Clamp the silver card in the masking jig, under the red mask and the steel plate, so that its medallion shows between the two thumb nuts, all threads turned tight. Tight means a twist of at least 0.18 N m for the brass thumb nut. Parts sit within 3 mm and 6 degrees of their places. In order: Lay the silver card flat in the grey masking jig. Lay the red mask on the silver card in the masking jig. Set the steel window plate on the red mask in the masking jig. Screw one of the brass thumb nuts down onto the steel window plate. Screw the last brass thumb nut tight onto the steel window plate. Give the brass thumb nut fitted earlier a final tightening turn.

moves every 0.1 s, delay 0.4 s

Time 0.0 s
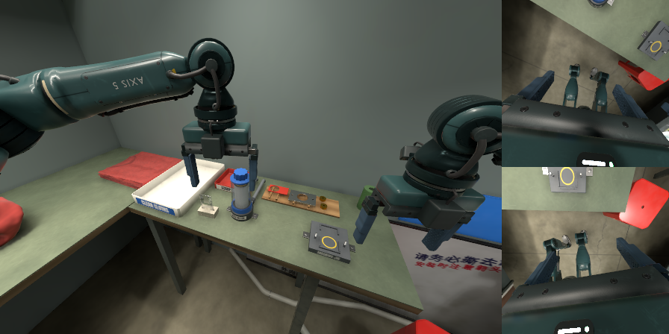C531 R562569304500600501599500489110e624527261 L484555326499600500599501488110e412514307

hold
B503503503
B512509511
B524518523
B534526532
B540531537
B541532539
B538529537
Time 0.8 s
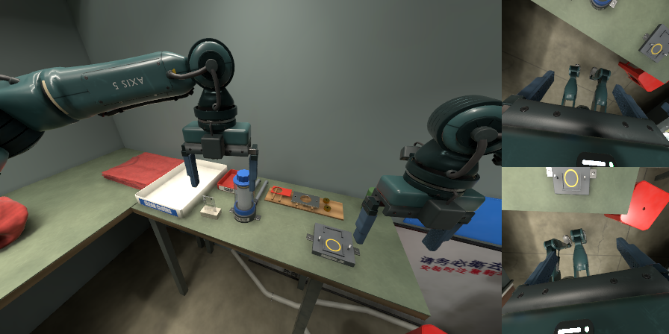C530 R564571304500600501600500491110e627529260 L485556324499600500599501490110e415516305

B532524531
B522517521
B510508509
hold
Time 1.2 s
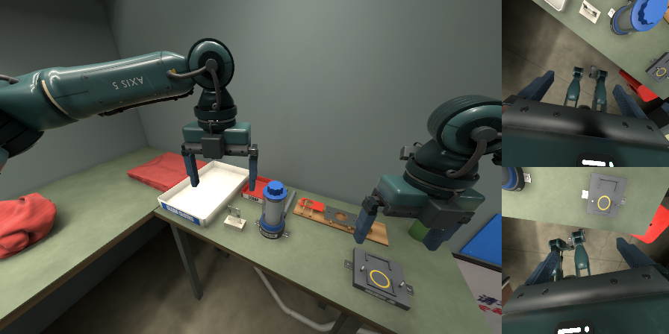C530 R557568312500600501600500491110e620526270 L478554332500600500600500491110e407513312

hold
hold
hold
hold
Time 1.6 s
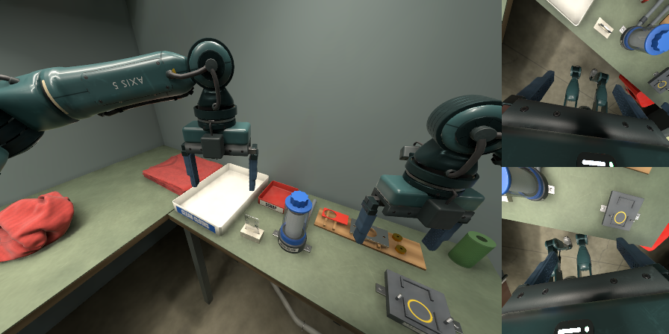C531 R566570301500600500599500490110e628528258 L487556322500600500599500489110e416516303

hold
R489504503503501499463 L491500503
R477508507507503498500 L479500508
R461512512511505497500 L465500513
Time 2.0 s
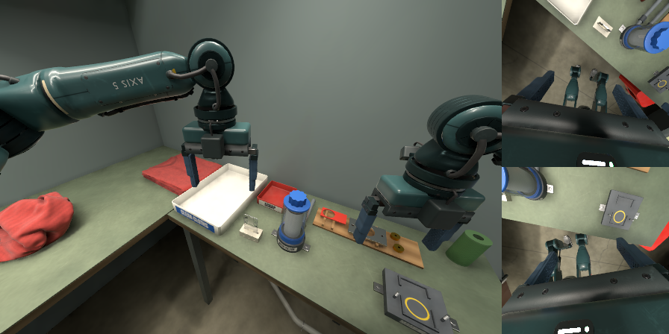C530 R565569303500600501600500491110e627527262 L486556324499600500600500490110e415515304

R451515516514506496500 L455500517
R445518518516506495500e457485548 L449500520
R443518518517506495500e447485549 L447501520e469509482
R442518518517507495500e438488548 L446501520e472508481
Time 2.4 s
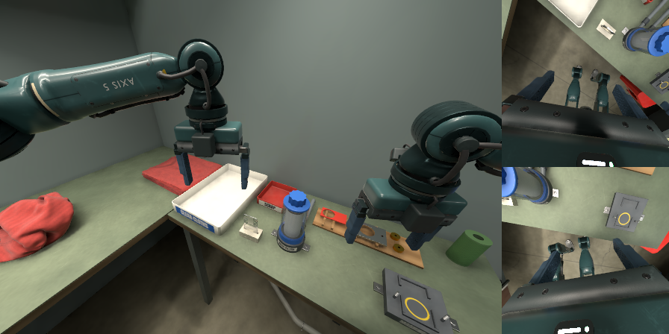C530 R556572306503599510599498487090e622526269 L477555327499600500600500490110e408517302

R442518518517507496500e431494544 L446500520
R442518519517507496500e425496537 L448500520
R443517519517506496500 L452500518
R443517519518506495500 L461500514
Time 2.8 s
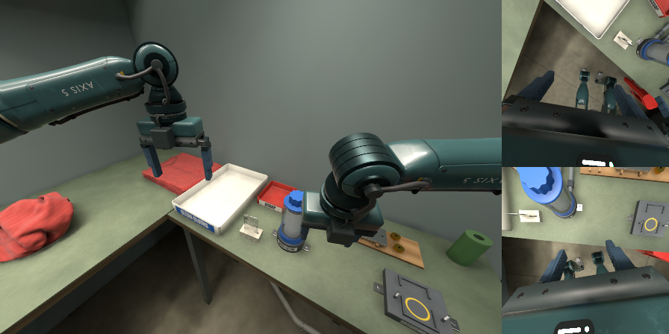C530 R532580313512594532597496477073e601520289 L456555335500600500600500490110e396521294

R444516518517507495500 L473500510
R450517519516506496500 L487500506
R459519520514505497500 L496500502
R477519520509503498500
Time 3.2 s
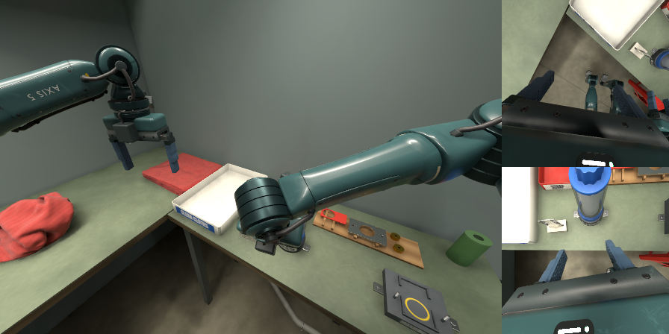C530 R507588320521583552594497467073e567520301 L436556342500600499600500490110e389525289

R494517518504502499500
R502510512
R502504505
hold
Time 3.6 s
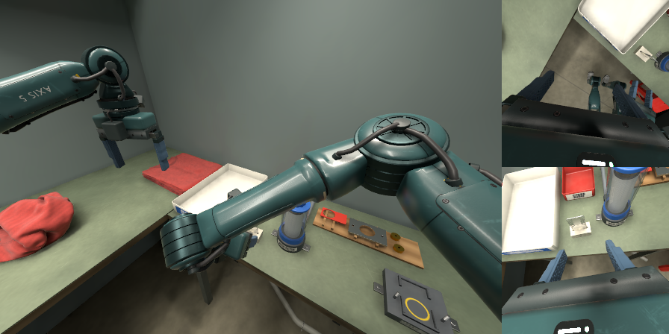C530 R490596327529571565591500459073e543526302 L432556343500600500600500490110e388525288

hold
R502503507
R504507515
R507514523501500499500
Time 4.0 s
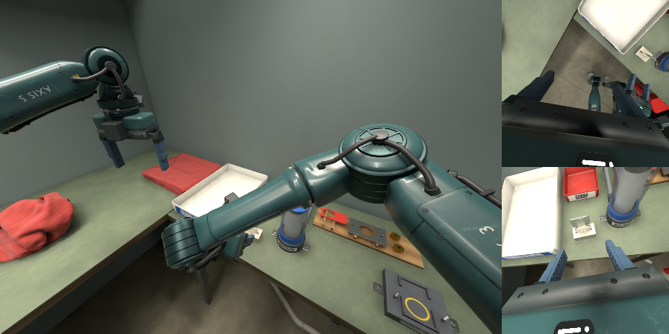C530 R490598330530570565591500459073e542528302 L432556343500600500600500490110e388525288

R509518526
R509518522
R507514515
R503508507
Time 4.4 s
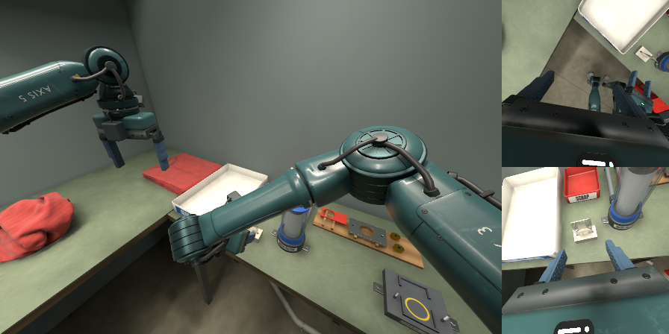C530 R491600334530570565591500459073e543529302 L432556343500600500600500490110e388525288

hold
R500500500
R500500500
R501501501
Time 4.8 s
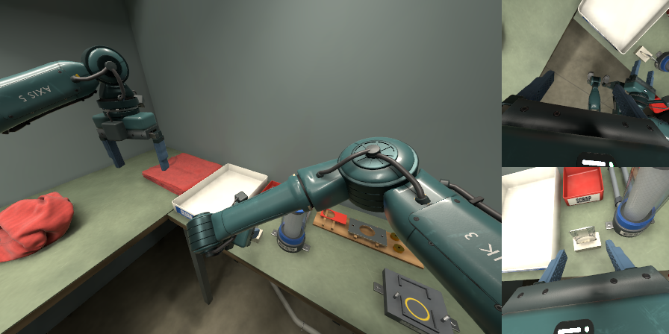C530 R494607343530569566591500459073e544534303 L432556343500600500600500490110e388525288

R503505506500501501500
R505511510
R506515513
R506515514
R506512512
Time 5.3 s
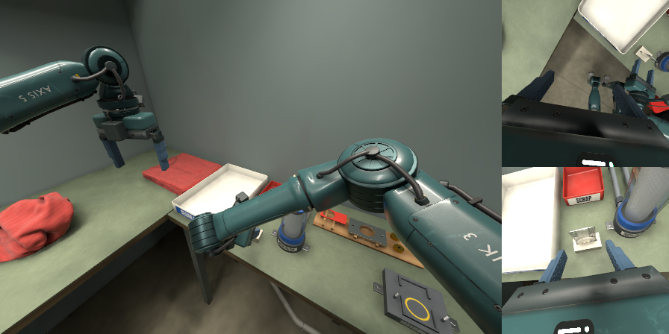C530 R495608344530569566591500458073e545534304 L432556343500600500600500490110e388525288

R504509508
R502504504
hold
R500500500
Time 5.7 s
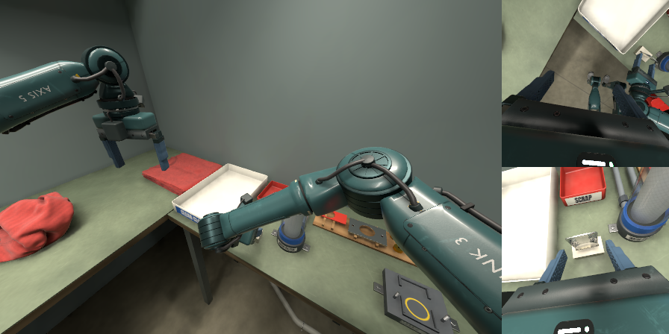C530 R497614349530569565591500458073e546538304 L432556343500600500600500490110e388525288

R500500500500500500471
hold
hold
hold
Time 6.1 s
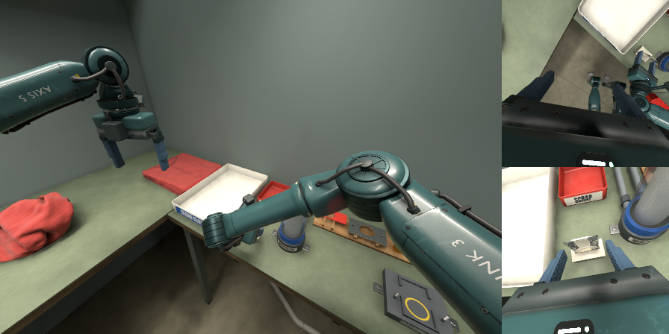C530 R498615350530569566591500458073e546539304 L432556343500600500600500490110e388525288

hold
hold
hold
hold
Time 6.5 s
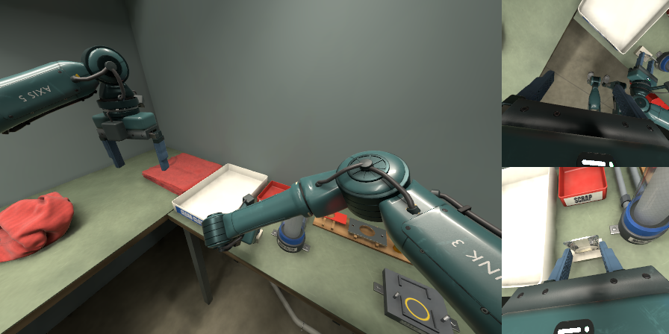C530 R498615350530569566591500458050e546539304 L432556343500600500600500490110e388525288

R500489499
R500477497
R502469490497500502500
R507469480493500503500
R516474466488501506500
R526481455484502508500
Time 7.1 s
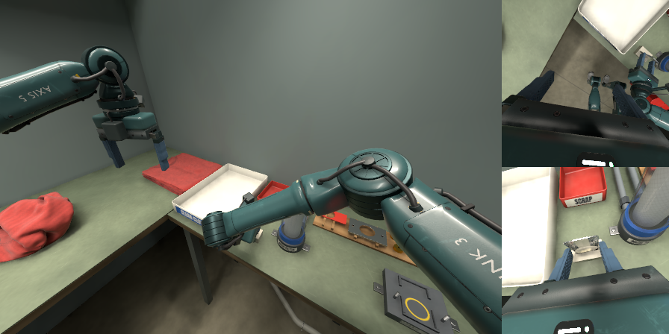C530 R498612350530569566591500458050e546538304 L432556343500600500600500490110e388525288

R537489454480502510500
R545495458477502511500
R550500464476502511500
R553503467476502512500
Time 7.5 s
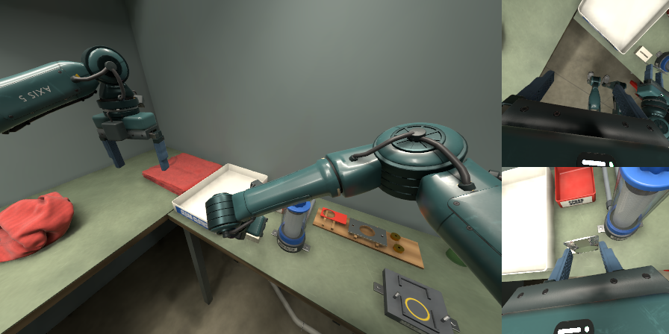C530 R502600339525579556591501458050e555528304 L432556343500600500600500490110e388525288

R554506472477502512500
R557509475477502512500
R557509478477502512500
R557509478478502512500
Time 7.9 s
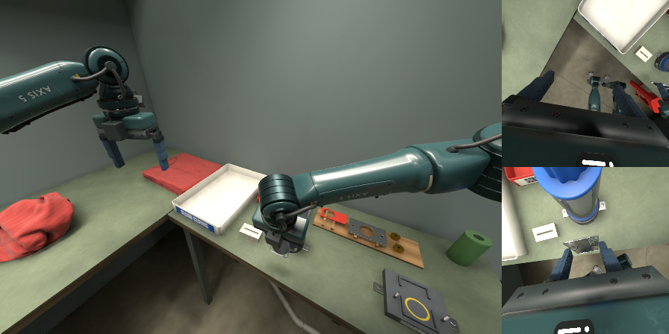C530 R524598322511596524589501455050e591527297 L432556343500600500600500490110e388525288

R556509480479501512500
R556509482479501511500
R557509484479501511500
R557510486479501511500e515510475
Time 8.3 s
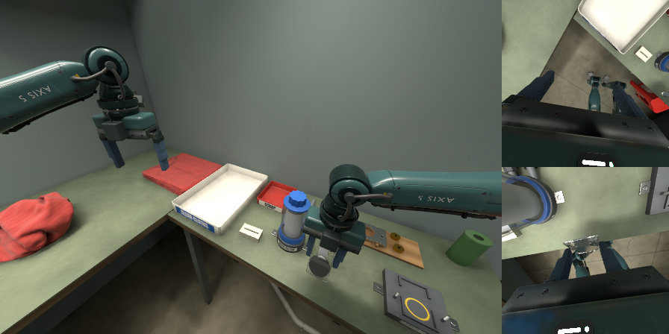C530 R549602313494599492588501453050e616535280 L432556343500600500600500490110e388525288

R558510487480501512500
R557510488480501511500
R554511489481501510500
R547514491483500509500
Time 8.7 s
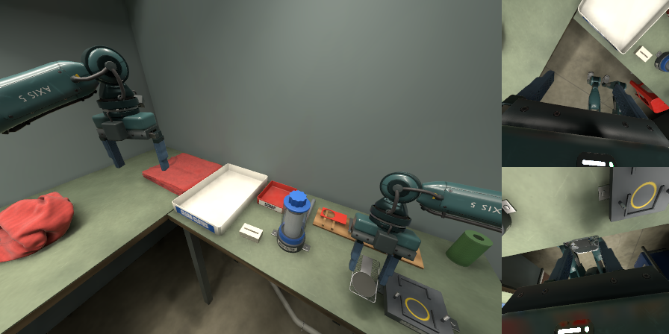C530 R570605307480592466587501451050e625541268 L432556343500600500600500490110e388525288

R531518494489500506500
R515520497
R504515499499499500500 L500500500
R500509500
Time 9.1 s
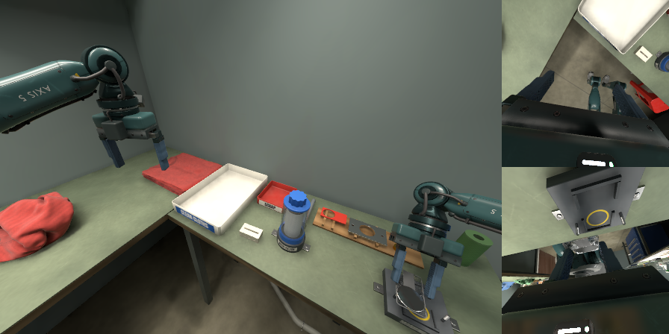C530 R595610302464571440586501449050e628547264 L432555343500600500600500490110e388525288

R500505501
hold
hold
hold
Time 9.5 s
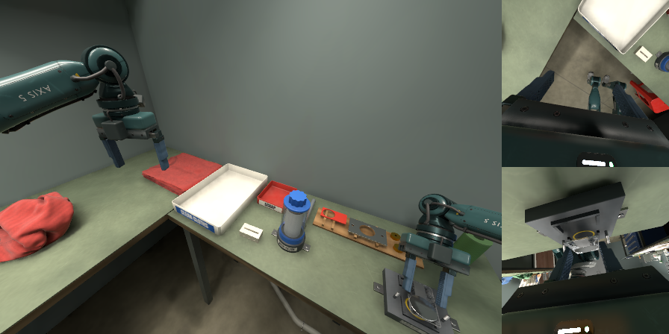C530 R599616301462568437586501449050e626550266 L432555343500600500600500490110e388525288

R500501501
R501503502
R501504502500499500500
R501505502
R502505503500499500500
R502505503500499500500
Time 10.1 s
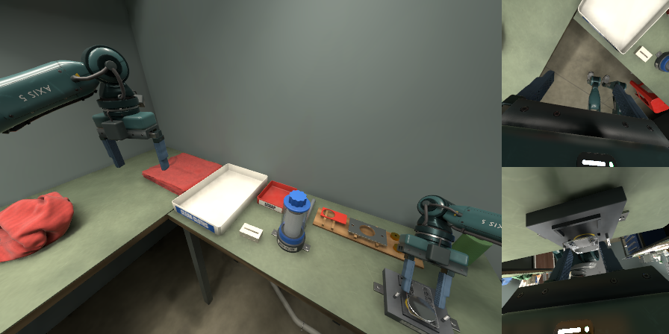C530 R599617302462568437586501449050e626551267 L432555343500600500600500490110e388525288

R502505502
R501505501
R500505500
hold
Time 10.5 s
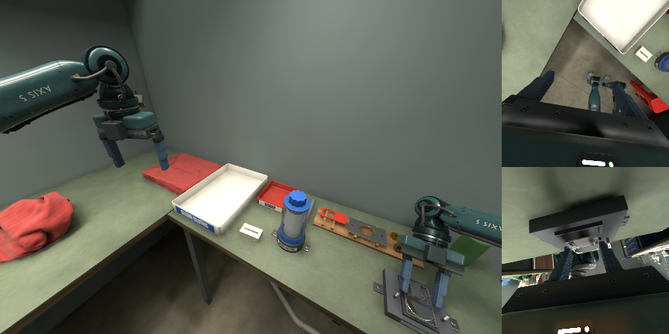C530 R600619303463568437587501450050e625552268 L432555343500600500600500490110e388525288

R500501500500500500510
Re499497503
hold
hold
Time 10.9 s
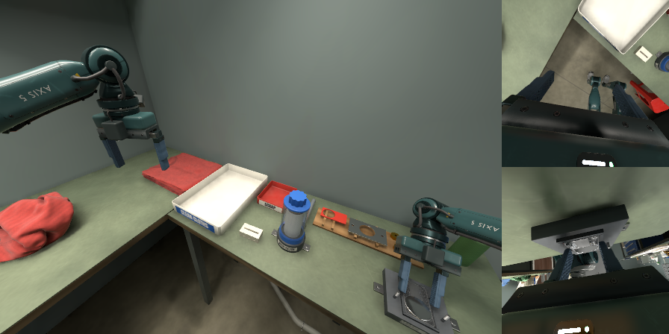C530 R600621303463568436587501451050e624553269 L432555343500600500600500490110e388525288

R500501500
hold
hold
R500490500
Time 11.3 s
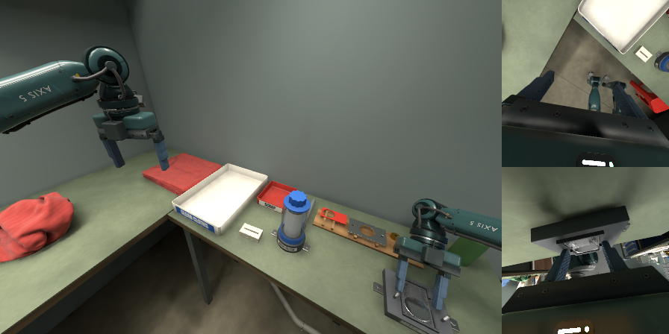C530 R600622303464568436587501451060e624552270 L432556343500600500600500490110e388525288

R499480502500501499511
R496474509502505497500
R492476518504511495500
R487484535507522491500
R483494550510532486500
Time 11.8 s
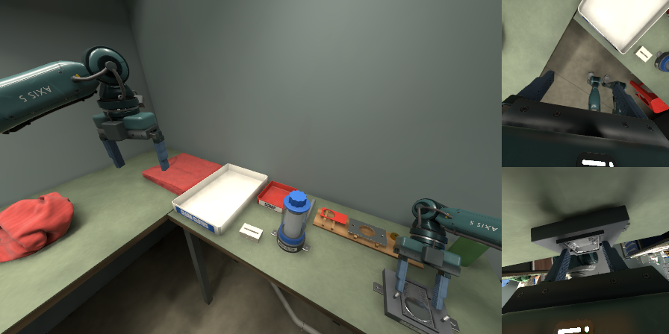C530 R600619304464568436587500451060e625551269 L432556343500600500600500490110e388525288

R480501560512537484500e496491508
R480503564513539482500e494490510
R481503564510540481500e489489516
R482502562506540480500
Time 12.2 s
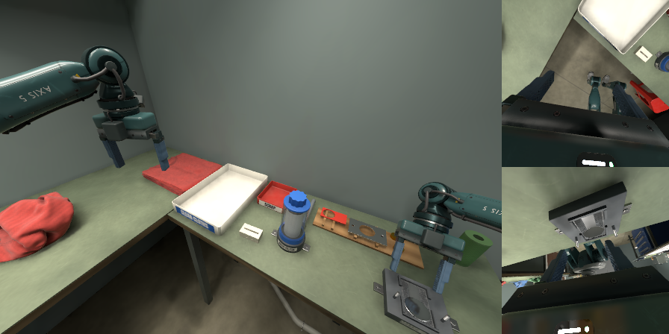C530 R597611311459575447577497437071e625548268 L432556343500600500600500490110e388525288

R484503561502540478500
R485502560499540478500
R485502557498539478500
R487503552498535479500
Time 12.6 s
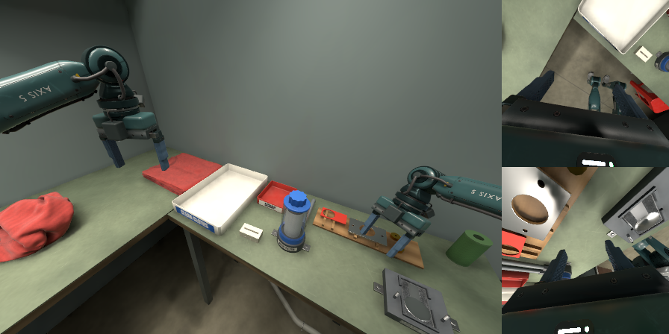C530 R588612337461591484531497405071e622544273 L432555343499600500600500490110e388525288

R491509535499524485500
R496514518500513492500
R500511506
hold
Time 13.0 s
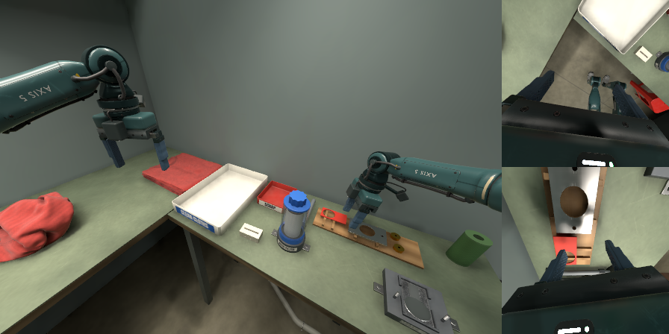C530 R581612361486599499473496404071e606540290 L432555343499600500600501490110e388525288

hold
hold
hold
hold
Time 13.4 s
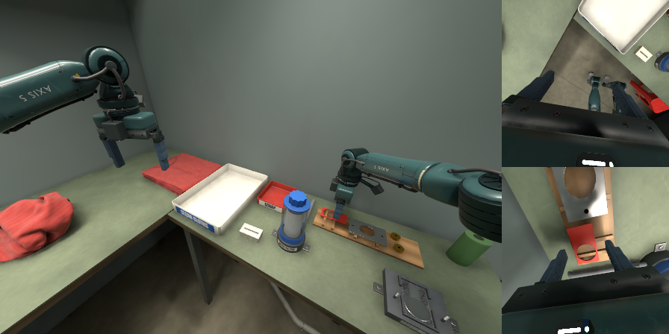C530 R578616371500600500451500413071e591543299 L432555343499600500600501490110e388525288

R502509501
R503518501500499501500
R502521500
R500515500
R499508500
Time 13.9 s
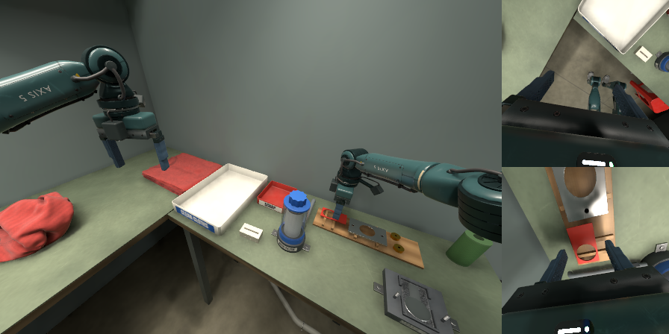C530 R578616371500600500451500413071e591543299 L432556343500600500600500490110e388525288

hold
hold
R501500500500500500473
hold
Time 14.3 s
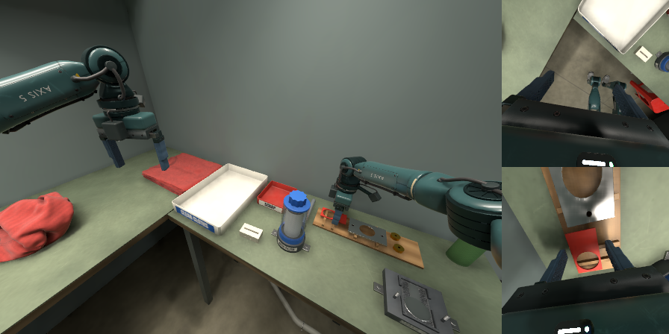C530 R579624371499600500452500412071e590548299 L432556343500600500600500490110e388525288

R500501500
hold
hold
R500501500
hold
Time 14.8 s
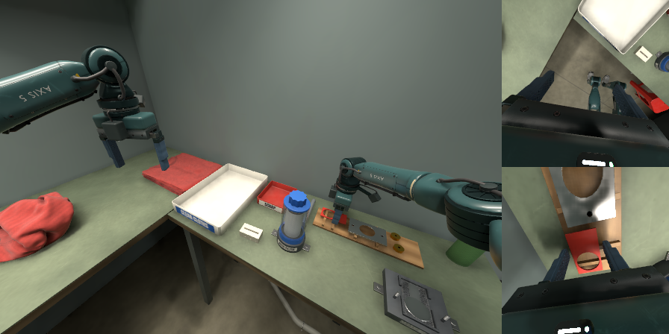C530 R579624371499600500452500412058e590548299 L432556343500600500600500490110e388525288

hold
R500490500
R501479498499498500500
R503472491500494500500
R505475481500488500500e527475485
R511484465500477500500e540475474
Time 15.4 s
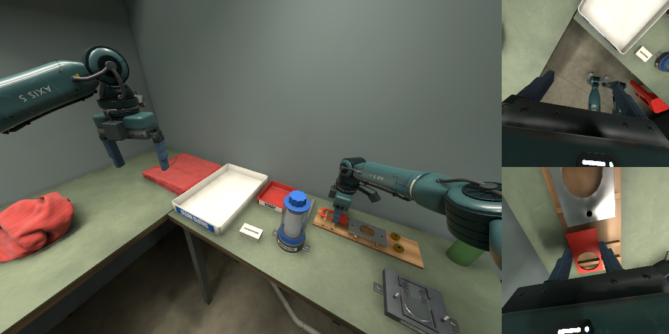C530 R579624371499600500452500412050e590548299 L432556343500600500600500490110e388525288

R515493450499467501500e548481464
R518498441499462501500e550487456
R518499439499460501500e544490454
R518500439499459500500e540497451
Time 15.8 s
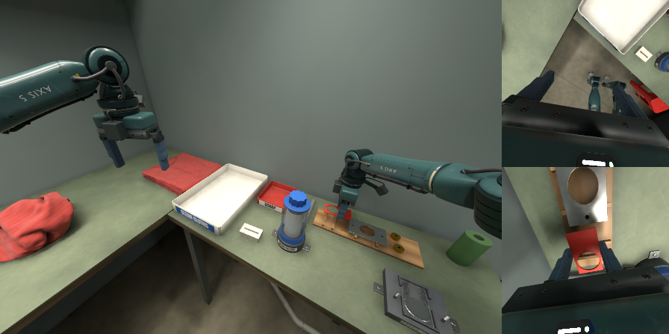C530 R580614367500600501460500408050e597541296 L432556343500600500600500490110e388525288

R517500440499459500500e535502450
R518500440499460501500e531505447
R518501440499460501500e527506443
R518502442500461500500
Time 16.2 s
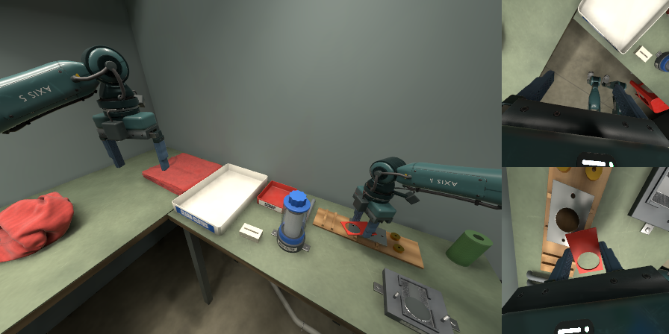C530 R589612342500600500518501402050e621534274 L432556343500600500600500490110e388526288

R515504448500465500500
R511510465499477500500
R506516483499489500500
R503515495499496500500
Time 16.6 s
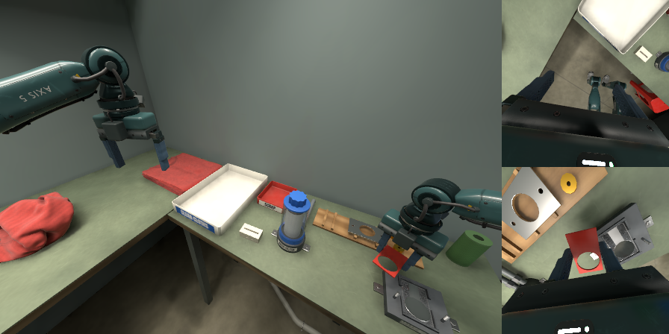C530 R597613317500600500569501428050e633537250 L432556343500600500600500490110e388526288

R501509499
R500504500
hold
hold
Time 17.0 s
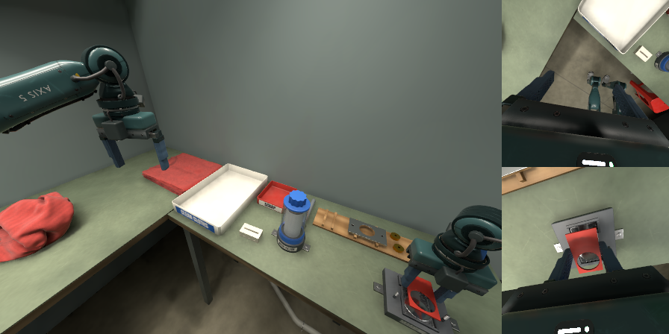C530 R601617305500600500587500451050e635541241 L432555343500600500600500490110e388525288

hold
R501501500
R501503501
R502505501
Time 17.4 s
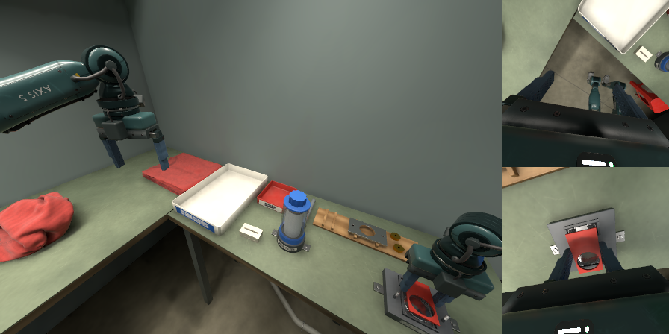C530 R601619305500600500587500451050e635541241 L432555343500600500600500490110e388525288

R502505501
R501506501500501500500
R500506501
R500506500
R501504500
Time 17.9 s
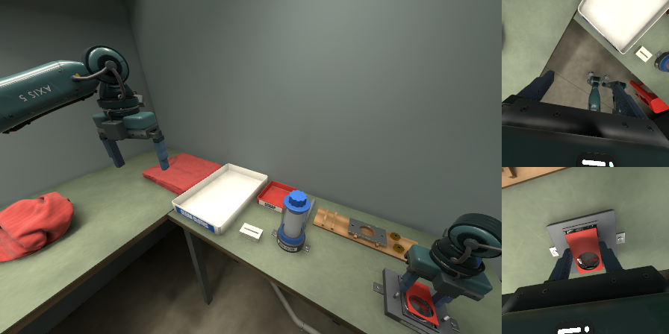C530 R602620305500600499587500451050e635541242 L432555343500600500600500490110e388525288

R501502500500500500510
hold
hold
hold
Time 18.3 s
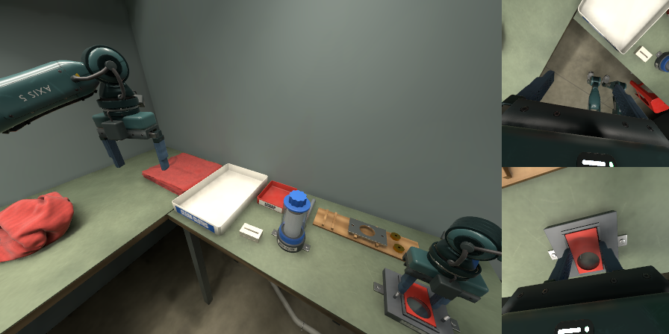C530 R602623305500600499587500450050e635541243 L432555343500600500600500490110e388525288

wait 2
R500489500
R499479502500502500532
R499475509500508500500
R499478519500517499500
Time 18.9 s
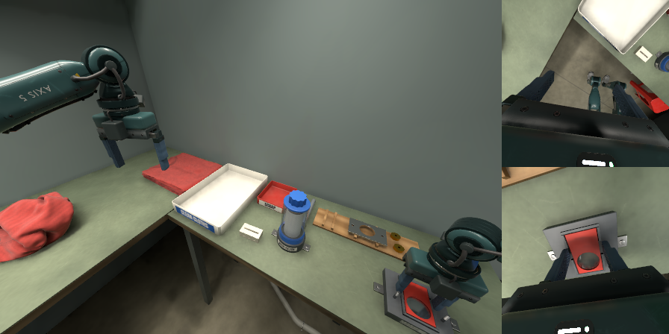C530 R602623305500600499587500450060e635541243 L432555343500600500600500490110e388525288

R499486534500530499500
R498494545500541500500
R498499551500546500500
R498500553500548499500
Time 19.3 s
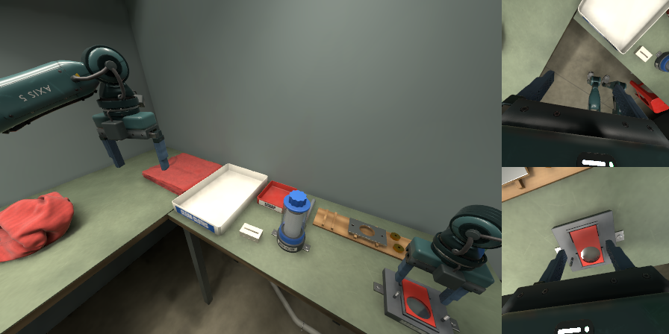C530 R602614309500600500580500440082e635539244 L432555343500600500600500490110e388525288

R498500553500549499500
R498500552501549499500
R498500551501547499500
R498502547501543499500e471503538
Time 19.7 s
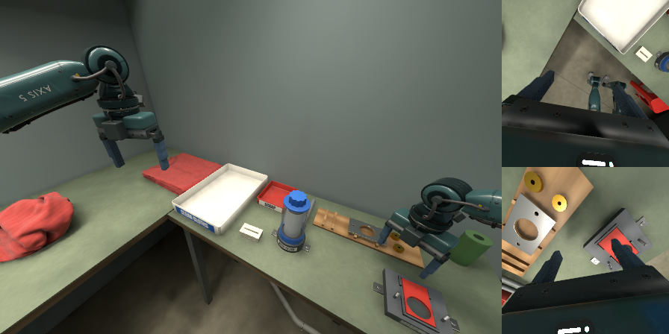C530 R600612329500600500529500404092e628537262 L432555343499600500600501490110e388525288

R499508532501529500500e478504527
R500513516501515500500
R501510505
R501505501500501499500
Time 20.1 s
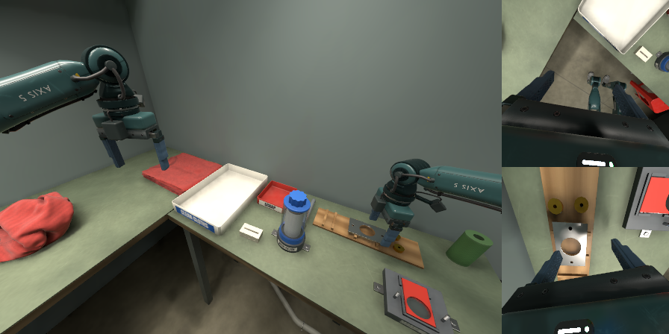C530 R599612350500600500462500408092e617538280 L432555343499600500600501490110e388525288

R501500500
R500500499500500500500
R500501500
R502509500
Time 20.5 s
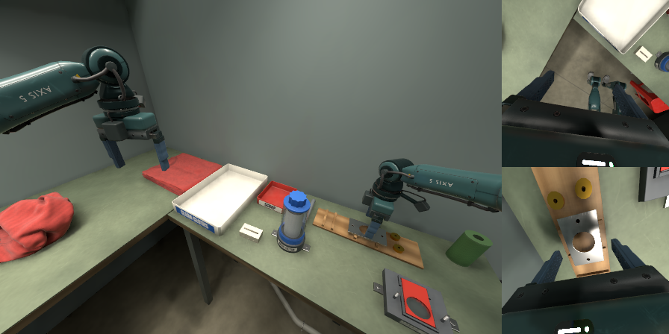C530 R598616355500600500450500414092e613540284 L432556343499600500600500490110e388525288

R503516500500499500500
R502518500500498500500
R501515500
R500508500
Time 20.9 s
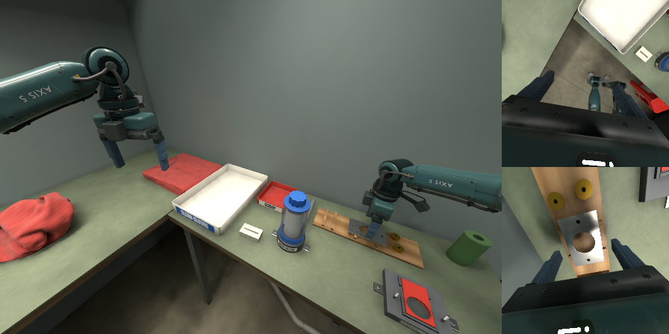C530 R599618355500600500449500414092e613540284 L432556343500600500600500490110e388525288

hold
hold
R500500500501500500470
hold
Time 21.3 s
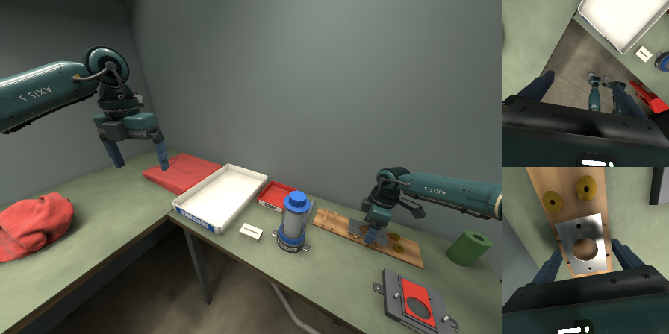C530 R599624354500600500451500413092e612543284 L432556343500600500600500490110e388525288

hold
hold
hold
hold
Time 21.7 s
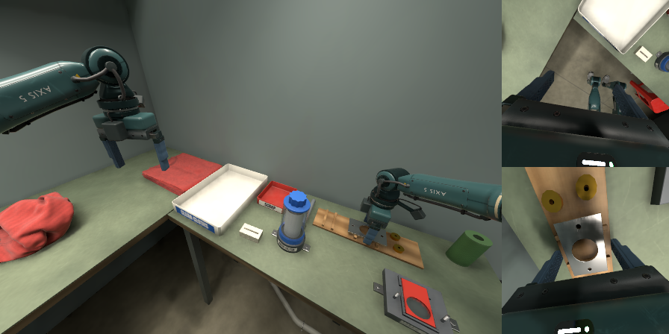C530 R599624355500600501451501413086e613543284 L432556343500600500600500490110e388525288

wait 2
R500490500
R500480499
R499473493
R499474483
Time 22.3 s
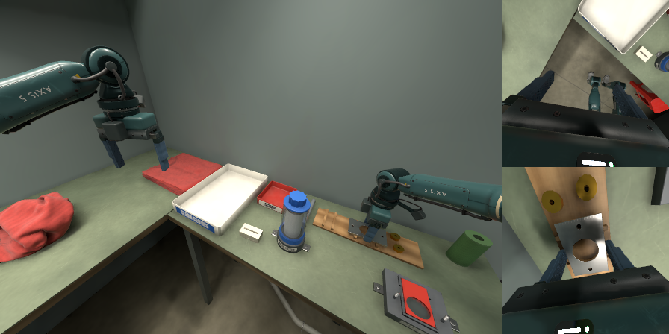C530 R599624355500600501451501413071e613543284 L432556343500600500600500490110e388525288

R499481468
R499491454499500501500
R498497444
R498499442e525498455
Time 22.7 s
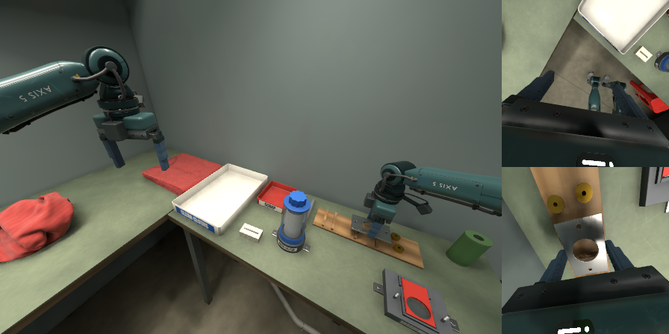C530 R599615351500600501451501413071e616538280 L432556343500600500600500490110e388525288

R497499441e522498452
R497499441
R498499443
R498500447
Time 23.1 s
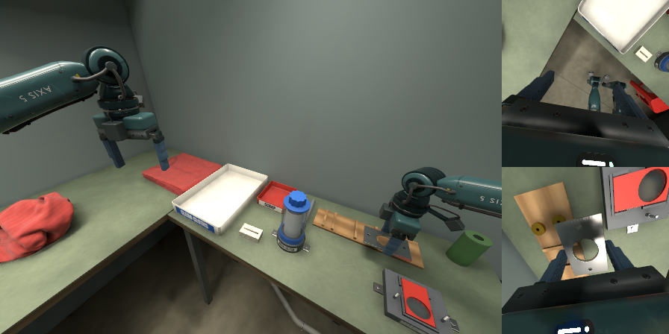C530 R599612330500600501451501413071e628536263 L432556343500600500600500490110e388526288

R498502460
R499504474
R500505487
R500505495
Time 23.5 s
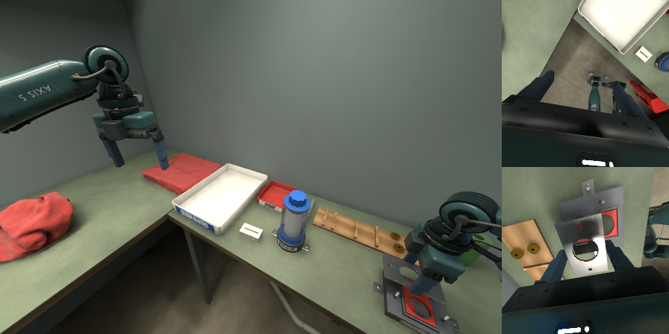C530 R599612306500600501451501413071e635539242 L432555343500600500600500490110e388525288

hold
hold
hold
R501501501
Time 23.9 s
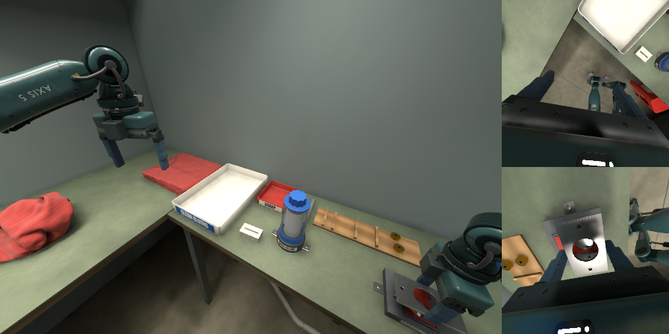C530 R599614299500600501451501413071e636542235 L432555343500600500600500490110e388525288

R501503501500501500500
R500504501
R500505501
R500505500
R500505499
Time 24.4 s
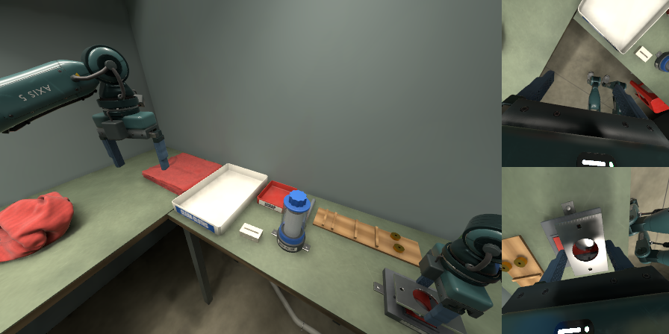C530 R599615299500600500451500413071e636542236 L432555343500600500600500490110e388525288

R500499500
hold
hold
R500499500
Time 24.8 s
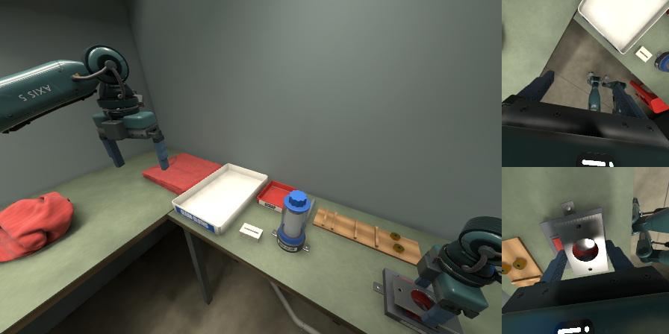C530 R599616300500600501450501413071e636542236 L432555343500600500600500490110e388525288

hold
hold
R500498500
R500497499500499500500
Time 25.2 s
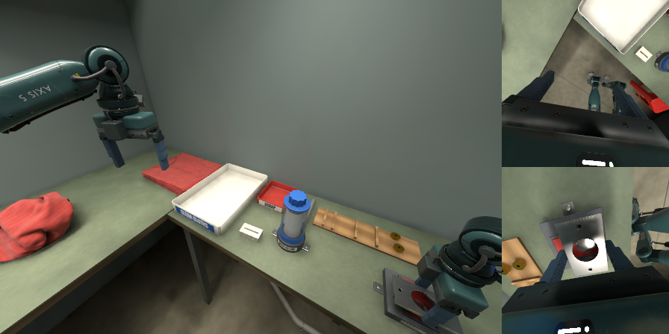C530 R599616300500600500450500413071e636542236 L432555343500600500600500490110e388525288

hold
R499500499
R499503500
R500505500
R501506500
R500505500
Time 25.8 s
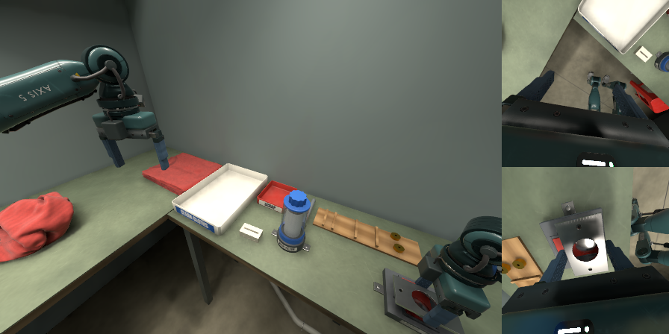C530 R599616299500600500451500413071e636542236 L432555343500600500600500490110e388525288

R500505500
R500504500
hold
R499501500
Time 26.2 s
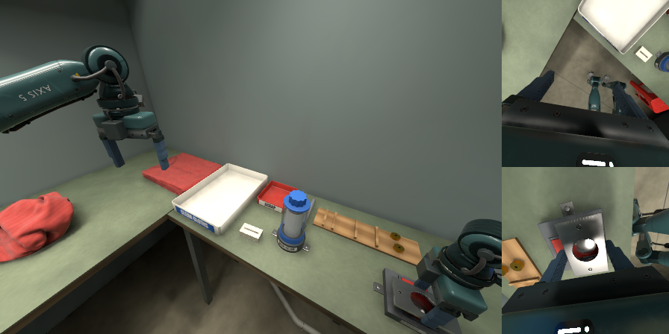C530 R599618299500600500451500413071e636542237 L432555343500600500600500490110e388525288

R499501500
R500501499
R500501500
R500501500
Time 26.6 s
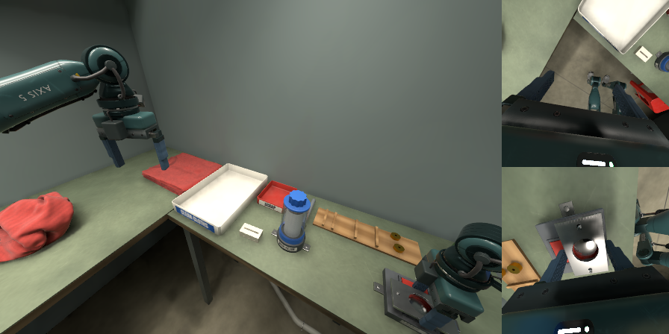C530 R599620299500600500451500413071e636542237 L432555343500600500600500490110e388525288

R500501500
hold
R500500500500500500510
R500501500
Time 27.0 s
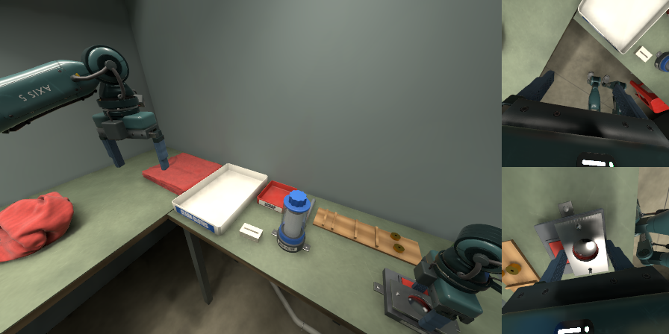C530 R599621299500600500451500413071e636542238 L432555343500600500600500490110e388525288

hold
hold
hold
hold
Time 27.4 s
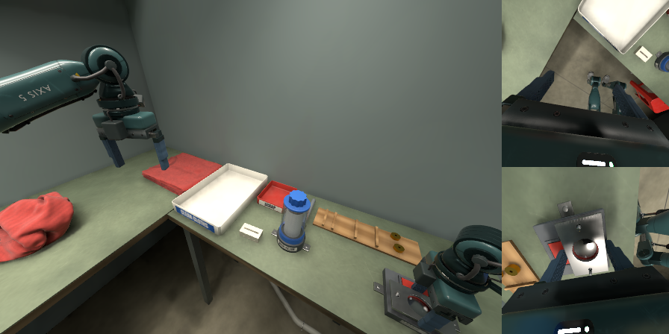C530 R599621299500600500451500413077e636542238 L432555343500600500600500490110e388525288

R500490500
R501480502500499500464
R505477511500496500500
R510481522500492500500
R516488536500486500500
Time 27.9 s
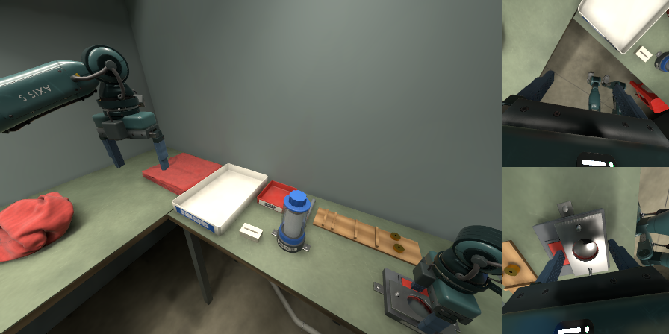C530 R599620299500600500451500413081e636542237 L432555343500600500600500490110e388525288

R521495547500482500500
R523500553500480500500
R524501554500480500500
R523502551500481500500
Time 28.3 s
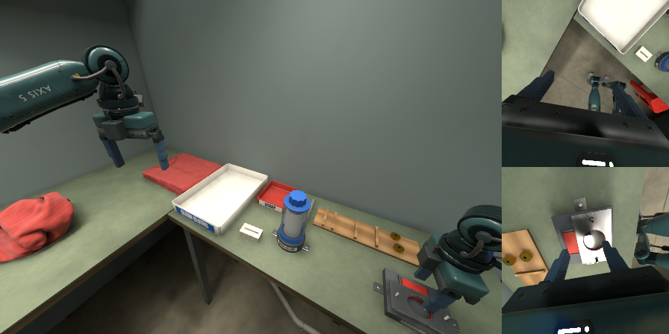C530 R602612306500600500458500409057e636541239 L432555343500600500600500490110e388525288

R521504546501483500500
R514510530501489499500
R507514514501494499500
R502511504
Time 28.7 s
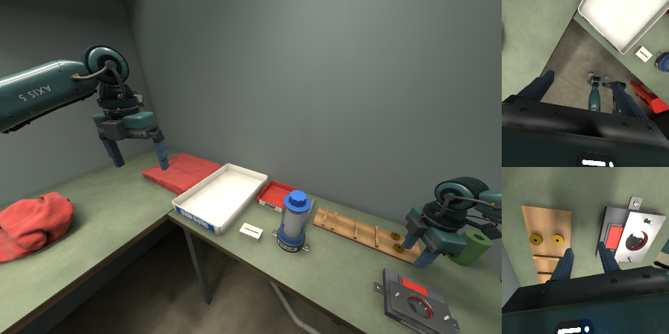C530 R611612328499600499486499401045e632538255 L432555343499600500600500490110e388525288

R501504501
hold
hold
R501510500500500500494
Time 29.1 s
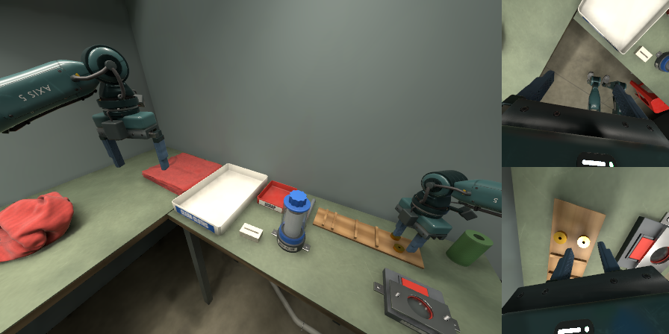C530 R615616338500600500500500400045e626540266 L432555343500600500600500490110e388525288

R502520501
R502522501
R501516501
R500509500
hold
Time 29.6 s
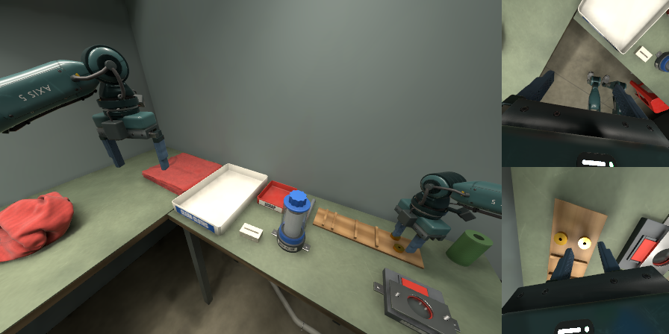C530 R615619339500600500500500400040e626542268 L432555343500600500600500490110e388525288

hold
R500500500500500500476
hold
hold
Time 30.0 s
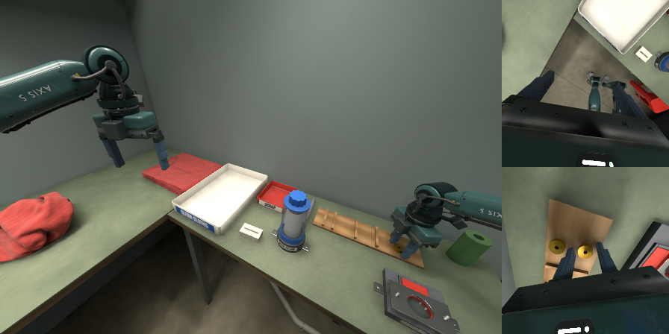C530 R616625339500600500500500400039e625544269 L432555343500600500600500490110e388525288

hold
hold
hold
hold
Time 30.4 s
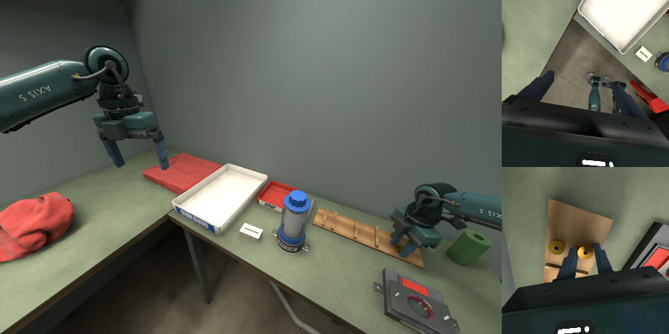C530 R616625339500600500500500400026e625544269 L432555343500600500600500490110e388525288

hold
R500489499
R500478498500499500500
R499471495500495500500
R497472489500489500500
R495478477500477500500
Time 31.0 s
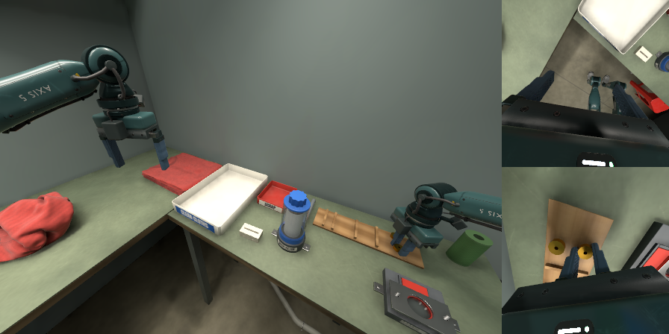C530 R616624339500600500500500400025e625543268 L432555343500600500600500490110e388525288

R493486464500466501500e514493467
R491494455500458501500
R490498450499453500500
R490500449499451500500
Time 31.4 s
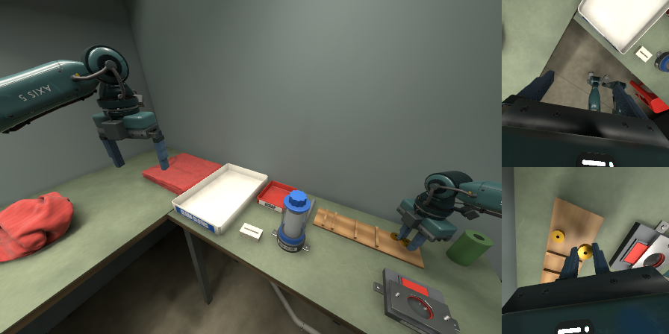C530 R615613334500600500518500402025e629540261 L432555343500600500600500490110e388525288

R490500450500451501500
R490500451500452501500
R490500454500455500500
R492502464499465500500
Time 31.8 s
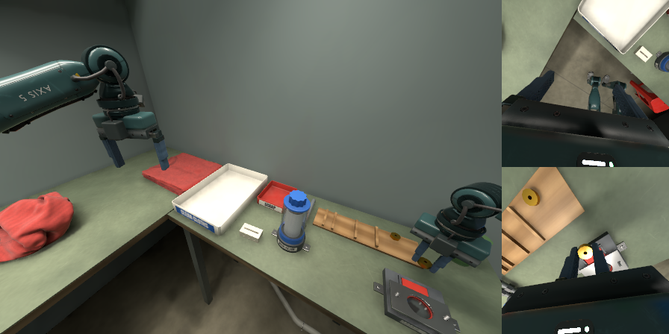C530 R612611316500600500568500427025e634540248 L432555343500600500600500490110e388525288

R495505477499477500500
R499506490500489500500
R500506499
hold
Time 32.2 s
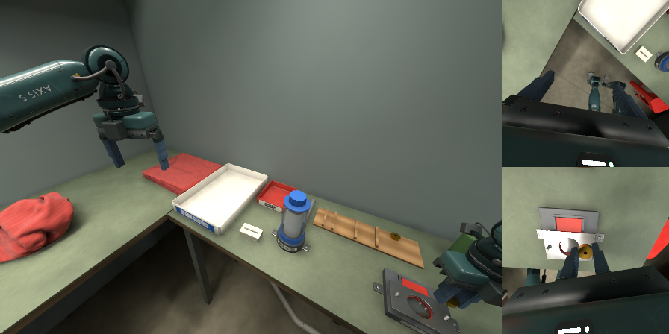C530 R608611297500600501599500484025e637544229 L432555343500600500600500490110e388525288

R500501501499500500500
hold
R500500500500500500500
hold
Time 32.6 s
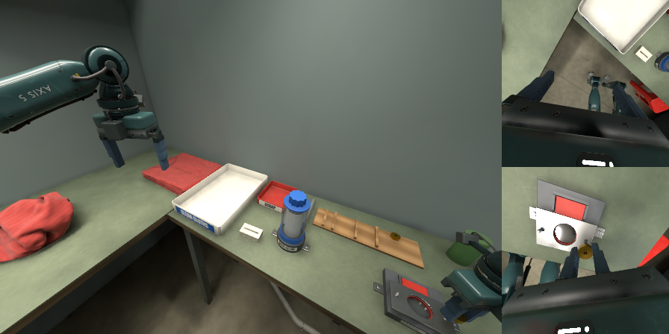C530 R608614293500600500600500499025e637546224 L432555343500600500600500490110e388525288

R501502501
R502504503
R502505503
R501505503501500500500
R500505502
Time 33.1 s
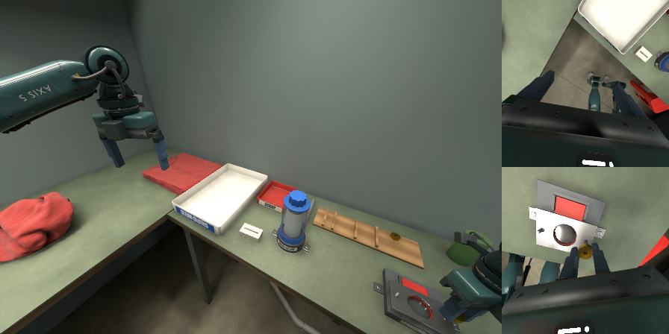C530 R608614293500600500600500499025e637546224 L432555343500600500600500490110e388525288

R500505500
R500505499
R500505499
R500505500
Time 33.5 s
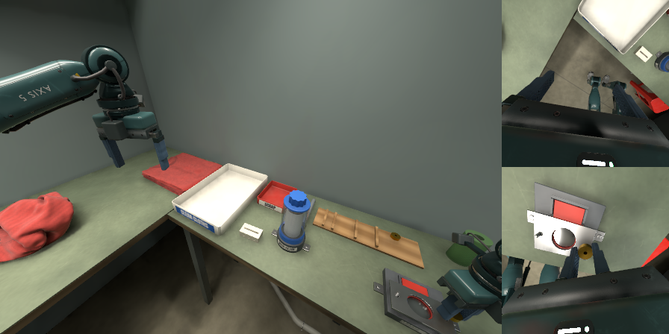C530 R609616294500600501600500499025e637545225 L432555343500600500600500490110e388525288

R500504500
R500502500
hold
hold
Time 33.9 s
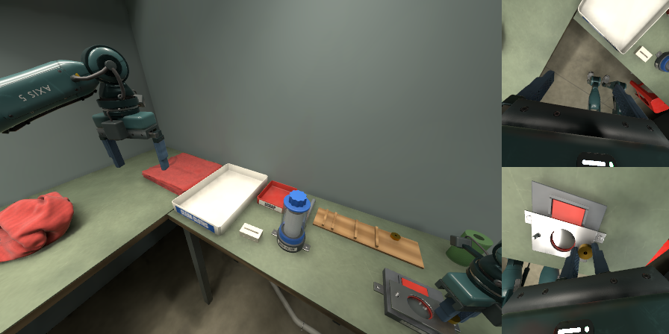C530 R608618294500600501600500499024e637545226 L432555343500600500600500490110e388525288

R500501500500525500500
R501501500499550500500
R500501500499561500500
R500501500499562500500
R500501500500562500500
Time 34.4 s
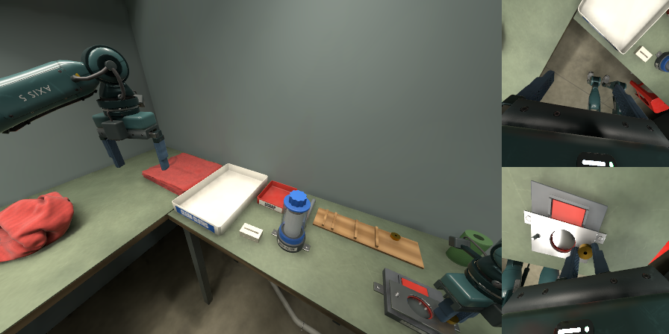C530 R608619294500600501600500499024e637546226 L432555343500600500600500490110e388525288

R500501500499562500500
R500501500499563500500
R500501500499563500500
R500501500500562500500
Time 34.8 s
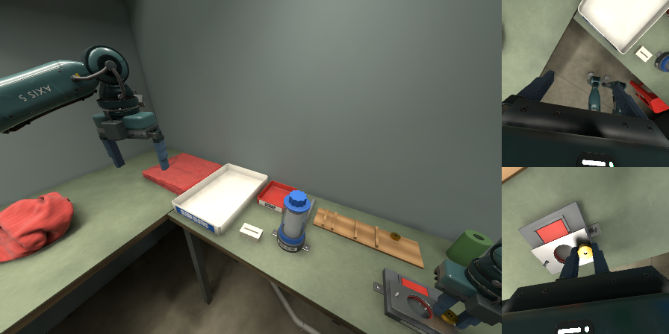C530 R609619294500600501562500421024e637546226 L432555343500600500600500490110e388525288

R500501501499562500500
R500501501499562500500
R500501501500562500500
R500501501500562500500
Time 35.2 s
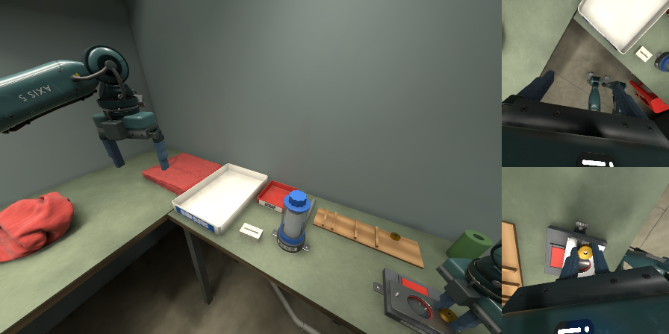C530 R608619294500600501476501403024e637546226 L432555343500600500600500490110e388525288

R500501501499562500500
R500501501499562500500
R500501501499562500500
R501501501500562500500
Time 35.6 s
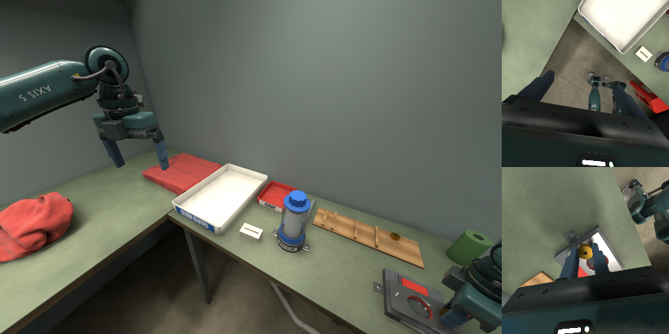C530 R608619294500600501409500458024e637546226 L432555343500600500600500490110e388525288

R501501501500562500500
R501501501499562500500
R501501501499562500500
R501501501499562500500
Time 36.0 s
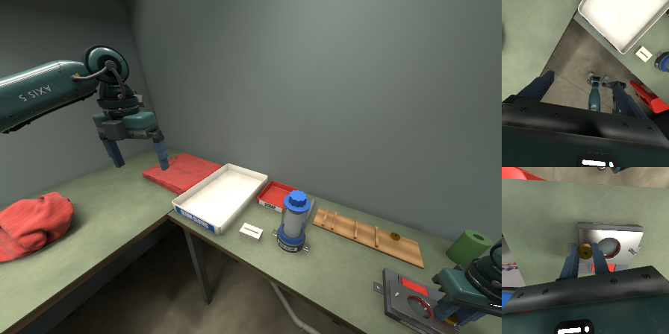C530 R608619294500600500410500545024e637546226 L432555343500600500600500490110e388525288

R501501501499563499500
R501501501499563499500
R501501500499558500500
R501501500500537500500
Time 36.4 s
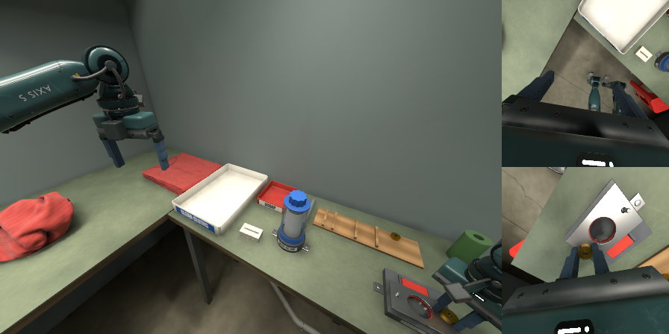C530 R608619294499600501479499598024e637546226 L432555343500600500600500490110e388525288

R501501500499514500500
hold
R501501500500500500500
hold
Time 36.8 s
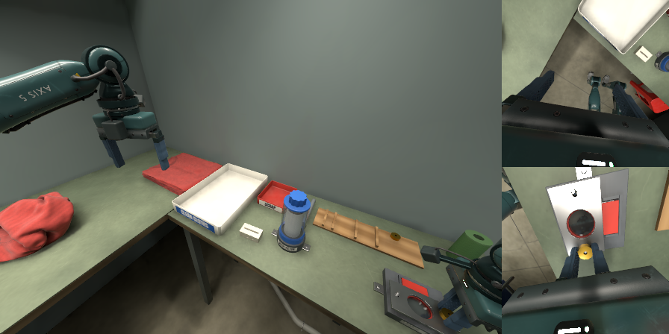C530 R608619294500600501553500585024e637546226 L432555343500600500600500490110e388525288

hold
R501501500500475500510
R501501500500450500509
R501501500500438500500
R500500501501437500500
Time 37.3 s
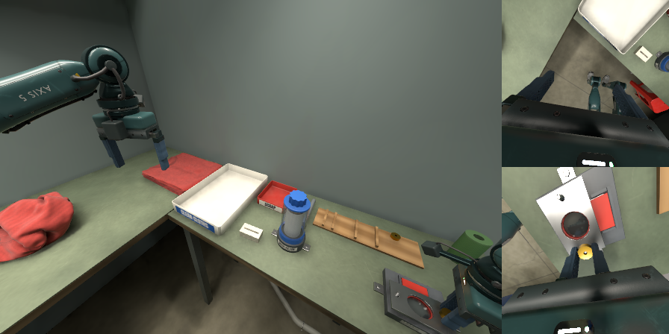C530 R608619294500600501563500577024e637546226 L432555343500600500600500490110e388525288

R500500500501438500500
R500500500501438500500
R500500500500438500500
R500500500500438500500
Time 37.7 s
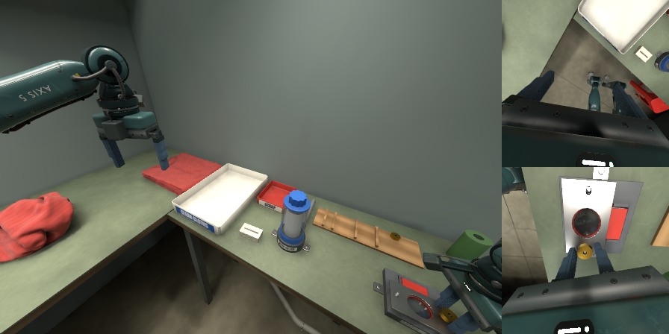C530 R608619294500600500501500600033e637546226 L432555343500600500600500490110e388525288

R500500500500437500500
R500500500501438500500
R500500500501438500500
R500500500500438500500
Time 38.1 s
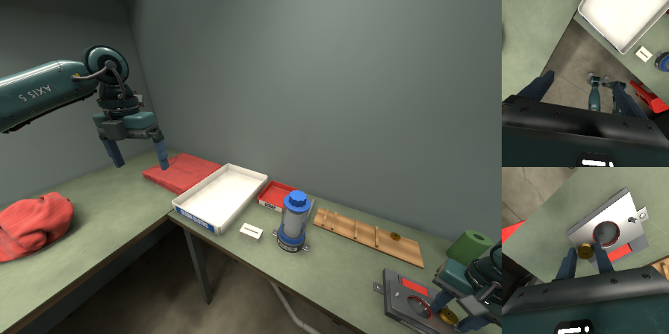C530 R608619294500600500422500563033e637546226 L432555343500600500600500490110e388525288

R500500500500438500500
R500500500500438501500
R500500500501438500500
R500500500501438500500
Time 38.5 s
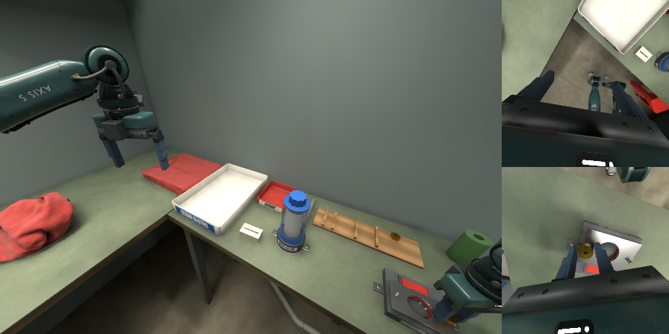C530 R608619294500600501401500489033e637546226 L432555343500600500600500490110e388525288

R500500500500438500500
R500500500500438500500
R500500500500438500500
R500500500500438500500
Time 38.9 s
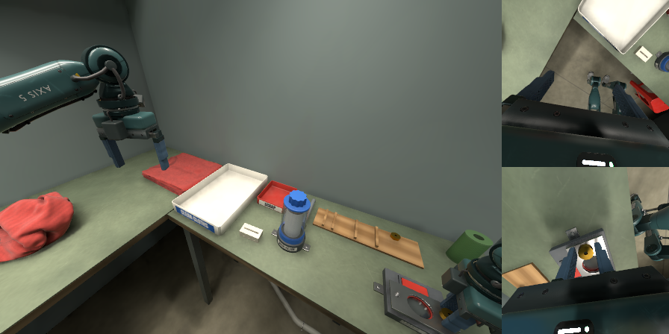C530 R608619294500600501456501410033e637546226 L432555343500600500600500490110e388525288

R500500500500438500500
R500500500500437501500
R500500500501438501500
R500500500501447500482
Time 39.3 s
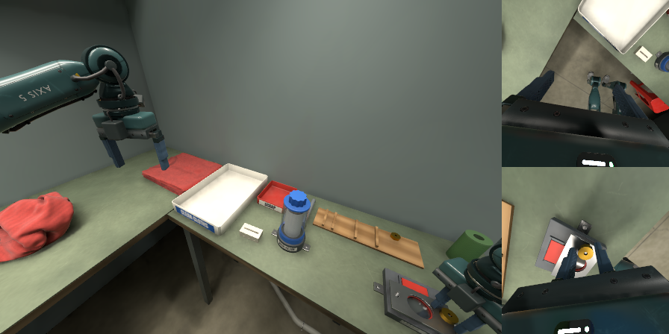C530 R608619294500600500543500410033e637546226 L432555343500600500600500490110e388525288

R500500500500488500500
R500500500499532500500
R501500500499557500500
R500500500500562499500
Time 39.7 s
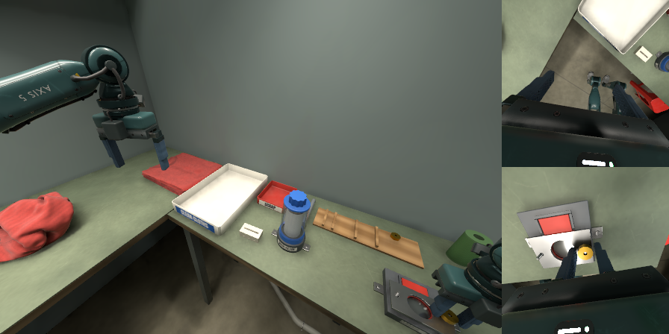C530 R608619294499600500594501467033e637546226 L432555343500600500600500490110e388525288

R500500500500563499500
R500500500499562500500
R500500500499562500500
R500500500499562500500
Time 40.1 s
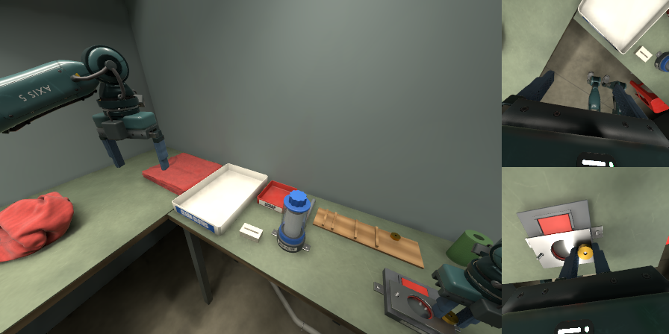C530 R608619294499600500577501437026e637546226 L432555343500600500600500490110e388525288

R500500500499562500500
R500500501499562500500
R500500501499562500500
R500500501499562500500
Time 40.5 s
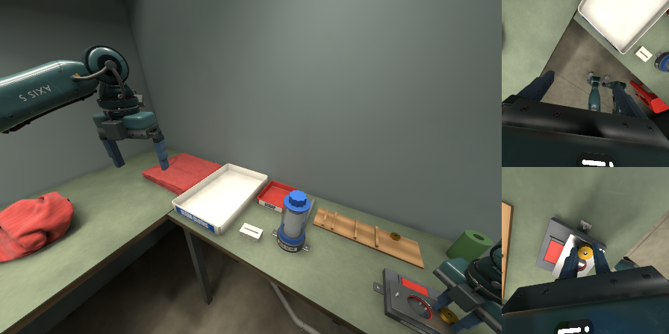C530 R608619294499600501499501400026e637546226 L432555343500600500600500490110e388525288

R500500501499562500500
R500500501500562500500
R500500501500563500500
R501500501500563500500
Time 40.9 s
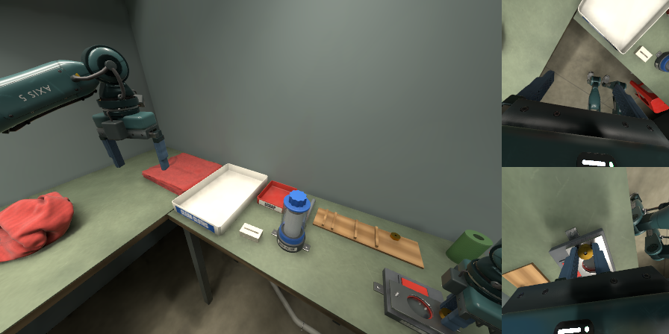C530 R608619294500600500421500439026e637546226 L432555343500600500600500490110e388525288

R501500501500563500500
R501500501500562500500
R501500501499562500500
R501501501499562500500
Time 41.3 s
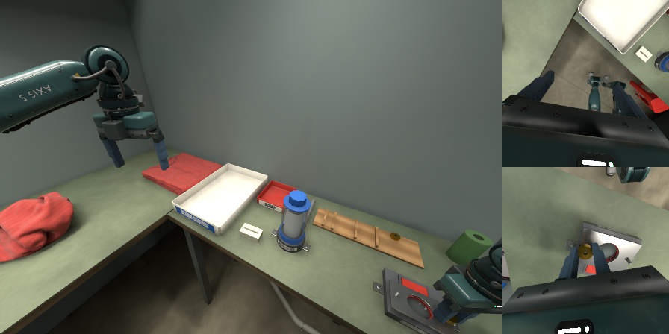C530 R608619294499600500401499512026e637546226 L432555343500600500600500490110e388525288

R501501501499562500500
R501501501499563499500
R501501500499563499500
R501501500499558500500
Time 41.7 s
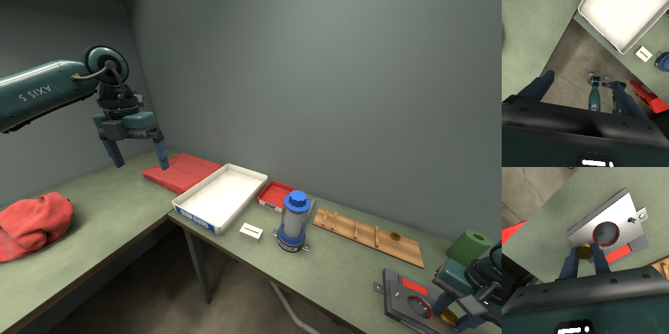C530 R608620294499600500458499591026e637546226 L432555343500600500600500490110e388525288

R501500500500537500500
R501500500500514500500
hold
hold
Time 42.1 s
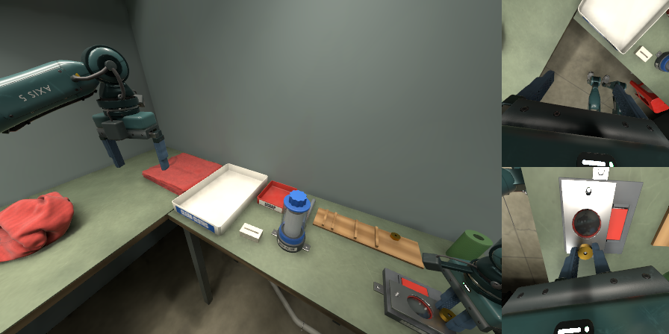C530 R608620294499600501535500594026e637546226 L432555343500600500600500490110e388525288

R501500500500475500510
R501500500500450500507
R500500500500438500500
R499500500500438500500
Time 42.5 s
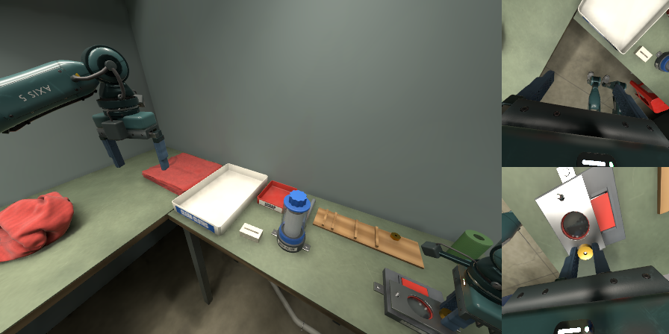C530 R608620294499600501563500577026e637546226 L432555343500600500600500490110e388525288

R500500500501438500500
R500500500501438500500
R500500500500437500500
R500500500500437500500
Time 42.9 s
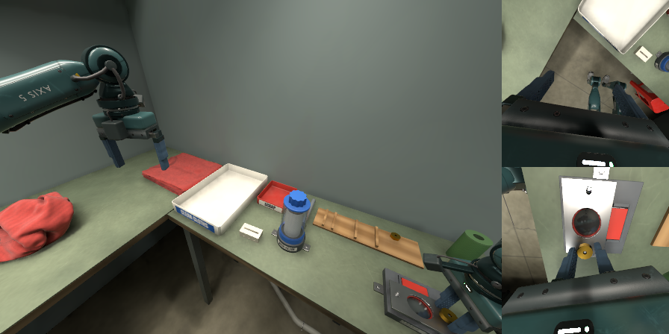C530 R608620294499600500501500600033e637546226 L432555343500600500600500490110e388525288

R500500500501438500500
R500499500501439500500
R500499500500438500500
R500500500500437500500
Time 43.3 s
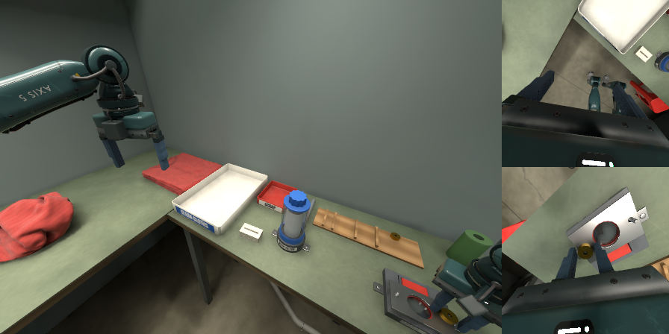C530 R608620294499600500430499571033e637546226 L432555343500600500600500490110e388525288

R500500500500438500500
R500500500501438500500
R500500500501438501500
R500500500500438500500
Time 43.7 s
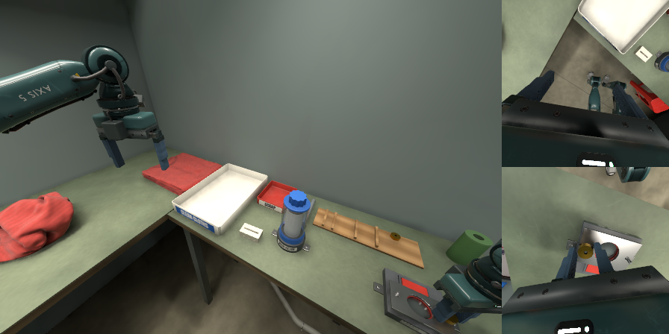C530 R608619294500600500402500478033e637546226 L432555343500600500600500490110e388525288

R500500500500438500500
R500500500500438500500
R500499500500439500500
R500499500501438500500
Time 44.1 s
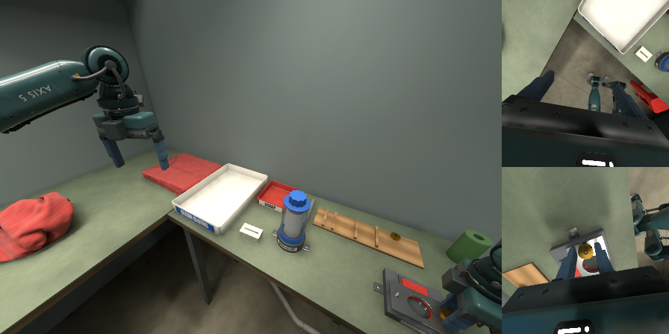C530 R608619294499600501456500410033e637546226 L432555343500600500600500490110e388525288

R500500500501438500500
R500500500500438500500
R500500500500438500500
R500500500500446500482
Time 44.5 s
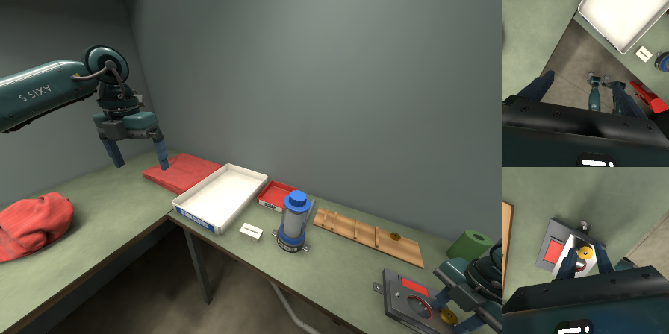C530 R608619294500600500532500405033e637546226 L432555343500600500600500490110e388525288

R500500500500488500500
R500500500500533500500
R501500500500557500500
R500500500499562500500
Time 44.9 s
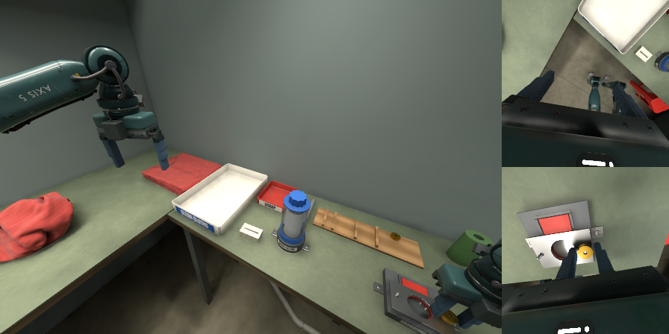C530 R608619294499600501597501476033e637546226 L432555343500600500600500490110e388525288

R500500500499562500500
R500500500500562500500
R500500500500562500500
R500500500499562500500
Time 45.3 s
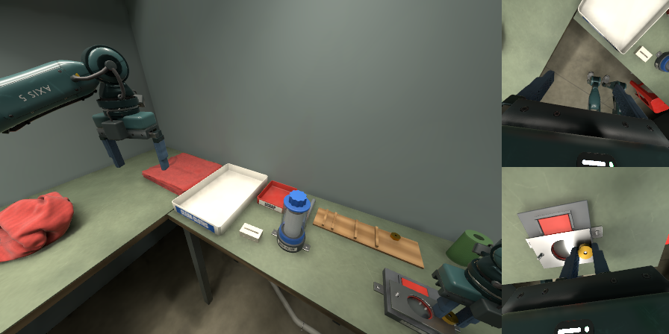C530 R608619294499600501577501436024e637546226 L432555343500600500600500490110e388525288

R500500500499562500500
R500500501499562500500
R500500501499562500500
R500500501499562500500
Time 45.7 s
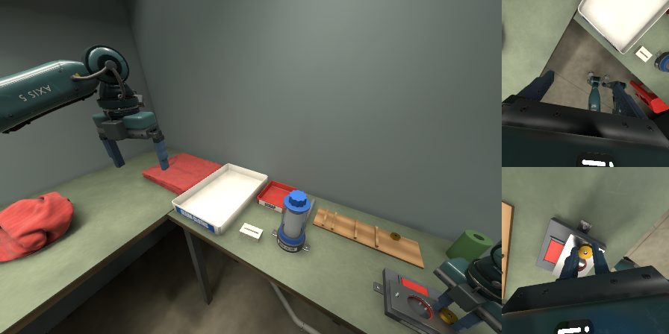C530 R608619294499600501498501400024e637546226 L432555343500600500600500490110e388525288

R500500501500562500500
R500500501500562500500
R500500501500562500500
R501500501500562500500
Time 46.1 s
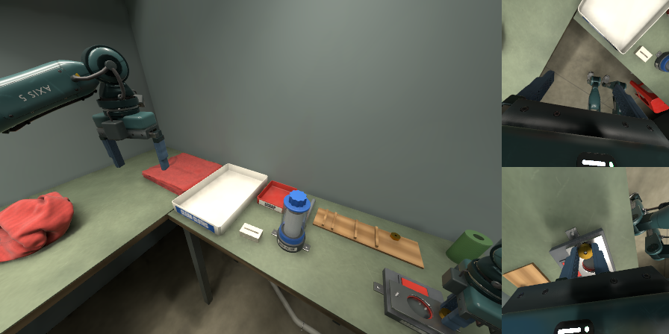C530 R608619294499600500421500439024e637546226 L432555343500600500600500490110e388525288

R501500501499563500500
R501500501499563500500
R501500501500563500500
R501500501500562500500
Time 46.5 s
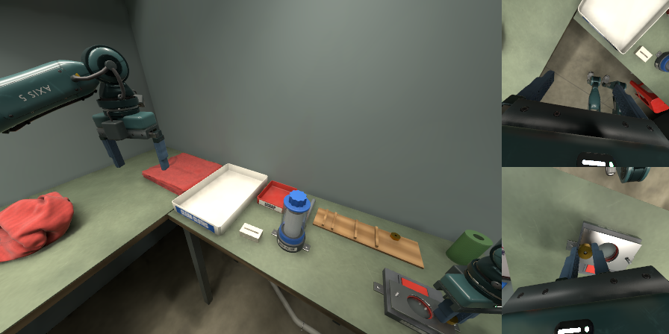C530 R608619294499600501403499524024e637546226 L432555343500600500600500490110e388525288

R501500501499562500500
R501500501499562500500
R501500501499563500500
R501500500499558500500
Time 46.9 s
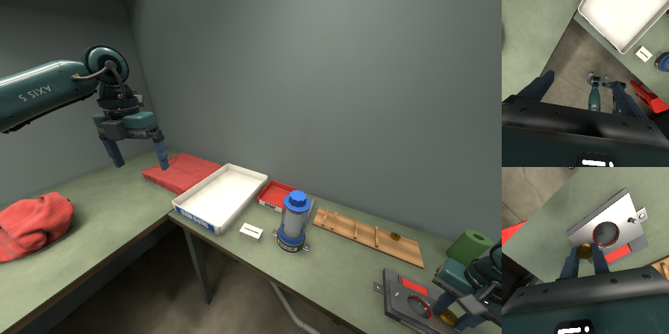C530 R608619294499600501459499591024e637546226 L432555343500600500600500490110e388525288

R501500500499537500500
R501500500499515500500
hold
hold
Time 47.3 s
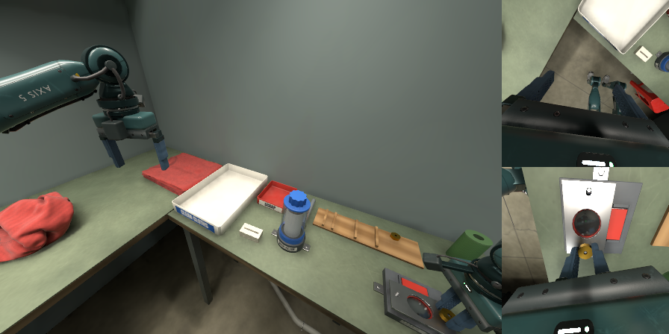C530 R608619294499600501545500589024e637546226 L432555343500600500600500490110e388525288

R501500500500475500510
R501500500500450500509
R500500500500438500500
R499500500500438500500
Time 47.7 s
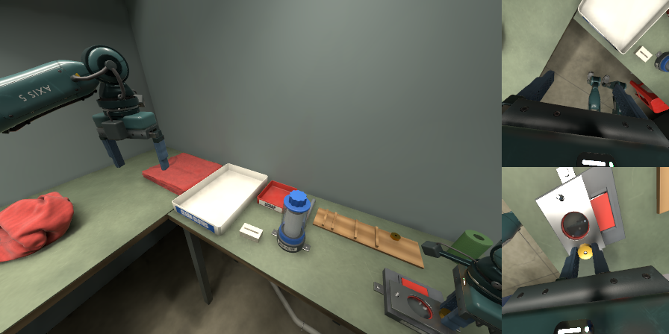C530 R608619294499600501564500577024e637546226 L432555343500600500600500490110e388525288

R500500500500438500500
R500500500500438500500
R500500500501437500500
R500500500501438500500
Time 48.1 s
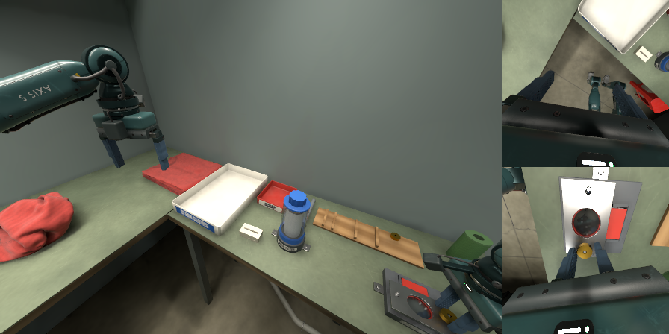C530 R608619294499600501512499599033e637546226 L432555343500600500600500490110e388525288

R500500500500438500500
R500500500500438500500
R500500500501438500500
R500500500501438500500
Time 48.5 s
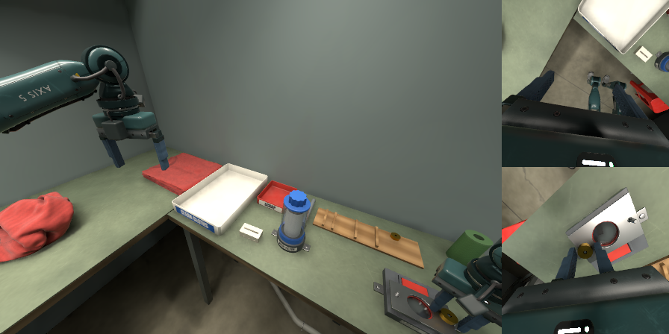C530 R608619294499600501422499563033e637546226 L432555343500600500600500490110e388525288

R500500500500439500500
R500500500500438500500
R500500500500438500500
R500499500501437500500
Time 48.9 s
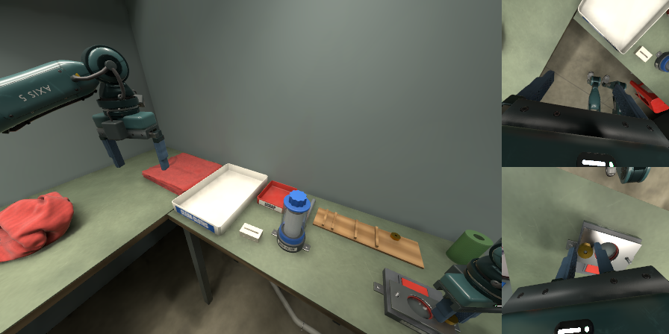C530 R608619294499600501402499479033e637546226 L432555343500600500600500490110e388525288

R500500500501438501500
R500500500500438500500
R500500500500438500500
R500500500500438500500
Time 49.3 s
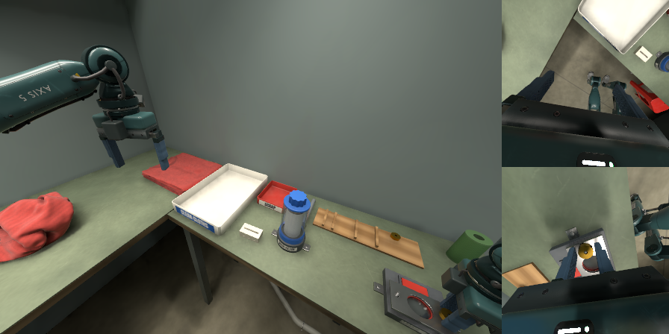C530 R608619294500600500456500410033e637546226 L432555343500600500600500490110e388525288

R501500500500438500500
R500500500501438500500
R500500500501438500500
R500499500500446500482
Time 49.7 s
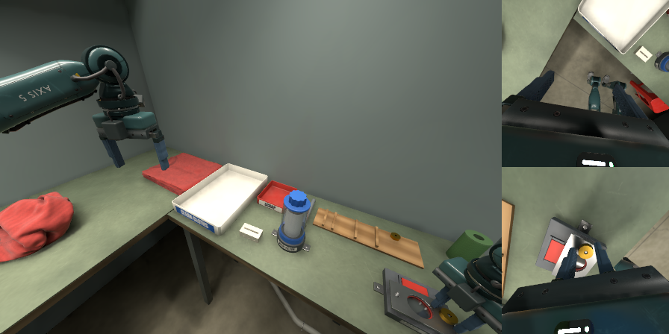C530 R608619294499600500543501410033e637546226 L432555343500600500600500490110e388525288

R500500500500488500500
R500500500500533500500
R500501500499557500500
R500501500499562500500
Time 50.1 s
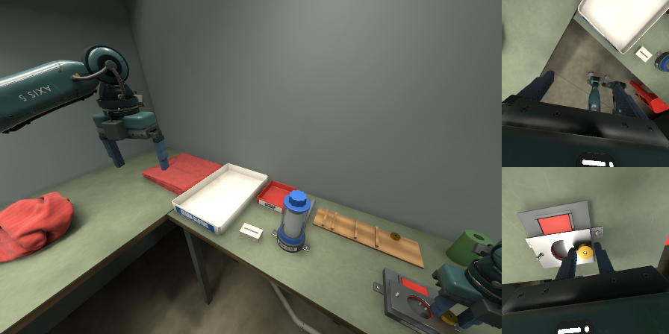C530 R608619294499600501597501476033e637546226 L432555343500600500600500490110e388525288

R500501500499562500500
R500501500500562500500
R500501500499562500500
R500501500499562500500
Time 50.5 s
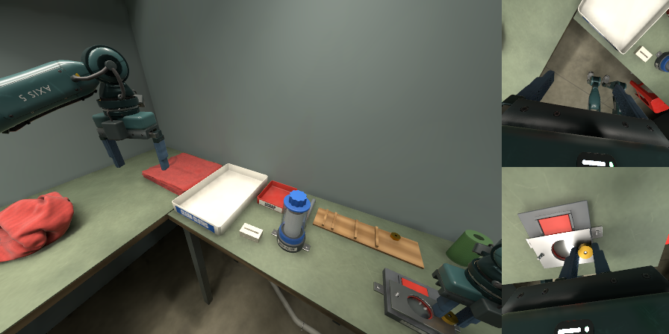C530 R608619294499600500577501436026e637546226 L432555343500600500600500490110e388525288

R500501500499562500500
R500501501499562500500
R500501501499562500500
R500501501500562500500
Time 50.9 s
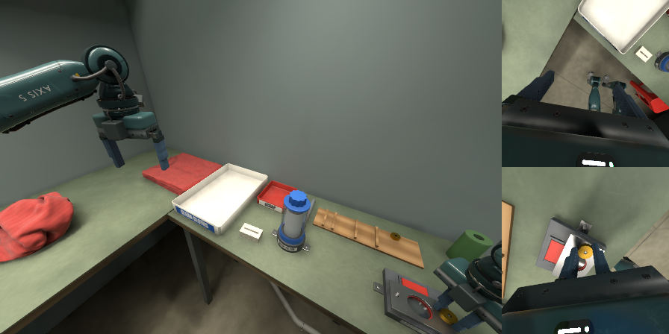C530 R608619294499600501510501401025e637546226 L432555343500600500600500490110e388525288

R500501501500563500500
R500501501500562500500
R500501501500562500500
R500501501499562500500
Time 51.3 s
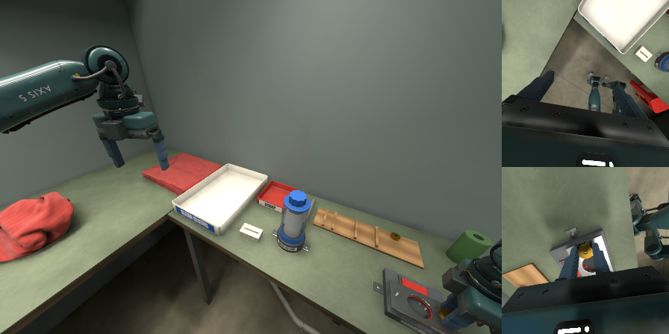C530 R608619294499600500428499430025e637546226 L432555343500600500600500490110e388525288

R501501501499562500500
R501501501499563500500
R501501501500563499500
R501501501500562499500
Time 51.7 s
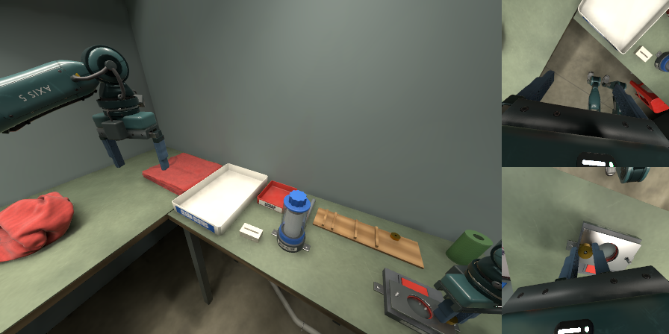C530 R608619294499600501403499523025e637546226 L432555343500600500600500490110e388525288

R501501501499562499500
R501501501499562500500
R501501501499562500500
R501501500499558500500
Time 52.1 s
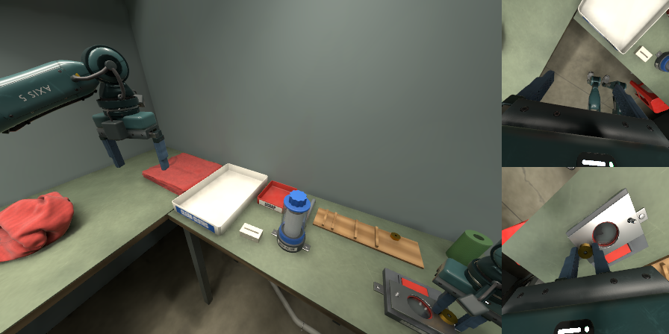C530 R608619294499600501458499591025e637546226 L432555343500600500600500490110e388525288

R501501500500537500500
R501501500500514500500
hold
hold
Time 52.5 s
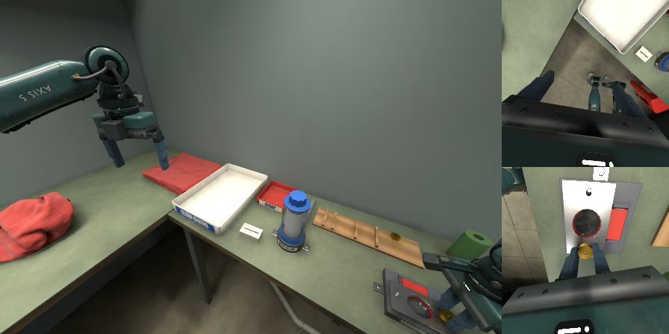C530 R608619294499600501545500590025e637546226 L432555343500600500600500490110e388525288

R501501500500490500512
R501501500500479500500
R500500500500465500500
R500498500500456500500
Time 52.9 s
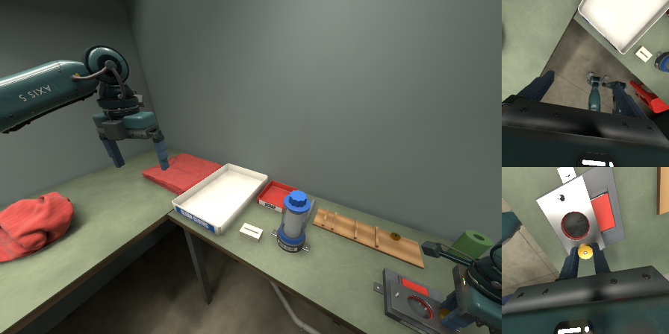C530 R608619294499600501563500577025e637546226 L432555343500600500600500490110e388525288

R500493500499457501500
R500487501499464500508
R502481507500471500500
R504480515500473500500
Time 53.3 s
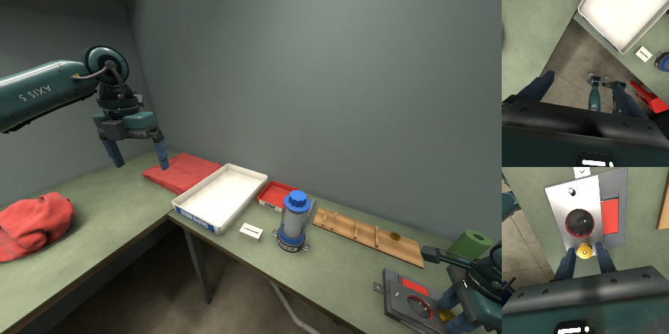C530 R608619294499600500531500595037e637546226 L432555343500600500600500490110e388525288

R507487527500465500500
R509496537500454500500
R510501541500448500500
R510502541500447500500
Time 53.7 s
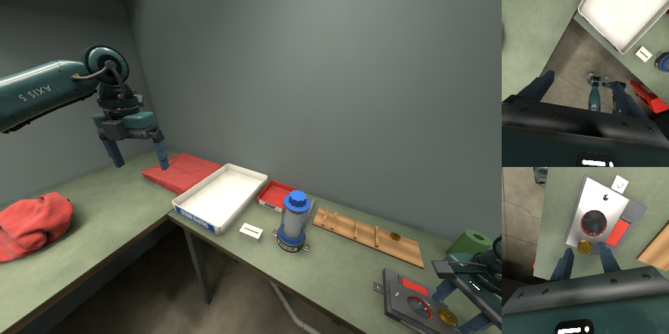C530 R609613296499600499482500598045e637548227 L432555343500600500600500490110e388525288

R511502540500447500500
R511501541501447500500
R511501541501447500500
R511501541501447500500
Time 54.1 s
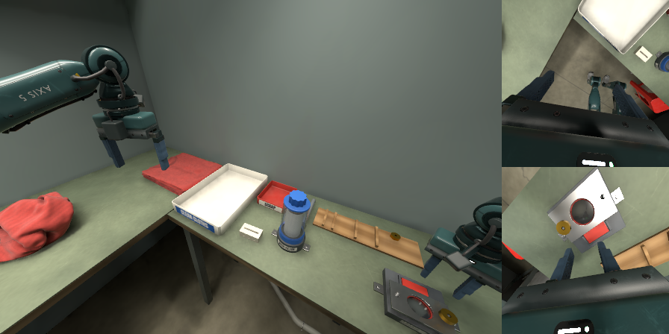C530 R612611311499600499425500566045e633562241 L432555343499600500600500490110e388525288

R511502541501447500500
R511502541501448500500
R511502541501448500500
R510503538501452500500
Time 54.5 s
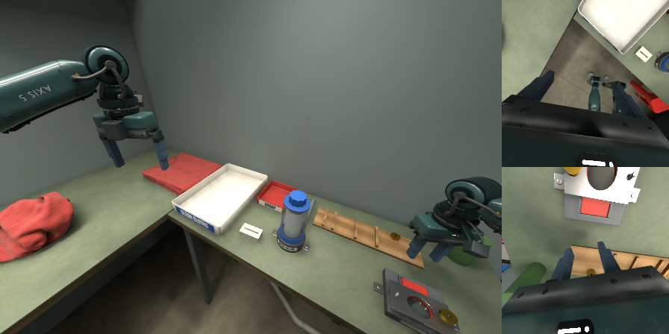C530 R616612328499600499400499496045e627567257 L432555343499600500600500490110e388525288

R508509526501466499500
R505515513501482499500
R503512504
hold
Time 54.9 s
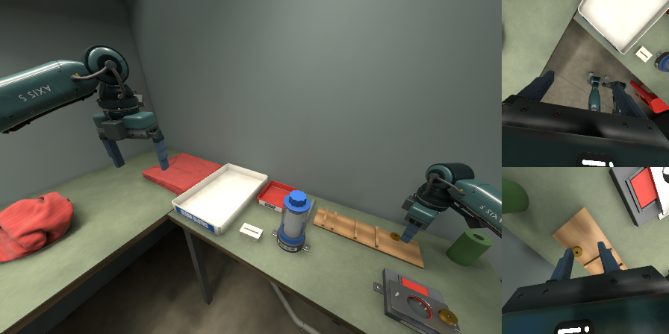C530 R620613345499600499430499429045e619566272 L432555343499600500600501490110e388525288

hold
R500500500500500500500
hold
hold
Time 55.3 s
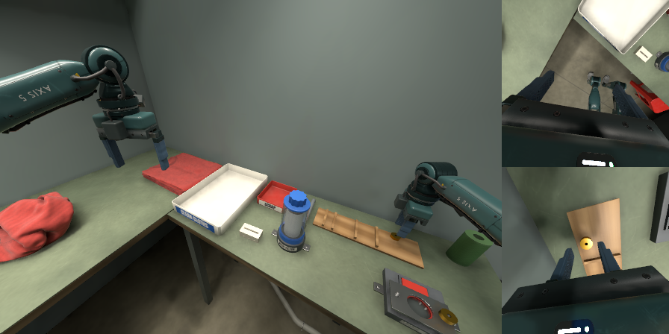C530 R621617350500600499449499414045e617566275 L432555343499600500600500490110e388525288

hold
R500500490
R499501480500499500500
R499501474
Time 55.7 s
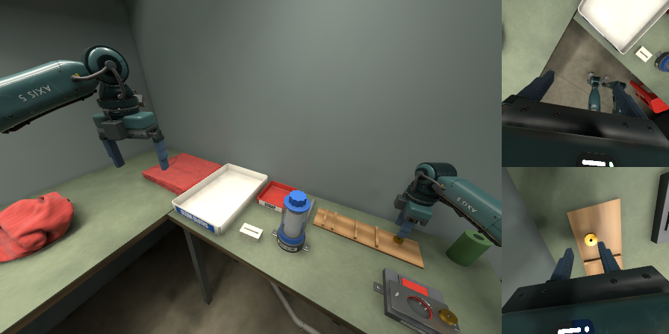C530 R621617350500600499449499414045e617566275 L432555343500600500600500490110e388525288

R498501476
R499501485
hold
hold
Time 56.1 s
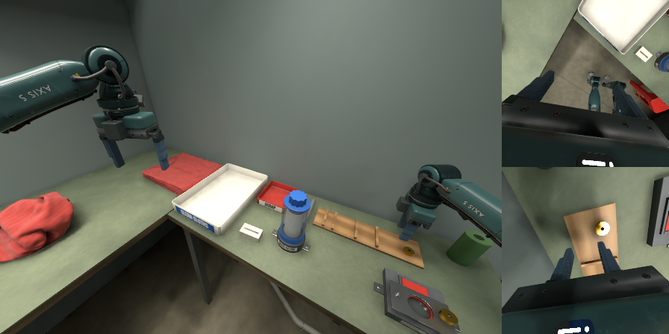C530 R621617345500600500450500413045e622567268 L432555343500600500600500490110e388525288

hold
R501505495
R501510491
R501515491501500501500
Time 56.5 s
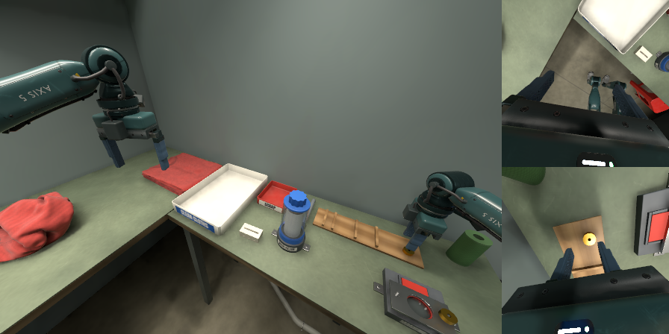C530 R621617340500600500450500413045e624567264 L432555343500600500600500490110e388525288

R500516495
R500514497
R500510499
R501506500
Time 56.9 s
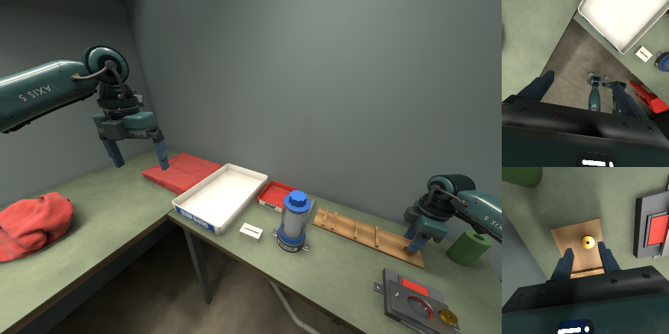C530 R621620337500600500450500414045e625568261 L432555343500600500600500490110e388525288

hold
R500500500
R499499500500500500470
hold
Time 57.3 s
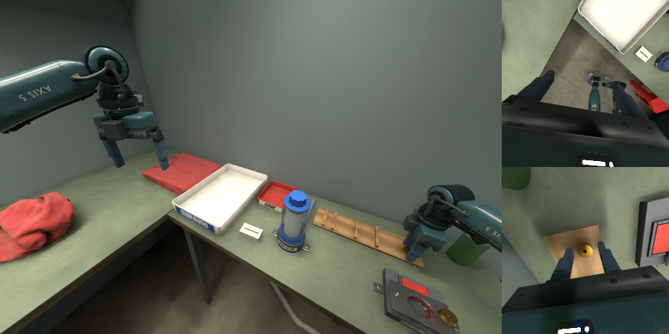C530 R621625336499600500450500413045e625569260 L432555343500600500600500490110e388525288

R500500500
hold
hold
hold
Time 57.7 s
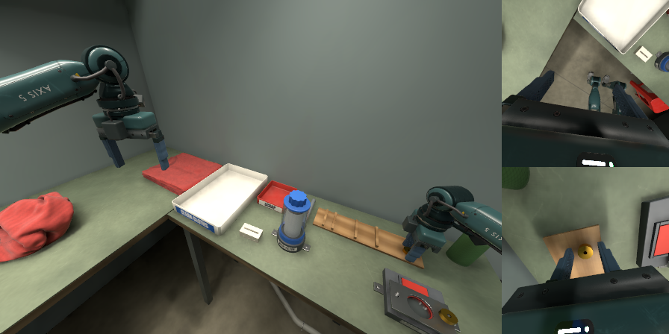C530 R621626336499600500450500413039e625569261 L432555343500600500600500490110e388525288

hold
hold
R500489500
R500478499499498500500
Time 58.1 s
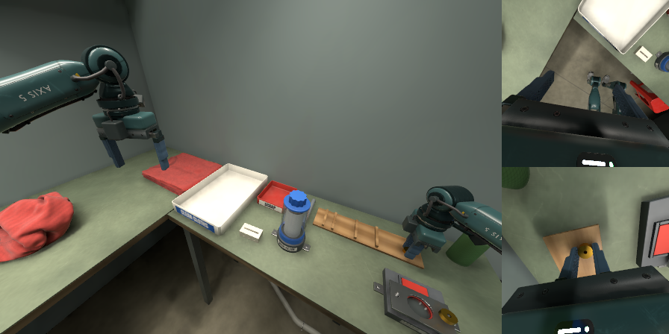C530 R621626336499600500450500413025e625569261 L432555343500600500600500490110e388525288

R498471498500494500500
R494471494500489500500
R488477489500478500500
R483485483500466500500
R479494479500457500500
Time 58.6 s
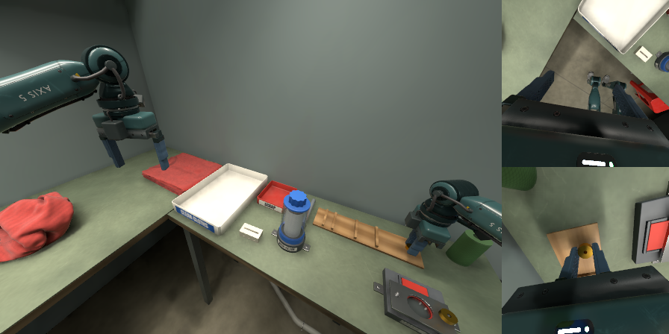C530 R621618336499600500453500412025e626567260 L432555343500600500600500490110e388525288

R477498476499453500500
R475500475499451500500
R475500475499451501500
R476501475500450501500
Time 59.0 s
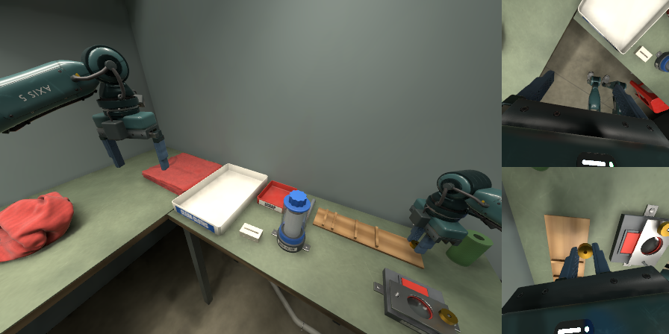C530 R615611329500600501496501400025e629563255 L432555343500600500600500490110e388525288

R476500476500450500500
R475500476500450500500
R476500476499451500500
R476500476499452501500
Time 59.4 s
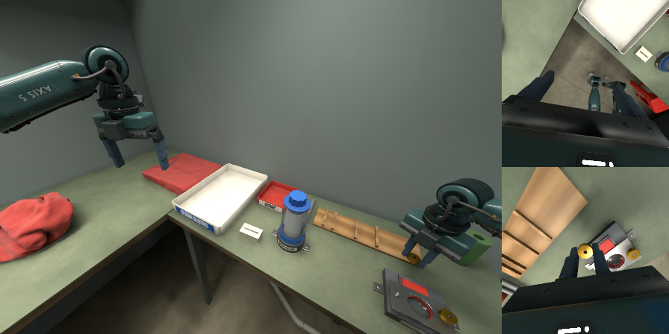C530 R605611319500600500563501422025e632561248 L432555343500600500600500490110e388525288

R478500477500455501500
R483502482500464500500
R489505489500476500500
R494506497499488500500
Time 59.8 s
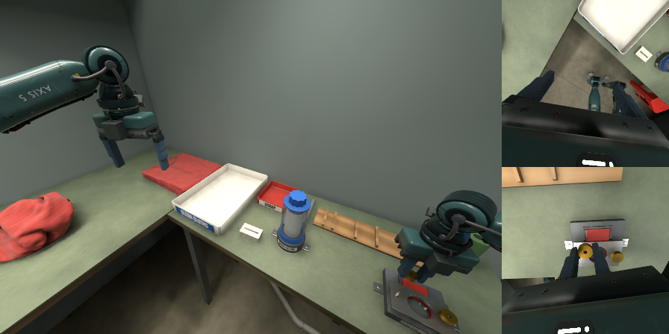C530 R595611308500600500599500483025e634559243 L432555343500600500600500490110e388525288

R498505501
R500503502
hold
hold
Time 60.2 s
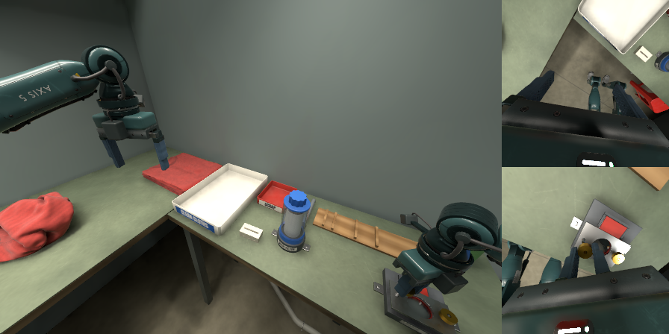C530 R590613303500600500598500521025e634559242 L432555343500600500600500490110e388525288

hold
R500501500
R499503501
R498505502
R499505503
R500505503
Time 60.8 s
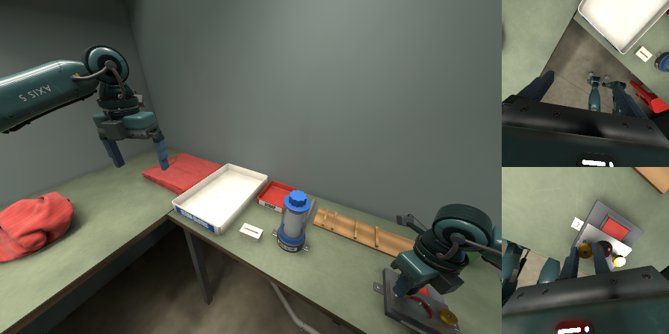C530 R589614304500600500598500521025e634559242 L432555343500600500600500490110e388525288

R500505502
R500505500
R500505499
R500505499
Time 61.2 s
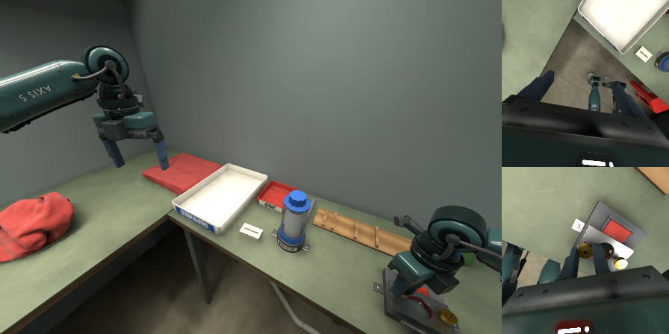C530 R589616305500600500598500521025e633560243 L432555343500600500600500490110e388525288

R500505500
R500504500
hold
hold
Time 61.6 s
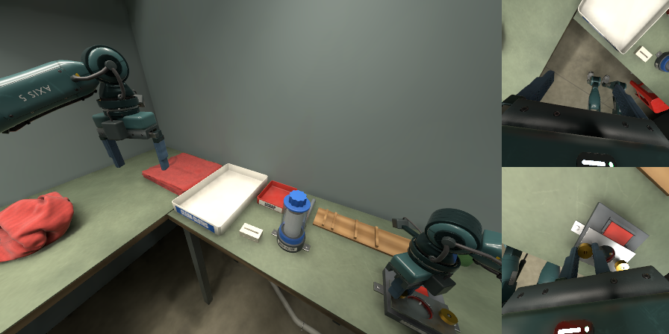C530 R589618305500600500598500521025e633561243 L432555343500600500600500490110e388525288

R500502500500525500500
R500501500500550500500
R500501500500561500500
R500501500500563500500
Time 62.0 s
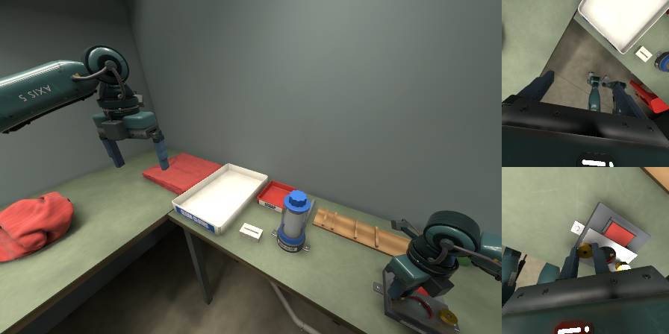C530 R589619305500600500598500521025e633561243 L432555343500600500600500490110e388525288

R500501500500563500500
R501501500500562500500
R501501500500562499500
R501501500500562499500
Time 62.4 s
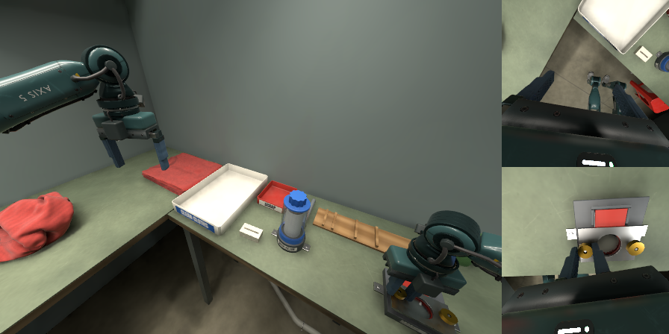C530 R589619305500600500584500446025e633562243 L432555343500600500600500490110e388525288

R501501500500562500500e500499500
R501501500500562500500
R501501500500563500500
R501501499500563499500
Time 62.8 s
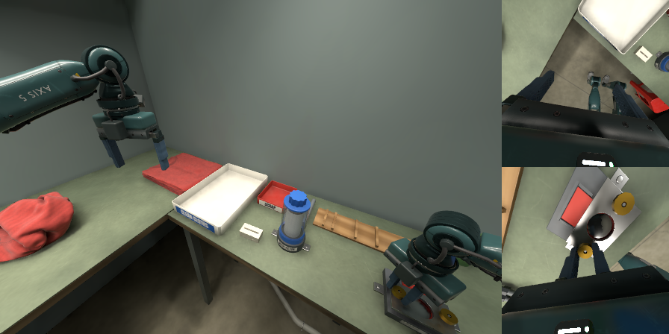C530 R589619305500600500510500400025e633563243 L432555343500600500600500490110e388525288

R501501499500562499500
R501501499500562500500
R500501499499562500500
R500501499499562500500
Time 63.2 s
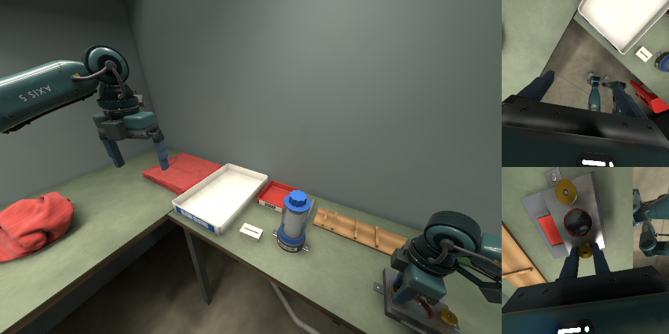C530 R589619305500600501428500431025e633564243 L432555343500600500600500490110e388525288

R500501499500562500500
R500501499500562500500
R500501499500562500500
R500501499499562500500
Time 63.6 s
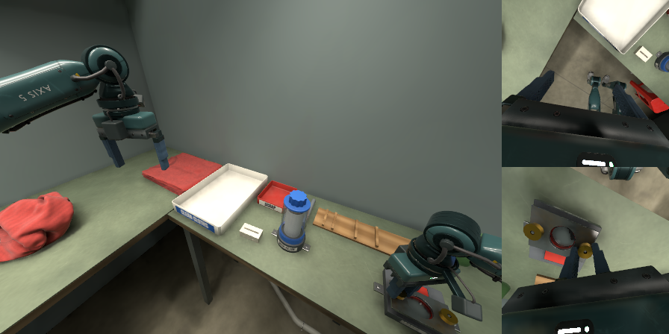C530 R589619305500600500400500502025e633565243 L432555343500600500600500490110e388525288

R500501499500562500500
R500501500500562500500
R499501500500561500500
R499501500500558500500
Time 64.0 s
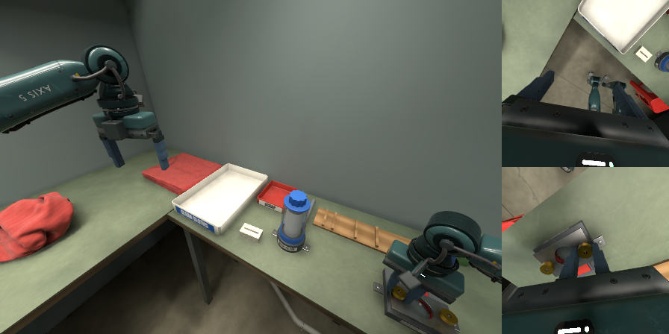C530 R589619305500600501439499579025e632566242 L432555343500600500600500490110e388525288

R499501500500538500500
hold
hold
R500501500500500501500
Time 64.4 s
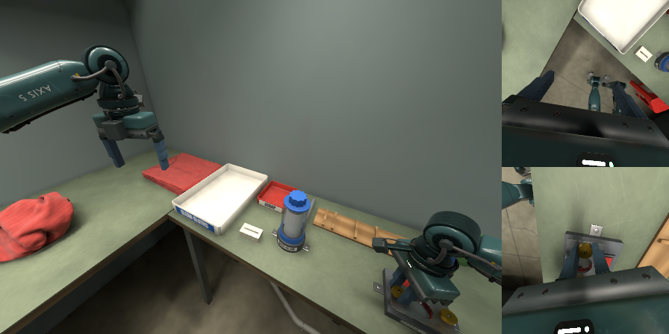C530 R589619305500600500533500595025e631569242 L432555343500600500600500490110e388525288

hold
hold
R499501500500475500510e501495502
R499501500500450500508
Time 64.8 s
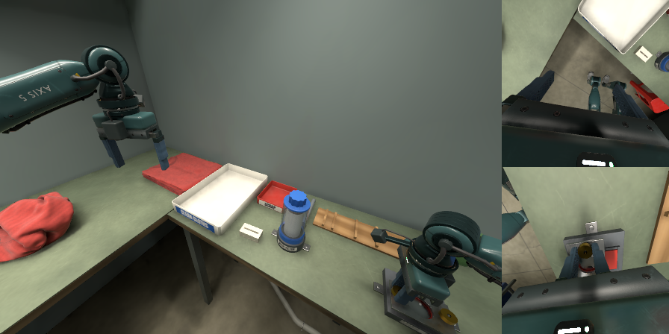C530 R589619305500600500545500589025e631569242 L432555343500600500600500490110e388525288

R500501500500438500500
R500500500500438500500
R500499500500439500500
R500499500500439500500
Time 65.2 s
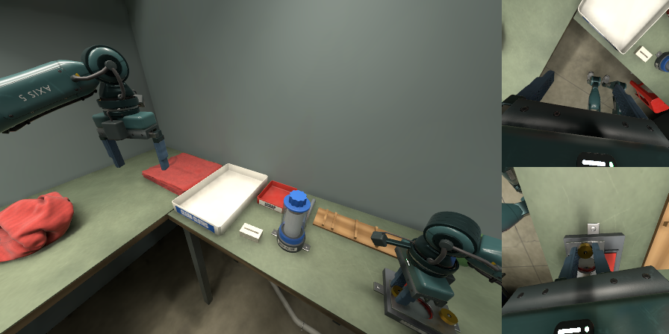C530 R589619305500600500523500597031e632568242 L432555343500600500600500490110e388525288

R500500500500438500500
R500500501500438500500
R500500500500439500500
R500500500500439500500
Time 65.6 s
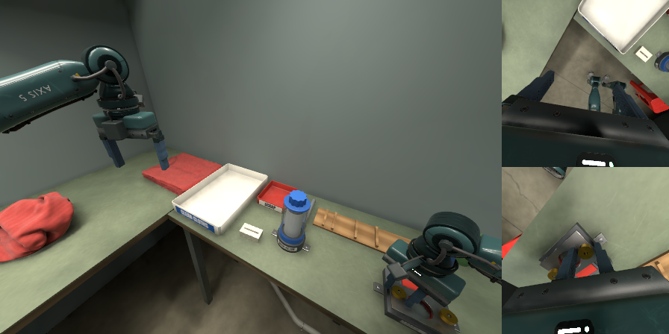C530 R589619305500600500430500572033e632566242 L432555343500600500600500490110e388525288

R500500500500438500500
R500500500500438500500
R500500500500439501500
R500500500500438501500
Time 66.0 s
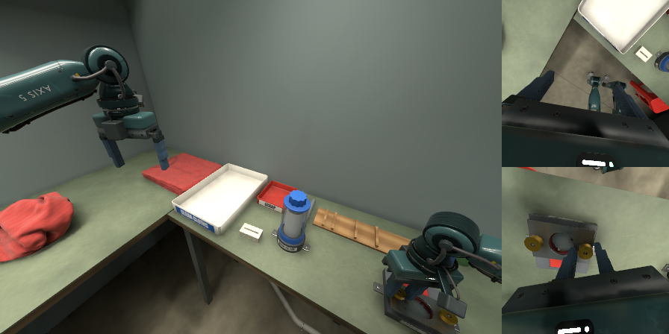C530 R589619305500600500400500502033e632565243 L432555343500600500600500490110e388525288

R500500500500438500500
R500500500500438500500
R500500500500438500500
R501500500500438500500
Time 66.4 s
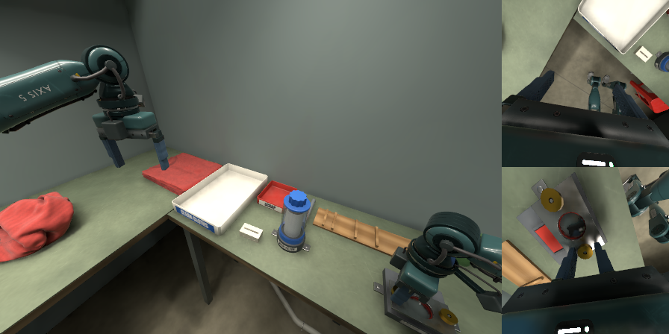C530 R589619305499600501445500417033e633564243 L432555343500600500600500490110e388525288

R500500500500439500500
R500500500500439500500
R500500500500438500500
R500500500500438500500
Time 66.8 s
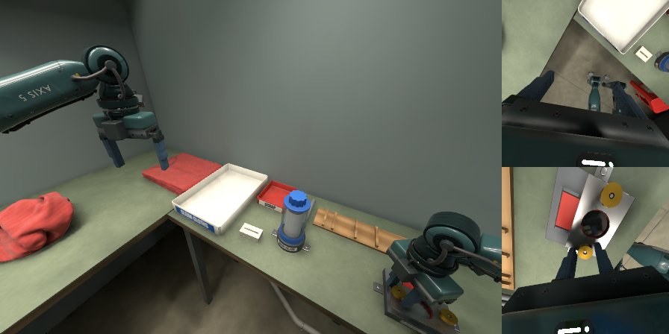C530 R589619305500600501531501405033e633563243 L432555343500600500600500490110e388525288

R500500500500438500500
R500500500500447500482
R500500500500488500500
R500500500500533500500e500498501
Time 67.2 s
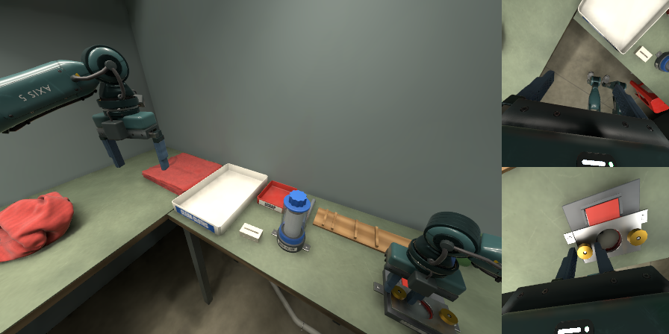C530 R589619305500600500593500464033e633562243 L432555343500600500600500490110e388525288

R500500500500557500500
R500500500500562500500
R500500500500562500500
R500500500500562500500
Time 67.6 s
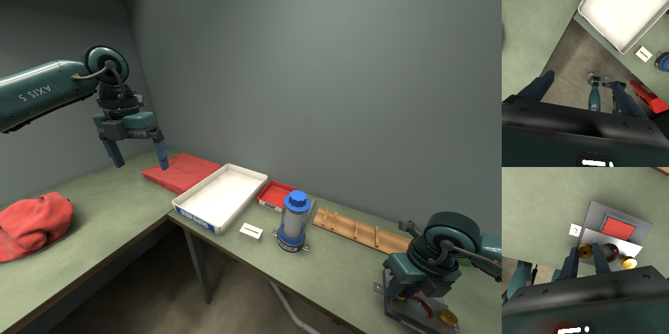C530 R589619305500600500599500485026e633561243 L432555343500600500600500490110e388525288

R500500500500563500500
R501500500500563500500
R501500500500562500500
R501500500500562500500
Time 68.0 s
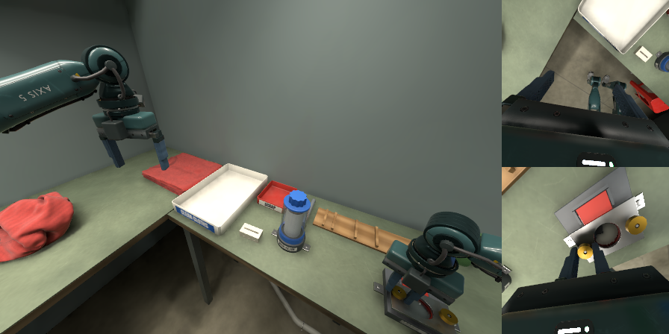C530 R589619305500600501550501413026e633562243 L432555343500600500600500490110e388525288

R501500500500562500500
R500500500500562500500
R500500499500563500500
R500500499500563500500
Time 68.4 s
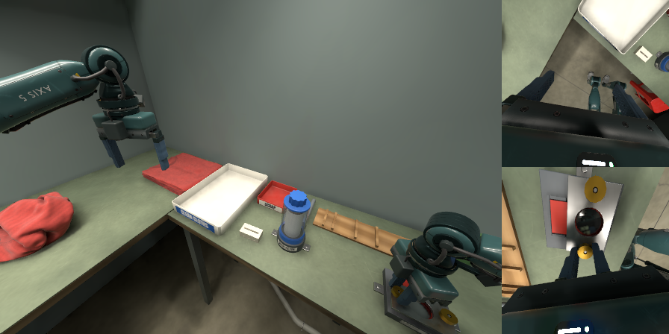C530 R589619305500600501463500407026e633563243 L432555343500600500600500490110e388525288

R500500499499562500500
R500500499499562500500
R500500499500562500500e500500500
R500500499500562500500
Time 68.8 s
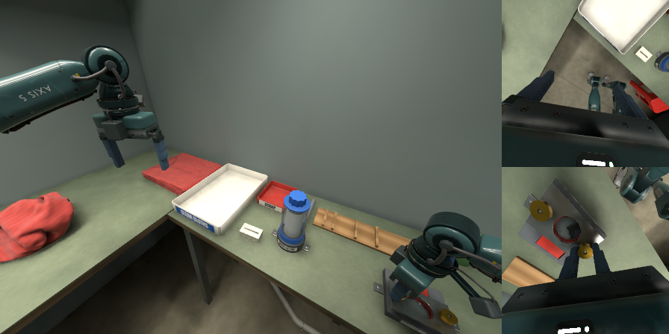C530 R589619305500600501404500472026e633565242 L432555343500600500600500490110e388525288

R500500499500561500500
R500500500500562500500
R500500500500562500500
R500500500500562500500
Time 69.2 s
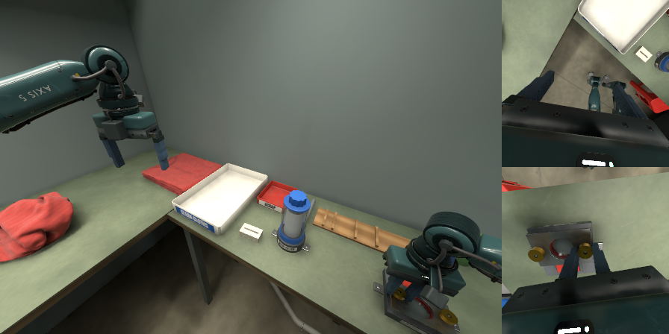C530 R589619305500600501412500548026e632566242 L432555343500600500600500490110e388525288

R500500500500562500500
R500500500500558500500
R500500500500537500500
R500500500500515500500
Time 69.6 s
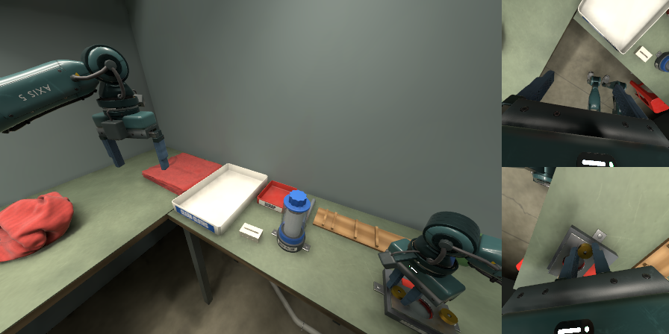C530 R589619305500600500493500600026e632567242 L432555343500600500600500490110e388525288

hold
hold
R500500500500475500510
R500500500500450500507
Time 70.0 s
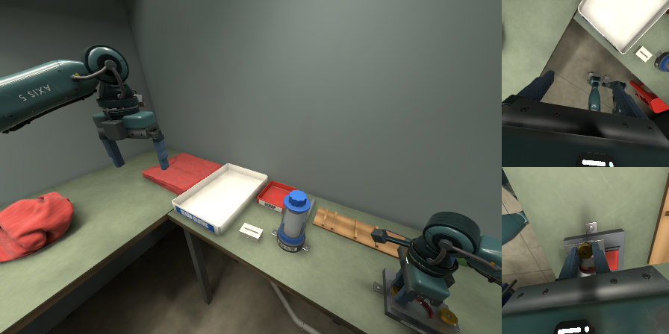C530 R589619305500600500547500588026e631569242 L432555343500600500600500490110e388525288

R500500500500439500500
R500500500500438500500
R500500500500438500500
R500500500500438500500
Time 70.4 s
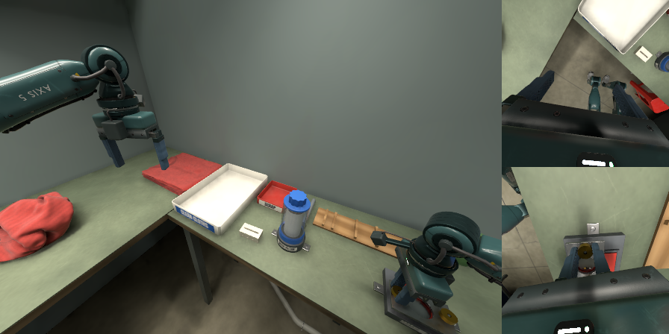C530 R589619305500600500515500599026e632568242 L432555343500600500600500490110e388525288

R500500500500438500500
R500500500500438500500
R500500500500438500500
R500500500500438500500
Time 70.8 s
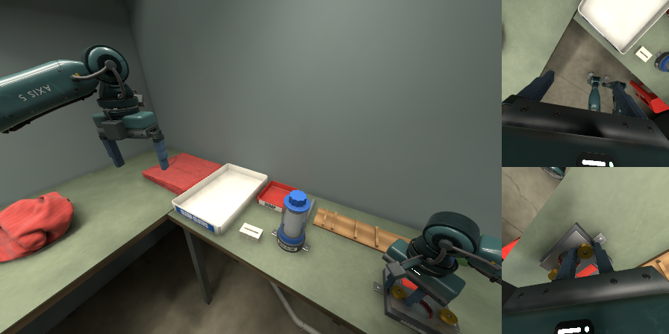C530 R589619305500600500432500573033e632566242 L432555343500600500600500490110e388525288

R500500500500437500500
R500500500500437500500
R500500499500438500500
R500500500500438500500
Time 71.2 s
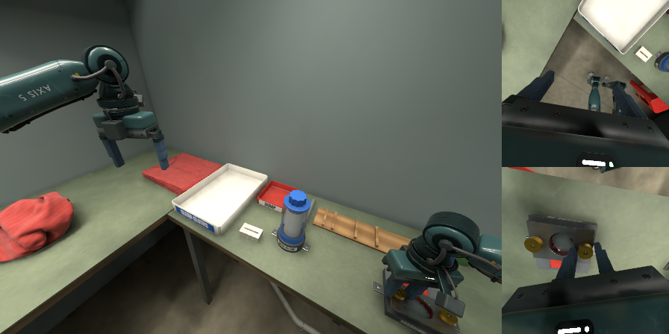C530 R589619305500600500400500493033e632565243 L432555343500600500600500490110e388525288

R500500500500438500500
R500500500499438500500
R500499500499438500500
R500500500500438501500e501494501
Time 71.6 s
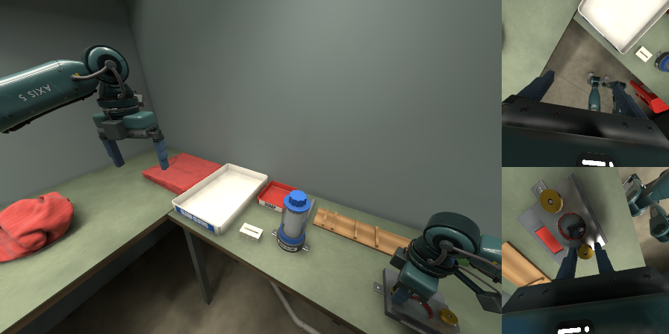C530 R589619305500600501444501417033e633564243 L432555343500600500600500490110e388525288

R500500500500439501500
R500500500500438500500
R500500500500437500500
R500500500500438500500
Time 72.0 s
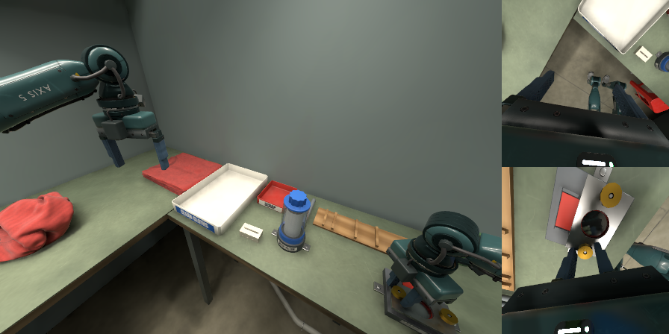C530 R589619305500600500530500405033e633563243 L432555343500600500600500490110e388525288

R500500500500438500500
R500500500500446500482
R500500500500488500500
R500500500500533500500
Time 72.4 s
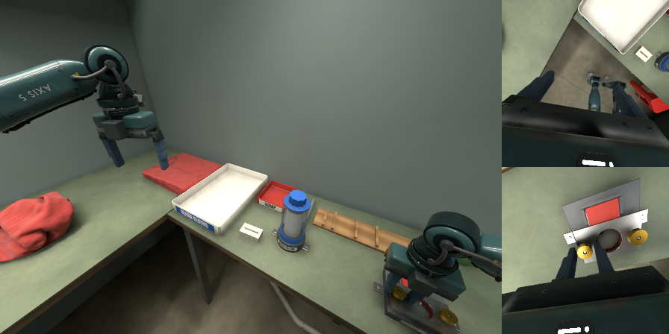C530 R589619305500600500593500464033e633561243 L432555343500600500600500490110e388525288

R500500500500557500500
R500500500500562500500
R500500500500562500500
R500500500500562500500
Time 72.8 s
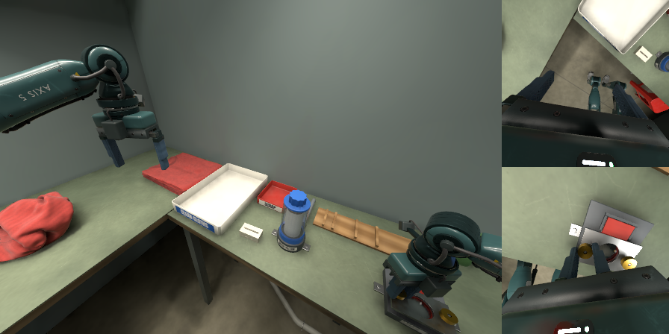C530 R589619305500600500599500485025e633561243 L432555343500600500600500490110e388525288

R501500500500563500500
R501500500500562500500
R501500500500562500500e500499500
R500500500500562500500
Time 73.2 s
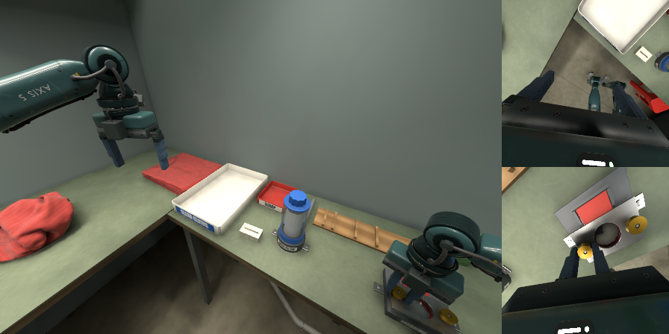C530 R589619305500600501549501413025e633563243 L432555343500600500600500490110e388525288

R500500500500562500500
R500500500500562500500
R500500500500562500500
R500500500500562500500
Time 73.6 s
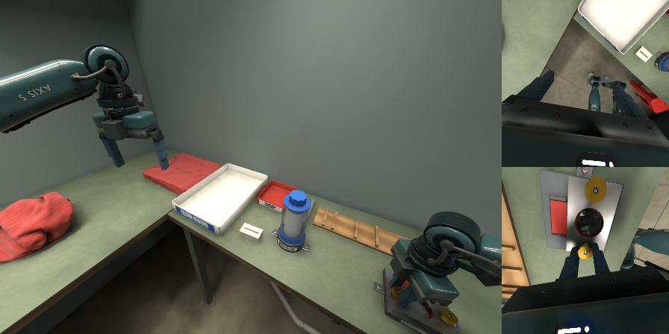C530 R589619305500600501463500407024e633563243 L432555343500600500600500490110e388525288

R500500500500562500500
R500500500500562500500
R500500500500562500500
R500500500500562500500
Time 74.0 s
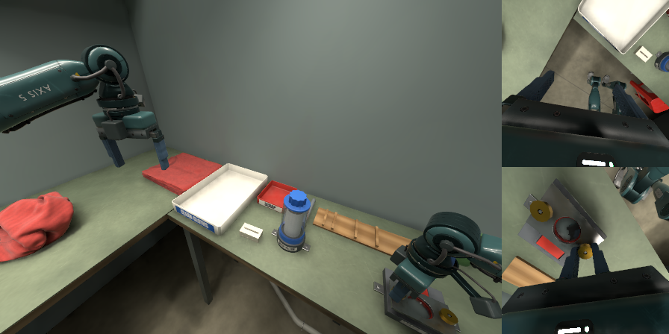C530 R589619305500600501408500461024e633564243 L432555343500600500600500490110e388525288

R500500500500562500500
R500500500500562500500
R500500500500562500500
R500500500500562500500
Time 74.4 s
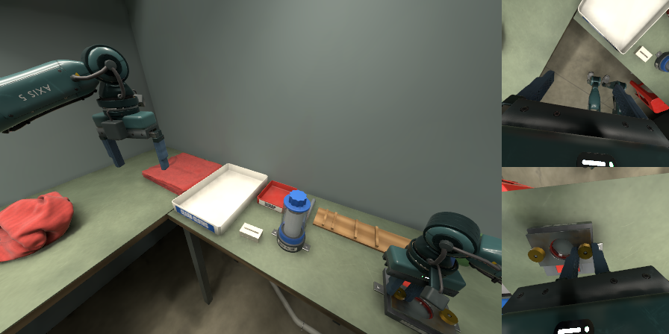C530 R589619305500600501412499548024e632565242 L432555343500600500600500490110e388525288

R500500500500562500500
R500500500500558500500
R500500500500538500500
hold
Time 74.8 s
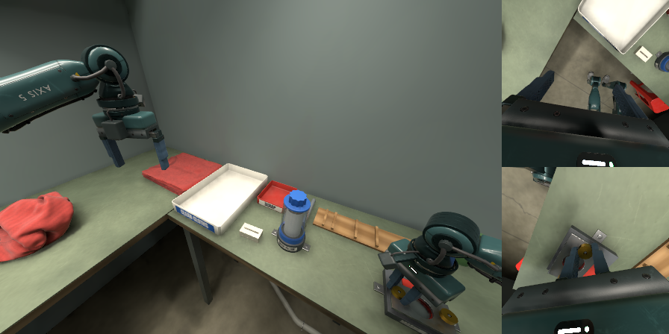C530 R589619305500600501494499600024e632568242 L432555343500600500600500490110e388525288

hold
R500500500500500500500
R500500500500496500510
R500500500500475500509
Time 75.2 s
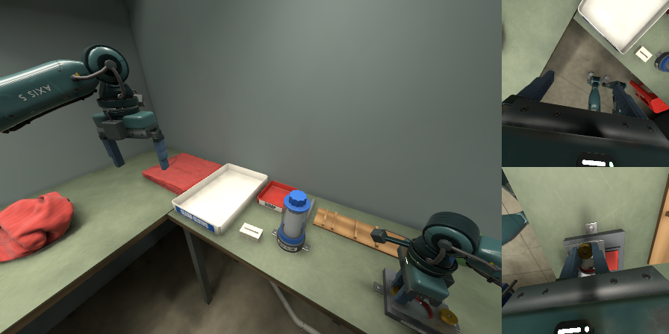C530 R589619305500600500547500588024e631569242 L432555343500600500600500490110e388525288

R500500500500452500500
R500500500500440500500
R500500500500438500500e502492501
R500500500500438500500
R500499500500438500500
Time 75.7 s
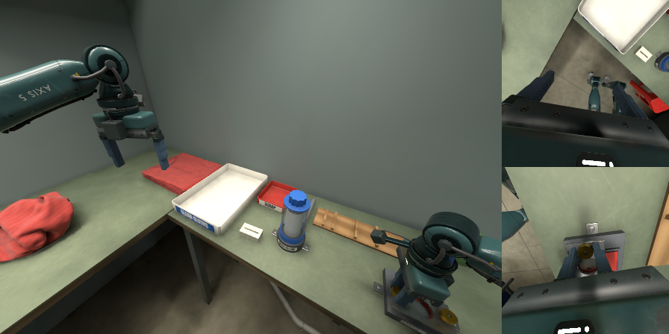C530 R589619305500600500525500597033e631568242 L432555343500600500600500490110e388525288

R500500500500439500500
R500500500500438500500
R500500499499437500500
R500499500500438500500
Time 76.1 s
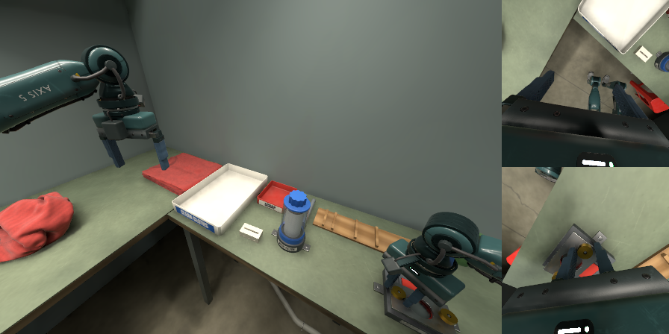C530 R589620305500600500440500580033e632566242 L432555343500600500600500490110e388525288

R500500500500438501500
R500500500500438500500
R500500500500438500500
R500500500500438500500
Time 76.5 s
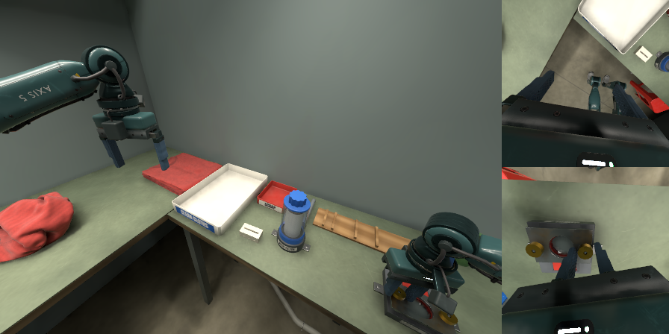C530 R589619305500600500400500504033e632565243 L432555343500600500600500490110e388525288

R500500500500437500500
R500500500500438500500
R500500500500438500500
R500500500499438500500
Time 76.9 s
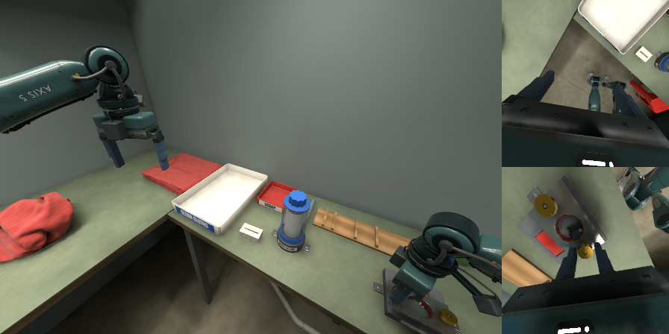C530 R589619305500600500435500424033e633564243 L432555343500600500600500490110e388525288

R500500500499438500500
R500500500500438501500
R501500500500438501500
R501499500500438500500
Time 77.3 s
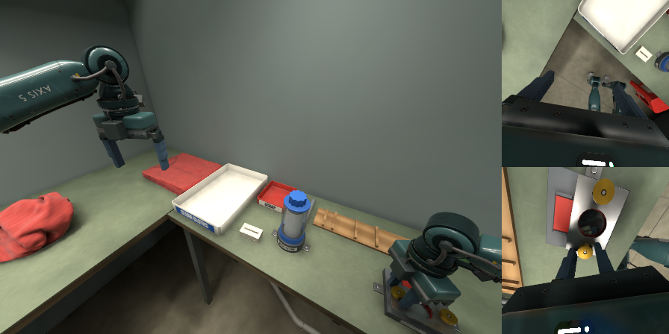C530 R589619305500600501519501402033e633563243 L432555343500600500600500490110e388525288

R500500500500438500500
R499500500500446500482
R500500500500488500500
R500500500500533500500
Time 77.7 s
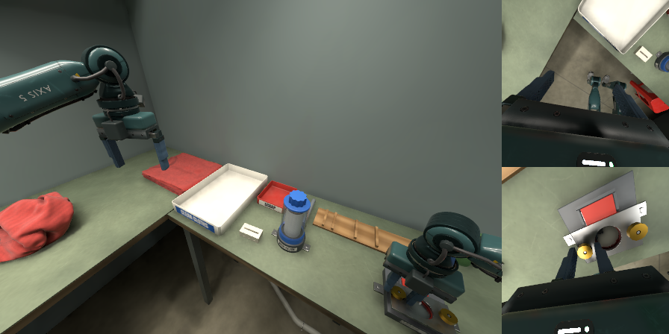C530 R589619305499600500589501454033e633562243 L432555343500600500600500490110e388525288

R500500500500557500500e500499500
R500500500500562500500
R500500500500563500500
R500500500500563500500
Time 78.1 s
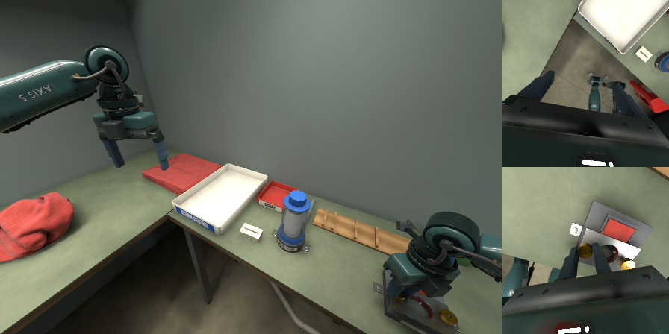C530 R589619305500600500600500494026e633562243 L432555343500600500600500490110e388525288

R501500500500562499500
R501500500500562499500
R501500500500562500500
R501500500500562500500
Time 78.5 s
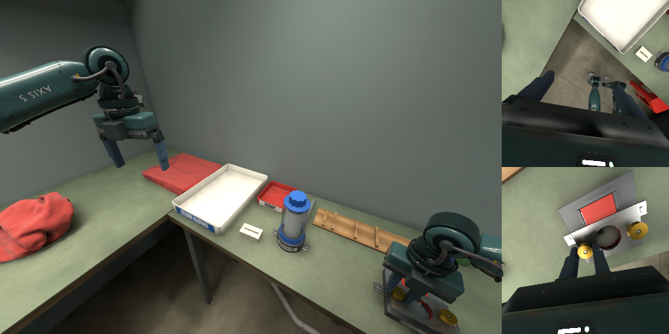C530 R589619305499600500558501419025e633562243 L432556343500600500600500490110e388525288

R501500500500562500500
R501500500499562500500
R500500499499562500500
R500500499500563500500
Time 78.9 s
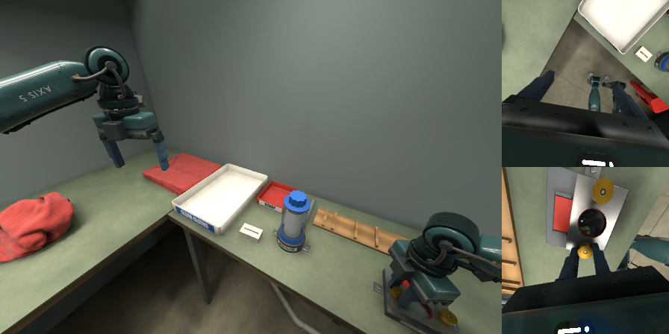C530 R589619305499600501473500404025e633564243 L432556343500600500600500490110e388525288

R500500499500563500500
R500500499500562500500
R500500499499561500500e500501501
R500500499499561500500
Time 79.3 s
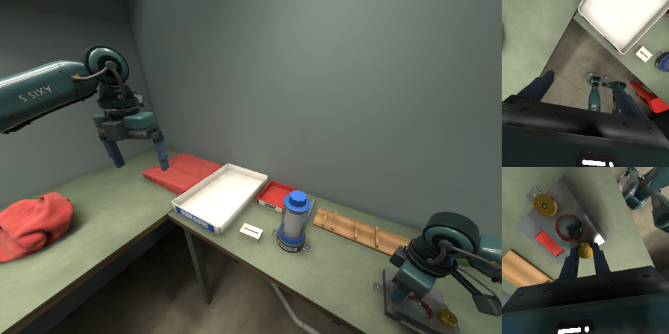C530 R589619305499600500413500451025e633565243 L432556343500600500600500490110e388525288

R500500499500562500500
R500500499500563500500
R500500500500562500500
R500500500499562500500
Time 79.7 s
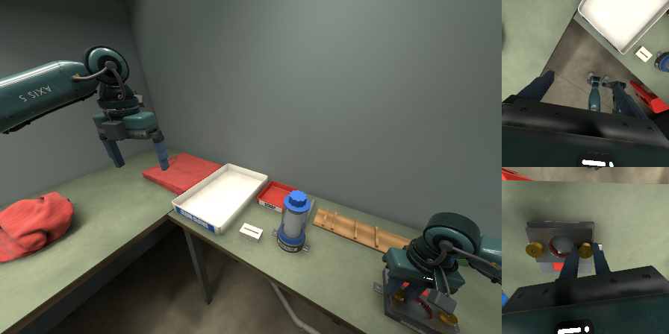C530 R589619305499600501412499547025e632566242 L432556343500600500600500490110e388526288

R500500500500562500500
R500500500500558500500
R500500500500537500500
R500500500500515500500
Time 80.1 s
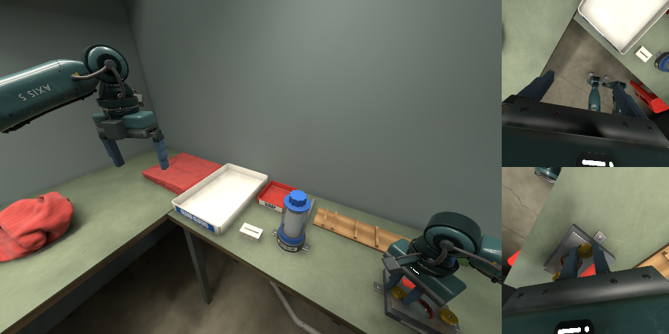C530 R589619305500600501483499598025e632567242 L432555343500600500600500490110e388525288

hold
hold
R500500500500475500510
R500500500500450500507
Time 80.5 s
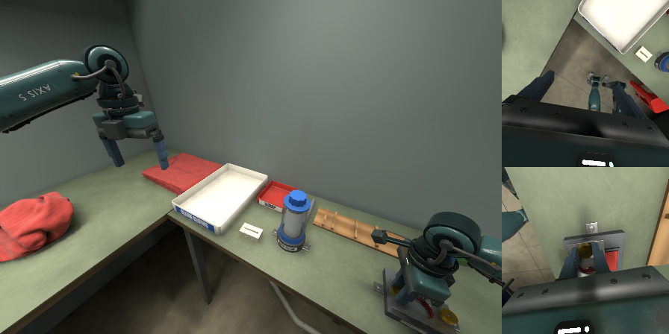C530 R589619305500600501547500588025e632568242 L432555343500600500600500490110e388525288

R500500500500439500500
R500500500500438500500
R500500500500438500500
R500500500500438500500
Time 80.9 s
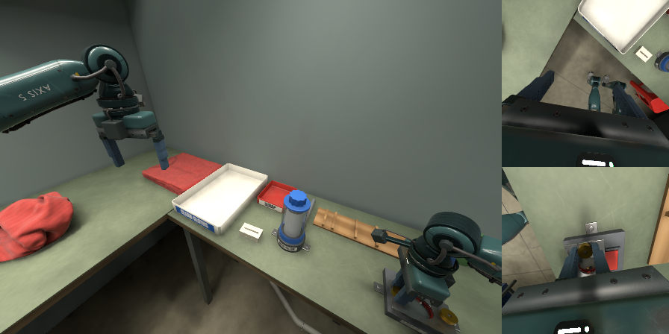C530 R589619305500600501536500593030e632568242 L432555343500600500600500490110e388525288

R500500500500438500500
R500500500500438500500
R500500500500438500500
R500500500500438500500
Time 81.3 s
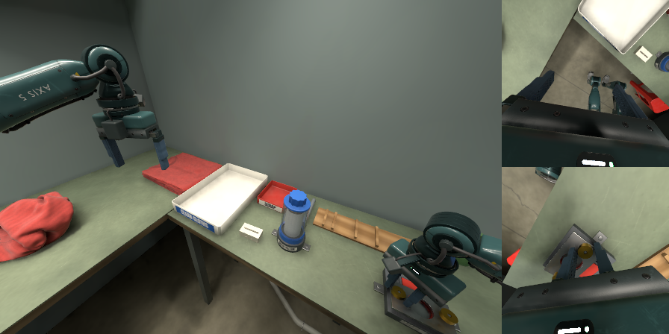C530 R589619305499600500441499581032e632566242 L432555343500600500600500490110e388525288

R500500500500438500500
R500500500500438500500
R500500500500438500500
R500500500500438501500e501493501
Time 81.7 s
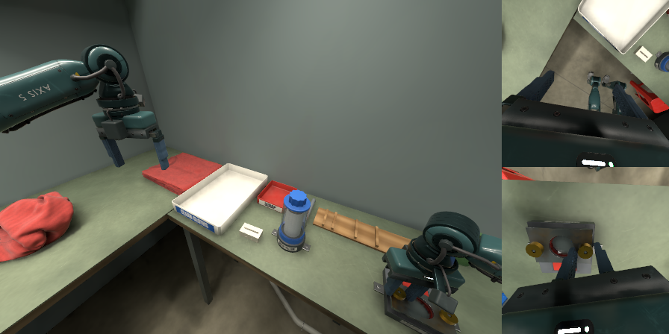C530 R589619305500600500400500504032e632565243 L432555343500600500600500490110e388525288

R500500500500438501500
R500500500500438500500
R500500500500438500500
R500500500500438500500
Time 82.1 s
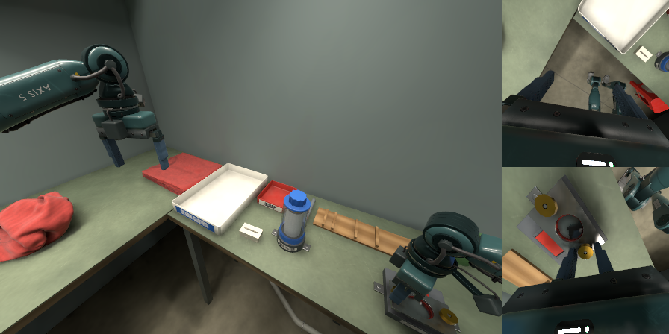C530 R589619305500600500435500424032e633563243 L432555343500600500600500490110e388525288

R500500500500438500500
R500500500500438500500
R500500500500438500500
R500500500500438500500
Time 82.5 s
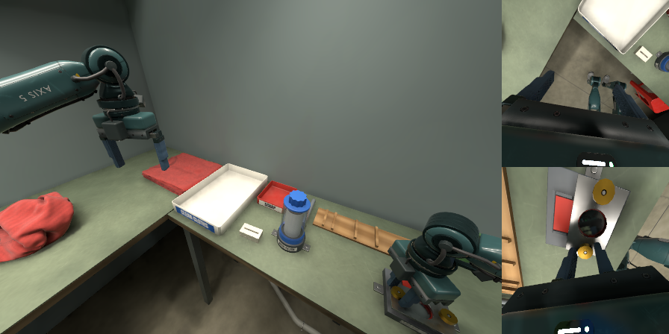C530 R589620305500600500519500402032e633562243 L432556343500600500600500490110e388525288

R500500500500438500500
R500500500500446500482
R500500500500487500500
R500500500500533500500
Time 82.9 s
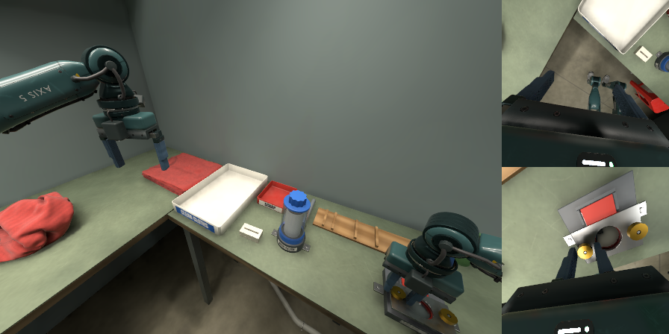C530 R589620305500600500589500454032e633562243 L432555343500600500600500490110e388525288

R500500500500558500500
R500500500500562500500
R500500500500562500500
R500500500500562500500
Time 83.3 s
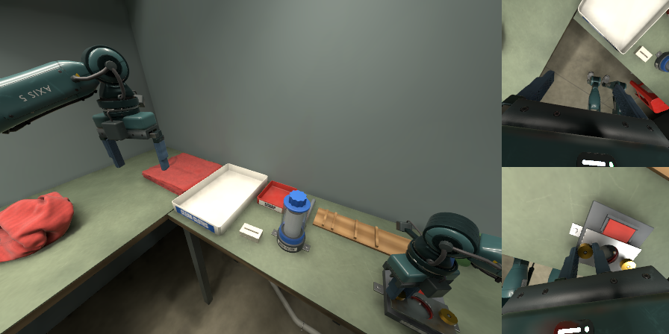C530 R589620305500600501600500495026e633562243 L432555343500600500600500490110e388525288

R500500500500562500500
R500500500500562500500e501499499
R500500500500562500500
R500500500500562500500
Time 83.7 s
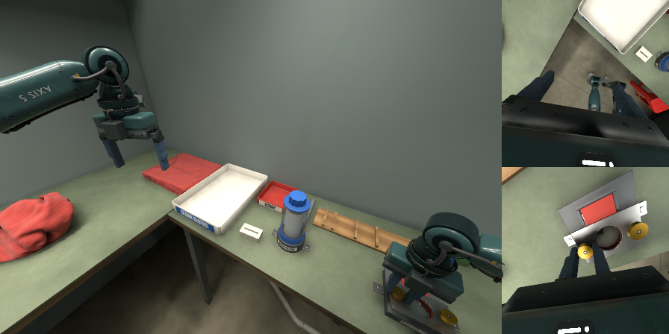C530 R589620305500600501559501419026e633563243 L432555343500600500600500490110e388525288

R500500500500562500500
R500500500500562500500
R500500500500562500500
R500500500500562500500
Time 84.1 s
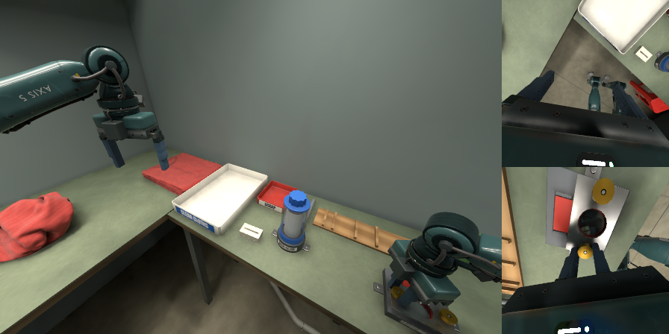C530 R589620305500600500474500404026e633563243 L432555343500600500600500490110e388525288

R500500500500562500500
R500500500500562500500
R500500500500562500500
R500500500500562500500
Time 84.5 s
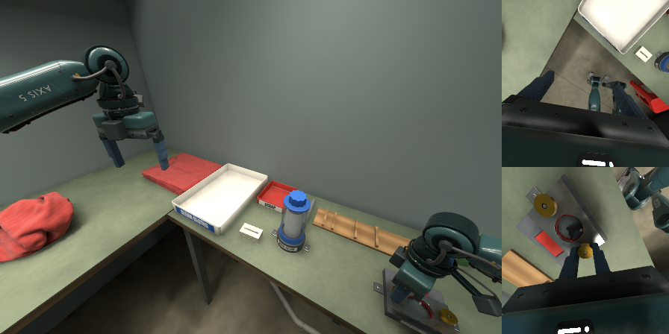C530 R589620305500600500408500461026e633564243 L432555343500600500600500490110e388525288

R500500500500563500500
R500500500500560500500
R500500500500546500500
R500500500500530500500
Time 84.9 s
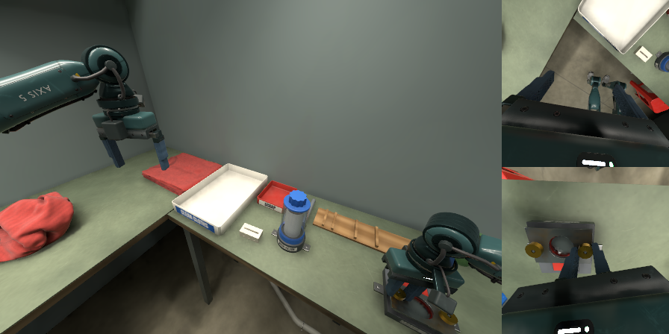C530 R589620305500600501407499537026e632566242 L432555343500600500600500490110e388525288

R500500500500523500500
R500500500500521500500
R500500500500500500500
hold
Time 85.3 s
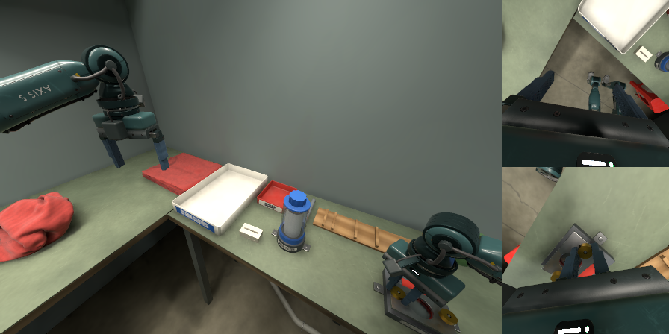C530 R589620305500600501462499593024e632567242 L432555343500600500600500490110e388525288

hold
hold
hold
R500500500500500500514
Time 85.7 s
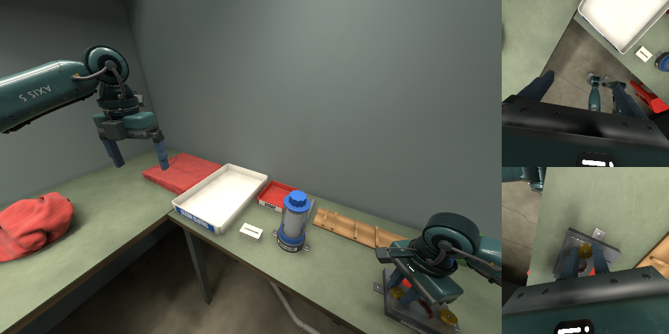C530 R589620305500600501479499598024e632568242 L432555343500600500600500490110e388525288

hold
hold
hold
hold
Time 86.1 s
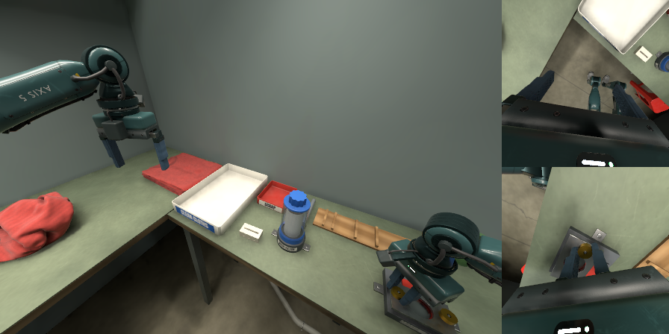C530 R589620305500600501478499598024e632568242 L432555343500600500600500490110e388525288

hold
R500498500500490500500
R500495500500478500500
R500491500500465500500
R500489500499455500500
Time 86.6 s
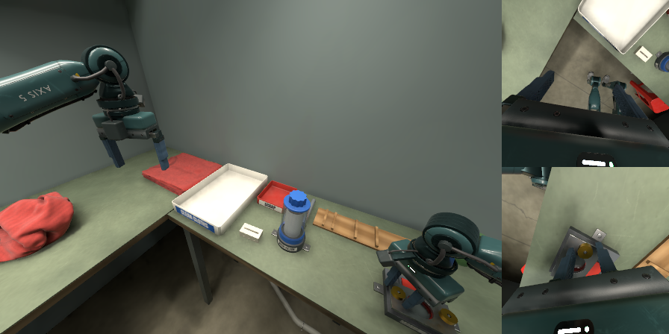C530 R589620305500600501478499598038e632568242 L432555343500600500600500490110e388525288

R501489500499450500500
R502490499500448500500
R506493496500447500500
R509497494500447500500
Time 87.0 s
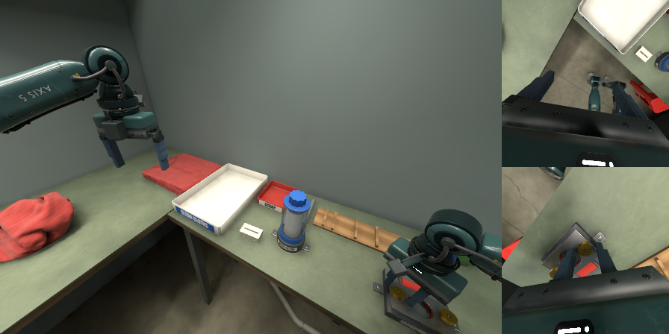C530 R589617305500600500444500583038e632567242 L432555343500600500600500490110e388525288

R512500493500447501500
R513501492500447501500
R513500492500447500500
R512500493500447500500
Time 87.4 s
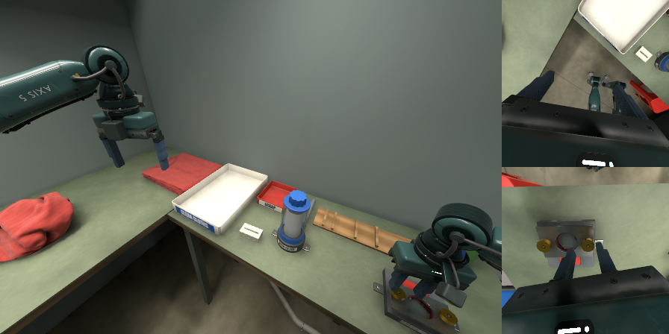C530 R591613303500600500401500513038e633563241 L432555343500600500600500490110e388525288

R512500493500447500500
R513500492499447500500
R512500492499447500500
R512500493500448501500
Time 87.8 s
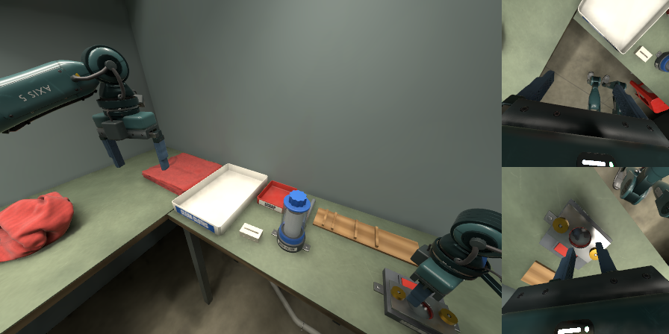C530 R596613300500600500420500440038e635557235 L432555343500600500600500490110e388525288

R513500493500447501500
R513499493500447500500
R513500493500447500500
R511501493500447500500
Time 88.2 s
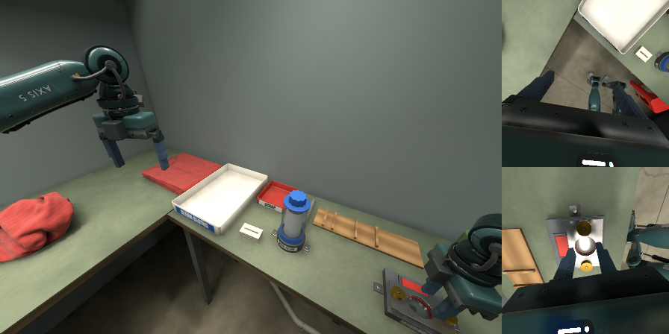C530 R601614298500600500474500403038e636553232 L432555343500600500600500490110e388525288

R508505495500447500500
R503508498500447500500
R501511500499448501500
R500511500499450500500
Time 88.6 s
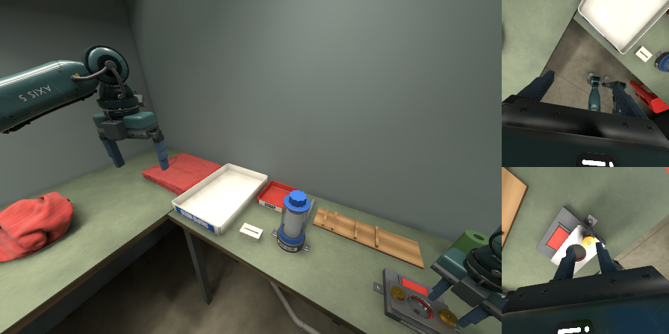C530 R607614295500600500549500413038e637547227 L432555343500600500600500490110e388525288

R500509500500460500500
R500506499500471500500
R500504500500484500500
hold
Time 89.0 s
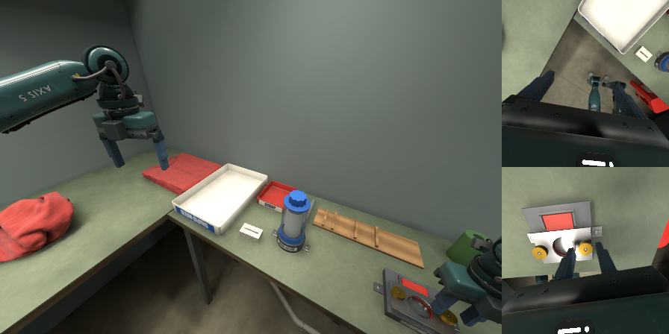C530 R608618294500600500598500478038e637546226 L432555343500600500600500490110e388525288

R500500500
hold
hold
hold
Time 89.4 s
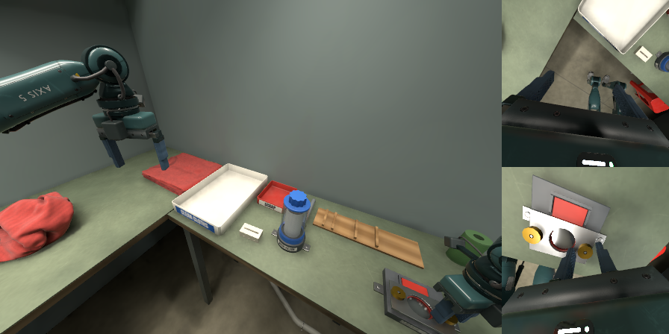C530 R608620294500600500600500506038e637547226 L432555343500600500600500490110e388525288

R500500500500525500477
R500499500500550500500
R500499500500561500500
R500500500500562500500
R500500500500562499500
R500501500500562499500
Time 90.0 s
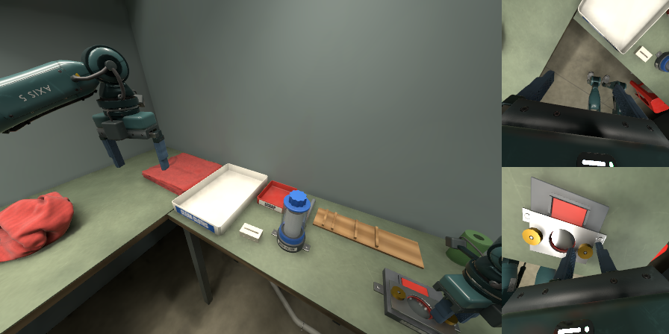C530 R608620294500600500598500482033e637547226 L432555343500600500600500490110e388525288

R500501500500563499500
R500501500500563500500
R499501500500562500500
R499501500500562499500
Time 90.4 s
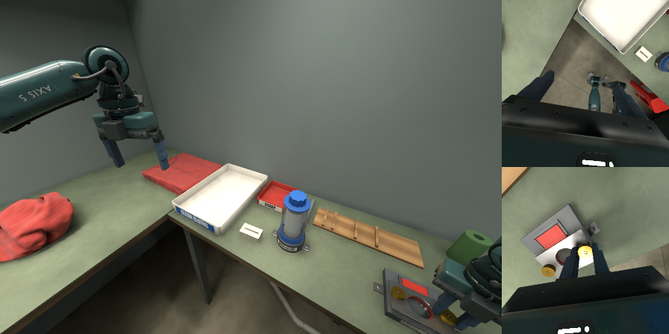C530 R608619294500600500548500412024e637547226 L432555343500600500600500490110e388525288

R499501501500562499500
R500501501500560499500
R500501501500546500500
R500501501500531500500
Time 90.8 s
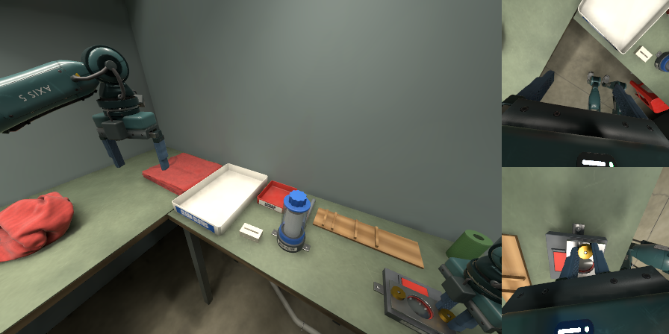C530 R608619294500600500461500408024e637547226 L432555343500600500600500490110e388525288

R500501501500523500500
R500501501500521500500
R500501501500521500500
R500501501500521499500
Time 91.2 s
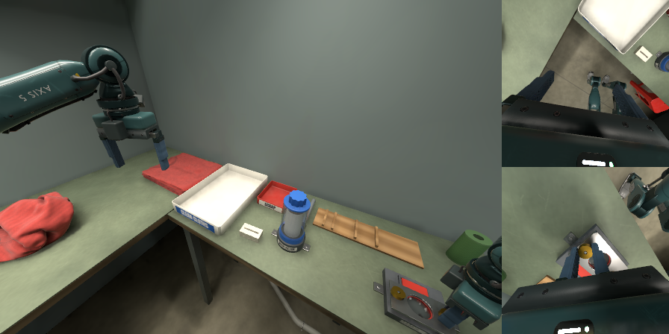C530 R608619294500600500411500454024e637547226 L432555343500600500600500490110e388525288

R500501501500521499500
R500501501500521500500
R500501501501521500500
R500501501501521500500
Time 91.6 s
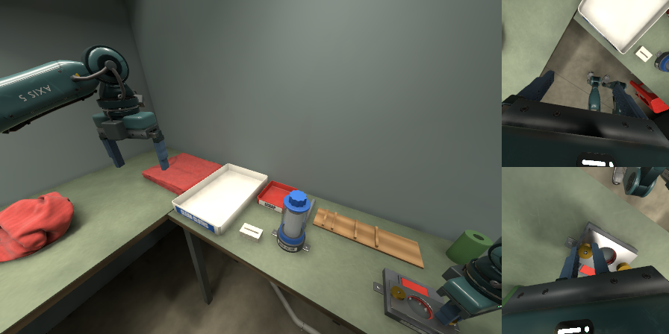C530 R608619294500600500401499484024e637547226 L432555343500600500600500490110e388525288

R500501501500522500500
R500501501500522500500
R500501501500522500500
R500500500500496500500
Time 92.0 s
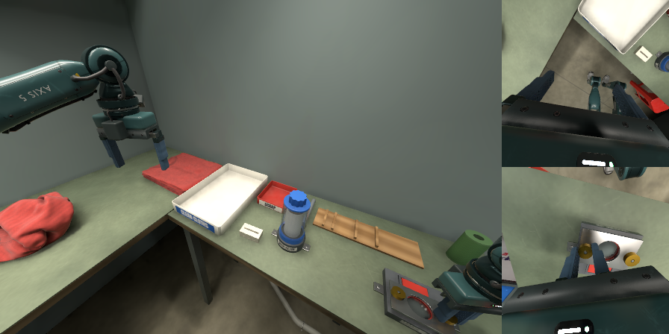C530 R608619294500600500401500517024e637547226 L432555343500600500600500490110e388525288

hold
hold
hold
hold
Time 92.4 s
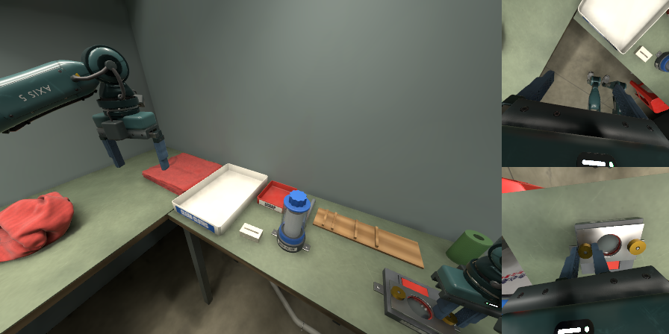C530 R608619294500600500410500543024e637547226 L432555343500600500600500490110e388525288

R500500500500499500514
hold
hold
hold
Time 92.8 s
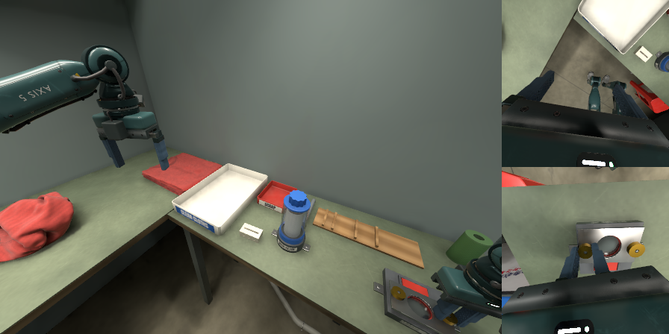C530 R608619294500600500405500533024e637547226 L432555343500600500600500490110e388525288

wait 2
R500490500
R500479500
R498469500
R494464499500500500540
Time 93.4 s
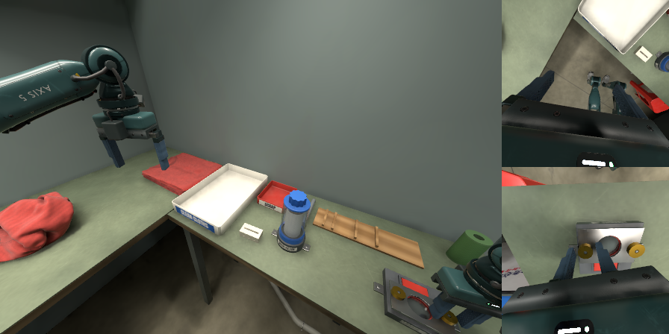C530 R608619294500600500405500532038e637547226 L432555343500600500600500490110e388525288

R486460499500500500540
R478458498500500500540
R471459497
R468462497
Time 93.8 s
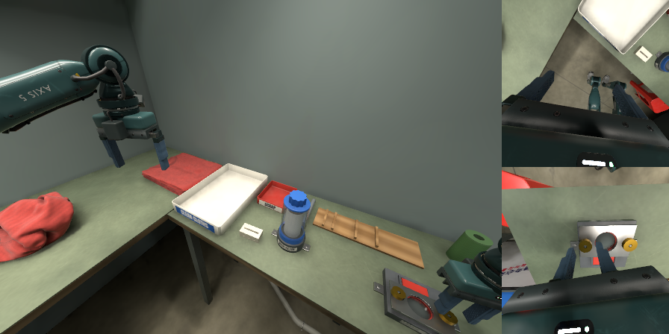C530 R608612294500600500405500532038e637544225 L432555343500600500600500490110e388525288

R473469497
R481479498
R490489499
hold
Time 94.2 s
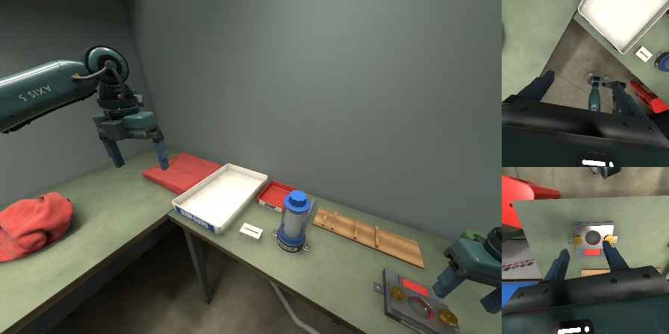C530 R598592292500600500405500532071e637548230 L432555343500600500600500490110e388525288

hold
hold
hold
hold
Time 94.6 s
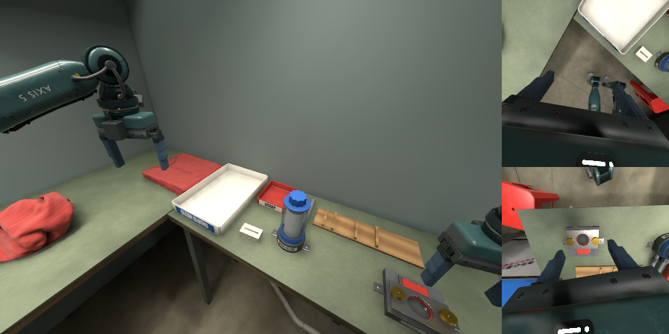C530 R591584291500600500405500532079e636552235 L432555343500600500600500490110e388525288

hold
hold
hold
hold
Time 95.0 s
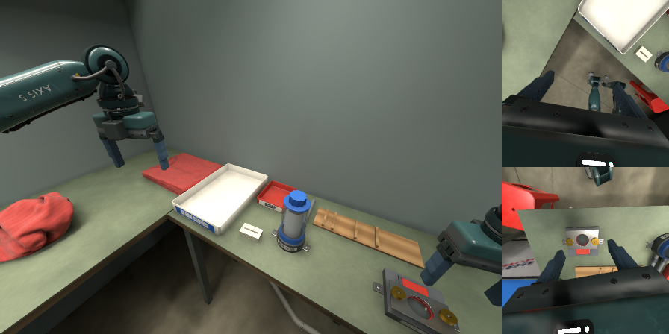C530 R591584291500600500405500532079e636552235 L432555343500600500600500490110e388525288

hold
hold
hold
hold
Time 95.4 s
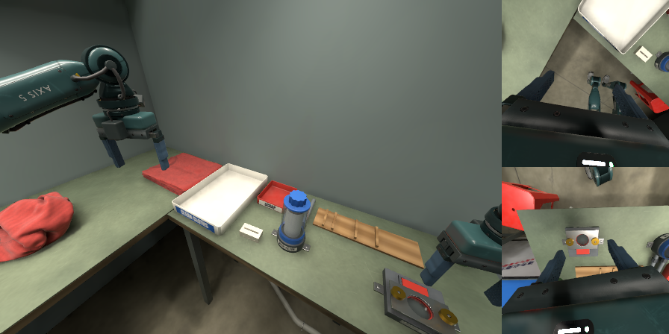C530 R591584291500600500405500532079e636552235 L432555343500600500600500490110e388525288

done
